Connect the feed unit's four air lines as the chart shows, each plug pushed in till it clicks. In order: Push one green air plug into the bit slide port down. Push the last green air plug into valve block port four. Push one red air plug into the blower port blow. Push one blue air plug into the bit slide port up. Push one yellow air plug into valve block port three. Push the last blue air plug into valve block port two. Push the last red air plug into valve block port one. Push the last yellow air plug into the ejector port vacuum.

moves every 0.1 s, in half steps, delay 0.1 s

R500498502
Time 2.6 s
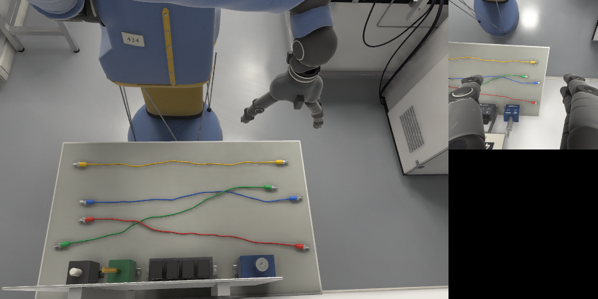C565 R552677352500600500600500501152t500408677i515590678m485590678e441575358

R500492502
R500478502e500484498
R500462504e500466498
R500452504e500456500
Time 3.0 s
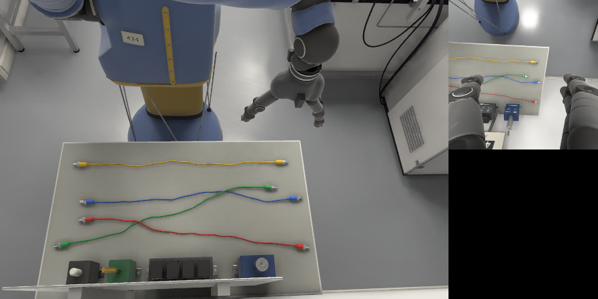C565 R552673352500600500600500501152t500408677i515590678m485590678e441574358

R500450502e500458502
R500452502e500460500
R500464502e499466494
R500478502e501474492
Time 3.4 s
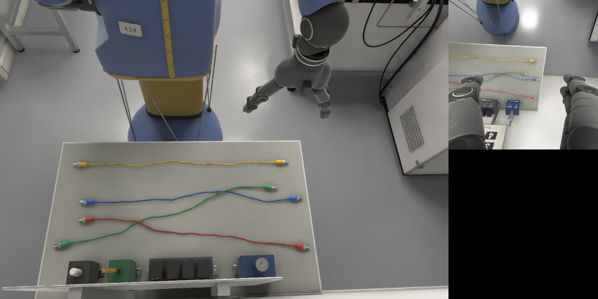C565 R552662352500600500600500501152t500408677i515590678m485590678e441562358

hold
hold
hold
hold
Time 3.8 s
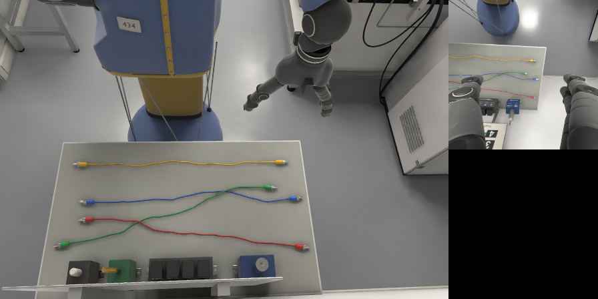C565 R552662352500600500600500501152t500408677i515590678m485590678e441560358

hold
B498502500
B494509500
B488518500
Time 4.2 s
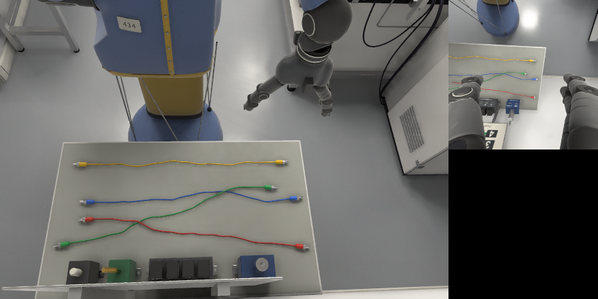C565 R553661353500600500600500501152t500408677i515590678m485590678e443560359

B481528500
B475536501
B470542501
B466548501
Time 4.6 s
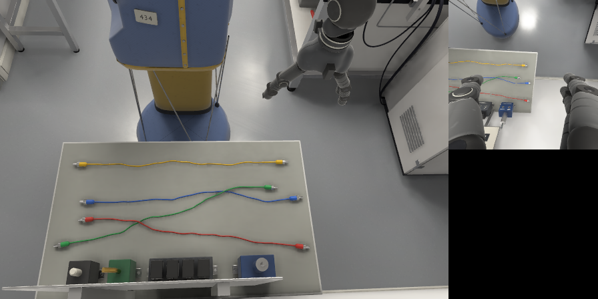C565 R567662363500600500600500501152t500408677i515590678m485590678e454560366

R498498500 B464551501
B464552501
B465551501
B466549501
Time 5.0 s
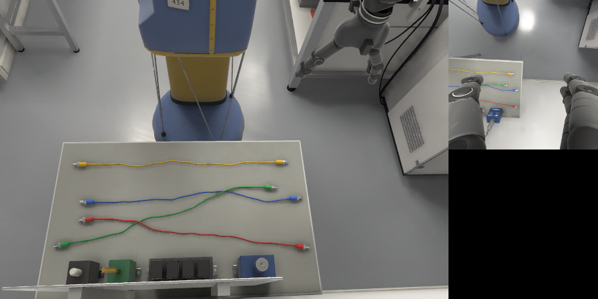C565 R589661379500600500600500502152t500408677i515590678m485590678e475560382

B469544501
B473538501
B478531500
B484523500
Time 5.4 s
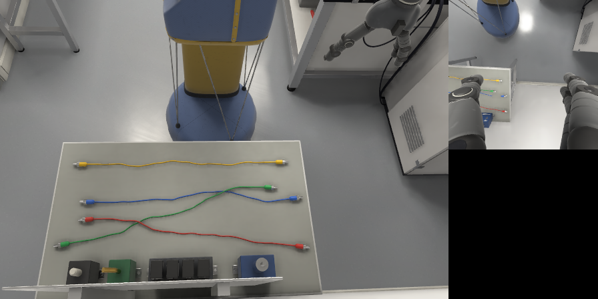C565 R609662393500600500600500502152t500408677i515590678m485590678e498560398

B492512500
hold
hold
hold
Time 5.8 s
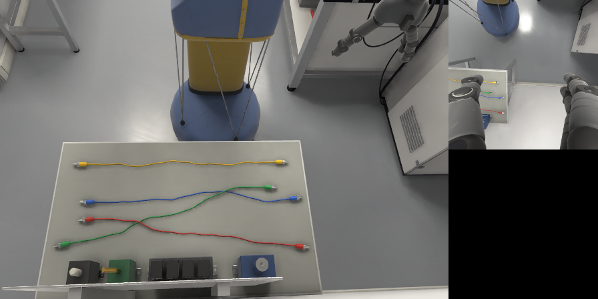C565 R612662395500600500600500502152t500408677i515590678m485590678e500560400

hold
hold
hold
hold
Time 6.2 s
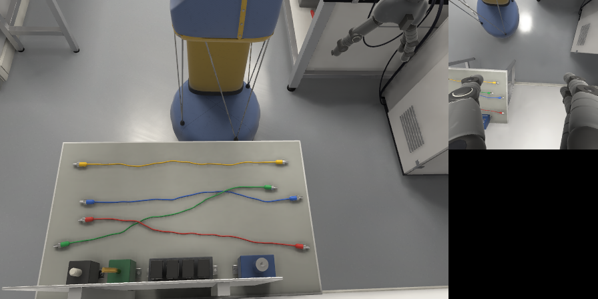C565 R612662396500600500600500502152t500408677i515590678m485590678e501560400

hold
hold
hold
hold
hold
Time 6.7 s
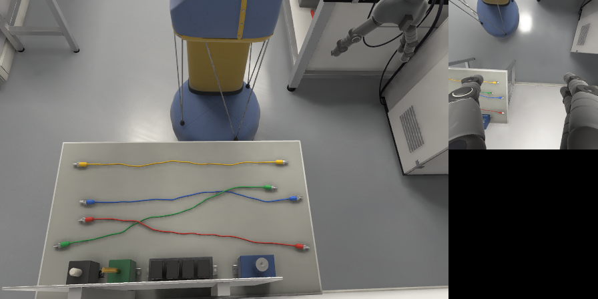C565 R612662395500600500600500502152t500408677i515590678m485590678e501560400

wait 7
R491510491500492500500t500507500i500493500m500493500
R478524478500484500500t500512500i500488500m500488500
R464540463500474500500t500511500i500489500m500489500
R453552452500466500500t500509499i500490499m500490499
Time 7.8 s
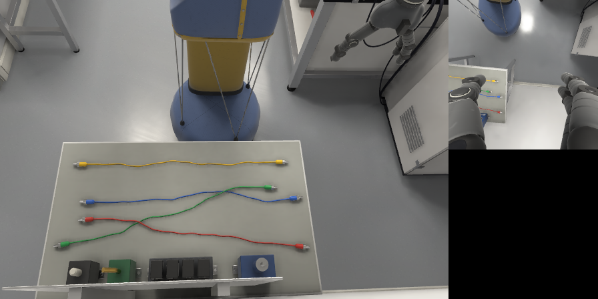C565 R610664393500600500600500508145t500415677i515583679m485583679e499561399

R446562443500458500500t500507499i500489499m500489499
R439570436500454500500t500506500i500489500m500489500e453518466
R435576432500452498500t500506500i500488500m500488500e453518468
R435574432498450498500t500507500i500487500m500488500e455520470
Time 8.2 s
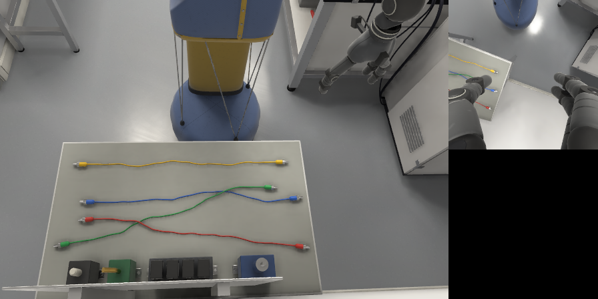C565 R596681378500600500591500542118t500427677i515567678m485567678e487566390

R435574432498450500500t500508500i500488500m500488500e459524470
R437574432500452500500t500508500i500488500m500488500e463526469
R437574430500452500500t500509500i500488497m500488498e465526471
R437576432498450500500t500509500i500488493m500488493e469526473
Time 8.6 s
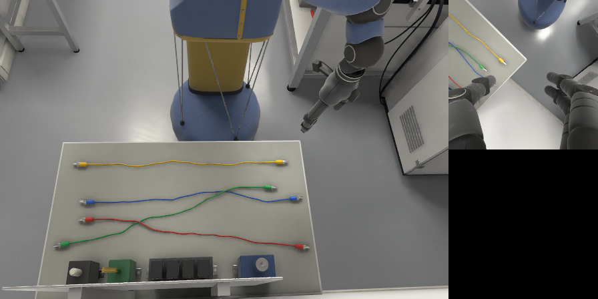C565 R581698362500600501568499573093t500436677i515552678m485552678e479571384

R437574432498450498500t500510500i500487487m500488488e473526474
R439572432498452498500t500510500i500487485m500487485e476526476
R437576432498452500500t500510498i500489490m500489489
R437576432498452500500t500512490i500491495m500490494
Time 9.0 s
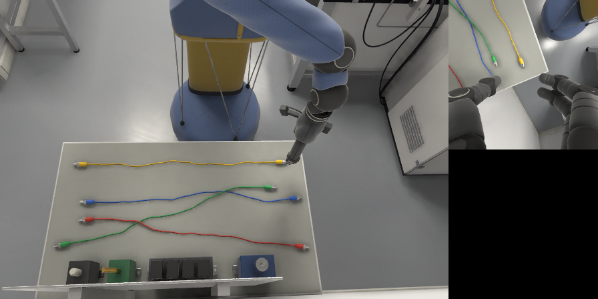C565 R567715346500600501535499594063t500449677i515534663m485534663e473577378

R441578433498456500500t500512485i500498498m500498498
R446582439498460500500t500512485i500497499m500496499e480554462
R457576452498468498500t500510491i500498500m500498500e476566458
R469570467498476498500t500507496e474570458
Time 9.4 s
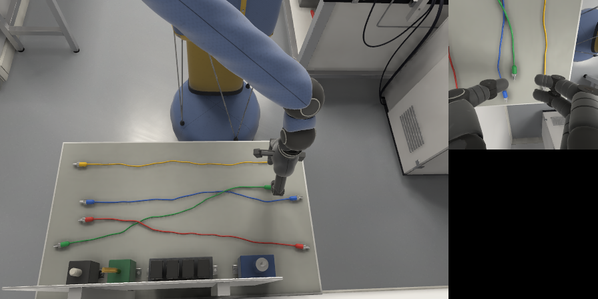C565 R555731333500600501506499600043t500463662i515529660m485529660e470584373

R484554481498484500500t500503501i500500501m500500501e478568462
R495538494498490500500t500498503i500496499m500496499e491548473
R502518502t500495501i500499500m500499500e501522488
Rt500503499e504510496
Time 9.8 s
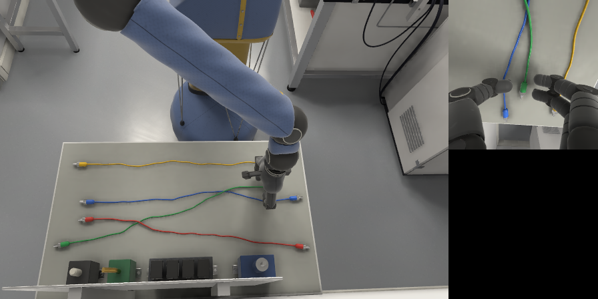C565 R550744328501600501492499600035t500469660i515527660m485527660e465597366

Rt500505498
Ri500501500
hold
hold
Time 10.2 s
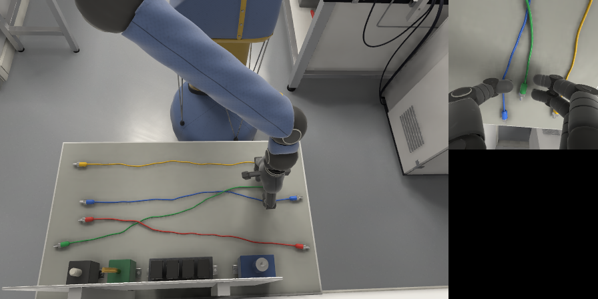C565 R550745328500600500492500600032t500472659i515526660m485526660e465597365

hold
R504496504
hold
hold
hold
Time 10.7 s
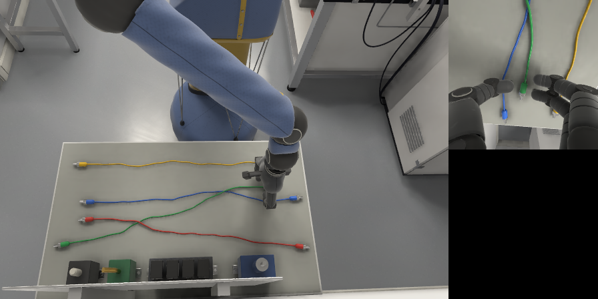C565 R550745328501600500492500600032t500472659i515526660m485526660e465597365

R502500504
R507502505498498502500
R509502507
R511504507
R509506505500498500500
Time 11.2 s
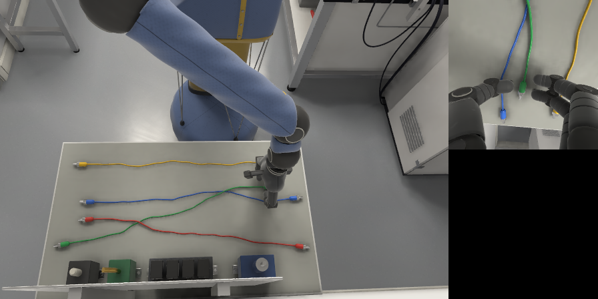C565 R552746329500600500491500600032t500472659i515526660m485526660e467598365

R506506503
R502508504
R502508502
R502506502
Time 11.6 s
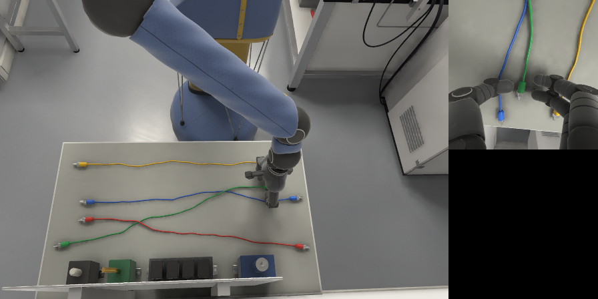C565 R552748329500600500490500600032t500472659i515526660m485526660e468599365

R502504502
R502504502
R502502502
R502502502
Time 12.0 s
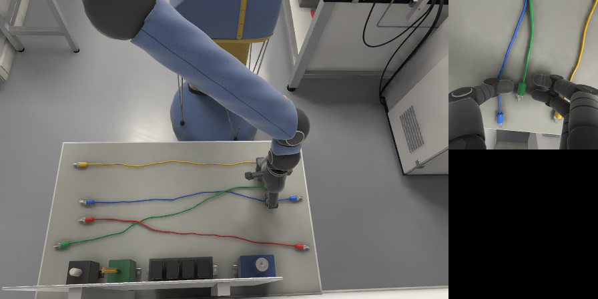C565 R553749329500600500490500600032t500472658i515526660m485526660e468600364

R502498502
Rm500501500
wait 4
R500498502t500505500i500495500m500495500
hold
R500498502i500495500m500495500
R500498502t500503500i500495500m500495500
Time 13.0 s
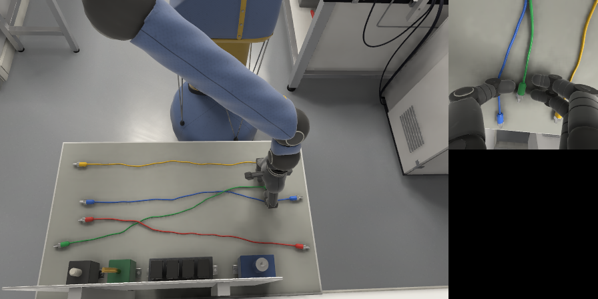C565 R552749329500600500490500600024t500476658i515522660m485523660e468600364

Ri500495500m500495500
Rt500503500i500495500m500495500
Rt500503500i500495500m500495500
Rt500504500i500495500m500495500
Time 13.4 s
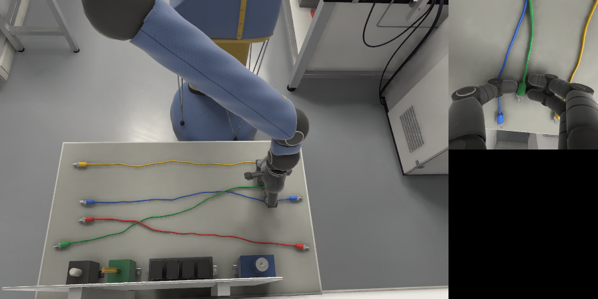C565 R552749329500600500490500600015t500479658i515517660m485517660e468600364

Rt500504500i500495500m500495500
Rt500504500i500495500m500495500
Rt500499500i500495500m500501500
Ri500495500m500501500
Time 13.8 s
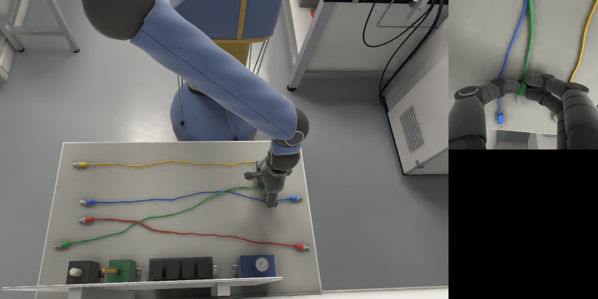C565 R552749329500600500490500600008t500482659i515512660m485513661e468600364

Ri500494500
Ri500494500
Ri500494500
Rt500505498i500497498m500497498
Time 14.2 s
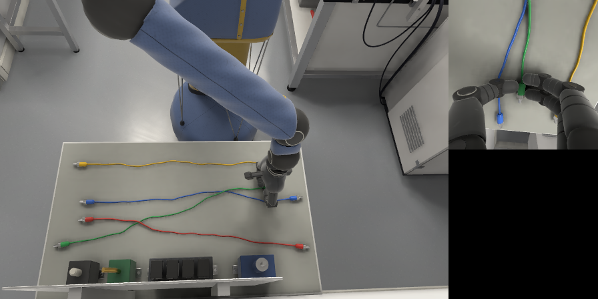C565 R552749329500600500490500600008t500480659i515507661m485514660e468600364

Rt500506498
Rm500496499
R502496502500502500500
R500484500500508500500
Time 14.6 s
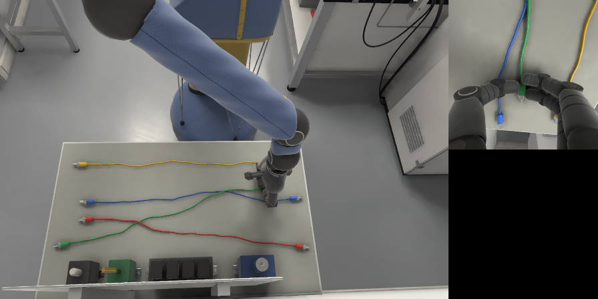C565 R552749329500600500490500600006t500482659i515506660m485514660e468600364

R500470498500514500500
R497464492500524498500
R495462486500534498500t500504498i500496498m500497498
R492462481500544498500m500496498
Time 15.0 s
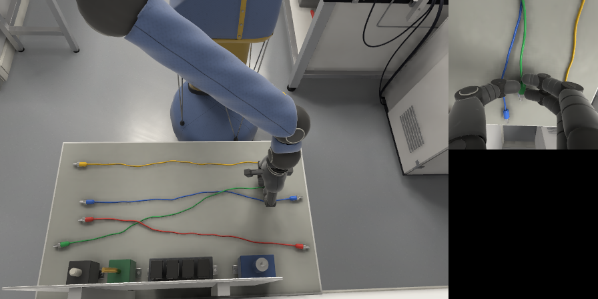C565 R552743328501600500505500600003t500483658i515507660m485512660e463598365

R492464477498548496500t500505498e472502499
R490468475498550496500i500495498
R485468471498550498500t500506498i500495497m500495498
R485474469498550498500i500494497
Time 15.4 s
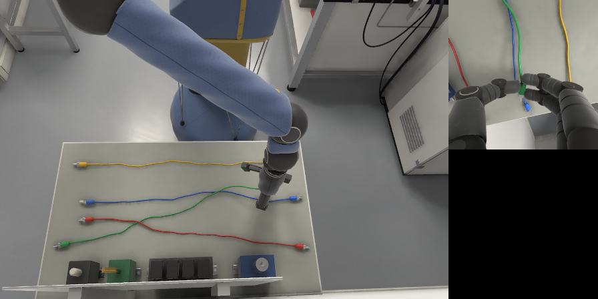C565 R549736323503600498537501593003t500484658i515506661m485512660e458598365

R482476464498550498500t500507497m500494497
R478482458498550498500t500507496i500494496m500493496e482512496
R478484456498550498500t500508496i500493496
R475486454496550498500m500492496
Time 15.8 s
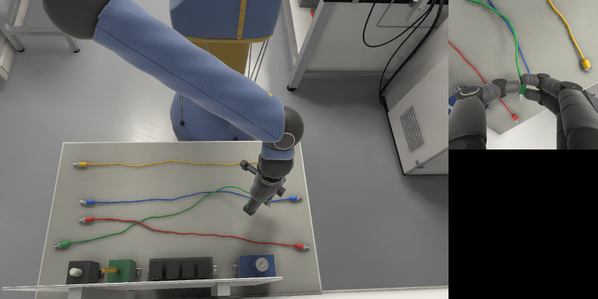C565 R545732314504600495569501572002t500484659i515506661m485513660e452600364

R473490452496550498500t500509495
R475496448496552498500i500492496m500491496
R477504446496550500500i500492495e503526488
R483518445496542500500t500510494m500490495e513532485
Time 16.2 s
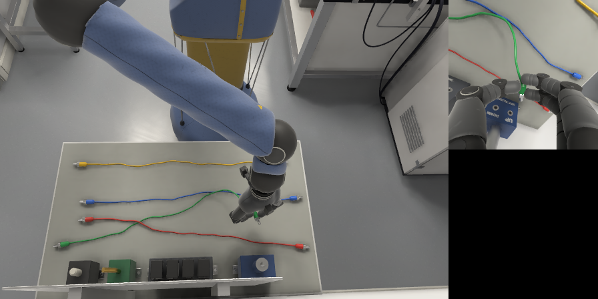C565 R538730303503600492592500539001t500485659i515505660m485513661e448604363

R487528449496536500500e515538485
R492528461496526500500t500511494i500491495m500489495
R495520474498516500500
R499508488498508500500t500512493i500490494m500489494
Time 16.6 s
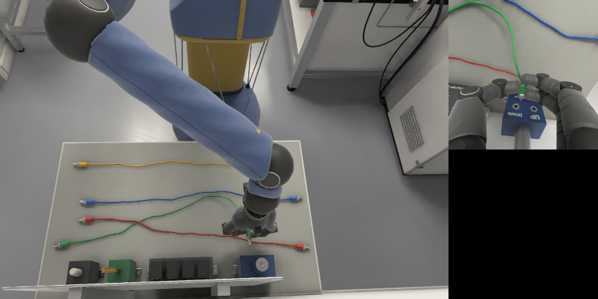C565 R535736292501599490599501513001t500485659i515505660m485512661e450611360

Rt500513492m500488493
R502498504
Rt500514492i500489493m500487493
R502498500
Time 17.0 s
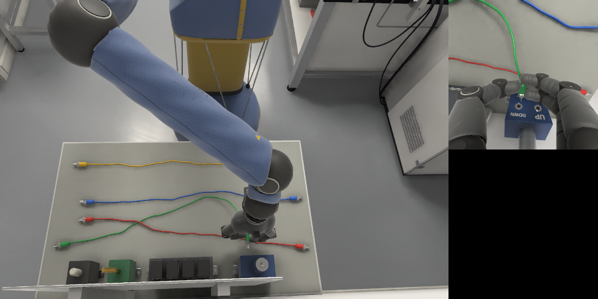C565 R534737290500599489600501509001t500485659i515504661m485512661e451612359

R501498486500502500500t500515491
R501498474500504500500i500488492m500486492
R502500476
R503502488t500516490m500485492
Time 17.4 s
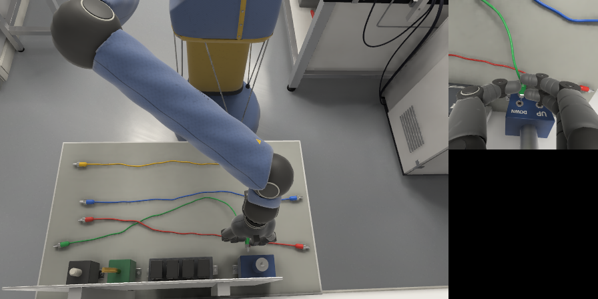C565 R534737286500599489600501507000t500485659i515503661m485512661e453614358

R501502494
R502500496t500517489i500487491m500484491
R503498494
R503496490t500519488i500486491m500484491
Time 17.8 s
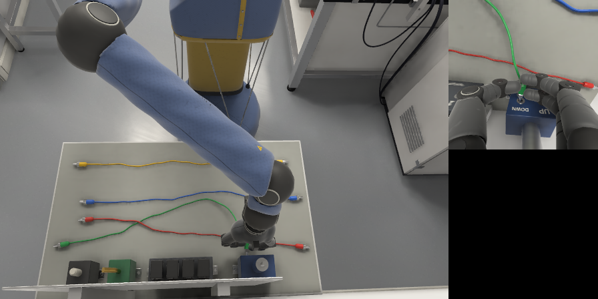C565 R534738284500599489600501507000t500485659i515503660m485511661e453615358

hold
R503496490
hold
R502498498500500500500
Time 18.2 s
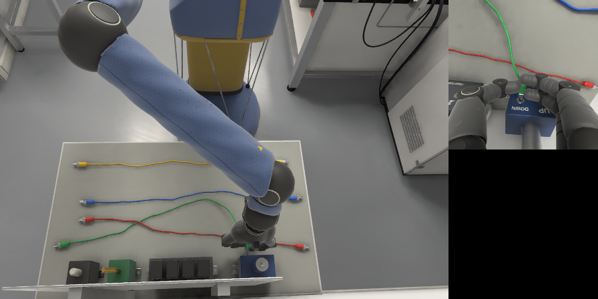C565 R534738283500599489600501507000t500485659i515502660m485512661e454615358

hold
R502496500
R504498496
R503498488
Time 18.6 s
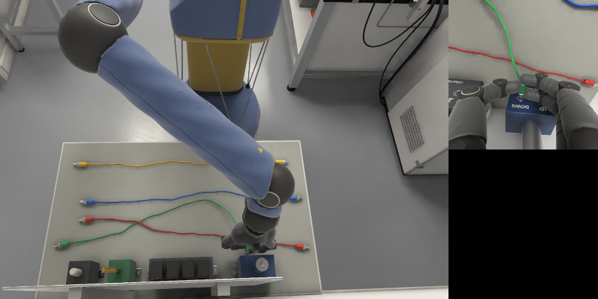C565 R534738283500599489600501507000t500485659i515503661m485512661e454615358

R502496484
R502498482
R502498482
R503498486
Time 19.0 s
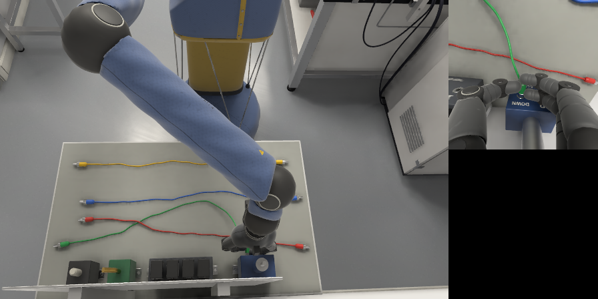C565 R534738281500599489600501507000t500485659i515503661m485512661e456616358

R503498490
R504498496
R502498502
R503498506e502498500
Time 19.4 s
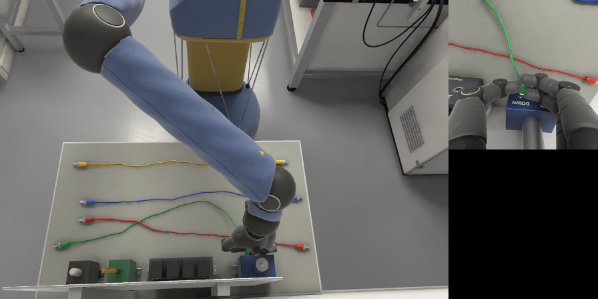C565 R534738281500599489600501507000t500485659i515503661m485512661e455616358

R503498506
hold
R503498506
hold
Rt500518488
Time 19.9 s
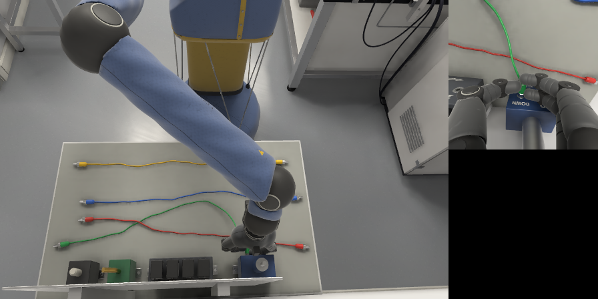C565 R534738281500599489600501507000t500485659i515503661m485512661e455615358

R502498504t500511492i500495494m500491494
R504498502t500498498i500511498m500504497
Rt500488500i500517499m500512499
R502496504t500486501i500520500m500514500
R501482508t500488501i500516501m500512501
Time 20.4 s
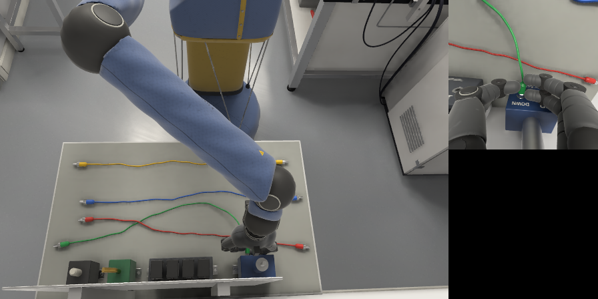C565 R534738281500599489600501507009t500482658i515512659m485515659e455615358

R498462516500502500500t500496500i500508500
R482444526500508500500i500503500m500502500
R459438534502514500500
R425450533504526500500e432472519
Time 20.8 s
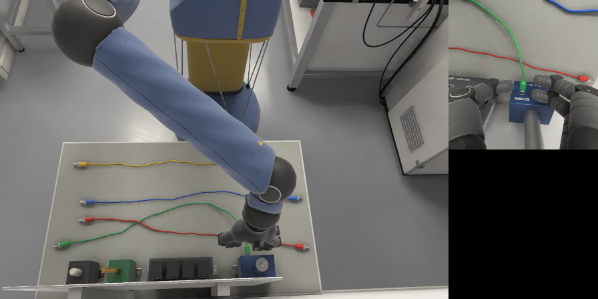C565 R533731284500599489600500504033t500471659i515527660m485527660e451611360

R398466530506538499500e417484518
R386478527506542499500e409496519
R382482526506544499500e406502521
R382488522506544499500e408508521
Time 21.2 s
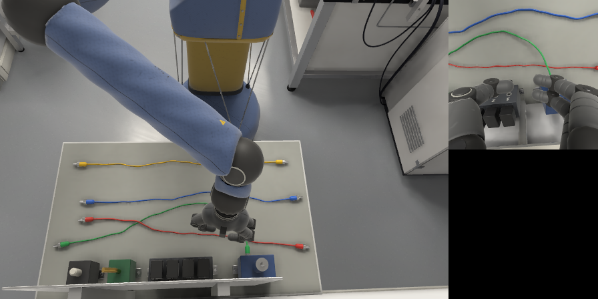C565 R509722292499600492597499475033t500472659i515527660m485527660e426605367

R381492518506544499500e414510523
R379498512506546499500
R380500508504544500500
R378502504504546500500e418522528
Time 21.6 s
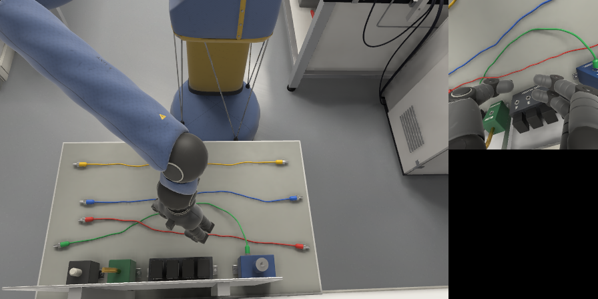C565 R486721295498600495585499447033t500472659i515527660m485527660e410607371

R380504506504546500500e423520532
R382504506502544500500e425522533
R382504504502544500500e429522535
R380502504502544498500e433522535
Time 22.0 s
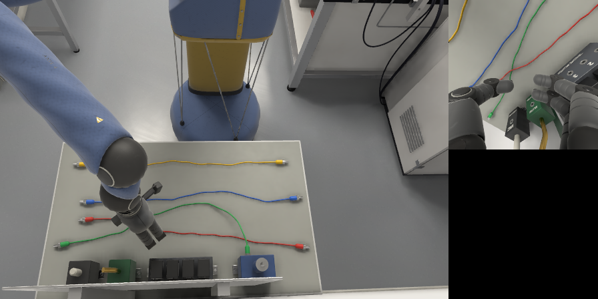C565 R458723296499600498562499421033t500472659i515527660m485527660e391611379

R382504504502544500500e437526534
R385514495502542500500e448528527
R388524485502540500500
R397536470502536500500
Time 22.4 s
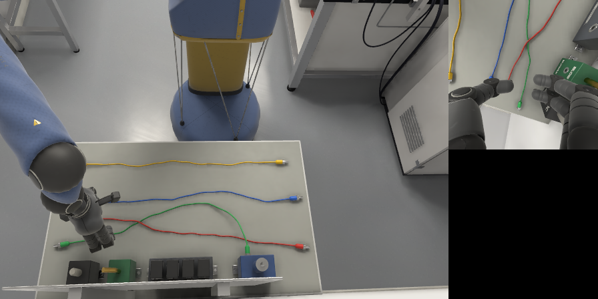C565 R428726295500600500528500404033t500472659i515527660m485527660e375617389

R406550461500532500500
R426556461498528502500e500542484
R447554469498522502500e508536481
R472546481498514502500
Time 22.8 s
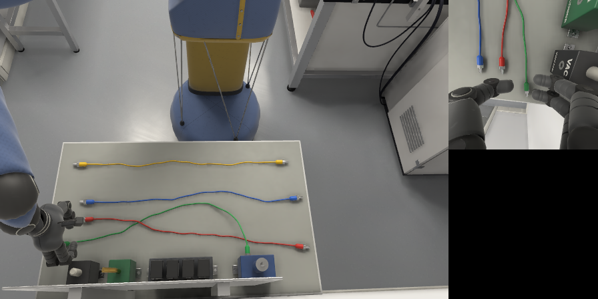C565 R410736288501600501507501400030t500472659i515522659m485527660e373624388

R493538493500508502500
R504516498
hold
hold
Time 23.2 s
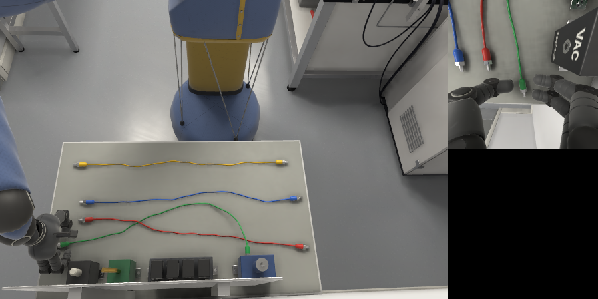C565 R406744285501600501499501400032t500472659i515527660m485527660e373629386

hold
hold
hold
R500510504500486500500t500506499i500495500m500495500
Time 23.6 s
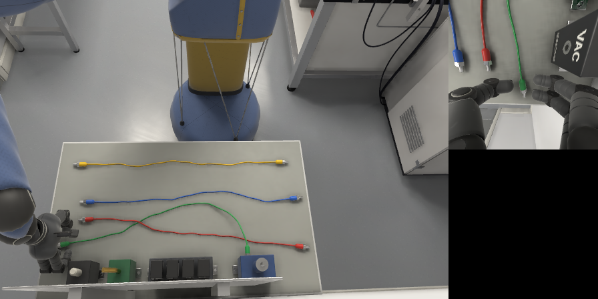C565 R406744285501600500499500400032t500472659i515527660m485527660e373629386

R498522504500474500500
R500522504500482500500t500505500i500495500m500495500
R502516502t500503500i500495500m500495500
Ri500495500m500495500
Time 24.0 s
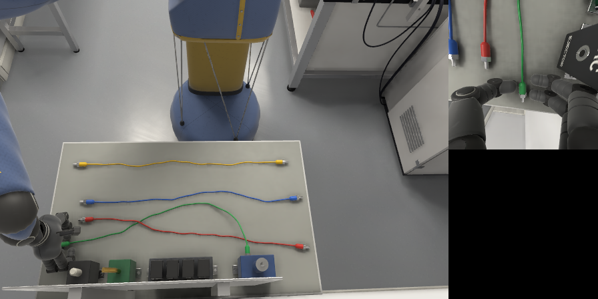C565 R405749285501600501512501401020t500478659i515521660m485521660e373631385

Rt500502500i500495500m500495500
Rt500503500i500495500m500495500
Rt500504500i500495500m500495500
Rt500504500i500495500m500495500
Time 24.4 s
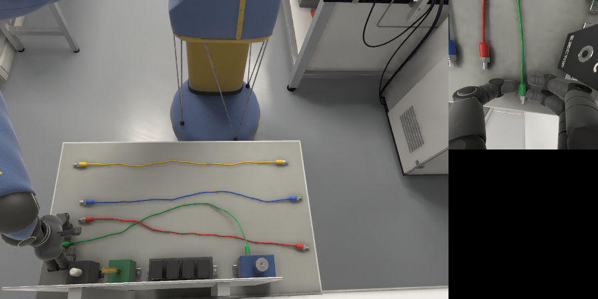C565 R405749285501600501512500401013t500480659i515515660m485516660e373631385

Rt500499500i500495500m500501500
Ri500495500
Ri500495500
Rt500504498i500499499m500497499
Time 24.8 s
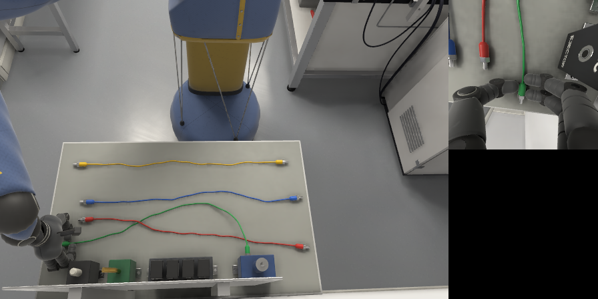C565 R405749285501600501512500401009t500480658i515509660m485516660e373631385

Ri500500499
Ri500500499
hold
hold
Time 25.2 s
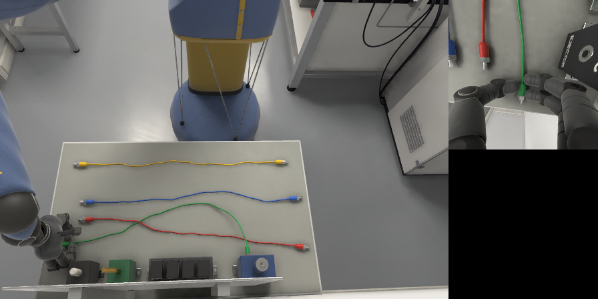C565 R405749285501600501512500401007t500482658i515510660m485515659e373631385

hold
R502482504498494502500m500497499
R507468507498484502500
R513460513500474502500t500502500e508474501
R520460518500466502500t500503500i500498500m500498500e508472501
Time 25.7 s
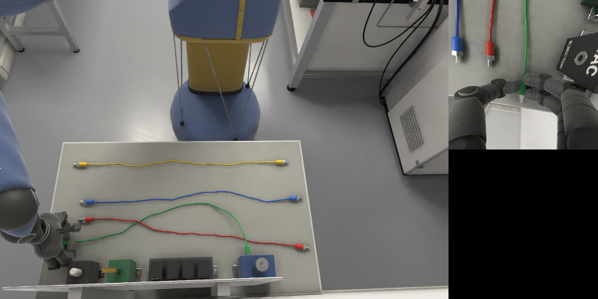C565 R406745286500600500520500402005t500483657i515509659m485513659e373629386

R530458521498456502500i500498499m500497499e505470506
R537460525498450504500t500504498i500498499m500496499e507468505
R541464526498448504500t500505498e507470505
R547466526498448504500i500497498m500495498
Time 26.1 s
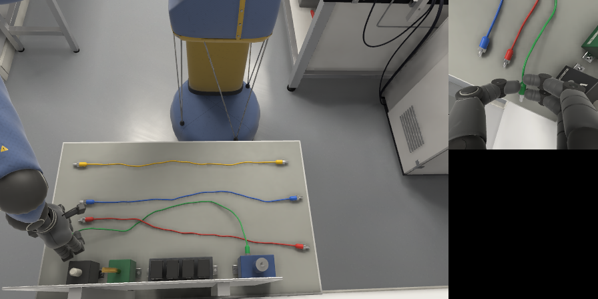C565 R413737291498600498556499417004t500484658i515508659m485513660e373619389

R563470524498448504500t500506497i500496498
R583476522498450502500t500506497m500493497
R600480516498450502500t500507497i500495498e538480478
R612484513498452502500e551476471
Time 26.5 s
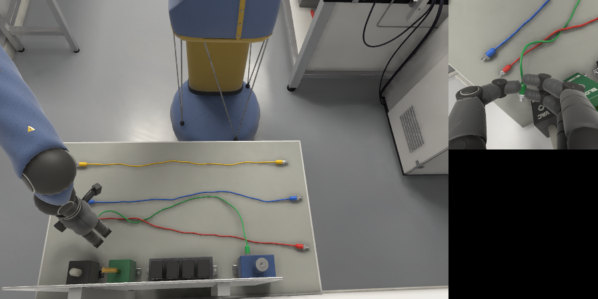C565 R427732295496600495581500441003t500485658i515507659m485513660e375615389

R620486510498452500500t500508496i500495497m500492496e551480471
R620486510496452500500t500508495i500494497m500491496e553484469
R617494503496452500500t500509495e559490464
R612504491498452500500e566498459
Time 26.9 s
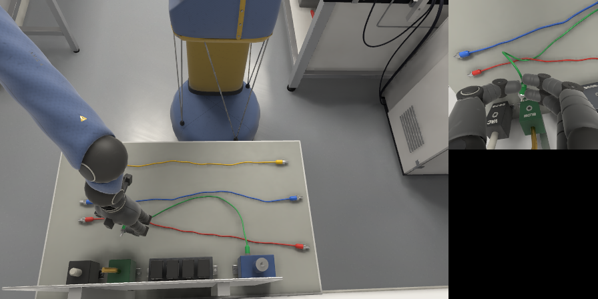C565 R453730296497600491597501475002t500485658i515507660m485513660e387609383

R588520477498458500500t500510494i500493496m500490495e560512460
R565530467496466498500e549520465
R541528468498476498500t500511494m500488495e535522472
R522518478498486498500i500492495m500488494
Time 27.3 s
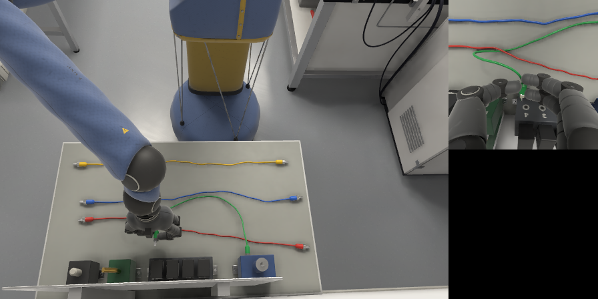C565 R471735291499599490600501505002t500485658i515506660m485513661e401609375

R511506489t500512493
R504500500498498500500
Rt500513492i500491494m500487493
hold
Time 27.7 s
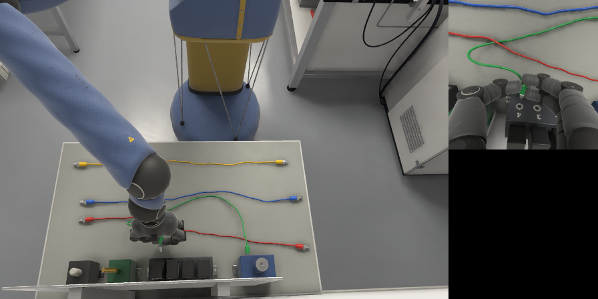C565 R473737288500599489600501509001t500486659i515506660m485513661e404611372

R500498500
R501496488t500514491i500490493m500485492e501524490
R499496474500502500500e502538484
R500498478t500515490i500489493e505532485
R501500488500500500500
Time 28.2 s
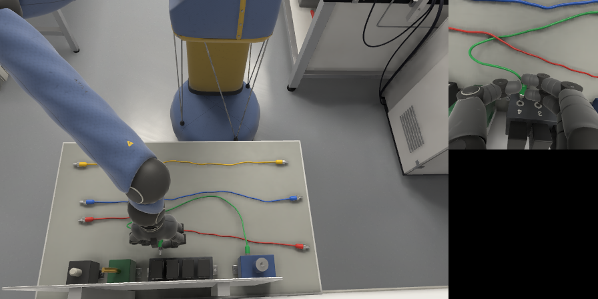C565 R473737284500599489600501509001t500486659i515505660m485513661e404615371

R503500494
R503500494t500517489i500489492m500483491
R503498494
R501498494
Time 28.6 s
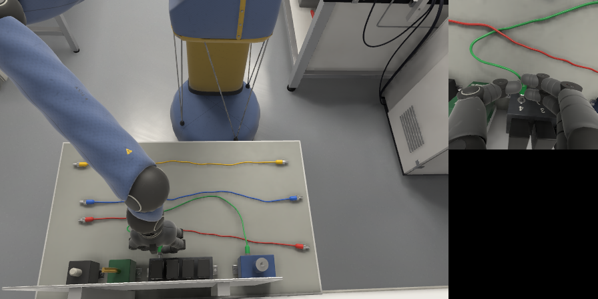C565 R473738282500599489600501509000t500486659i515505660m485513661e405616370

R502498496
hold
Rt500517489i500488492
R502496500
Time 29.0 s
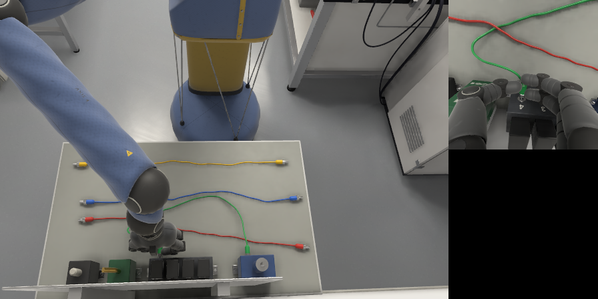C565 R473738281500599489600501509000t500486659i515505660m485513661e405616370

hold
R503496494
R503496486
R502498484
R502498482
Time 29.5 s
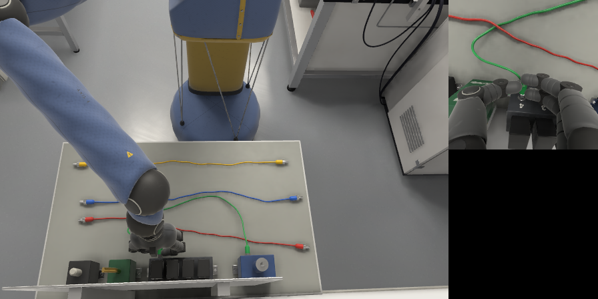C565 R473738280500599490600501509000t500486659i515505660m485513661e407617369

R502498484
R503496486
R503496490
R502498496
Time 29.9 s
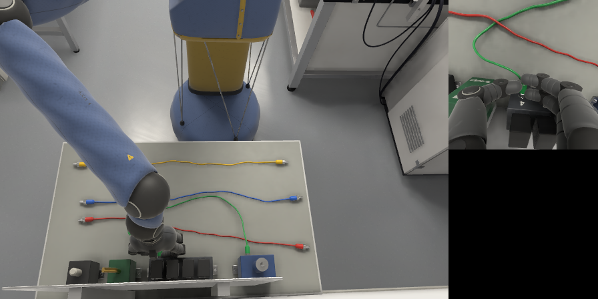C565 R473738279500599490600501509000t500486659i515505660m485513661e407617369

R502498502
R503498506
R503498506
hold
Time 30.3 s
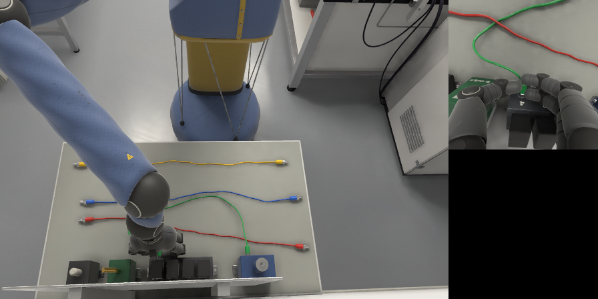C565 R473738279500599489600501509000t500486659i515505660m485513661e406617369

R503498506
hold
Ri500488492
R502498504t500510493i500496495m500490494
R502498502t500497497i500510499m500503497
Rt500487501i500518500m500512499
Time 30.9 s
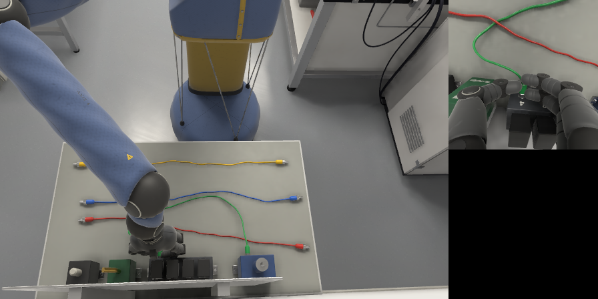C565 R473738280500599489600501509001t500486659i515507660m485513661e406617369

R502494504t500485501i500520501m500514500
R501480510i500514501
R498462516500502500500t500496500i500506500m500505500e497480508
R487442529502510502500m500501500
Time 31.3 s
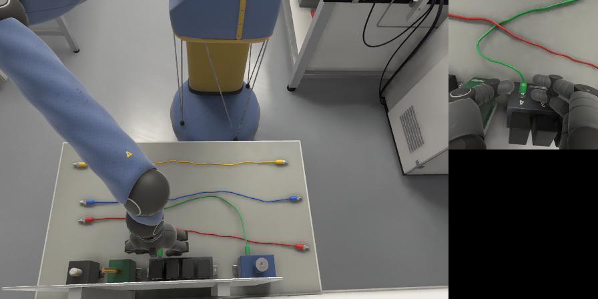C565 R473735281500599489600501509032t500472659i515526660m485526660e406616370

R474432539502522504500
R458444542505536506500
R444464540509548507500
R435478535511552509500e487494509
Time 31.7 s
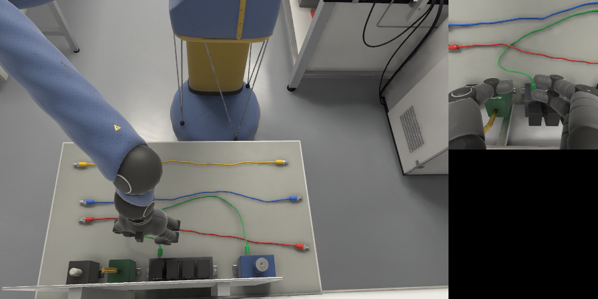C565 R465723289496600492599503488032t500472659i515527660m485527660e401609375

R436488528509552507500e497484508
R436494524509554505500e497482510
R434498523511554505500e493496507
R433502519509554505500e496494504
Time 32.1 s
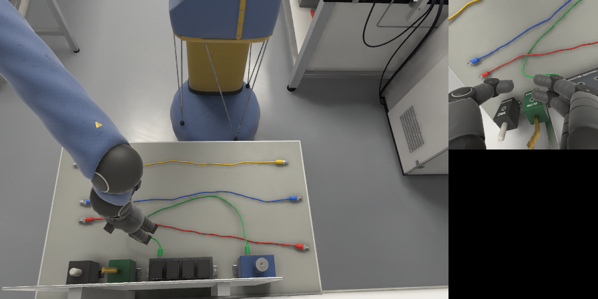C565 R449722296490599503583510445032t500472659i515527660m485527660e396605379

R433508517508554503500e492498505
R435506516508552503500e482514504
R433510517508552503500e474528503
R432528521506552501500e464540504
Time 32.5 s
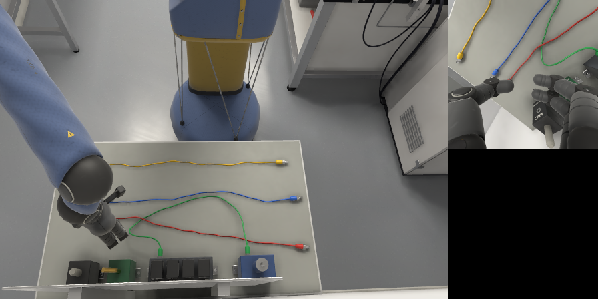C565 R433724299492599513554515417032t500472659i515527660m485527660e391606381

R432546521504552502500e456548506
R446560519504542502500
R463566516502530502500
R483556510500518502500
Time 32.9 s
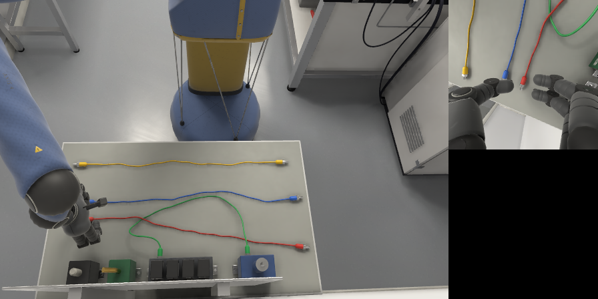C565 R422735303496598518527518405032t500472659i515527660m485527660e384614383

R494536505498510500500
R500516502
hold
hold
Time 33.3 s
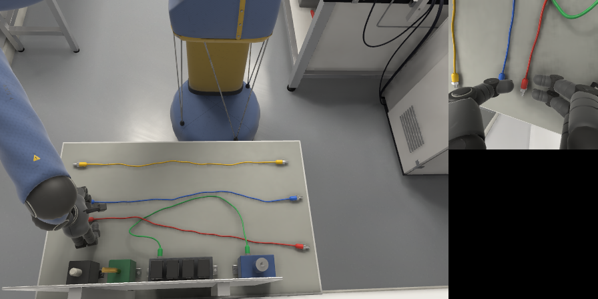C565 R420743304497598517520517404032t500472659i515527660m485527660e380620383

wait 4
R502494504
hold
R502496502
hold
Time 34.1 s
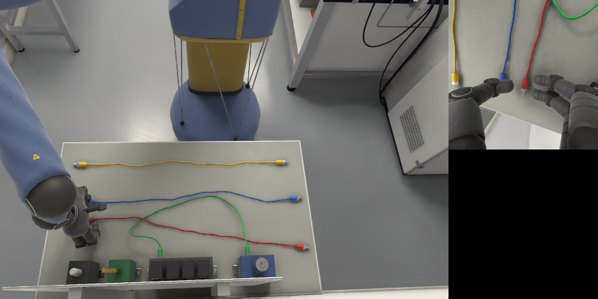C565 R420743304497599517520517404032t500472659i515527660m485527660e380620383

hold
R502510502t500506500i500495500m500495500
R502522502e511514487
R502524502i500495500m500495500
R502514500t500503500i500495500m500495500
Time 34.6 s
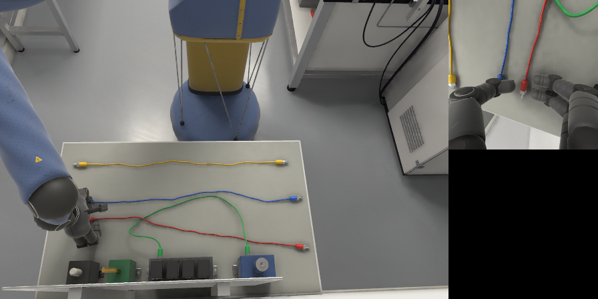C565 R420746303497598517520518404023t500477659i515523660m485523660e381622382

R500506502i500495500m500495500
Rt500503499i500495500m500495500
R502498504t500503499i500495500m500495500
R502498502t500504500i500495500m500495500
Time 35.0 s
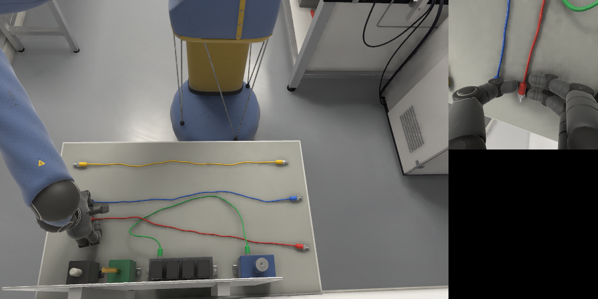C565 R420748303497598517520517404016t500479659i515518660m485518660e381623382

Rt500504500i500495500m500495500
R502498502t500504500i500495500m500495500
Rt500504500i500495500m500495500
Rt500499500i500495500m500500499
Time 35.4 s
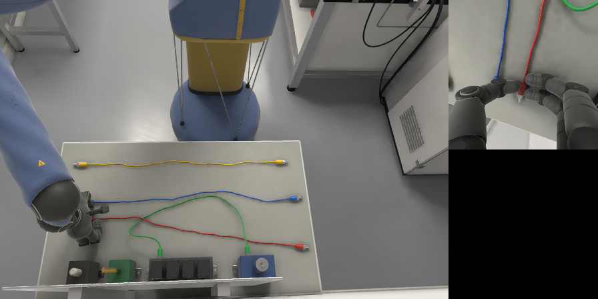C565 R420748303497599517520517404006t500483659i515511660m485512661e381623382

Ri500495500m500500499
Ri500494499
Ri500494499
Rt500505498i500497498m500497499
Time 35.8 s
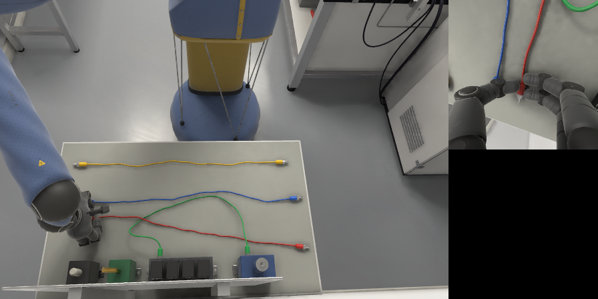C565 R420748303497599517520517404005t500482659i515507661m485512660e381623382

hold
hold
hold
R502484502500494500500t500505498i500497498
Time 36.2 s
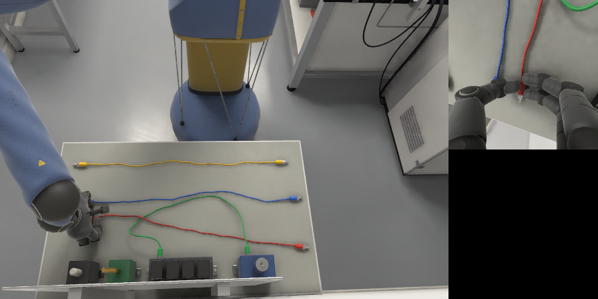C565 R420748303497599517520517404004t500483659i515507661m485512660e381623382

R506468501498486500500m500496499
R512460497496476500500t500506497i500496497m500496498
R518460494496468502500i500495497m500495498
R523462492494460503500t500507497
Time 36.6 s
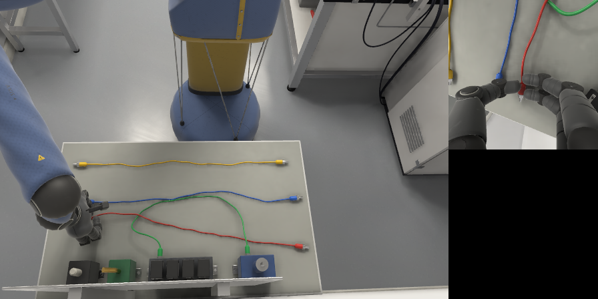C565 R421743303495599515531516406003t500484659i515507661m485512660e381619383

R527462489494456501500i500494496m500494497e520470498
R527466491494454499500t500507496e518468500
R529468491492452499500t500508496i500493497m500493497
R529474493492452499500t500508495i500493496
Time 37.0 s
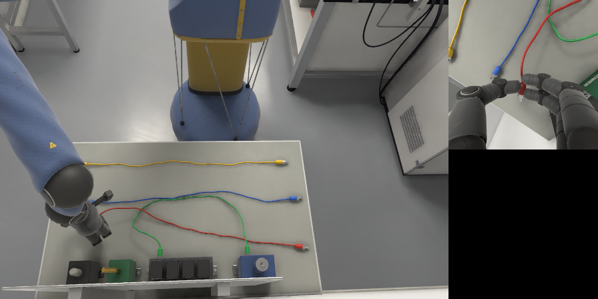C565 R427735300491599507563512423002t500484659i515507660m485512660e385610384

R534474495494452499500t500509495i500493496m500492496
R536480496494454499500
R538484496494454497500t500510494i500492495m500491495
R540486498493454495500e490508503
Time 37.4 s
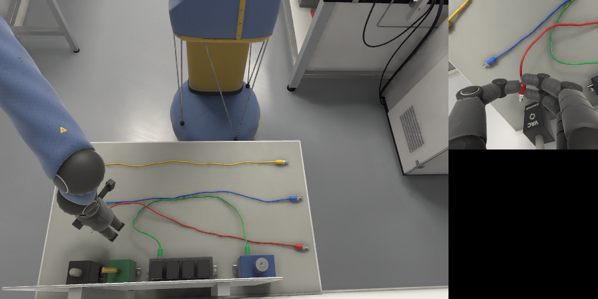C565 R434731298490600499587508451002t500485659i515506661m485512660e386606385

R540488498494454497500e488516501
R537496490494454497500t500511494i500492495m500490495
R538506480493454495500e497524490
R533518471495460494500t500512493i500491495m500489495e498544480
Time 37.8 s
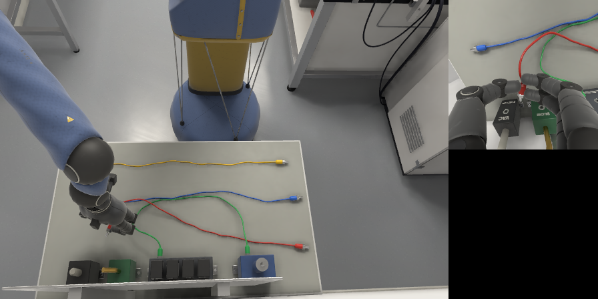C565 R442730295495600492599504484001t500485659i515505660m485512660e385609385

R525528463498466496500e506546475
R517526466498476496500t500513492i500491494m500488494
R512518477496486498500
R507508491t500514491i500490493m500487493
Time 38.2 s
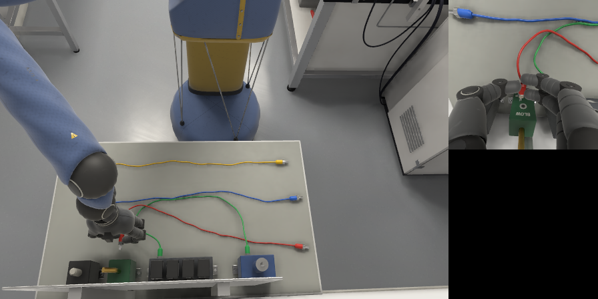C565 R447736288500600490600501506001t500485659i515504660m485512661e386614381

R504500500498498500500
Rt500515491i500489493m500486493
hold
Rt500516490i500489492m500485492
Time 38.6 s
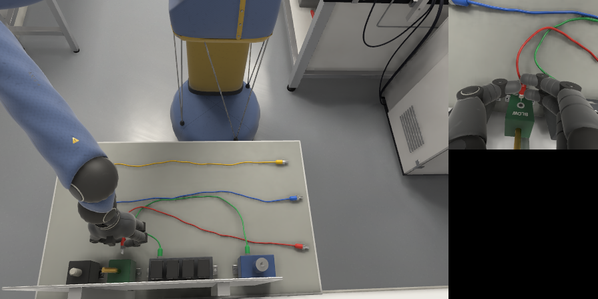C565 R447737287500599489600501509000t500485659i515504660m485512661e387615380

hold
R504496498t500517489i500488492m500484492
R507496485502502500500
R508498481
R505500485502502500500t500518488i500487491m500483491
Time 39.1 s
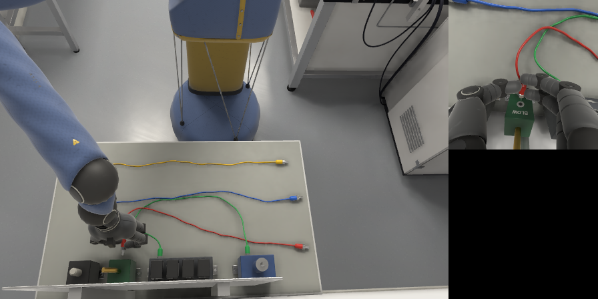C565 R448737285500599489600501509000t500485659i515503660m485512661e388616379

R501502492
R501502494
R502500496
R503496494
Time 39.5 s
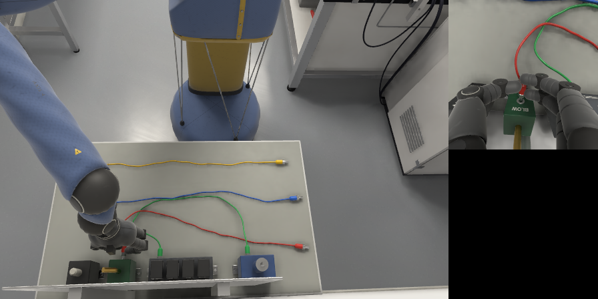C565 R448738282500600491600500508000t500485659i515503660m485512661e391617377

R503496492
hold
hold
hold
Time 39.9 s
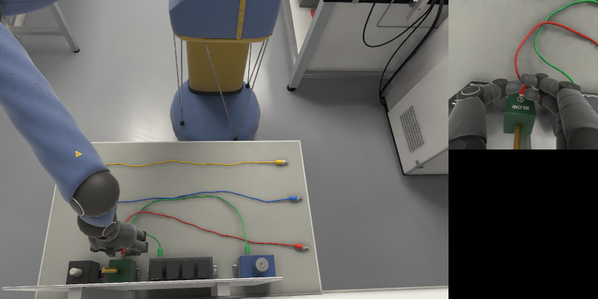C565 R448738281500600490600500507000t500485659i515503661m485512661e392617377

hold
R501496494
R503496488
R502498484
R502496482
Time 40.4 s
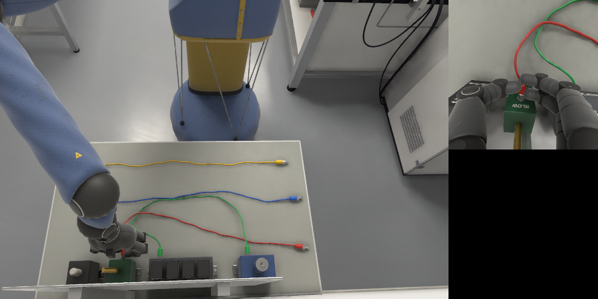C565 R448738280500600491600500508000t500485659i515503661m485512661e393618376

R502496484
R503498488
R503498492
R502498498
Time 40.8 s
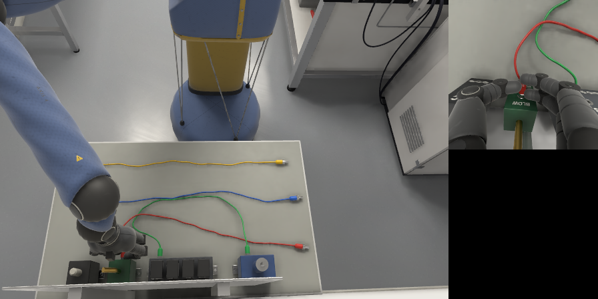C565 R448738279500600491600501508000t500485659i515503660m485512661e393618375

R502498504e500500500
R503498508e500496502
Re500502500
hold
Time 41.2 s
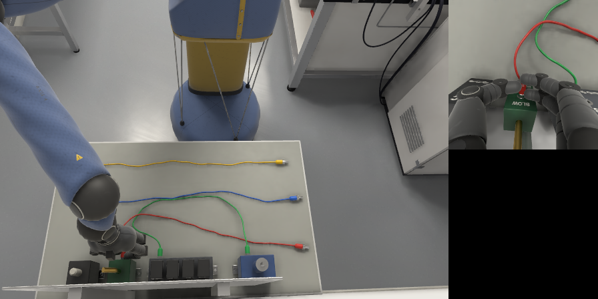C565 R448738279500600490600501507000t500485659i515503660m485512661e393617376

hold
Rt500516489i500490492m500486492
R502498504t500505495i500503497m500497496
Rt500492499i500517499m500510499
R503494506t500487500i500518499m500513499
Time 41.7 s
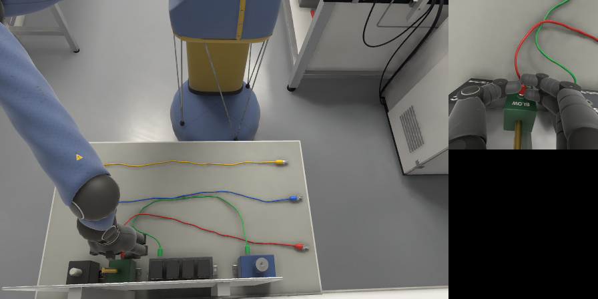C565 R448738279500600490600501507001t500485659i515505660m485512660e393617376

R503480510t500485502i500520500m500515501
R504462516500498500500t500492501i500511501m500508501
R519446526500492500500t500498500i500505501
R540436536502486502500
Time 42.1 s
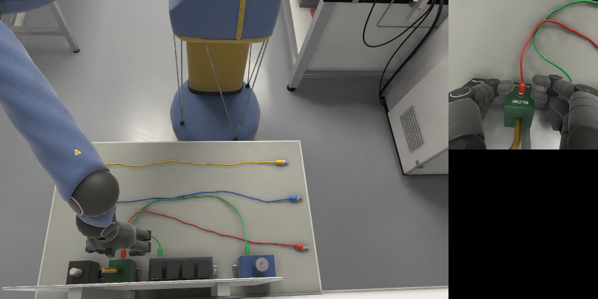C565 R449733282501600490600500509033t500471659i515527660m485527660e391613379

R574448539502474502500e532464497
R602464536504462502500e551468485
R614476535506458501500i500499500e560478476
R616482535504456502500e564482476
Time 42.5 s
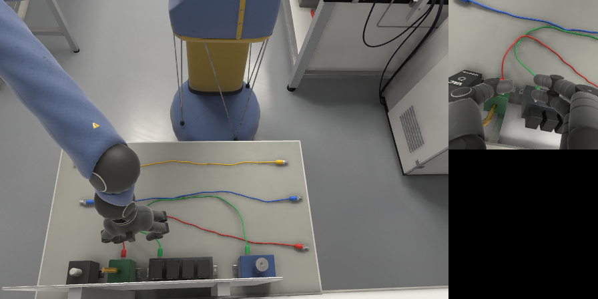C565 R463724289501600492596501528033t500472659i515527660m485527660e397606378

R616488535504456502500e568484475
R614490535504456500500e570488475
R618496537502456500500e574490475
R616500537502456502500e580494474
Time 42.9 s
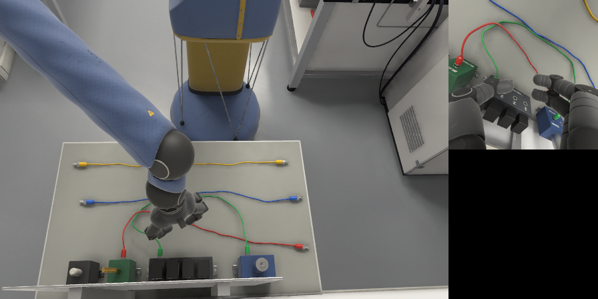C565 R489721296502600495581501558032t500472659i515526660m485527660e412601373

R616502535502456502500e584494476
R618504535502456502500e586496477
R614504535502456502500e588498479
R614504537502456502500e591498483
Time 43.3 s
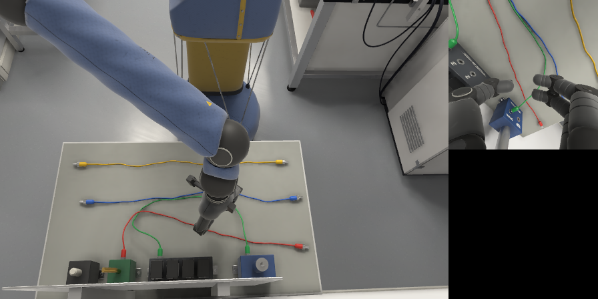C565 R515722303501600497557501582032t500472659i515526660m485527660e431598368

R616504535502458500500e593498487
R616504535502458500500
R616510537500456502500
R614522535500458500500
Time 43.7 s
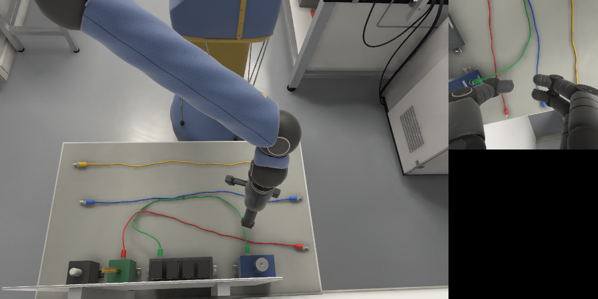C565 R543724312500600500522500597032t500472659i515526660m485527660e458597365

R608538534500462500500e596524493
R597550529500466500500e592530493
R581556526500472498500e575538491
R560556520500478498500
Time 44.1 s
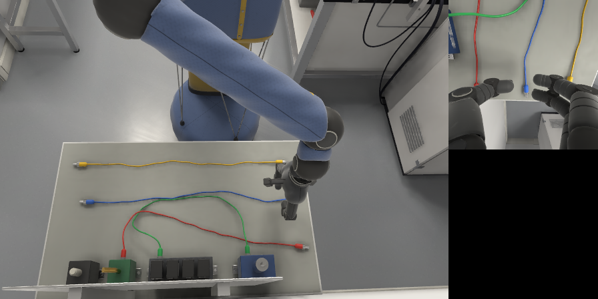C565 R564732317499600500496500600032t500472659i515526660m485527660e475600364

R531548513498486498500
R513534505498492498500
R500518502
hold
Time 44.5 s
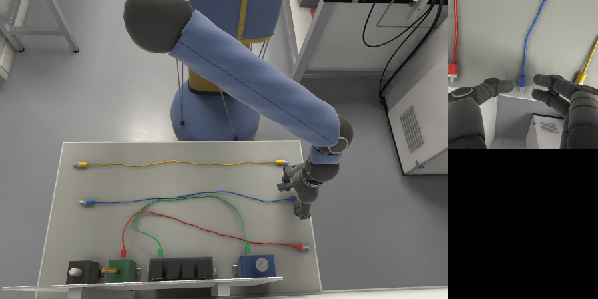C565 R573743320500600500484500599032t500472659i515526660m485527660e483607363

hold
hold
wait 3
R500498500
hold
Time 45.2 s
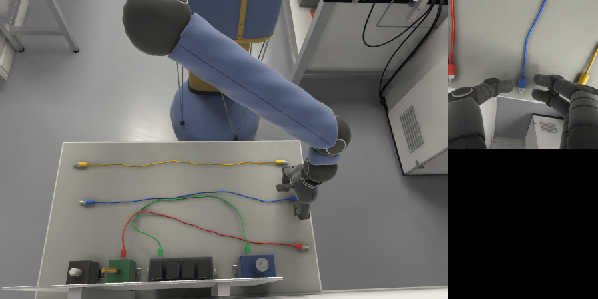C565 R573744320500600500484500599032t500472659i515526660m485527660e483607363

hold
hold
R498512502500490500500t500505500i500495500m500495500
R496524502500482500500
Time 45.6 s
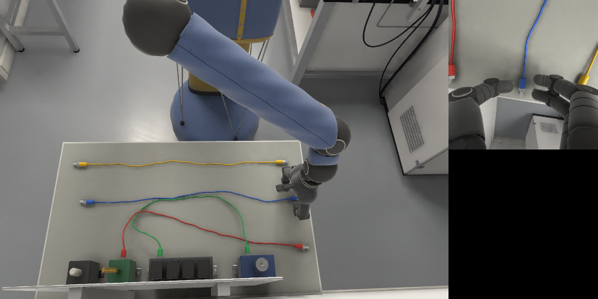C565 R572744320500600500483500599032t500472659i515526660m485527660e482607362

R498524502500488500500i500495500m500495500
R500518502t500503500i500495500m500495500
Rt500503500i500495500m500495500
Rt500503500i500495500m500495500
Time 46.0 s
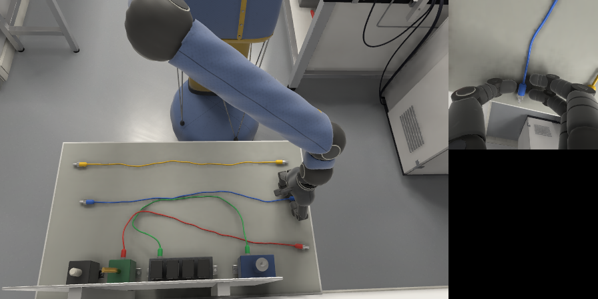C565 R572749320500600500476500597019t500478659i515519660m485519660e483610362

Rt500504500i500495500m500495500
Rt500504500i500495500m500495500
Rt500504500i500495500m500495500
Rt500504500i500495500m500495500
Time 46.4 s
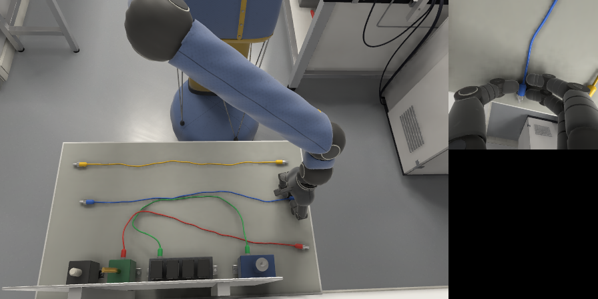C565 R572749320500600500476500597010t500482659i515514660m485514660e483610362

Rt500499500i500495500m500500499
Rt500499499i500494499
Ri500494499
Ri500494499
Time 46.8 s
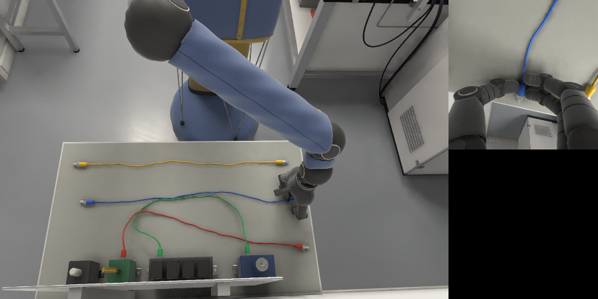C565 R572749320500600500476500597008t500481659i515508661m485514660e483610362

Rt500502499i500497499
Rt500505498i500498498m500498499
Ri500498498m500497499
hold
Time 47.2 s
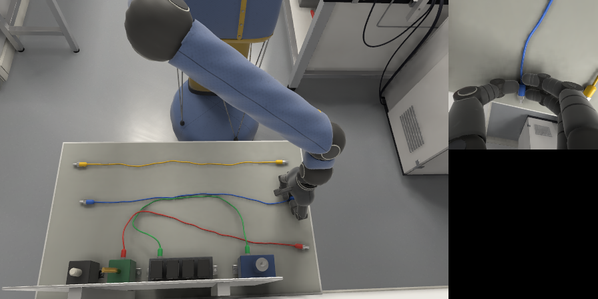C565 R572749320500600500476500597006t500482658i515507660m485514660e483610362

R502496502
R500484500498506500500
R498472498498514500500
R496466496496524498500t500503499
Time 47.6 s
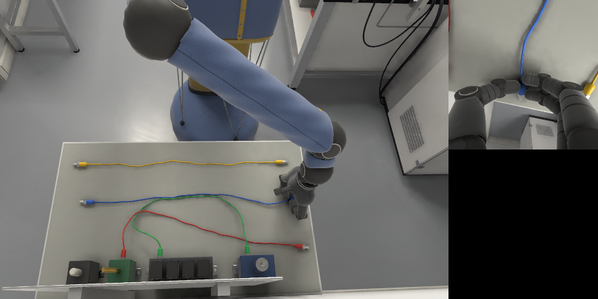C565 R571746319500600499481501598004t500483658i515507660m485513660e482609362

R493464493494534499500t500504499i500497498m500497499e484490502
R489466487494540499500i500496498
R486468483494546499500t500504499m500496499
R484470483492548501500t500505498i500495498m500495498
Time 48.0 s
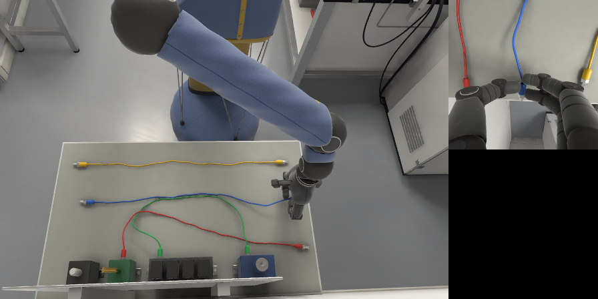C565 R569740317501600495507505600003t500484658i515507660m485513660e478607362

R484472483492548501500
R482472484492548501500t500506497i500494497m500494497
R478476480492548503500t500507497e496498500
R476480478492548503500i500493496e502500500
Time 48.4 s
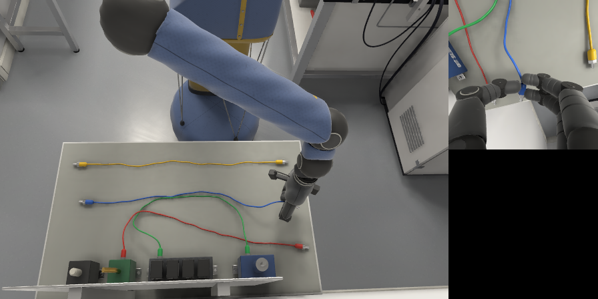C565 R564734312498599489543511590002t500485658i515506660m485513660e473606362

R474482476492548505500t500508496m500493497e504504500
R469486475492548505500i500493496e508508497
R469488475492548505500t500509495i500493496m500492496
R467490475493548507500i500492496m500491496
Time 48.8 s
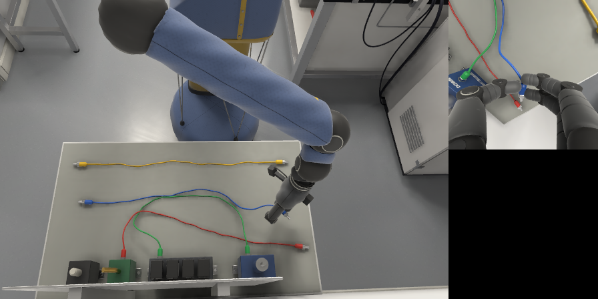C565 R557731306491599486573516567002t500485658i515505660m485513660e473606362

R467492475493548507500i500492495e520510498
R469500469493548507500t500510494i500491495m500490495e535498505
R472508463493548507500t500511494e543504504
R478518456493542507500m500489495e542528496
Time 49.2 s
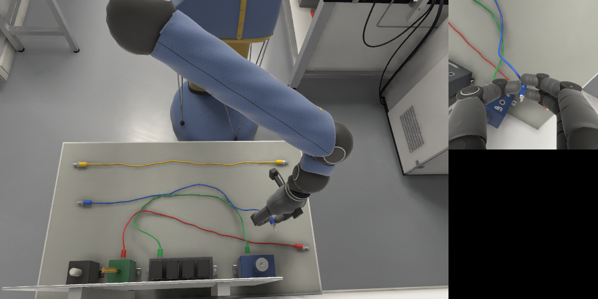C565 R549731298480597486592523531001t500485658i515505661m485513661e479606362

R482528456494534505500t500512493i500491494m500489494e539544488
R486528463496526504500
R494520477496516504500t500513493i500489493m500488494
R497508490498508502500
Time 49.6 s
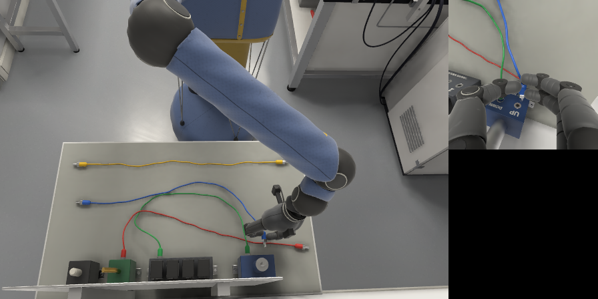C565 R546736290475596489596526511001t500485659i515505661m485513661e484613361

hold
Rt500514492i500488493m500486493
R502498502
Rt500515490i500488491m500485492
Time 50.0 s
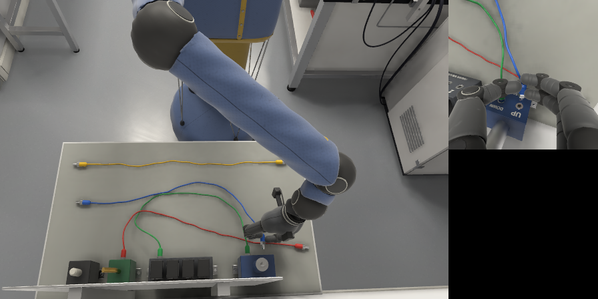C565 R545737290475596489596526509000t500486659i515504661m485513661e485614360

hold
R502496496498500500500t500516490i500487491
R498496482496502500500
R498498478t500517489i500486490m500484491
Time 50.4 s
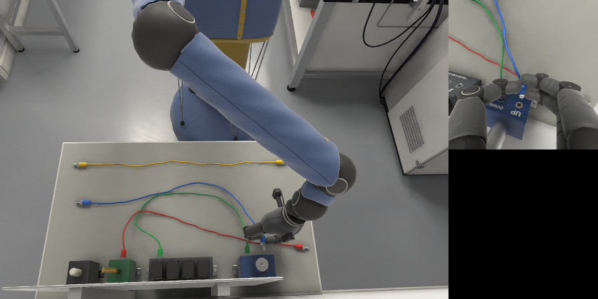C565 R545737288475596488596527509000t500486659i515504661m485513661e485615360

R501500486498500500500
R501500492
R502502496
R502502496
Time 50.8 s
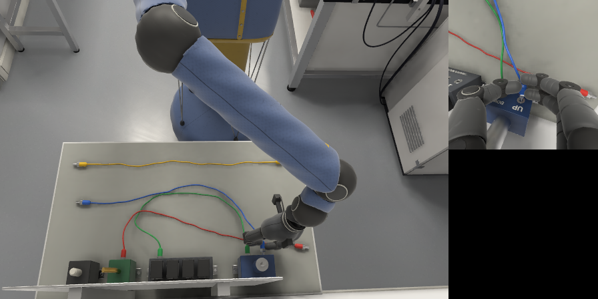C565 R545738285474596487596527508000t500486659i515504661m485513661e487616360

R501498494
R501498494
R502498496
R502498498
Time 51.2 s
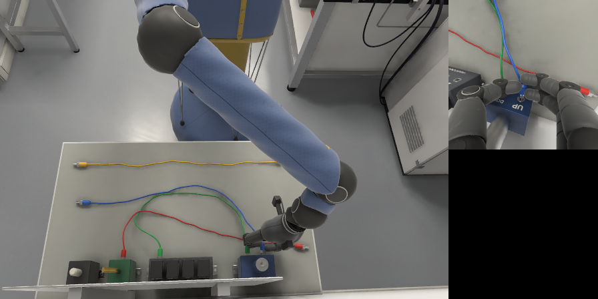C565 R545738284474596487596527508000t500486659i515504661m485513661e487617360

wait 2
R501498494
R503498486
R502498482
R502498482
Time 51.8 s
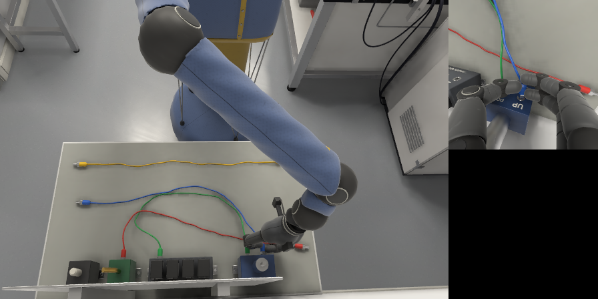C565 R545738283474596487596527508000t500486659i515504661m485513661e488618360

R502498484
R500498484
R501498490
R502498498
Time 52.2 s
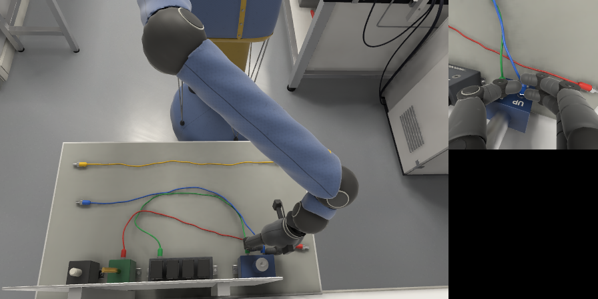C565 R545738281474596487596527508000t500486659i515504661m485513661e489619360

R500498502
R501498506
R501498508
hold
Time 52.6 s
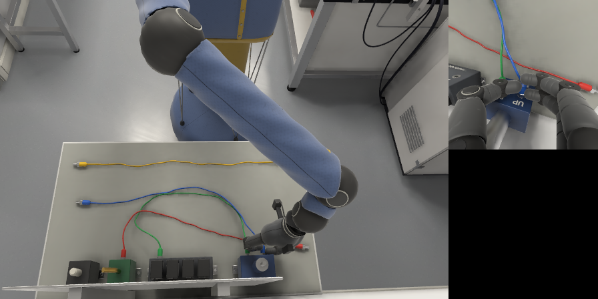C565 R545738281475596487596527508000t500486659i515504661m485513661e488618360

hold
R502498504t500515490i500489492m500486492
R502498502t500504495i500502496m500497496
Rt500491499i500517499m500509499
R502496504t500486501i500517499m500513499
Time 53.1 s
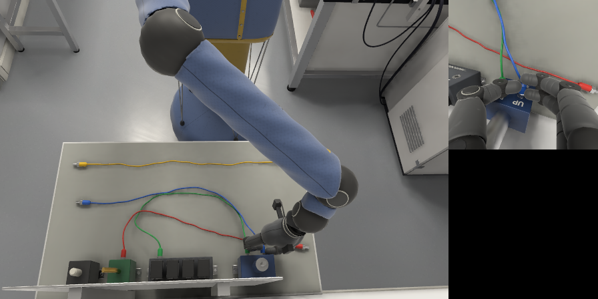C565 R545738281474596487596527508002t500485658i515507660m485513660e488618360

R505482510t500485503i500520500m500514501
R510464519500498500500t500493501i500511500m500508500
R516446537502490498500i500505500m500503500e493460513
R519438552504480496500t500501499
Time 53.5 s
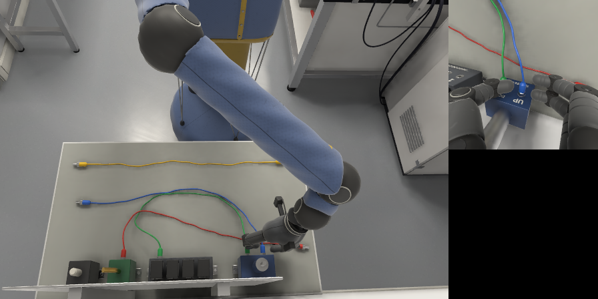C565 R546734283475596487596527508032t500471660i515526660m485526660e488615360

R519444567507466493500
R517462575509456491500
R517476573511450491500
R515484573511448491500e451468509
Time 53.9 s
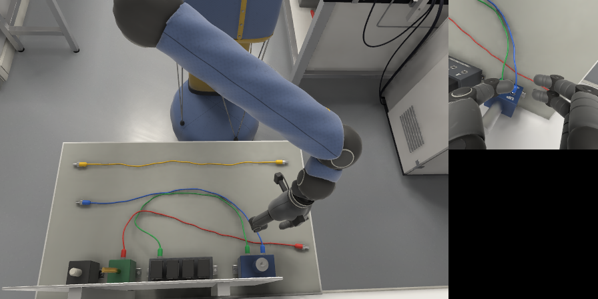C565 R551723299484598485591520537032t500472659i515527660m485527660e474600364

R517490573511448493500e459476508
R517496575512448495500e468486505
R517502575512446497500
R517504573512448499500
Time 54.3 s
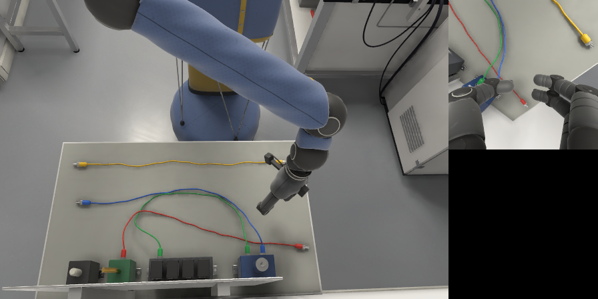C565 R554721313493599487572514568032t500472659i515527660m485527660e468595367

R517506573512448499500
R519506572512448497500
R517508573512448497500e496492504
R517514575512446499500
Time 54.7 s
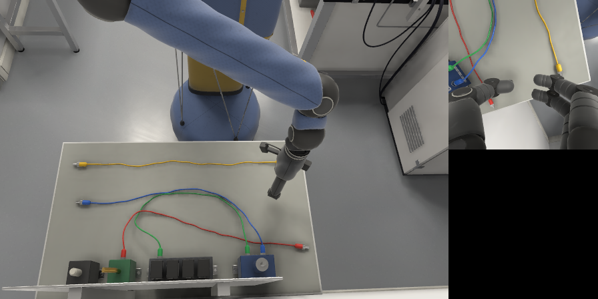C565 R558723329498600493540507591032t500472659i515527660m485527660e465593368

R520532576508448499500
R519552574506452499500
R514566561504460500500
R512568545502470500500e523532484
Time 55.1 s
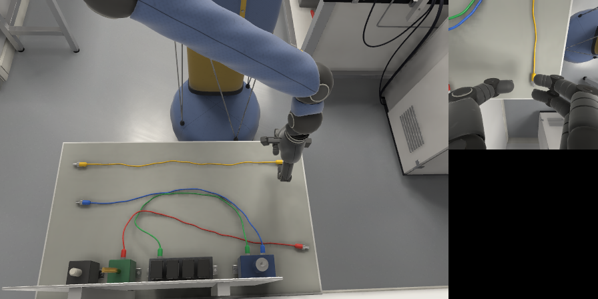C565 R562730345499600499501501600032t500472659i515527660m485527660e467593368

R507554525502480500500e519528486
R503538510502490500500e509524487
R500520504
hold
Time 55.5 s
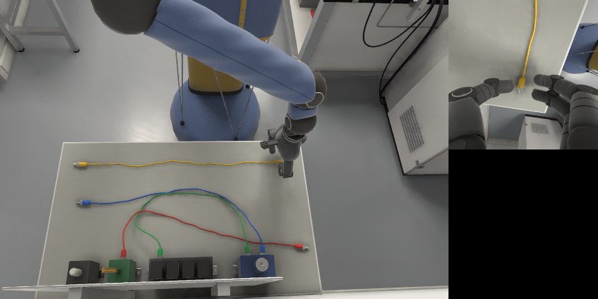C565 R563743351499600500484500599032t500472659i515527660m485527660e471598365

hold
hold
hold
R504498502
hold
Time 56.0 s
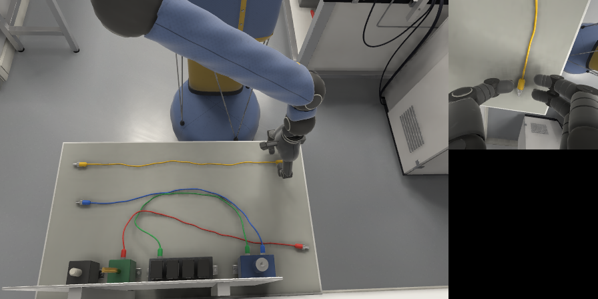C565 R563744351499600500484500599032t500472659i515527660m485527660e472599365

hold
hold
R502510500t500505500i500495500m500495500
R500524498
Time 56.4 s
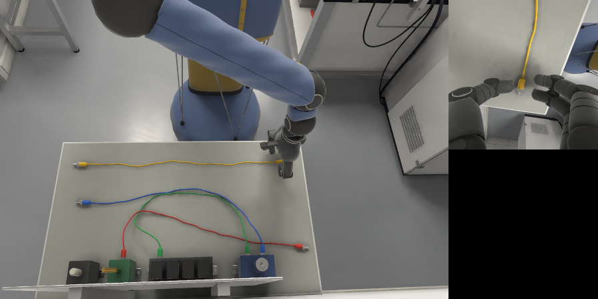C565 R563744351500600500484500599032t500472659i515527660m485527660e472599365

R500526498i500495500
R502518500t500503500i500495500m500495500
R502506502i500495500
Rt500503500i500495500m500495500
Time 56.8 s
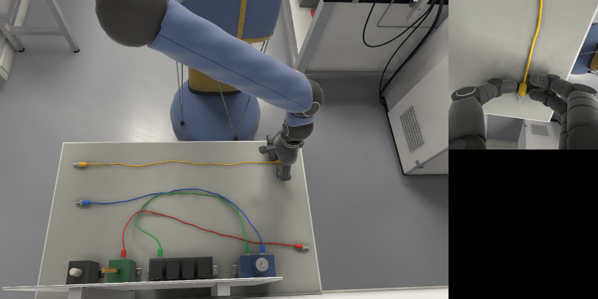C565 R563749351499600500484499599019t500478659i515519660m485520660e473603363

Rt500503500i500495500m500495500
Rt500504500i500495500m500495500
Rt500504500i500495500m500495500
Rt500504500i500495500m500495500
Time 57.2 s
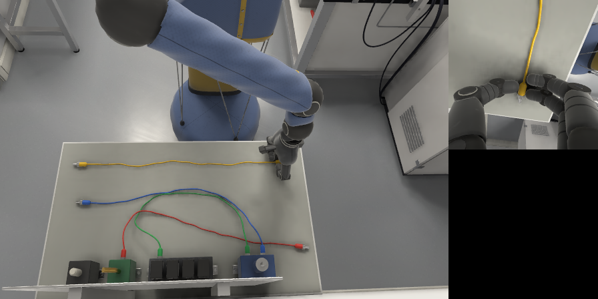C565 R563749351500600500484500599009t500482659i515514660m485514660e473603363

Rt500499500i500495500m500501500
Ri500495500m500501500
Ri500494500
Ri500494500
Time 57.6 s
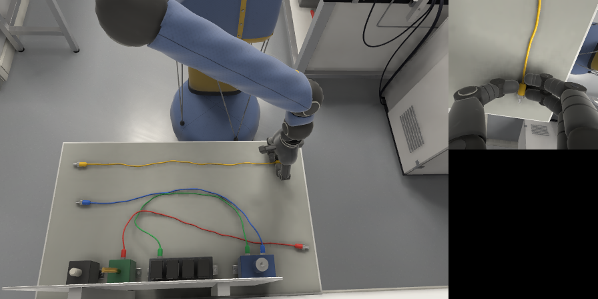C565 R563749351500600500484500599008t500481659i515510661m485514660e473603363

Ri500494500
Rt500505498i500497498m500497499
hold
Ri500498498
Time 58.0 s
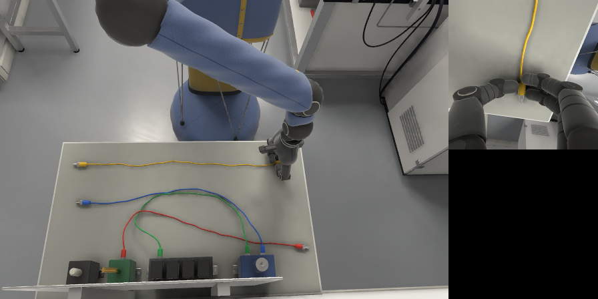C565 R563749351499600500484500599006t500481659i515506661m485514660e473603363

R500496502m500497499
R500484502498506498500t500504498
R498470500496514498500
R494464497496526500500t500503499m500497499
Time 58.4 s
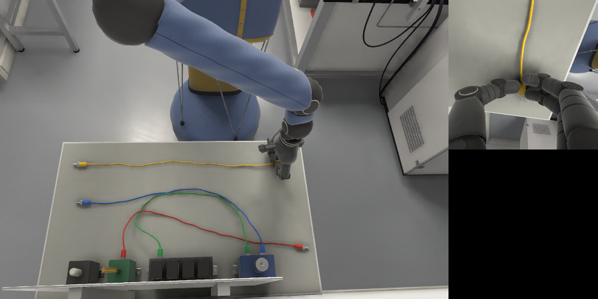C565 R563747350500600499488501599004t500483658i515507660m485513660e471602363

R489464493494536501500t500504499i500497498e480486506
R483464488492544499500i500496498e478486506
R480464484490550499500t500505498m500496498e474488505
R474466480490552501500i500495497m500495498e474492503
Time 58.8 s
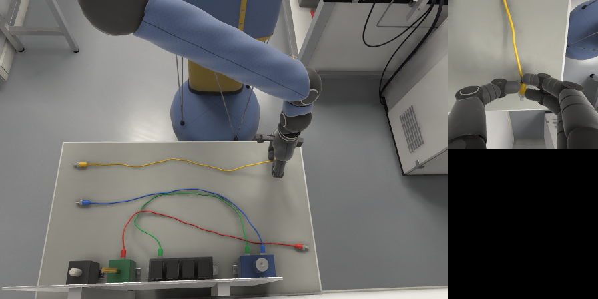C565 R559738347500600493522507597003t500484658i515507661m485513660e465597365

R465470473492552501500t500506498e472494503
R446474459492550503500t500506497i500494496m500494497e462492504
R424478445492548503500t500507497e452496503
R411484434492542505500i500493496m500493496e444500501
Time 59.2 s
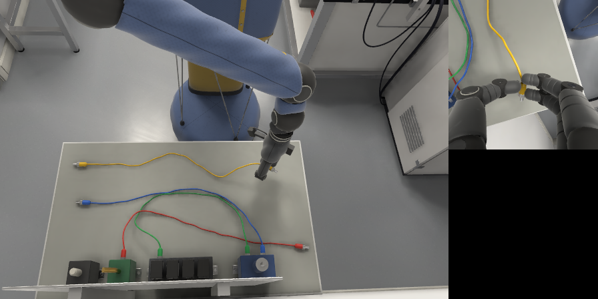C565 R546733338496599488557513581002t500485658i515506660m485513661e456595366

R409488431494536505500t500507496e446504501
R409492431494534505500t500508496i500493496m500492496e448504503
R407490431494532505500i500492496e452506503
R407490431494532505500t500509495m500491496e454506502
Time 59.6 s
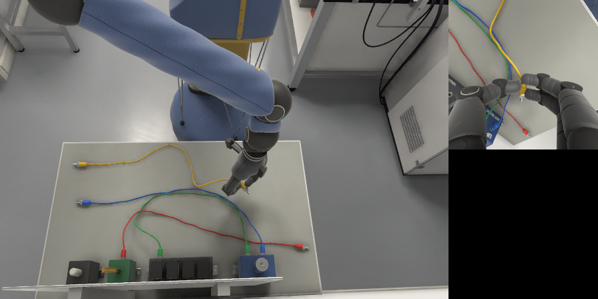C565 R528731324490599486575516565002t500485658i515505660m485513660e446595367

R409490429492532505500e458508502
R407492429492534505500t500510494i500492495m500490495e464512502
R409492431494534505500t500511494i500491495e468516499
R411500428495534507500m500489495e477520494
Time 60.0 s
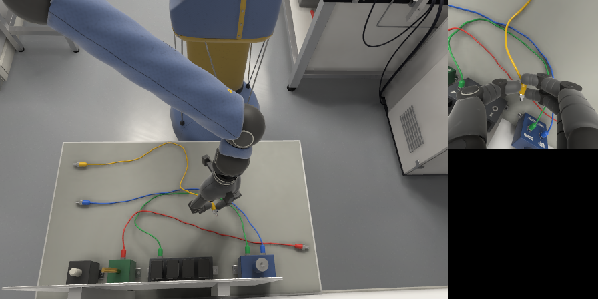C565 R503729306484598486589521540001t500485659i515505660m485513661e434597368

R415512428495534507500t500512493i500491494e489528489
R429524435495532507500i500490494m500488494e500536484
R447530447495528507500e508538481
R464526461494522505500t500513492i500489493
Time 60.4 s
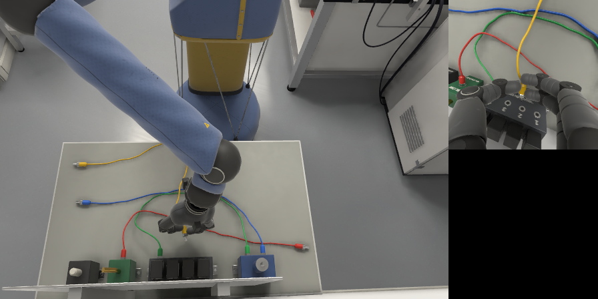C565 R488733293478597488595524519001t500485659i515504661m485513661e432602367

R480518476496514504500
R491506489t500514492m500487493
R500500500498502502500
Rt500515490i500488492m500486492
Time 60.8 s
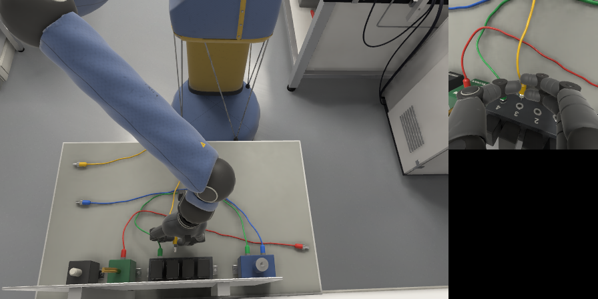C565 R483737288474596489596527509000t500485659i515504661m485513661e433606364

hold
Rt500516490i500487492m500485492
hold
R502496498t500517489i500487491m500484491
R503496486500502500500
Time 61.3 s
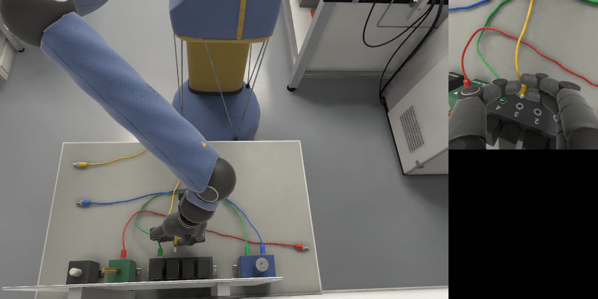C565 R483737288474596489596527509000t500485659i515503661m485513661e433606364

R502496478502502500500
R502500482502502500500
R503502490
R501502494
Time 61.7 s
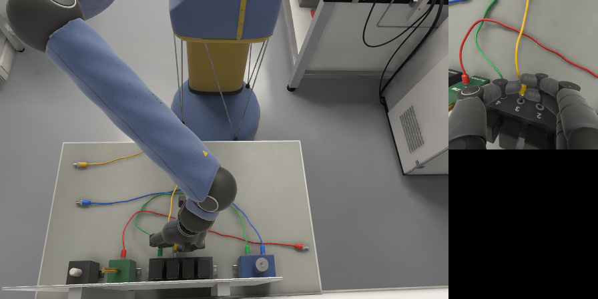C565 R483738283474596490596526508000t500486659i515503661m485513661e436609363

R501500494
R503498492
R503498492
hold
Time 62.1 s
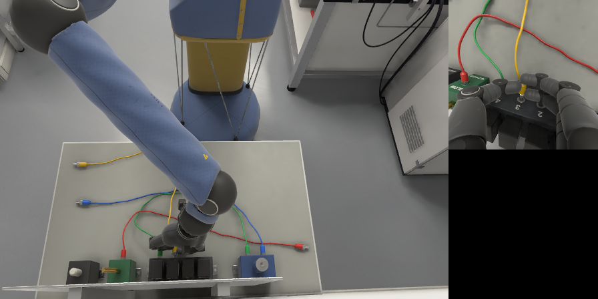C565 R483738282474596490596526508000t500486659i515503661m485512661e437609362

hold
hold
R503498494
R503498486
R502496482
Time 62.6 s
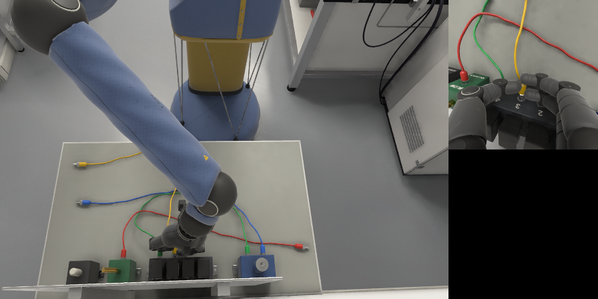C565 R483738281474596490596527508000t500485659i515503661m485512660e438610362

R504498480
R502498484
R502498484
R503498490
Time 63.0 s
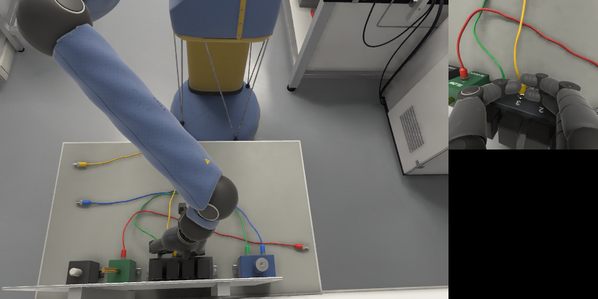C565 R483738280474596490596527508000t500485659i515503661m485512661e439611361

R502498496e504498500
R502498502
R503498506
R503498506
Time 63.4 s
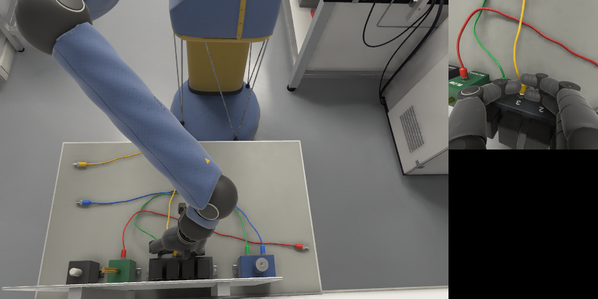C565 R483738280474596490596527508000t500485659i515503661m485512661e439609362

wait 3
R503498506
hold
hold
R502498504t500515490i500489492m500486493
R502498502t500505495i500503496m500497496
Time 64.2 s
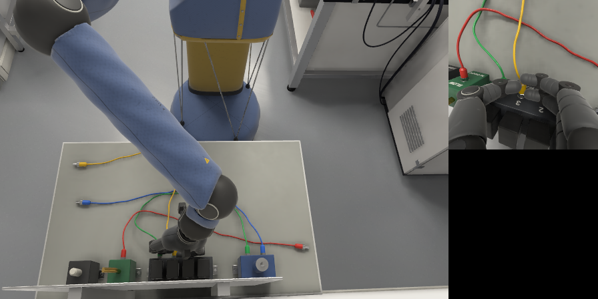C565 R483738280474596490596527508000t500485659i515503661m485512661e438609362

Rt500492499i500517499m500510499
R502496504t500487501i500518499m500513500
R507482509t500485503i500520501m500515501
R508464517500502500500t500492501i500511500m500508500
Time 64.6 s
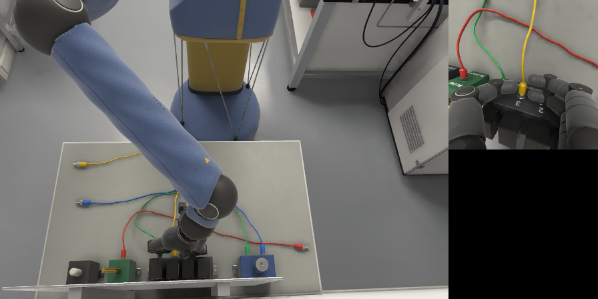C565 R484737280474596490596526508027t500474659i515522660m485524660e438608362

R499444528500510498500t500498500i500505500m500503500
R482434538499520494500t500501499
R456446541501534490500e440482522
R433462537503546488500e426494523
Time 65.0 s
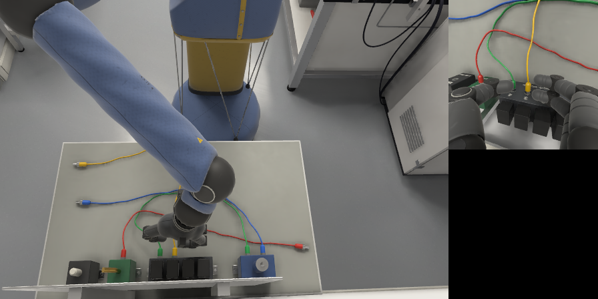C565 R479725288477597493597522492032t500472659i515527660m485527660e428602368

R425476535505550487500
R421484536503550488500
R421492536501552490500e415504532
R421496536499552490500e425494537
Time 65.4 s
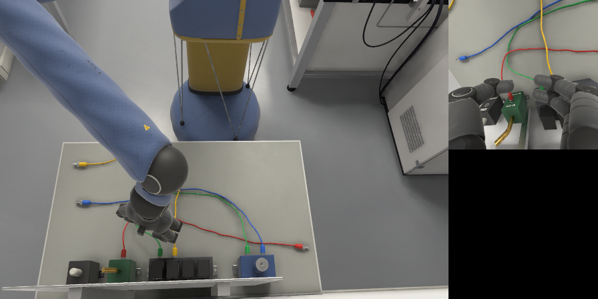C565 R462722296486599501589513456032t500472659i515527660m485527660e408602375

R423498536497550492500e417506538
R421502538497552492500e407524539
R421506536497552490500e406530543
R421508536497550492500e408532547
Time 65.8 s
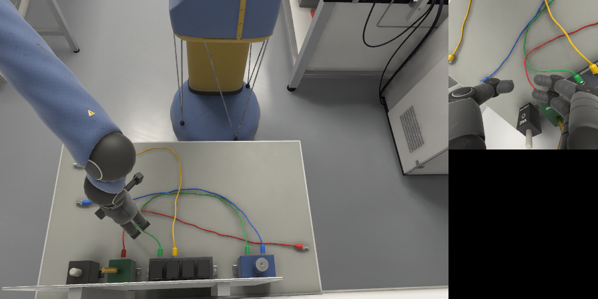C565 R444723303493600502565506424032t500472659i515527660m485527660e387604385

R421508536497550492500e411534551
R423514538497550492500e415538553
R421532538497550494500e420546550
R425550535498548496500e430552543
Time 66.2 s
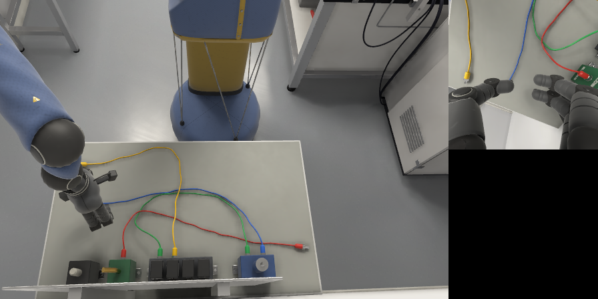C565 R429726310499600501536501407032t500472659i515527660m485527660e372609395

R438564528498538498500e443562530
R460564522500526500500e463558514
R481552512500516502500e482544502
R494534505500508502500e493530495
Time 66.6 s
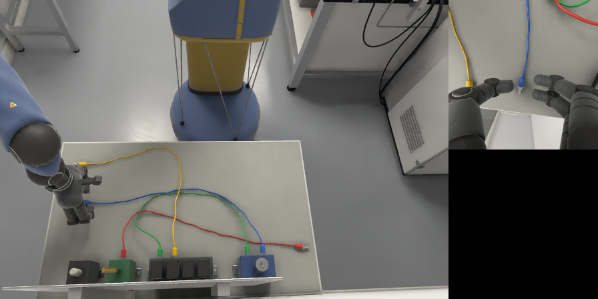C565 R416740316501600500511500401032t500472659i515527660m485527660e359621402

R500516504500504500500e499516494
hold
hold
hold
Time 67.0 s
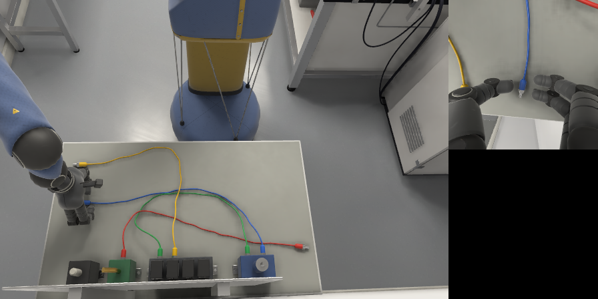C565 R416744316501600500508500400032t500472659i515527660m485527660e358624402

R502510500500498500500t500504500i500496500m500496500
R502524500500494500500t500505500m500495500
R500524502i500495500m500495500
R500516504t500503500i500495500m500495500
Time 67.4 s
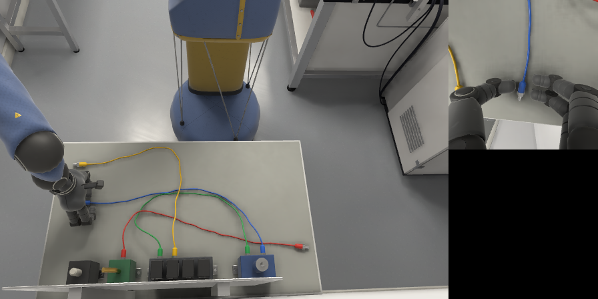C565 R416748316501600501511501401025t500476659i515524660m485523660e359626401

R502506504t500502500i500496500m500495500
Rt500503500i500495500m500495500
Rt500503500i500495500m500495500
Rt500504500m500495500
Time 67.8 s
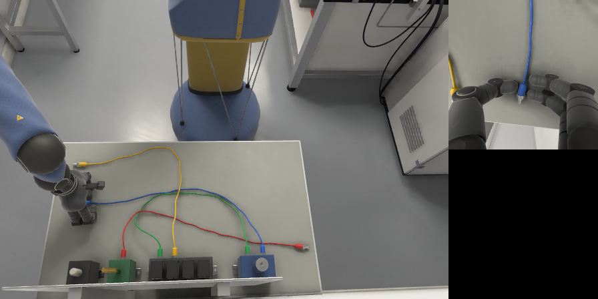C565 R416749316501600500511500401016t500479659i515518660m485518660e359627401

Rt500504500i500495500m500495500
Rt500504500i500495500m500495500
Rt500499500m500500501
Ri500495500m500501500
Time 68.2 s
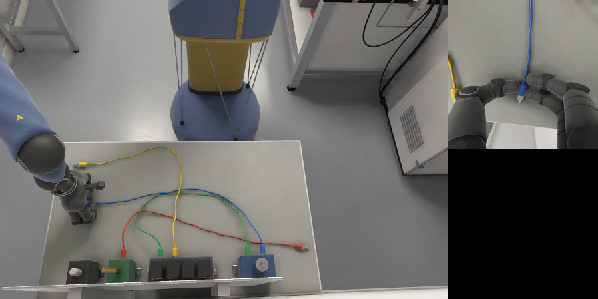C565 R416749316501600500511500401008t500482659i515513660m485513660e359627401

Ri500495500
Ri500495500
Ri500495500
Ri500495500
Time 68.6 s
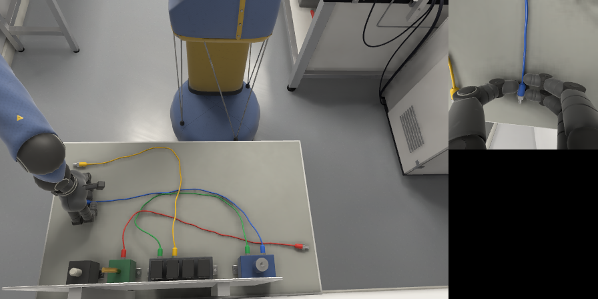C565 R416749316501600500511500401008t500480659i515509660m485514660e359627401

Ri500494500
Rt500505498i500497498m500497499
hold
Rt500505498
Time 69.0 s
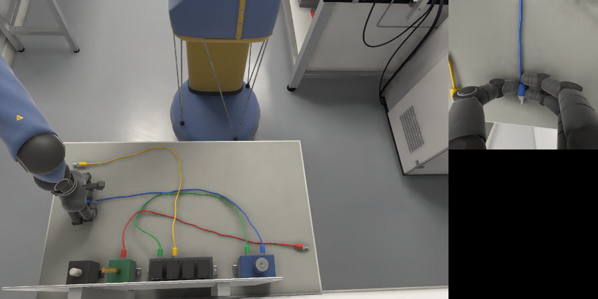C565 R416749316501600500511500401006t500481659i515506660m485514660e358627401

R502496502
R504484502500494502500
R506468499502486502500
R512460497502476504500e519476488
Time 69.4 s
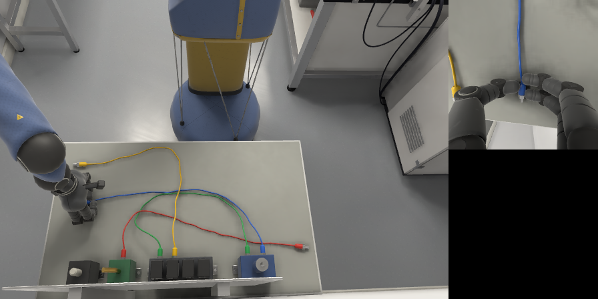C565 R416746316500600501516501401004t500483658i515507660m485513660e359625401

R520460496505466506500t500503499i500497498m500497499e532468479
R526462495507458505500t500504499e539468472
R529462491507452505500i500496498e545468467
R535466491507450507500t500505498i500495498m500496498e551468465
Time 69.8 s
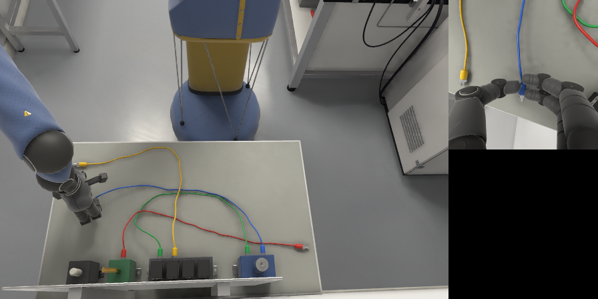C565 R420739314496600504541505409003t500484658i515507660m485513660e365619397

R543470490505450508500m500495498e557470462
R563472484505450510500t500506497i500494497e568470455
R583474482503452510500m500494497e581472448
R603480480503456508500t500507497e591476445
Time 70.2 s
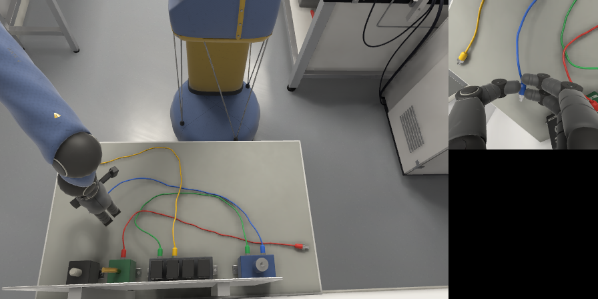C565 R434733310487599504575513435002t500484658i515506660m485513660e382609386

R610486477501458508500i500494497m500493497e597480444
R614488477501460508500t500508496i500493496e601484446
R614488477501460508500m500492497e604486452
R612488477501460506500t500509495i500492495m500492496e602488458
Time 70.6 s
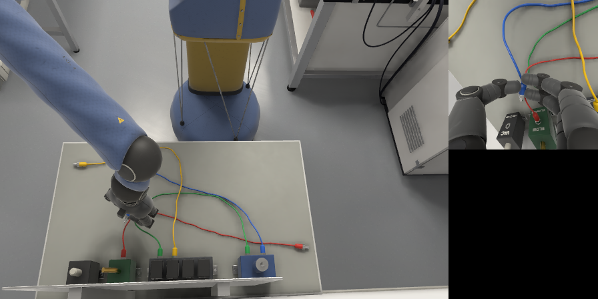C565 R459730304480598501590519462002t500485658i515505661m485513660e405604375

R612490475499460506500m500491495e603490462
R612498469499460506500t500510495i500491495e607498461
R607510463499460506500m500490495e607508463
R586522459499464506500t500511494
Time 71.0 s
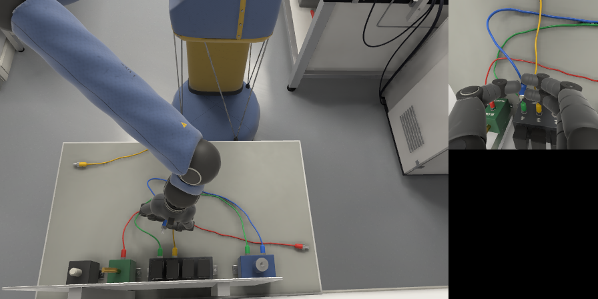C565 R480730298476597495597523487001t500485658i515505661m485513660e423602369

R562530460496470504500i500490494m500489495
R541526468496478502500
R524518480496484502500t500512493m500488494
R511508491
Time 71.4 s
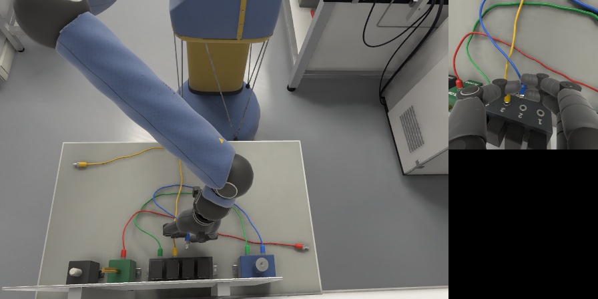C565 R492736289474596490596526507001t500485659i515504661m485513661e439606363

Rt500514492i500489493
hold
Ri500488492m500487493
R502496502500500500500t500515491m500486493
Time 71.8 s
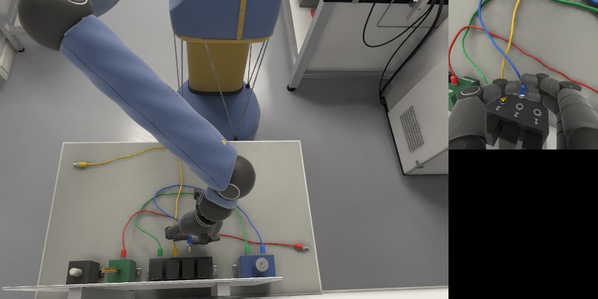C565 R493737288474596488596527509001t500485659i515504661m485513661e441607363

hold
Rt500516490i500487491m500485492
hold
R501496494498500500500
R500496480494502499500t500517489i500486490m500484491
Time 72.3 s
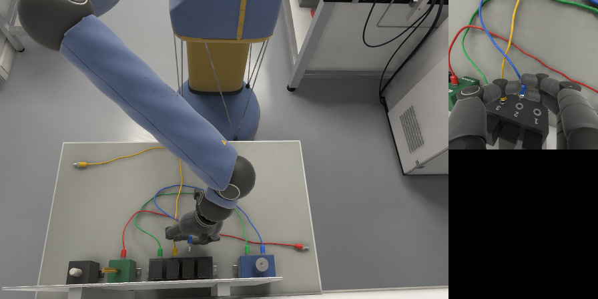C565 R493737288474596488596527509000t500486659i515504661m485513661e441607363

R500498478
R503500486498500500500
R503502494
R504502496
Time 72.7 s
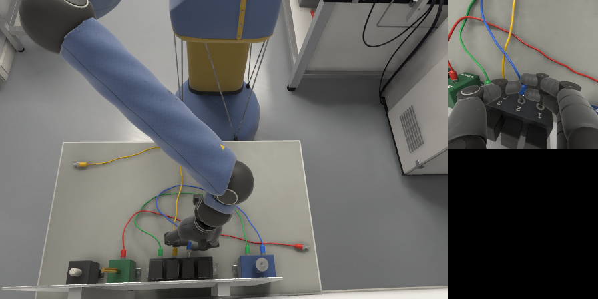C565 R493737284475596486596526508000t500486659i515504661m485513661e441608362

R501498494
R501496492
R501496494
hold
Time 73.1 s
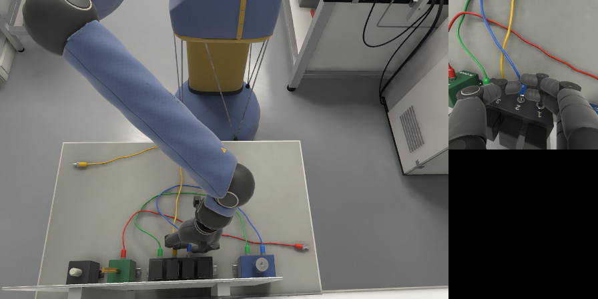C565 R493738282475596486596527508000t500486659i515504661m485513661e442609362

hold
hold
R501496494
R503496486e516506494
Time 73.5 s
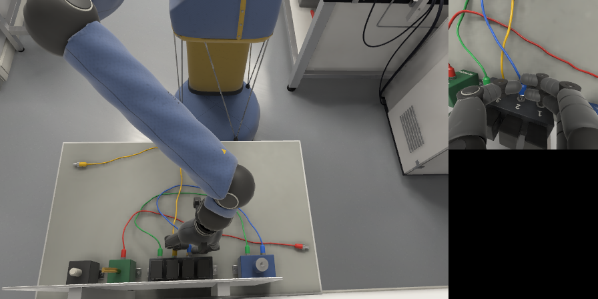C565 R493738282475596486596527508000t500486659i515504661m485513661e443609361

R502496484
R502496482
R500498484
R501498486
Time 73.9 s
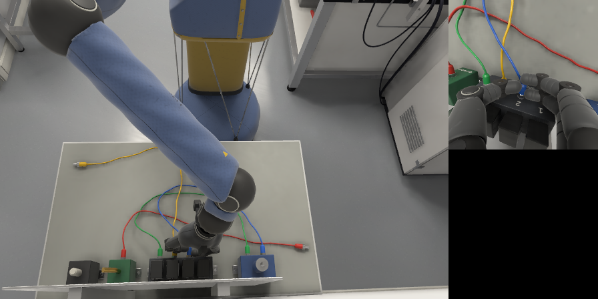C565 R493738280475596486596526508000t500486659i515504661m485513661e444609361

R501498492
R502498498
R500498504
R501498508
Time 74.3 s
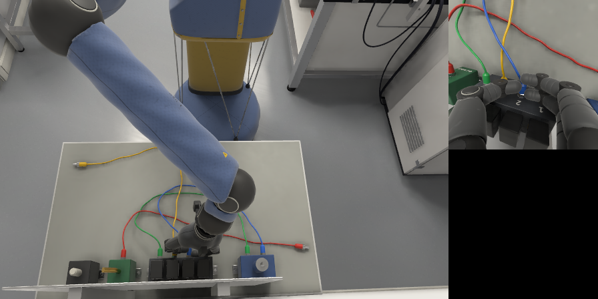C565 R493738280475596486596526508000t500486659i515504661m485513661e444609361

R501498508
hold
hold
Rt500515490i500489491m500486492
R502498504t500504495i500502496m500497496
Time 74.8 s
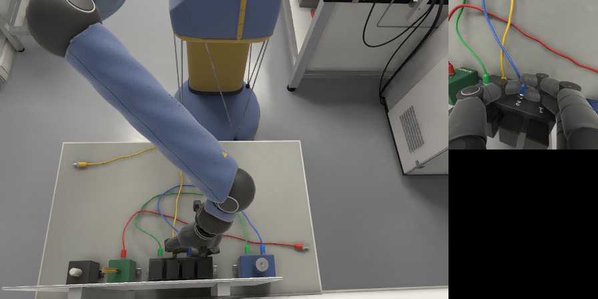C565 R493738280475596486596526508000t500486659i515504661m485513661e443609361

Rt500491499i500517499m500509499
R502494504t500486502i500521500m500513500
R505480510t500485503i500519500m500515501
R512464517t500493501i500510500m500508500
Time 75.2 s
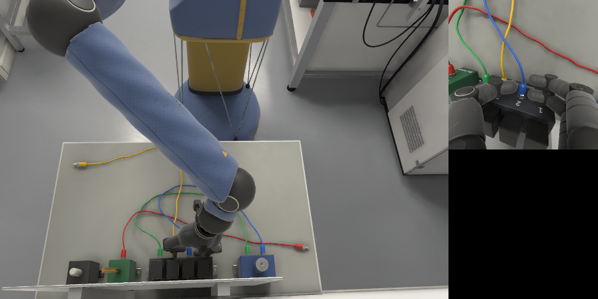C565 R493737281475596486596526508023t500475659i515521660m485522660e443609361

R527448530502492498500i500503500m500503500
R544440538504482498500t500501499e504460518
R564446542505470493500i500499500e510462517
R583458544509458491500
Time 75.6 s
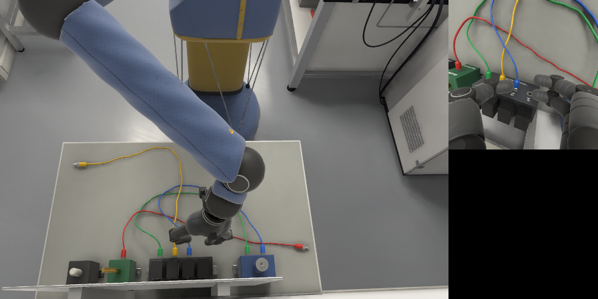C565 R503725288480597485595523521033t500472659i515527660m485527660e443599366

R590472539511450491500
R589484531513448491500
R593492525513448493500e538500496
R592498519512450495500e552500495
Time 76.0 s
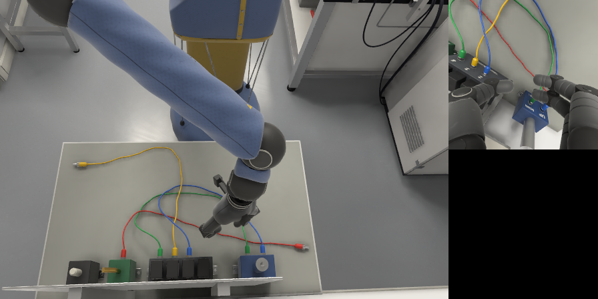C565 R520721295490599487583516554032t500472659i515527660m485527660e446596367

R592502517510450495500e558506492
R592504513510450495500e563512492
R592506513512448497500e572514493
R594508511510448497500e580516494
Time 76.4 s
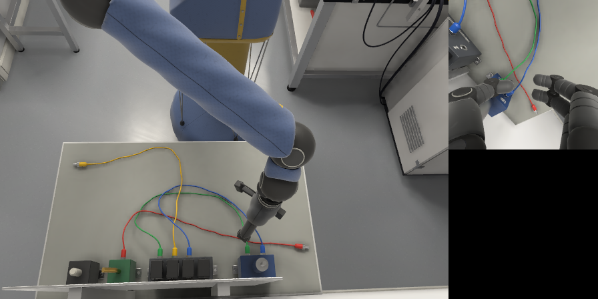C565 R543723298497600494551507585032t500472659i515527660m485527660e464596366

R597514501510450497500e588522495
R595524487508450497500
R587538461504456498500
R575552440502464498500e592598477
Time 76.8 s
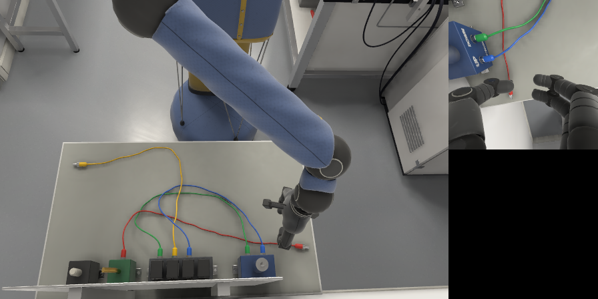C565 R562727296499600499520501598032t500472659i515527660m485527660e480600365

R554558440500474498500e571618469
R536560452498482498500e554604477
R520548474496488500500e535574487
R507534493496494500500e513554489
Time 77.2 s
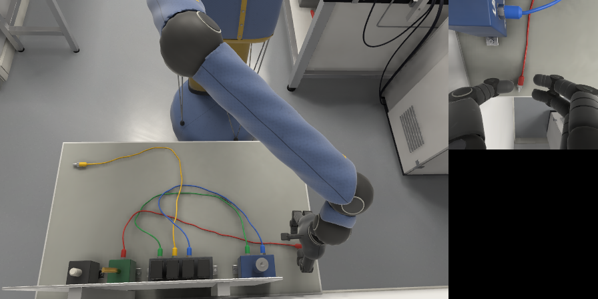C565 R573740284500600501501499600032t500472659i515527660m485527660e497620361

R500516500498498500500
hold
hold
hold
hold
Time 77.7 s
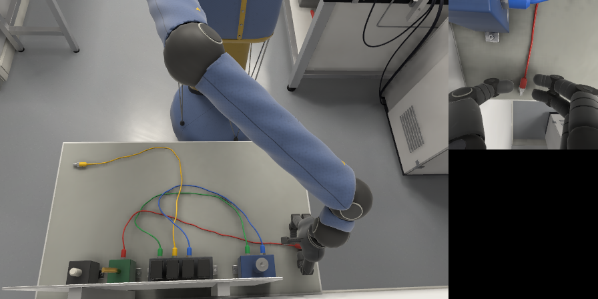C565 R573744283500600500499500600032t500472659i515527660m485527660e498626360

hold
R498498502
hold
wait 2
R499512506500498500500t500505500i500495500m500495500
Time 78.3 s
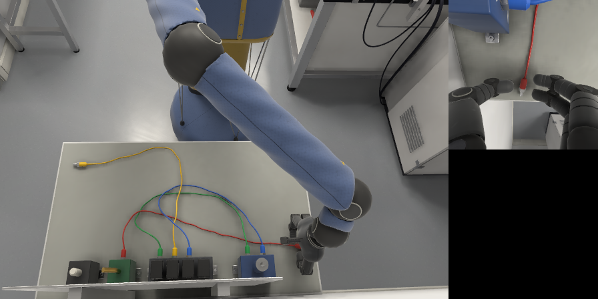C565 R573744283500600500499500600032t500472659i515527660m485527660e498626360

R497524506
R496524504i500495500m500495500
R498516504t500503500i500495500m500495500
R500506504i500495500m500495500
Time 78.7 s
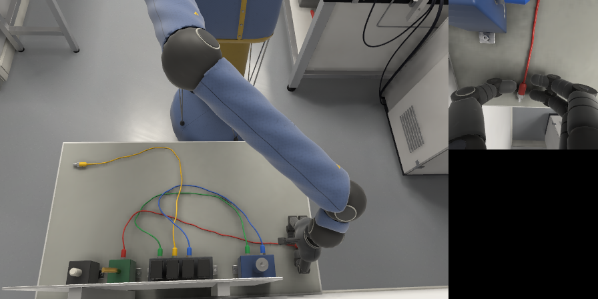C565 R572749284500600501498499600021t500477659i515521660m485521660e497629359

Rt500503500i500495500m500495500
Rt500503500i500495500m500495500
R500500502t500504500i500495500m500495500
Rt500504500i500495500m500495500
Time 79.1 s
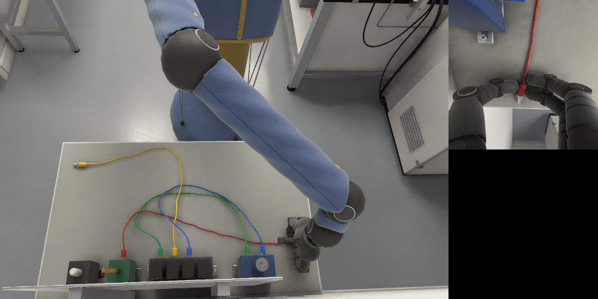C565 R572749284500600500498500600013t500480659i515515660m485516660e497629359

Rt500504500i500495500m500495500
Rt500499500i500495500m500501500
Ri500495500m500501500
Ri500494500
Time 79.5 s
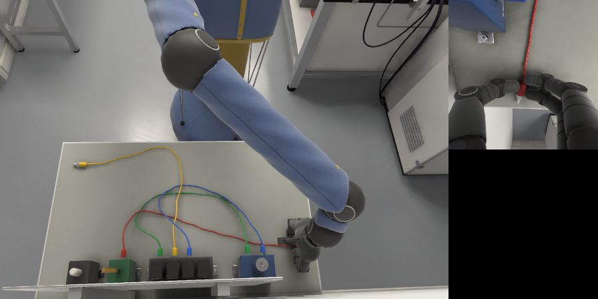C565 R572749284500600500498500600009t500481659i515510660m485514660e497629359

hold
Ri500494500
Rt500505499i500497499m500497499
Rt500505498i500498498
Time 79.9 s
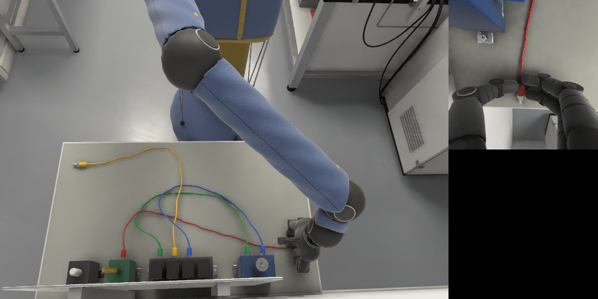C565 R572749284500600500498500600007t500480659i515506661m485514660e497629359

Rt500505498i500498498
Rm500497499
R500496502
R498484504498506500500
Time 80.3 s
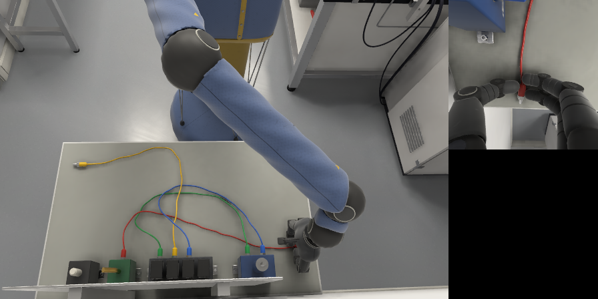C565 R572749284500600500498500600006t500482658i515507660m485514660e497629359

R497468508496514500500
R490460519494524499500m500497499
R481460530494534499500t500503499i500497498
R472462539492544501500t500504499i500496498m500497498
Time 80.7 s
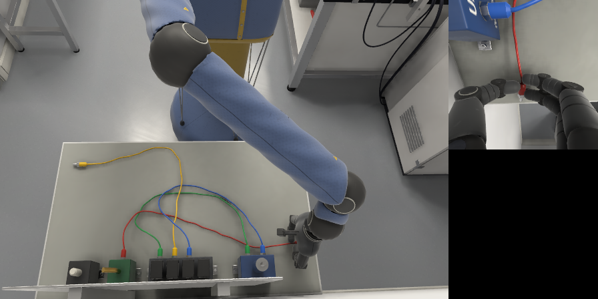C565 R570743286500600497512503599004t500483658i515507660m485513660e491625358

R470462543492550501500m500496498
R462466542492550501500t500505498i500495498e443480498
R452470539492550501500m500495498e444480499
R433472531492550503500t500506497i500495497e440478502
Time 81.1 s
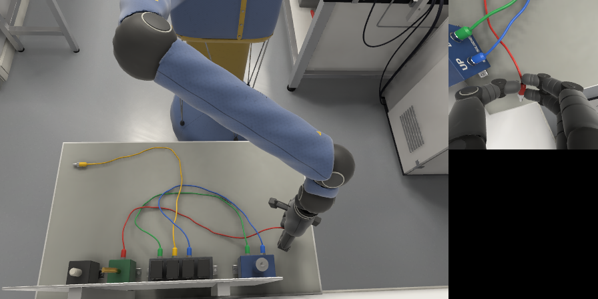C565 R562735295498599490548510587003t500484658i515506660m485513660e476619357

R413478519492548505500i500494497m500494497e445462509
R397482512494548505500t500507497e441466510
R390486507495546507500m500493497e437478508
R388488503495544507500t500508496i500493496e447468513
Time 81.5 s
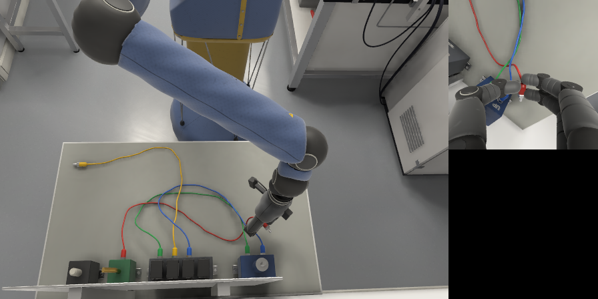C565 R542731298491598485576516563002t500484658i515506661m485513660e461611359

R386488501495544507500m500492496e449468515
R389496495495546507500t500509495i500492495e450492507
R394506482495546507500m500491496e458514498
R415522470497540506500t500510495i500491495e479528490
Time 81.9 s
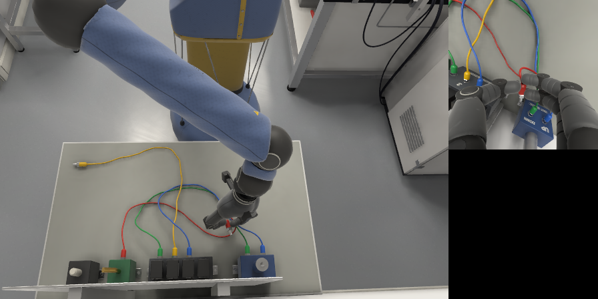C565 R513730297481597486593523528002t500485658i515505661m485512660e445606362

R440530462497532506500m500490495
R464526465497522506500t500511494
R482518478498514504500t500512493i500490494m500489494
R493508491
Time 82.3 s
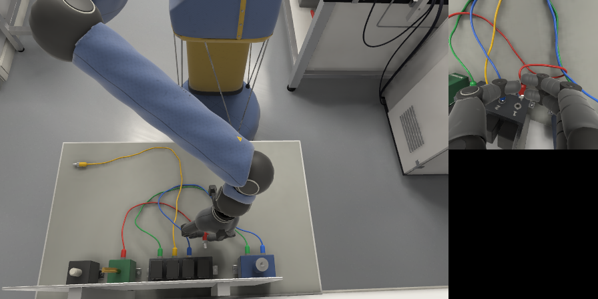C565 R503737289475596489596526510001t500485659i515505660m485512661e445611360

hold
Rt500513493i500490494m500488494
R502496502
R502498502500500502500t500514492i500489493m500487493
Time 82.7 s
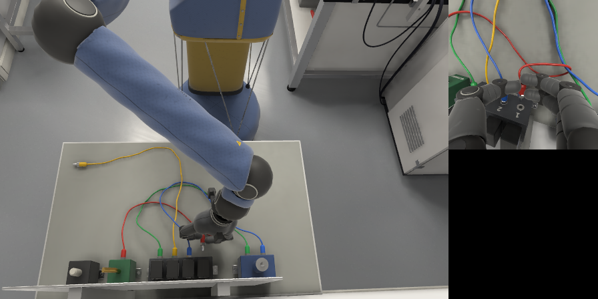C565 R503737289475596488596526509001t500485659i515504660m485512661e445612360

hold
R502498500t500515490i500488492m500486492
R503496490496500500500
R506496477494502499500
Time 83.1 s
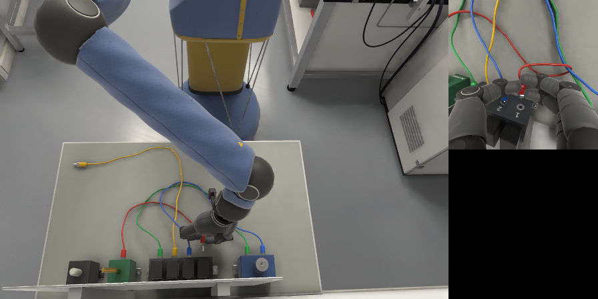C565 R503737288474596488596527509000t500485659i515504661m485512661e446612360

R506498479t500516490i500487491m500485492
R505502487498500500500
R503502492t500517489i500486490m500484491
R501502494
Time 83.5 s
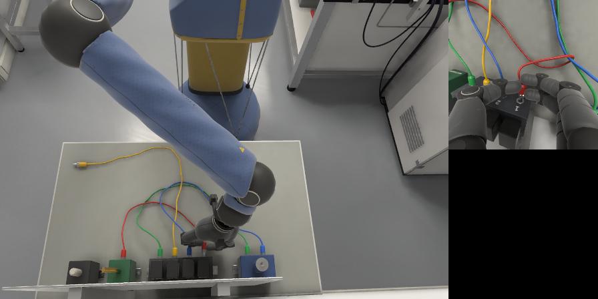C565 R503738284475596486596526508000t500485659i515504661m485512661e447613359

R501500494
R501498494
R501498494
hold
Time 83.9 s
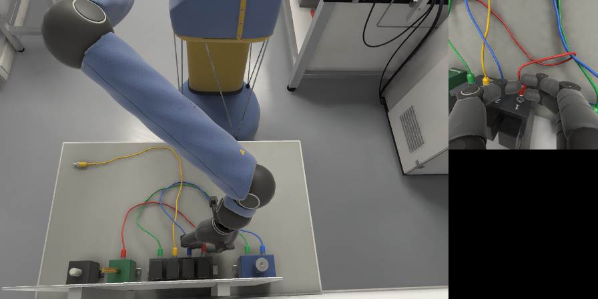C565 R503738282475596486596527508000t500485659i515504661m485512660e448614359

hold
hold
R501496494
R503496486
R502498482
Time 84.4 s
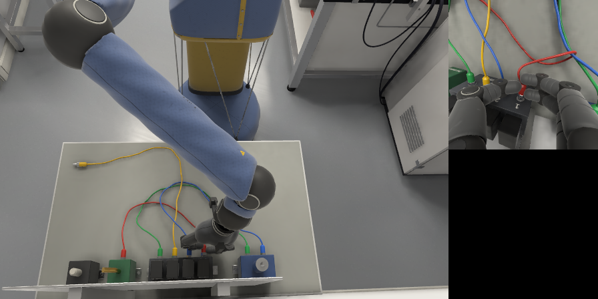C565 R503738282475596486596527508000t500485659i515504661m485512660e449614359

R502498482
R502498484
R502498484
R503498490
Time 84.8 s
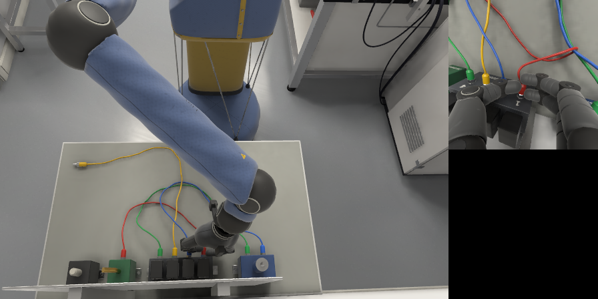C565 R503738280475596486596527508000t500485659i515504661m485512660e449615358

R502498498
R502498502
R503498506e504498502
R503498508
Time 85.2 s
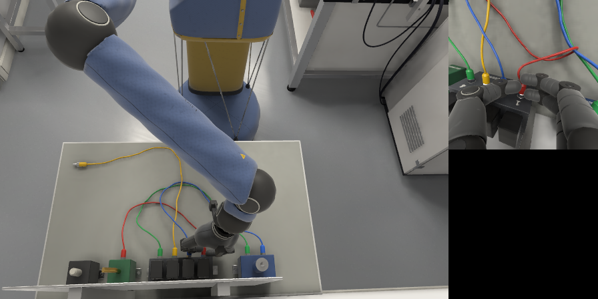C565 R503738280475596486596527508000t500485659i515504661m485512660e449615358

hold
R503498506
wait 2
R502498504t500511493i500495494m500491494
R502498502t500498497i500511498m500504498
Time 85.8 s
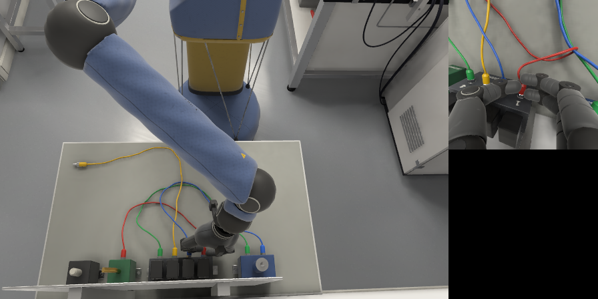C565 R503738280475596486596526508000t500485659i515504661m485512660e449614359

Rt500488501i500521499m500513499
R504494504t500486501i500520500m500515501
R507480509i500515501
R506464520i500506500m500505500
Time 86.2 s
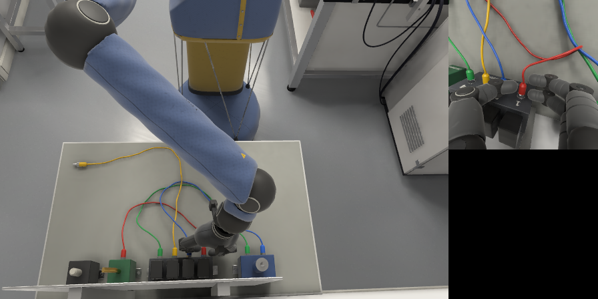C565 R504737281475596486596527508028t500474659i515524660m485524660e449613359

R495448535500508498500t500499500i500501500m500501500e490456517
R478438546502516496500e476438526
R447444557503528492500e436456526
R418460564505538489500e400478528
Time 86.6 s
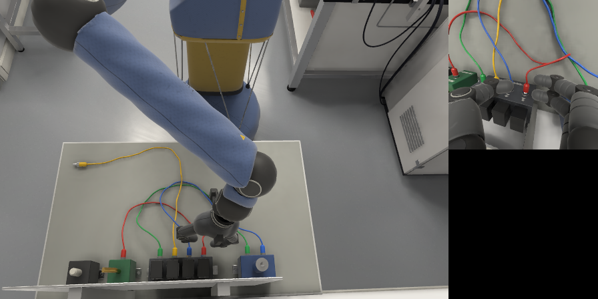C565 R502728287475596487597525502033t500471659i515527660m485527660e445604363

R400476564505544487500e395472536
R396482562505546487500e389478541
R400484564505546487500e380498542
R398492566503546490500
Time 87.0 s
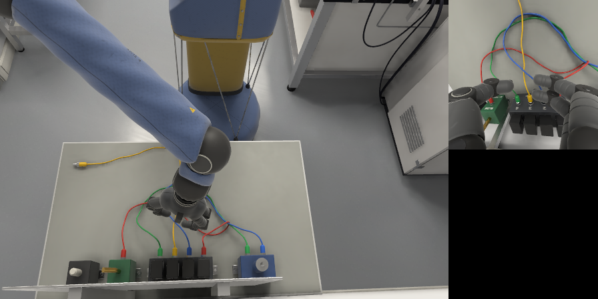C565 R479721303483598497594515468033t500472659i515527660m485527660e414596375

R396498564501546492500
R396502564499546492500e375524556
R398504564499546490500e378526564
R400504566499546492500e380532570
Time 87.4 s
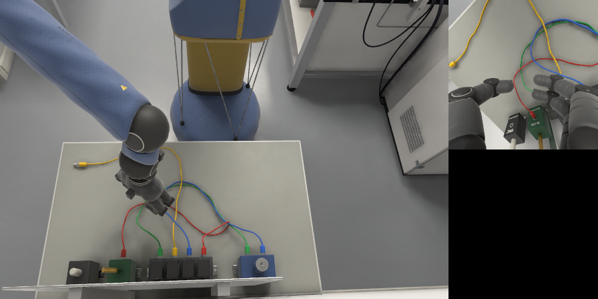C565 R459722315489599500580509441033t500472659i515527660m485527660e392599385

R398506566499544492500e383536578
R400506564499544492500e388540583
R402510564499544492500e396544587
R402518562499544494500e402550588
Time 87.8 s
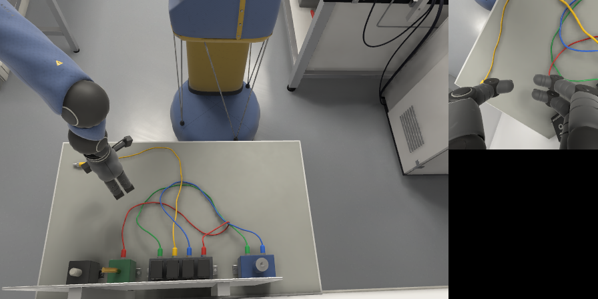C565 R436723330496600501556502417033t500472659i515527660m485527660e366606403

R407534559500540496500e415556581
R415552557500534498500e429560571
R432560545500528500500e447562551
R453560533500522502500e461562532
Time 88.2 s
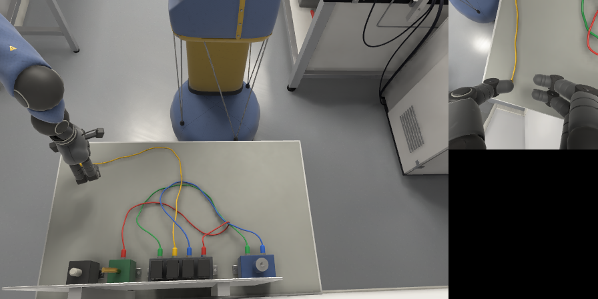C565 R415732343501600500529499404033t500472659i515527660m485527660e346618422

R476548518500514502500e479542514
R491534509500508502500
R500514502500504502500
R502502502
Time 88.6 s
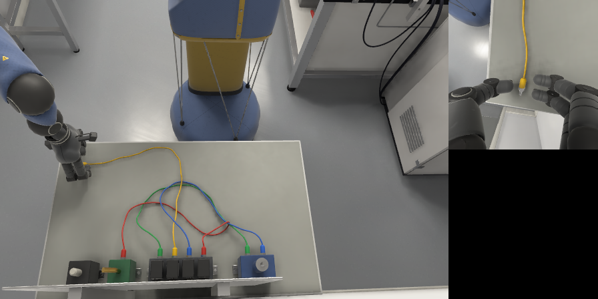C565 R408744347500600500516500401033t500472659i515527660m485527660e341627426

hold
hold
hold
hold
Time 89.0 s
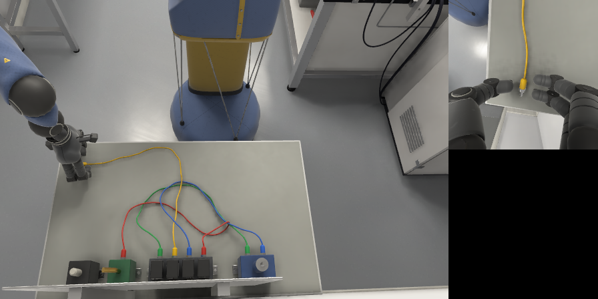C565 R408744347500600500516500401033t500472659i515527660m485527660e341627426

R504496502
hold
hold
hold
R504510502500498500500t500506500i500495500m500495500
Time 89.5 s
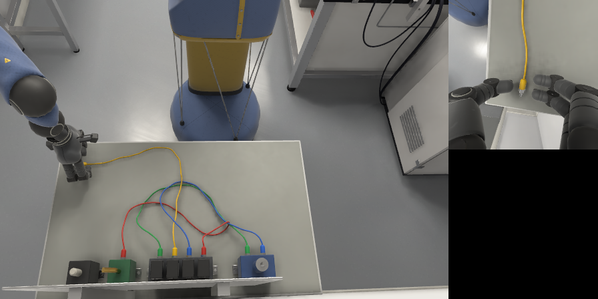C565 R408744347500600500516500401033t500472659i515527660m485527660e341627426

R504524502500496500500
R502524500i500495500m500495500
R502516500t500503500i500495500m500495500
R502506502i500495500m500495500
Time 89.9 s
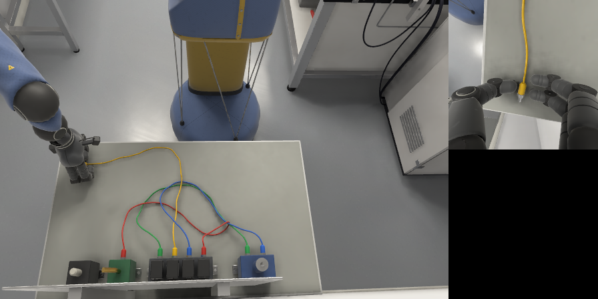C565 R409748347500600501518501402022t500477659i515522660m485522660e342629424

Rt500503499i500495500m500495500
Rt500503500i500495500m500495500
Rt500504500i500495500m500495500
Rt500504500i500495500m500495500
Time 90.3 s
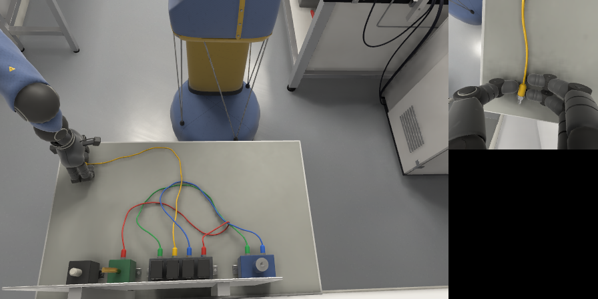C565 R409749347500600500518500402012t500480659i515515660m485516660e341629424

Rt500504500i500495500m500495500
Rt500499500i500495500m500500499
Ri500495500m500501499
Rt500499499i500494499
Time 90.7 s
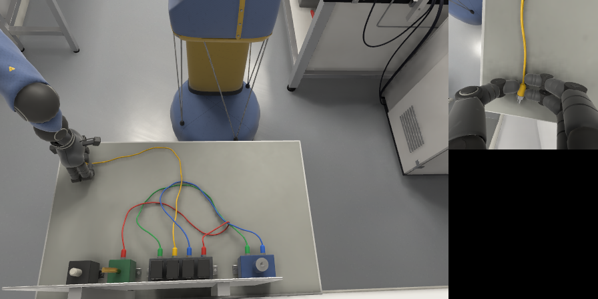C565 R409749347500600500518500402008t500482659i515510661m485514660e341629424

Ri500494499
Ri500494499
Rt500505498i500498498m500497499
hold
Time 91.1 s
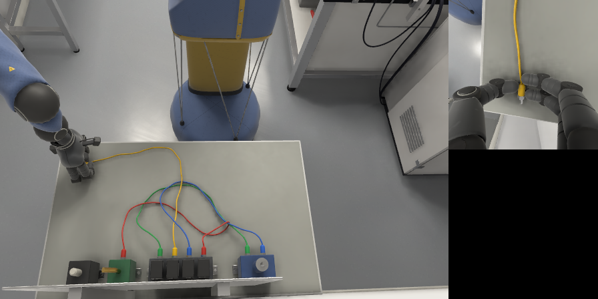C565 R409749347500600500518500402006t500481659i515505660m485514660e341629424

Rt500505498
Ri500498499
hold
R502494502500498500500
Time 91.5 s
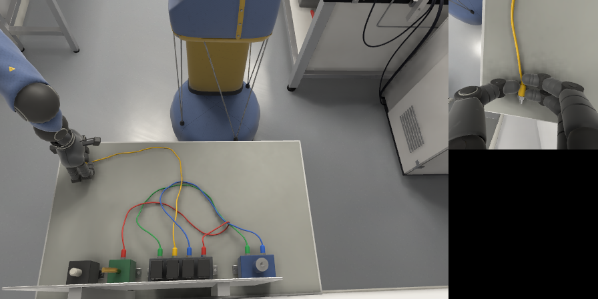C565 R409749347500600500518500402005t500483658i515507660m485514660e341629424

R502482502500492500500
R504468498500486500500t500504499m500497499
R505462491498476502500
R506462483498466502500i500497498m500497499e513474491
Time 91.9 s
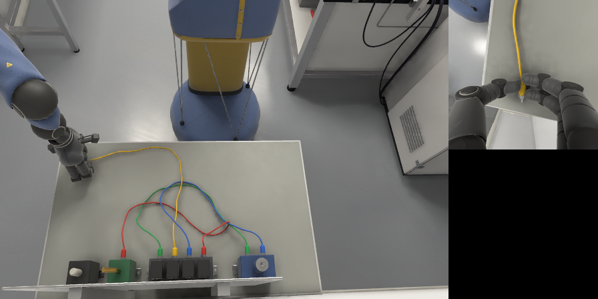C565 R409745346500600500526500403003t500484658i515507660m485513660e341628425

R508462477498460504500t500504499i500496498m500496499e515474486
R510464475498456504500t500505498m500496498e518476482
R511466469498452504500i500495498m500495498
R510468461498452504500t500506497i500494497
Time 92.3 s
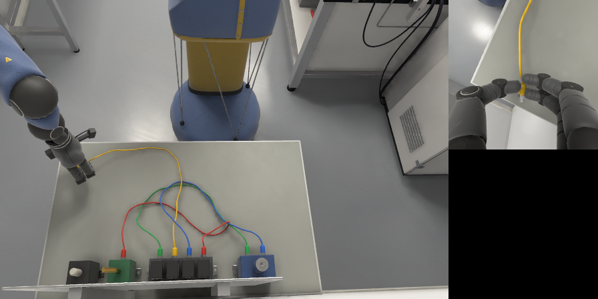C565 R410737341498600498555500417003t500485658i515507661m485513660e345622422

R513472450498452502500m500494498
R518476438496452502500t500507496i500494496m500493497
R523480423496454502500i500494496e542476454
R525484411494454503500t500508496i500493496m500493496e551478445
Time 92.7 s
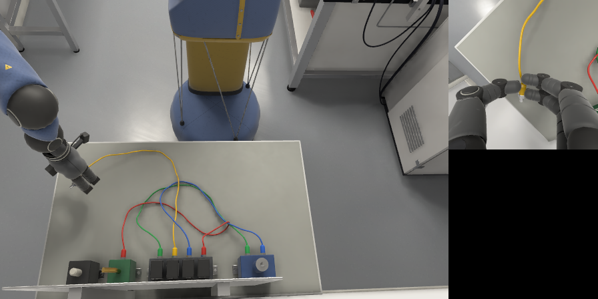C565 R413732328497600496582500443002t500485659i515506660m485513661e351617415

R527484405494452503500m500492496e551484445
R525488405494452503500t500509495i500493496e553490445
R523494407494454501500t500510495i500492496m500491496e551496447
R523506409494454501500m500491495e543520446
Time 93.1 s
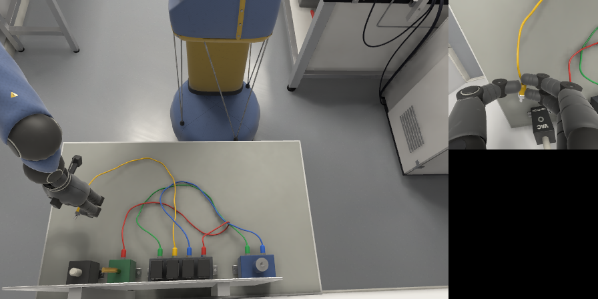C565 R419730304498600493598500481001t500485659i515505660m485513661e366612399

R518518422494460501500t500511494i500492495m500490495e531540451
R514530436494468501500i500491495m500489495
R508526457494476501500
R506518477496486500500t500512493i500490494m500488494e506530481
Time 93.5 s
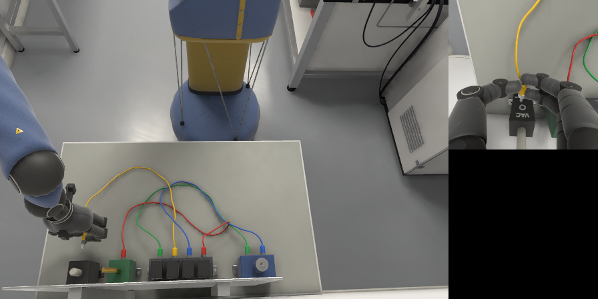C565 R422735289500600490600501505001t500486659i515504661m485513661e372617391

R503508492498494500500e499526490
Rt500513492i500490493m500487493e499516494
hold
R502496502498500500500t500514492i500489493
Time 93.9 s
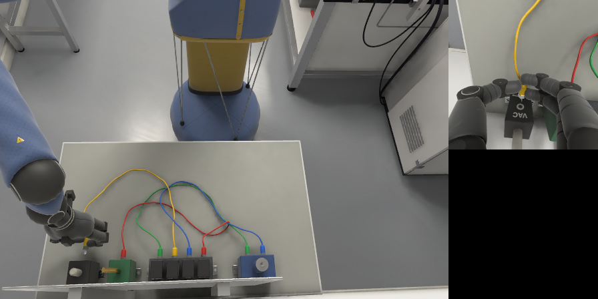C565 R422737287500599490600501509000t500486659i515504661m485513661e373620389

hold
Rt500515491i500488492m500486492
hold
R504498496t500516490m500485492
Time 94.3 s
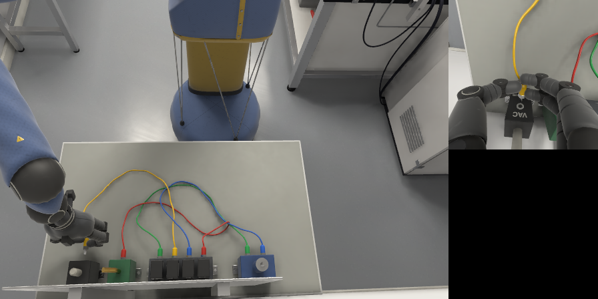C565 R422737287500599489600501509000t500486659i515503661m485513661e373620389

R504496483502502500500
R506496477504504500500t500517489i500487491m500484491
R504500483
R501502492
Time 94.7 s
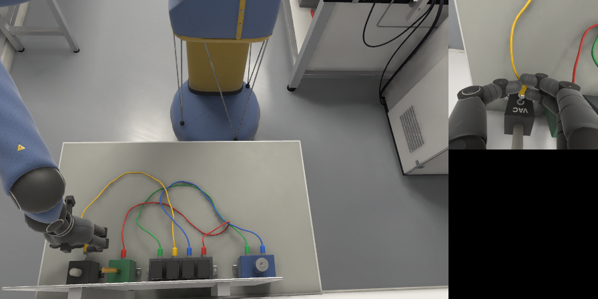C565 R423737283501600491600500508000t500486659i515503660m485513661e376620386

R500500496t500518488m500483490
R502500496
R503498494
R503496494
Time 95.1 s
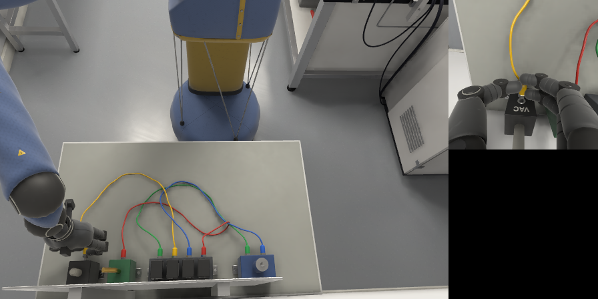C565 R422738282501600491600500508000t500486659i515503660m485513661e377621385

hold
hold
hold
R503496492
R503496486
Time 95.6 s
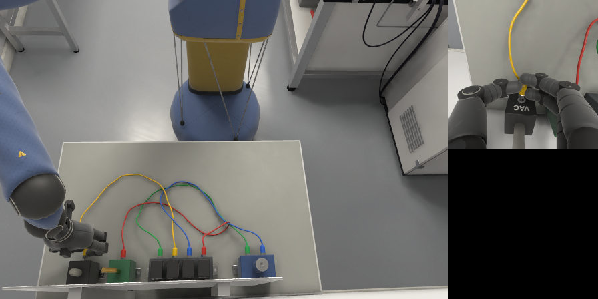C565 R422738281500600491600500507000t500486659i515502660m485513661e378621385

R504496483
R504494482
R504496482
R503496486
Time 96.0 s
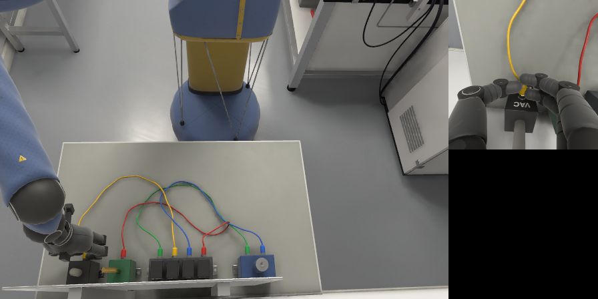C565 R422738279500600491600500507000t500486659i515502660m485513661e380622383

R503496492
R502496498
R502496502
R503496506
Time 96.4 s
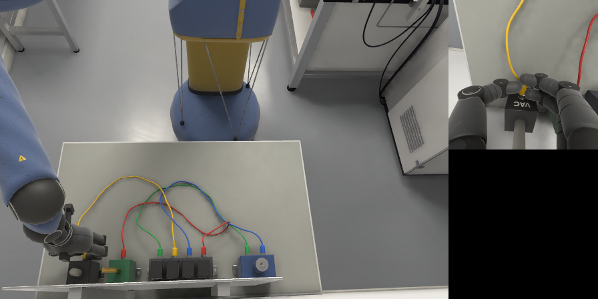C565 R422738279500600491600500508000t500486659i515502660m485513661e380622383

R503496508
hold
R505496506
hold
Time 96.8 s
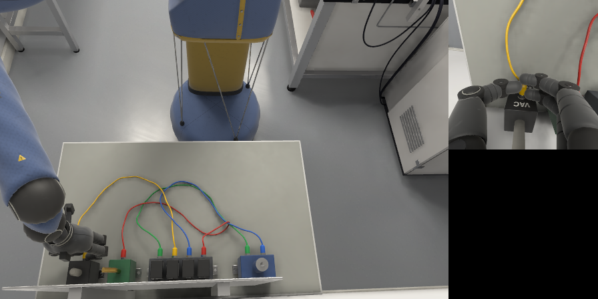C565 R423738279500600491600500508000t500486659i515502660m485513661e379622384

Rt500517489m500484492
R502496504t500506500i500501502m500495501
R502496502t500478515i500529515m500522514
Rt500462516i500546517m500540517
R502498502t500456513i500545511m500544512
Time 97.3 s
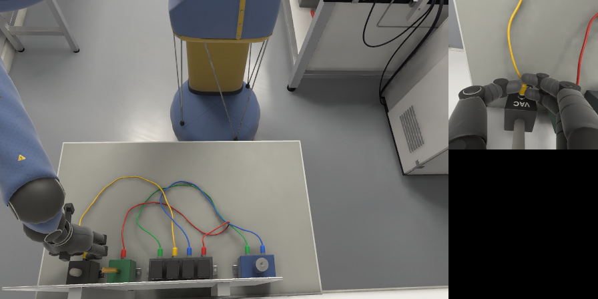C565 R423737279500600491600500508021t500476669i515518671m485523671e379622384

R503484506t500470504i500534504m500529504e504492500
R501464514i500518500m500513500
R501444528502500502500
R500430538
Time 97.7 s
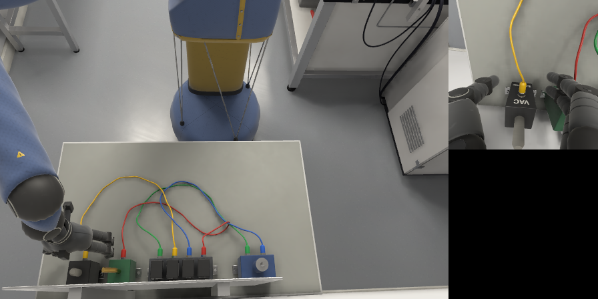C565 R423734280500600491600500508097t500439677i515558678m485559678e378619385

R501418548504502500500
R500412558506504499500e485460532
R500412564508504499500e489456531
R502414564510504501500e493458529
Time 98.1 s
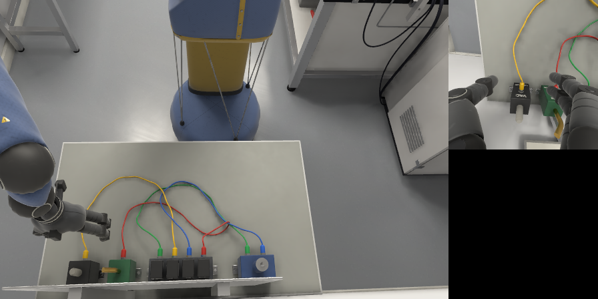C565 R422715292500600493600500506100t500438677i515561678m485560678e373608395

R502424558510504501500e503448528
R501436550510504501500e509448525
R502452538e508464515
R503468526506502499500e509472509
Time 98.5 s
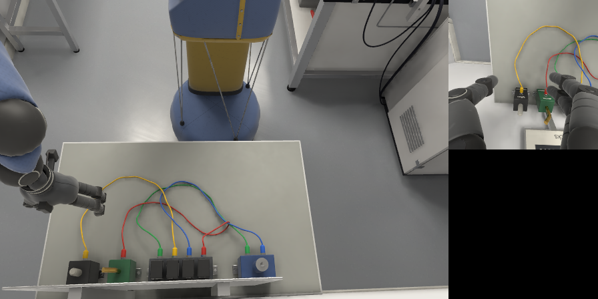C565 R422702303500600498600500503100t500438677i515561678m485560678e372599401

R501484514e510484503
hold
hold
hold
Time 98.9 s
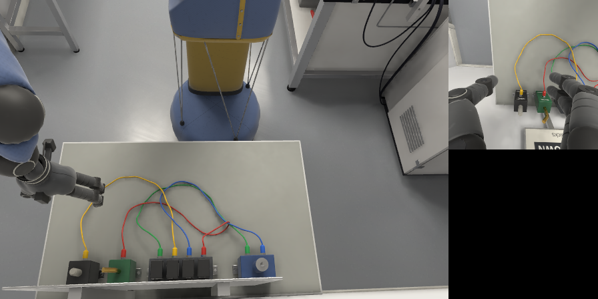C565 R422698306500600500600500502100t500438677i515561678m485560678e373595403

hold
hold
R502496504
hold
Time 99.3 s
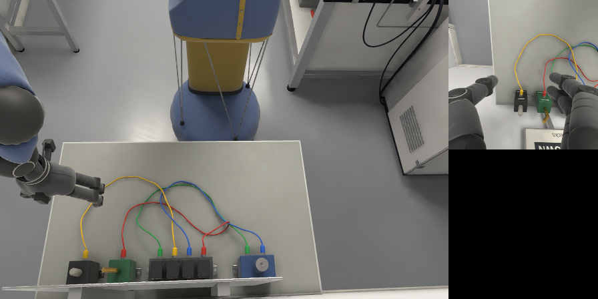C565 R422698306500600501600500502100t500438677i515561678m485560678e373595403

hold
hold
hold
hold
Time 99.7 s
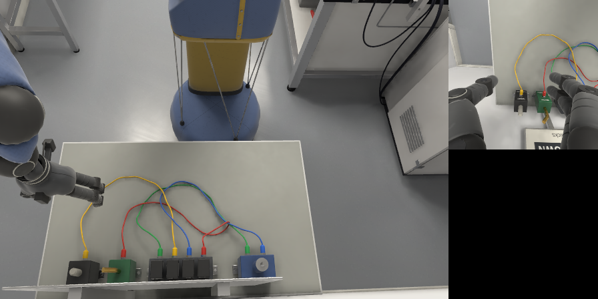C565 R422698306500600501600500502100t500438677i515561678m485560678e373595403

done
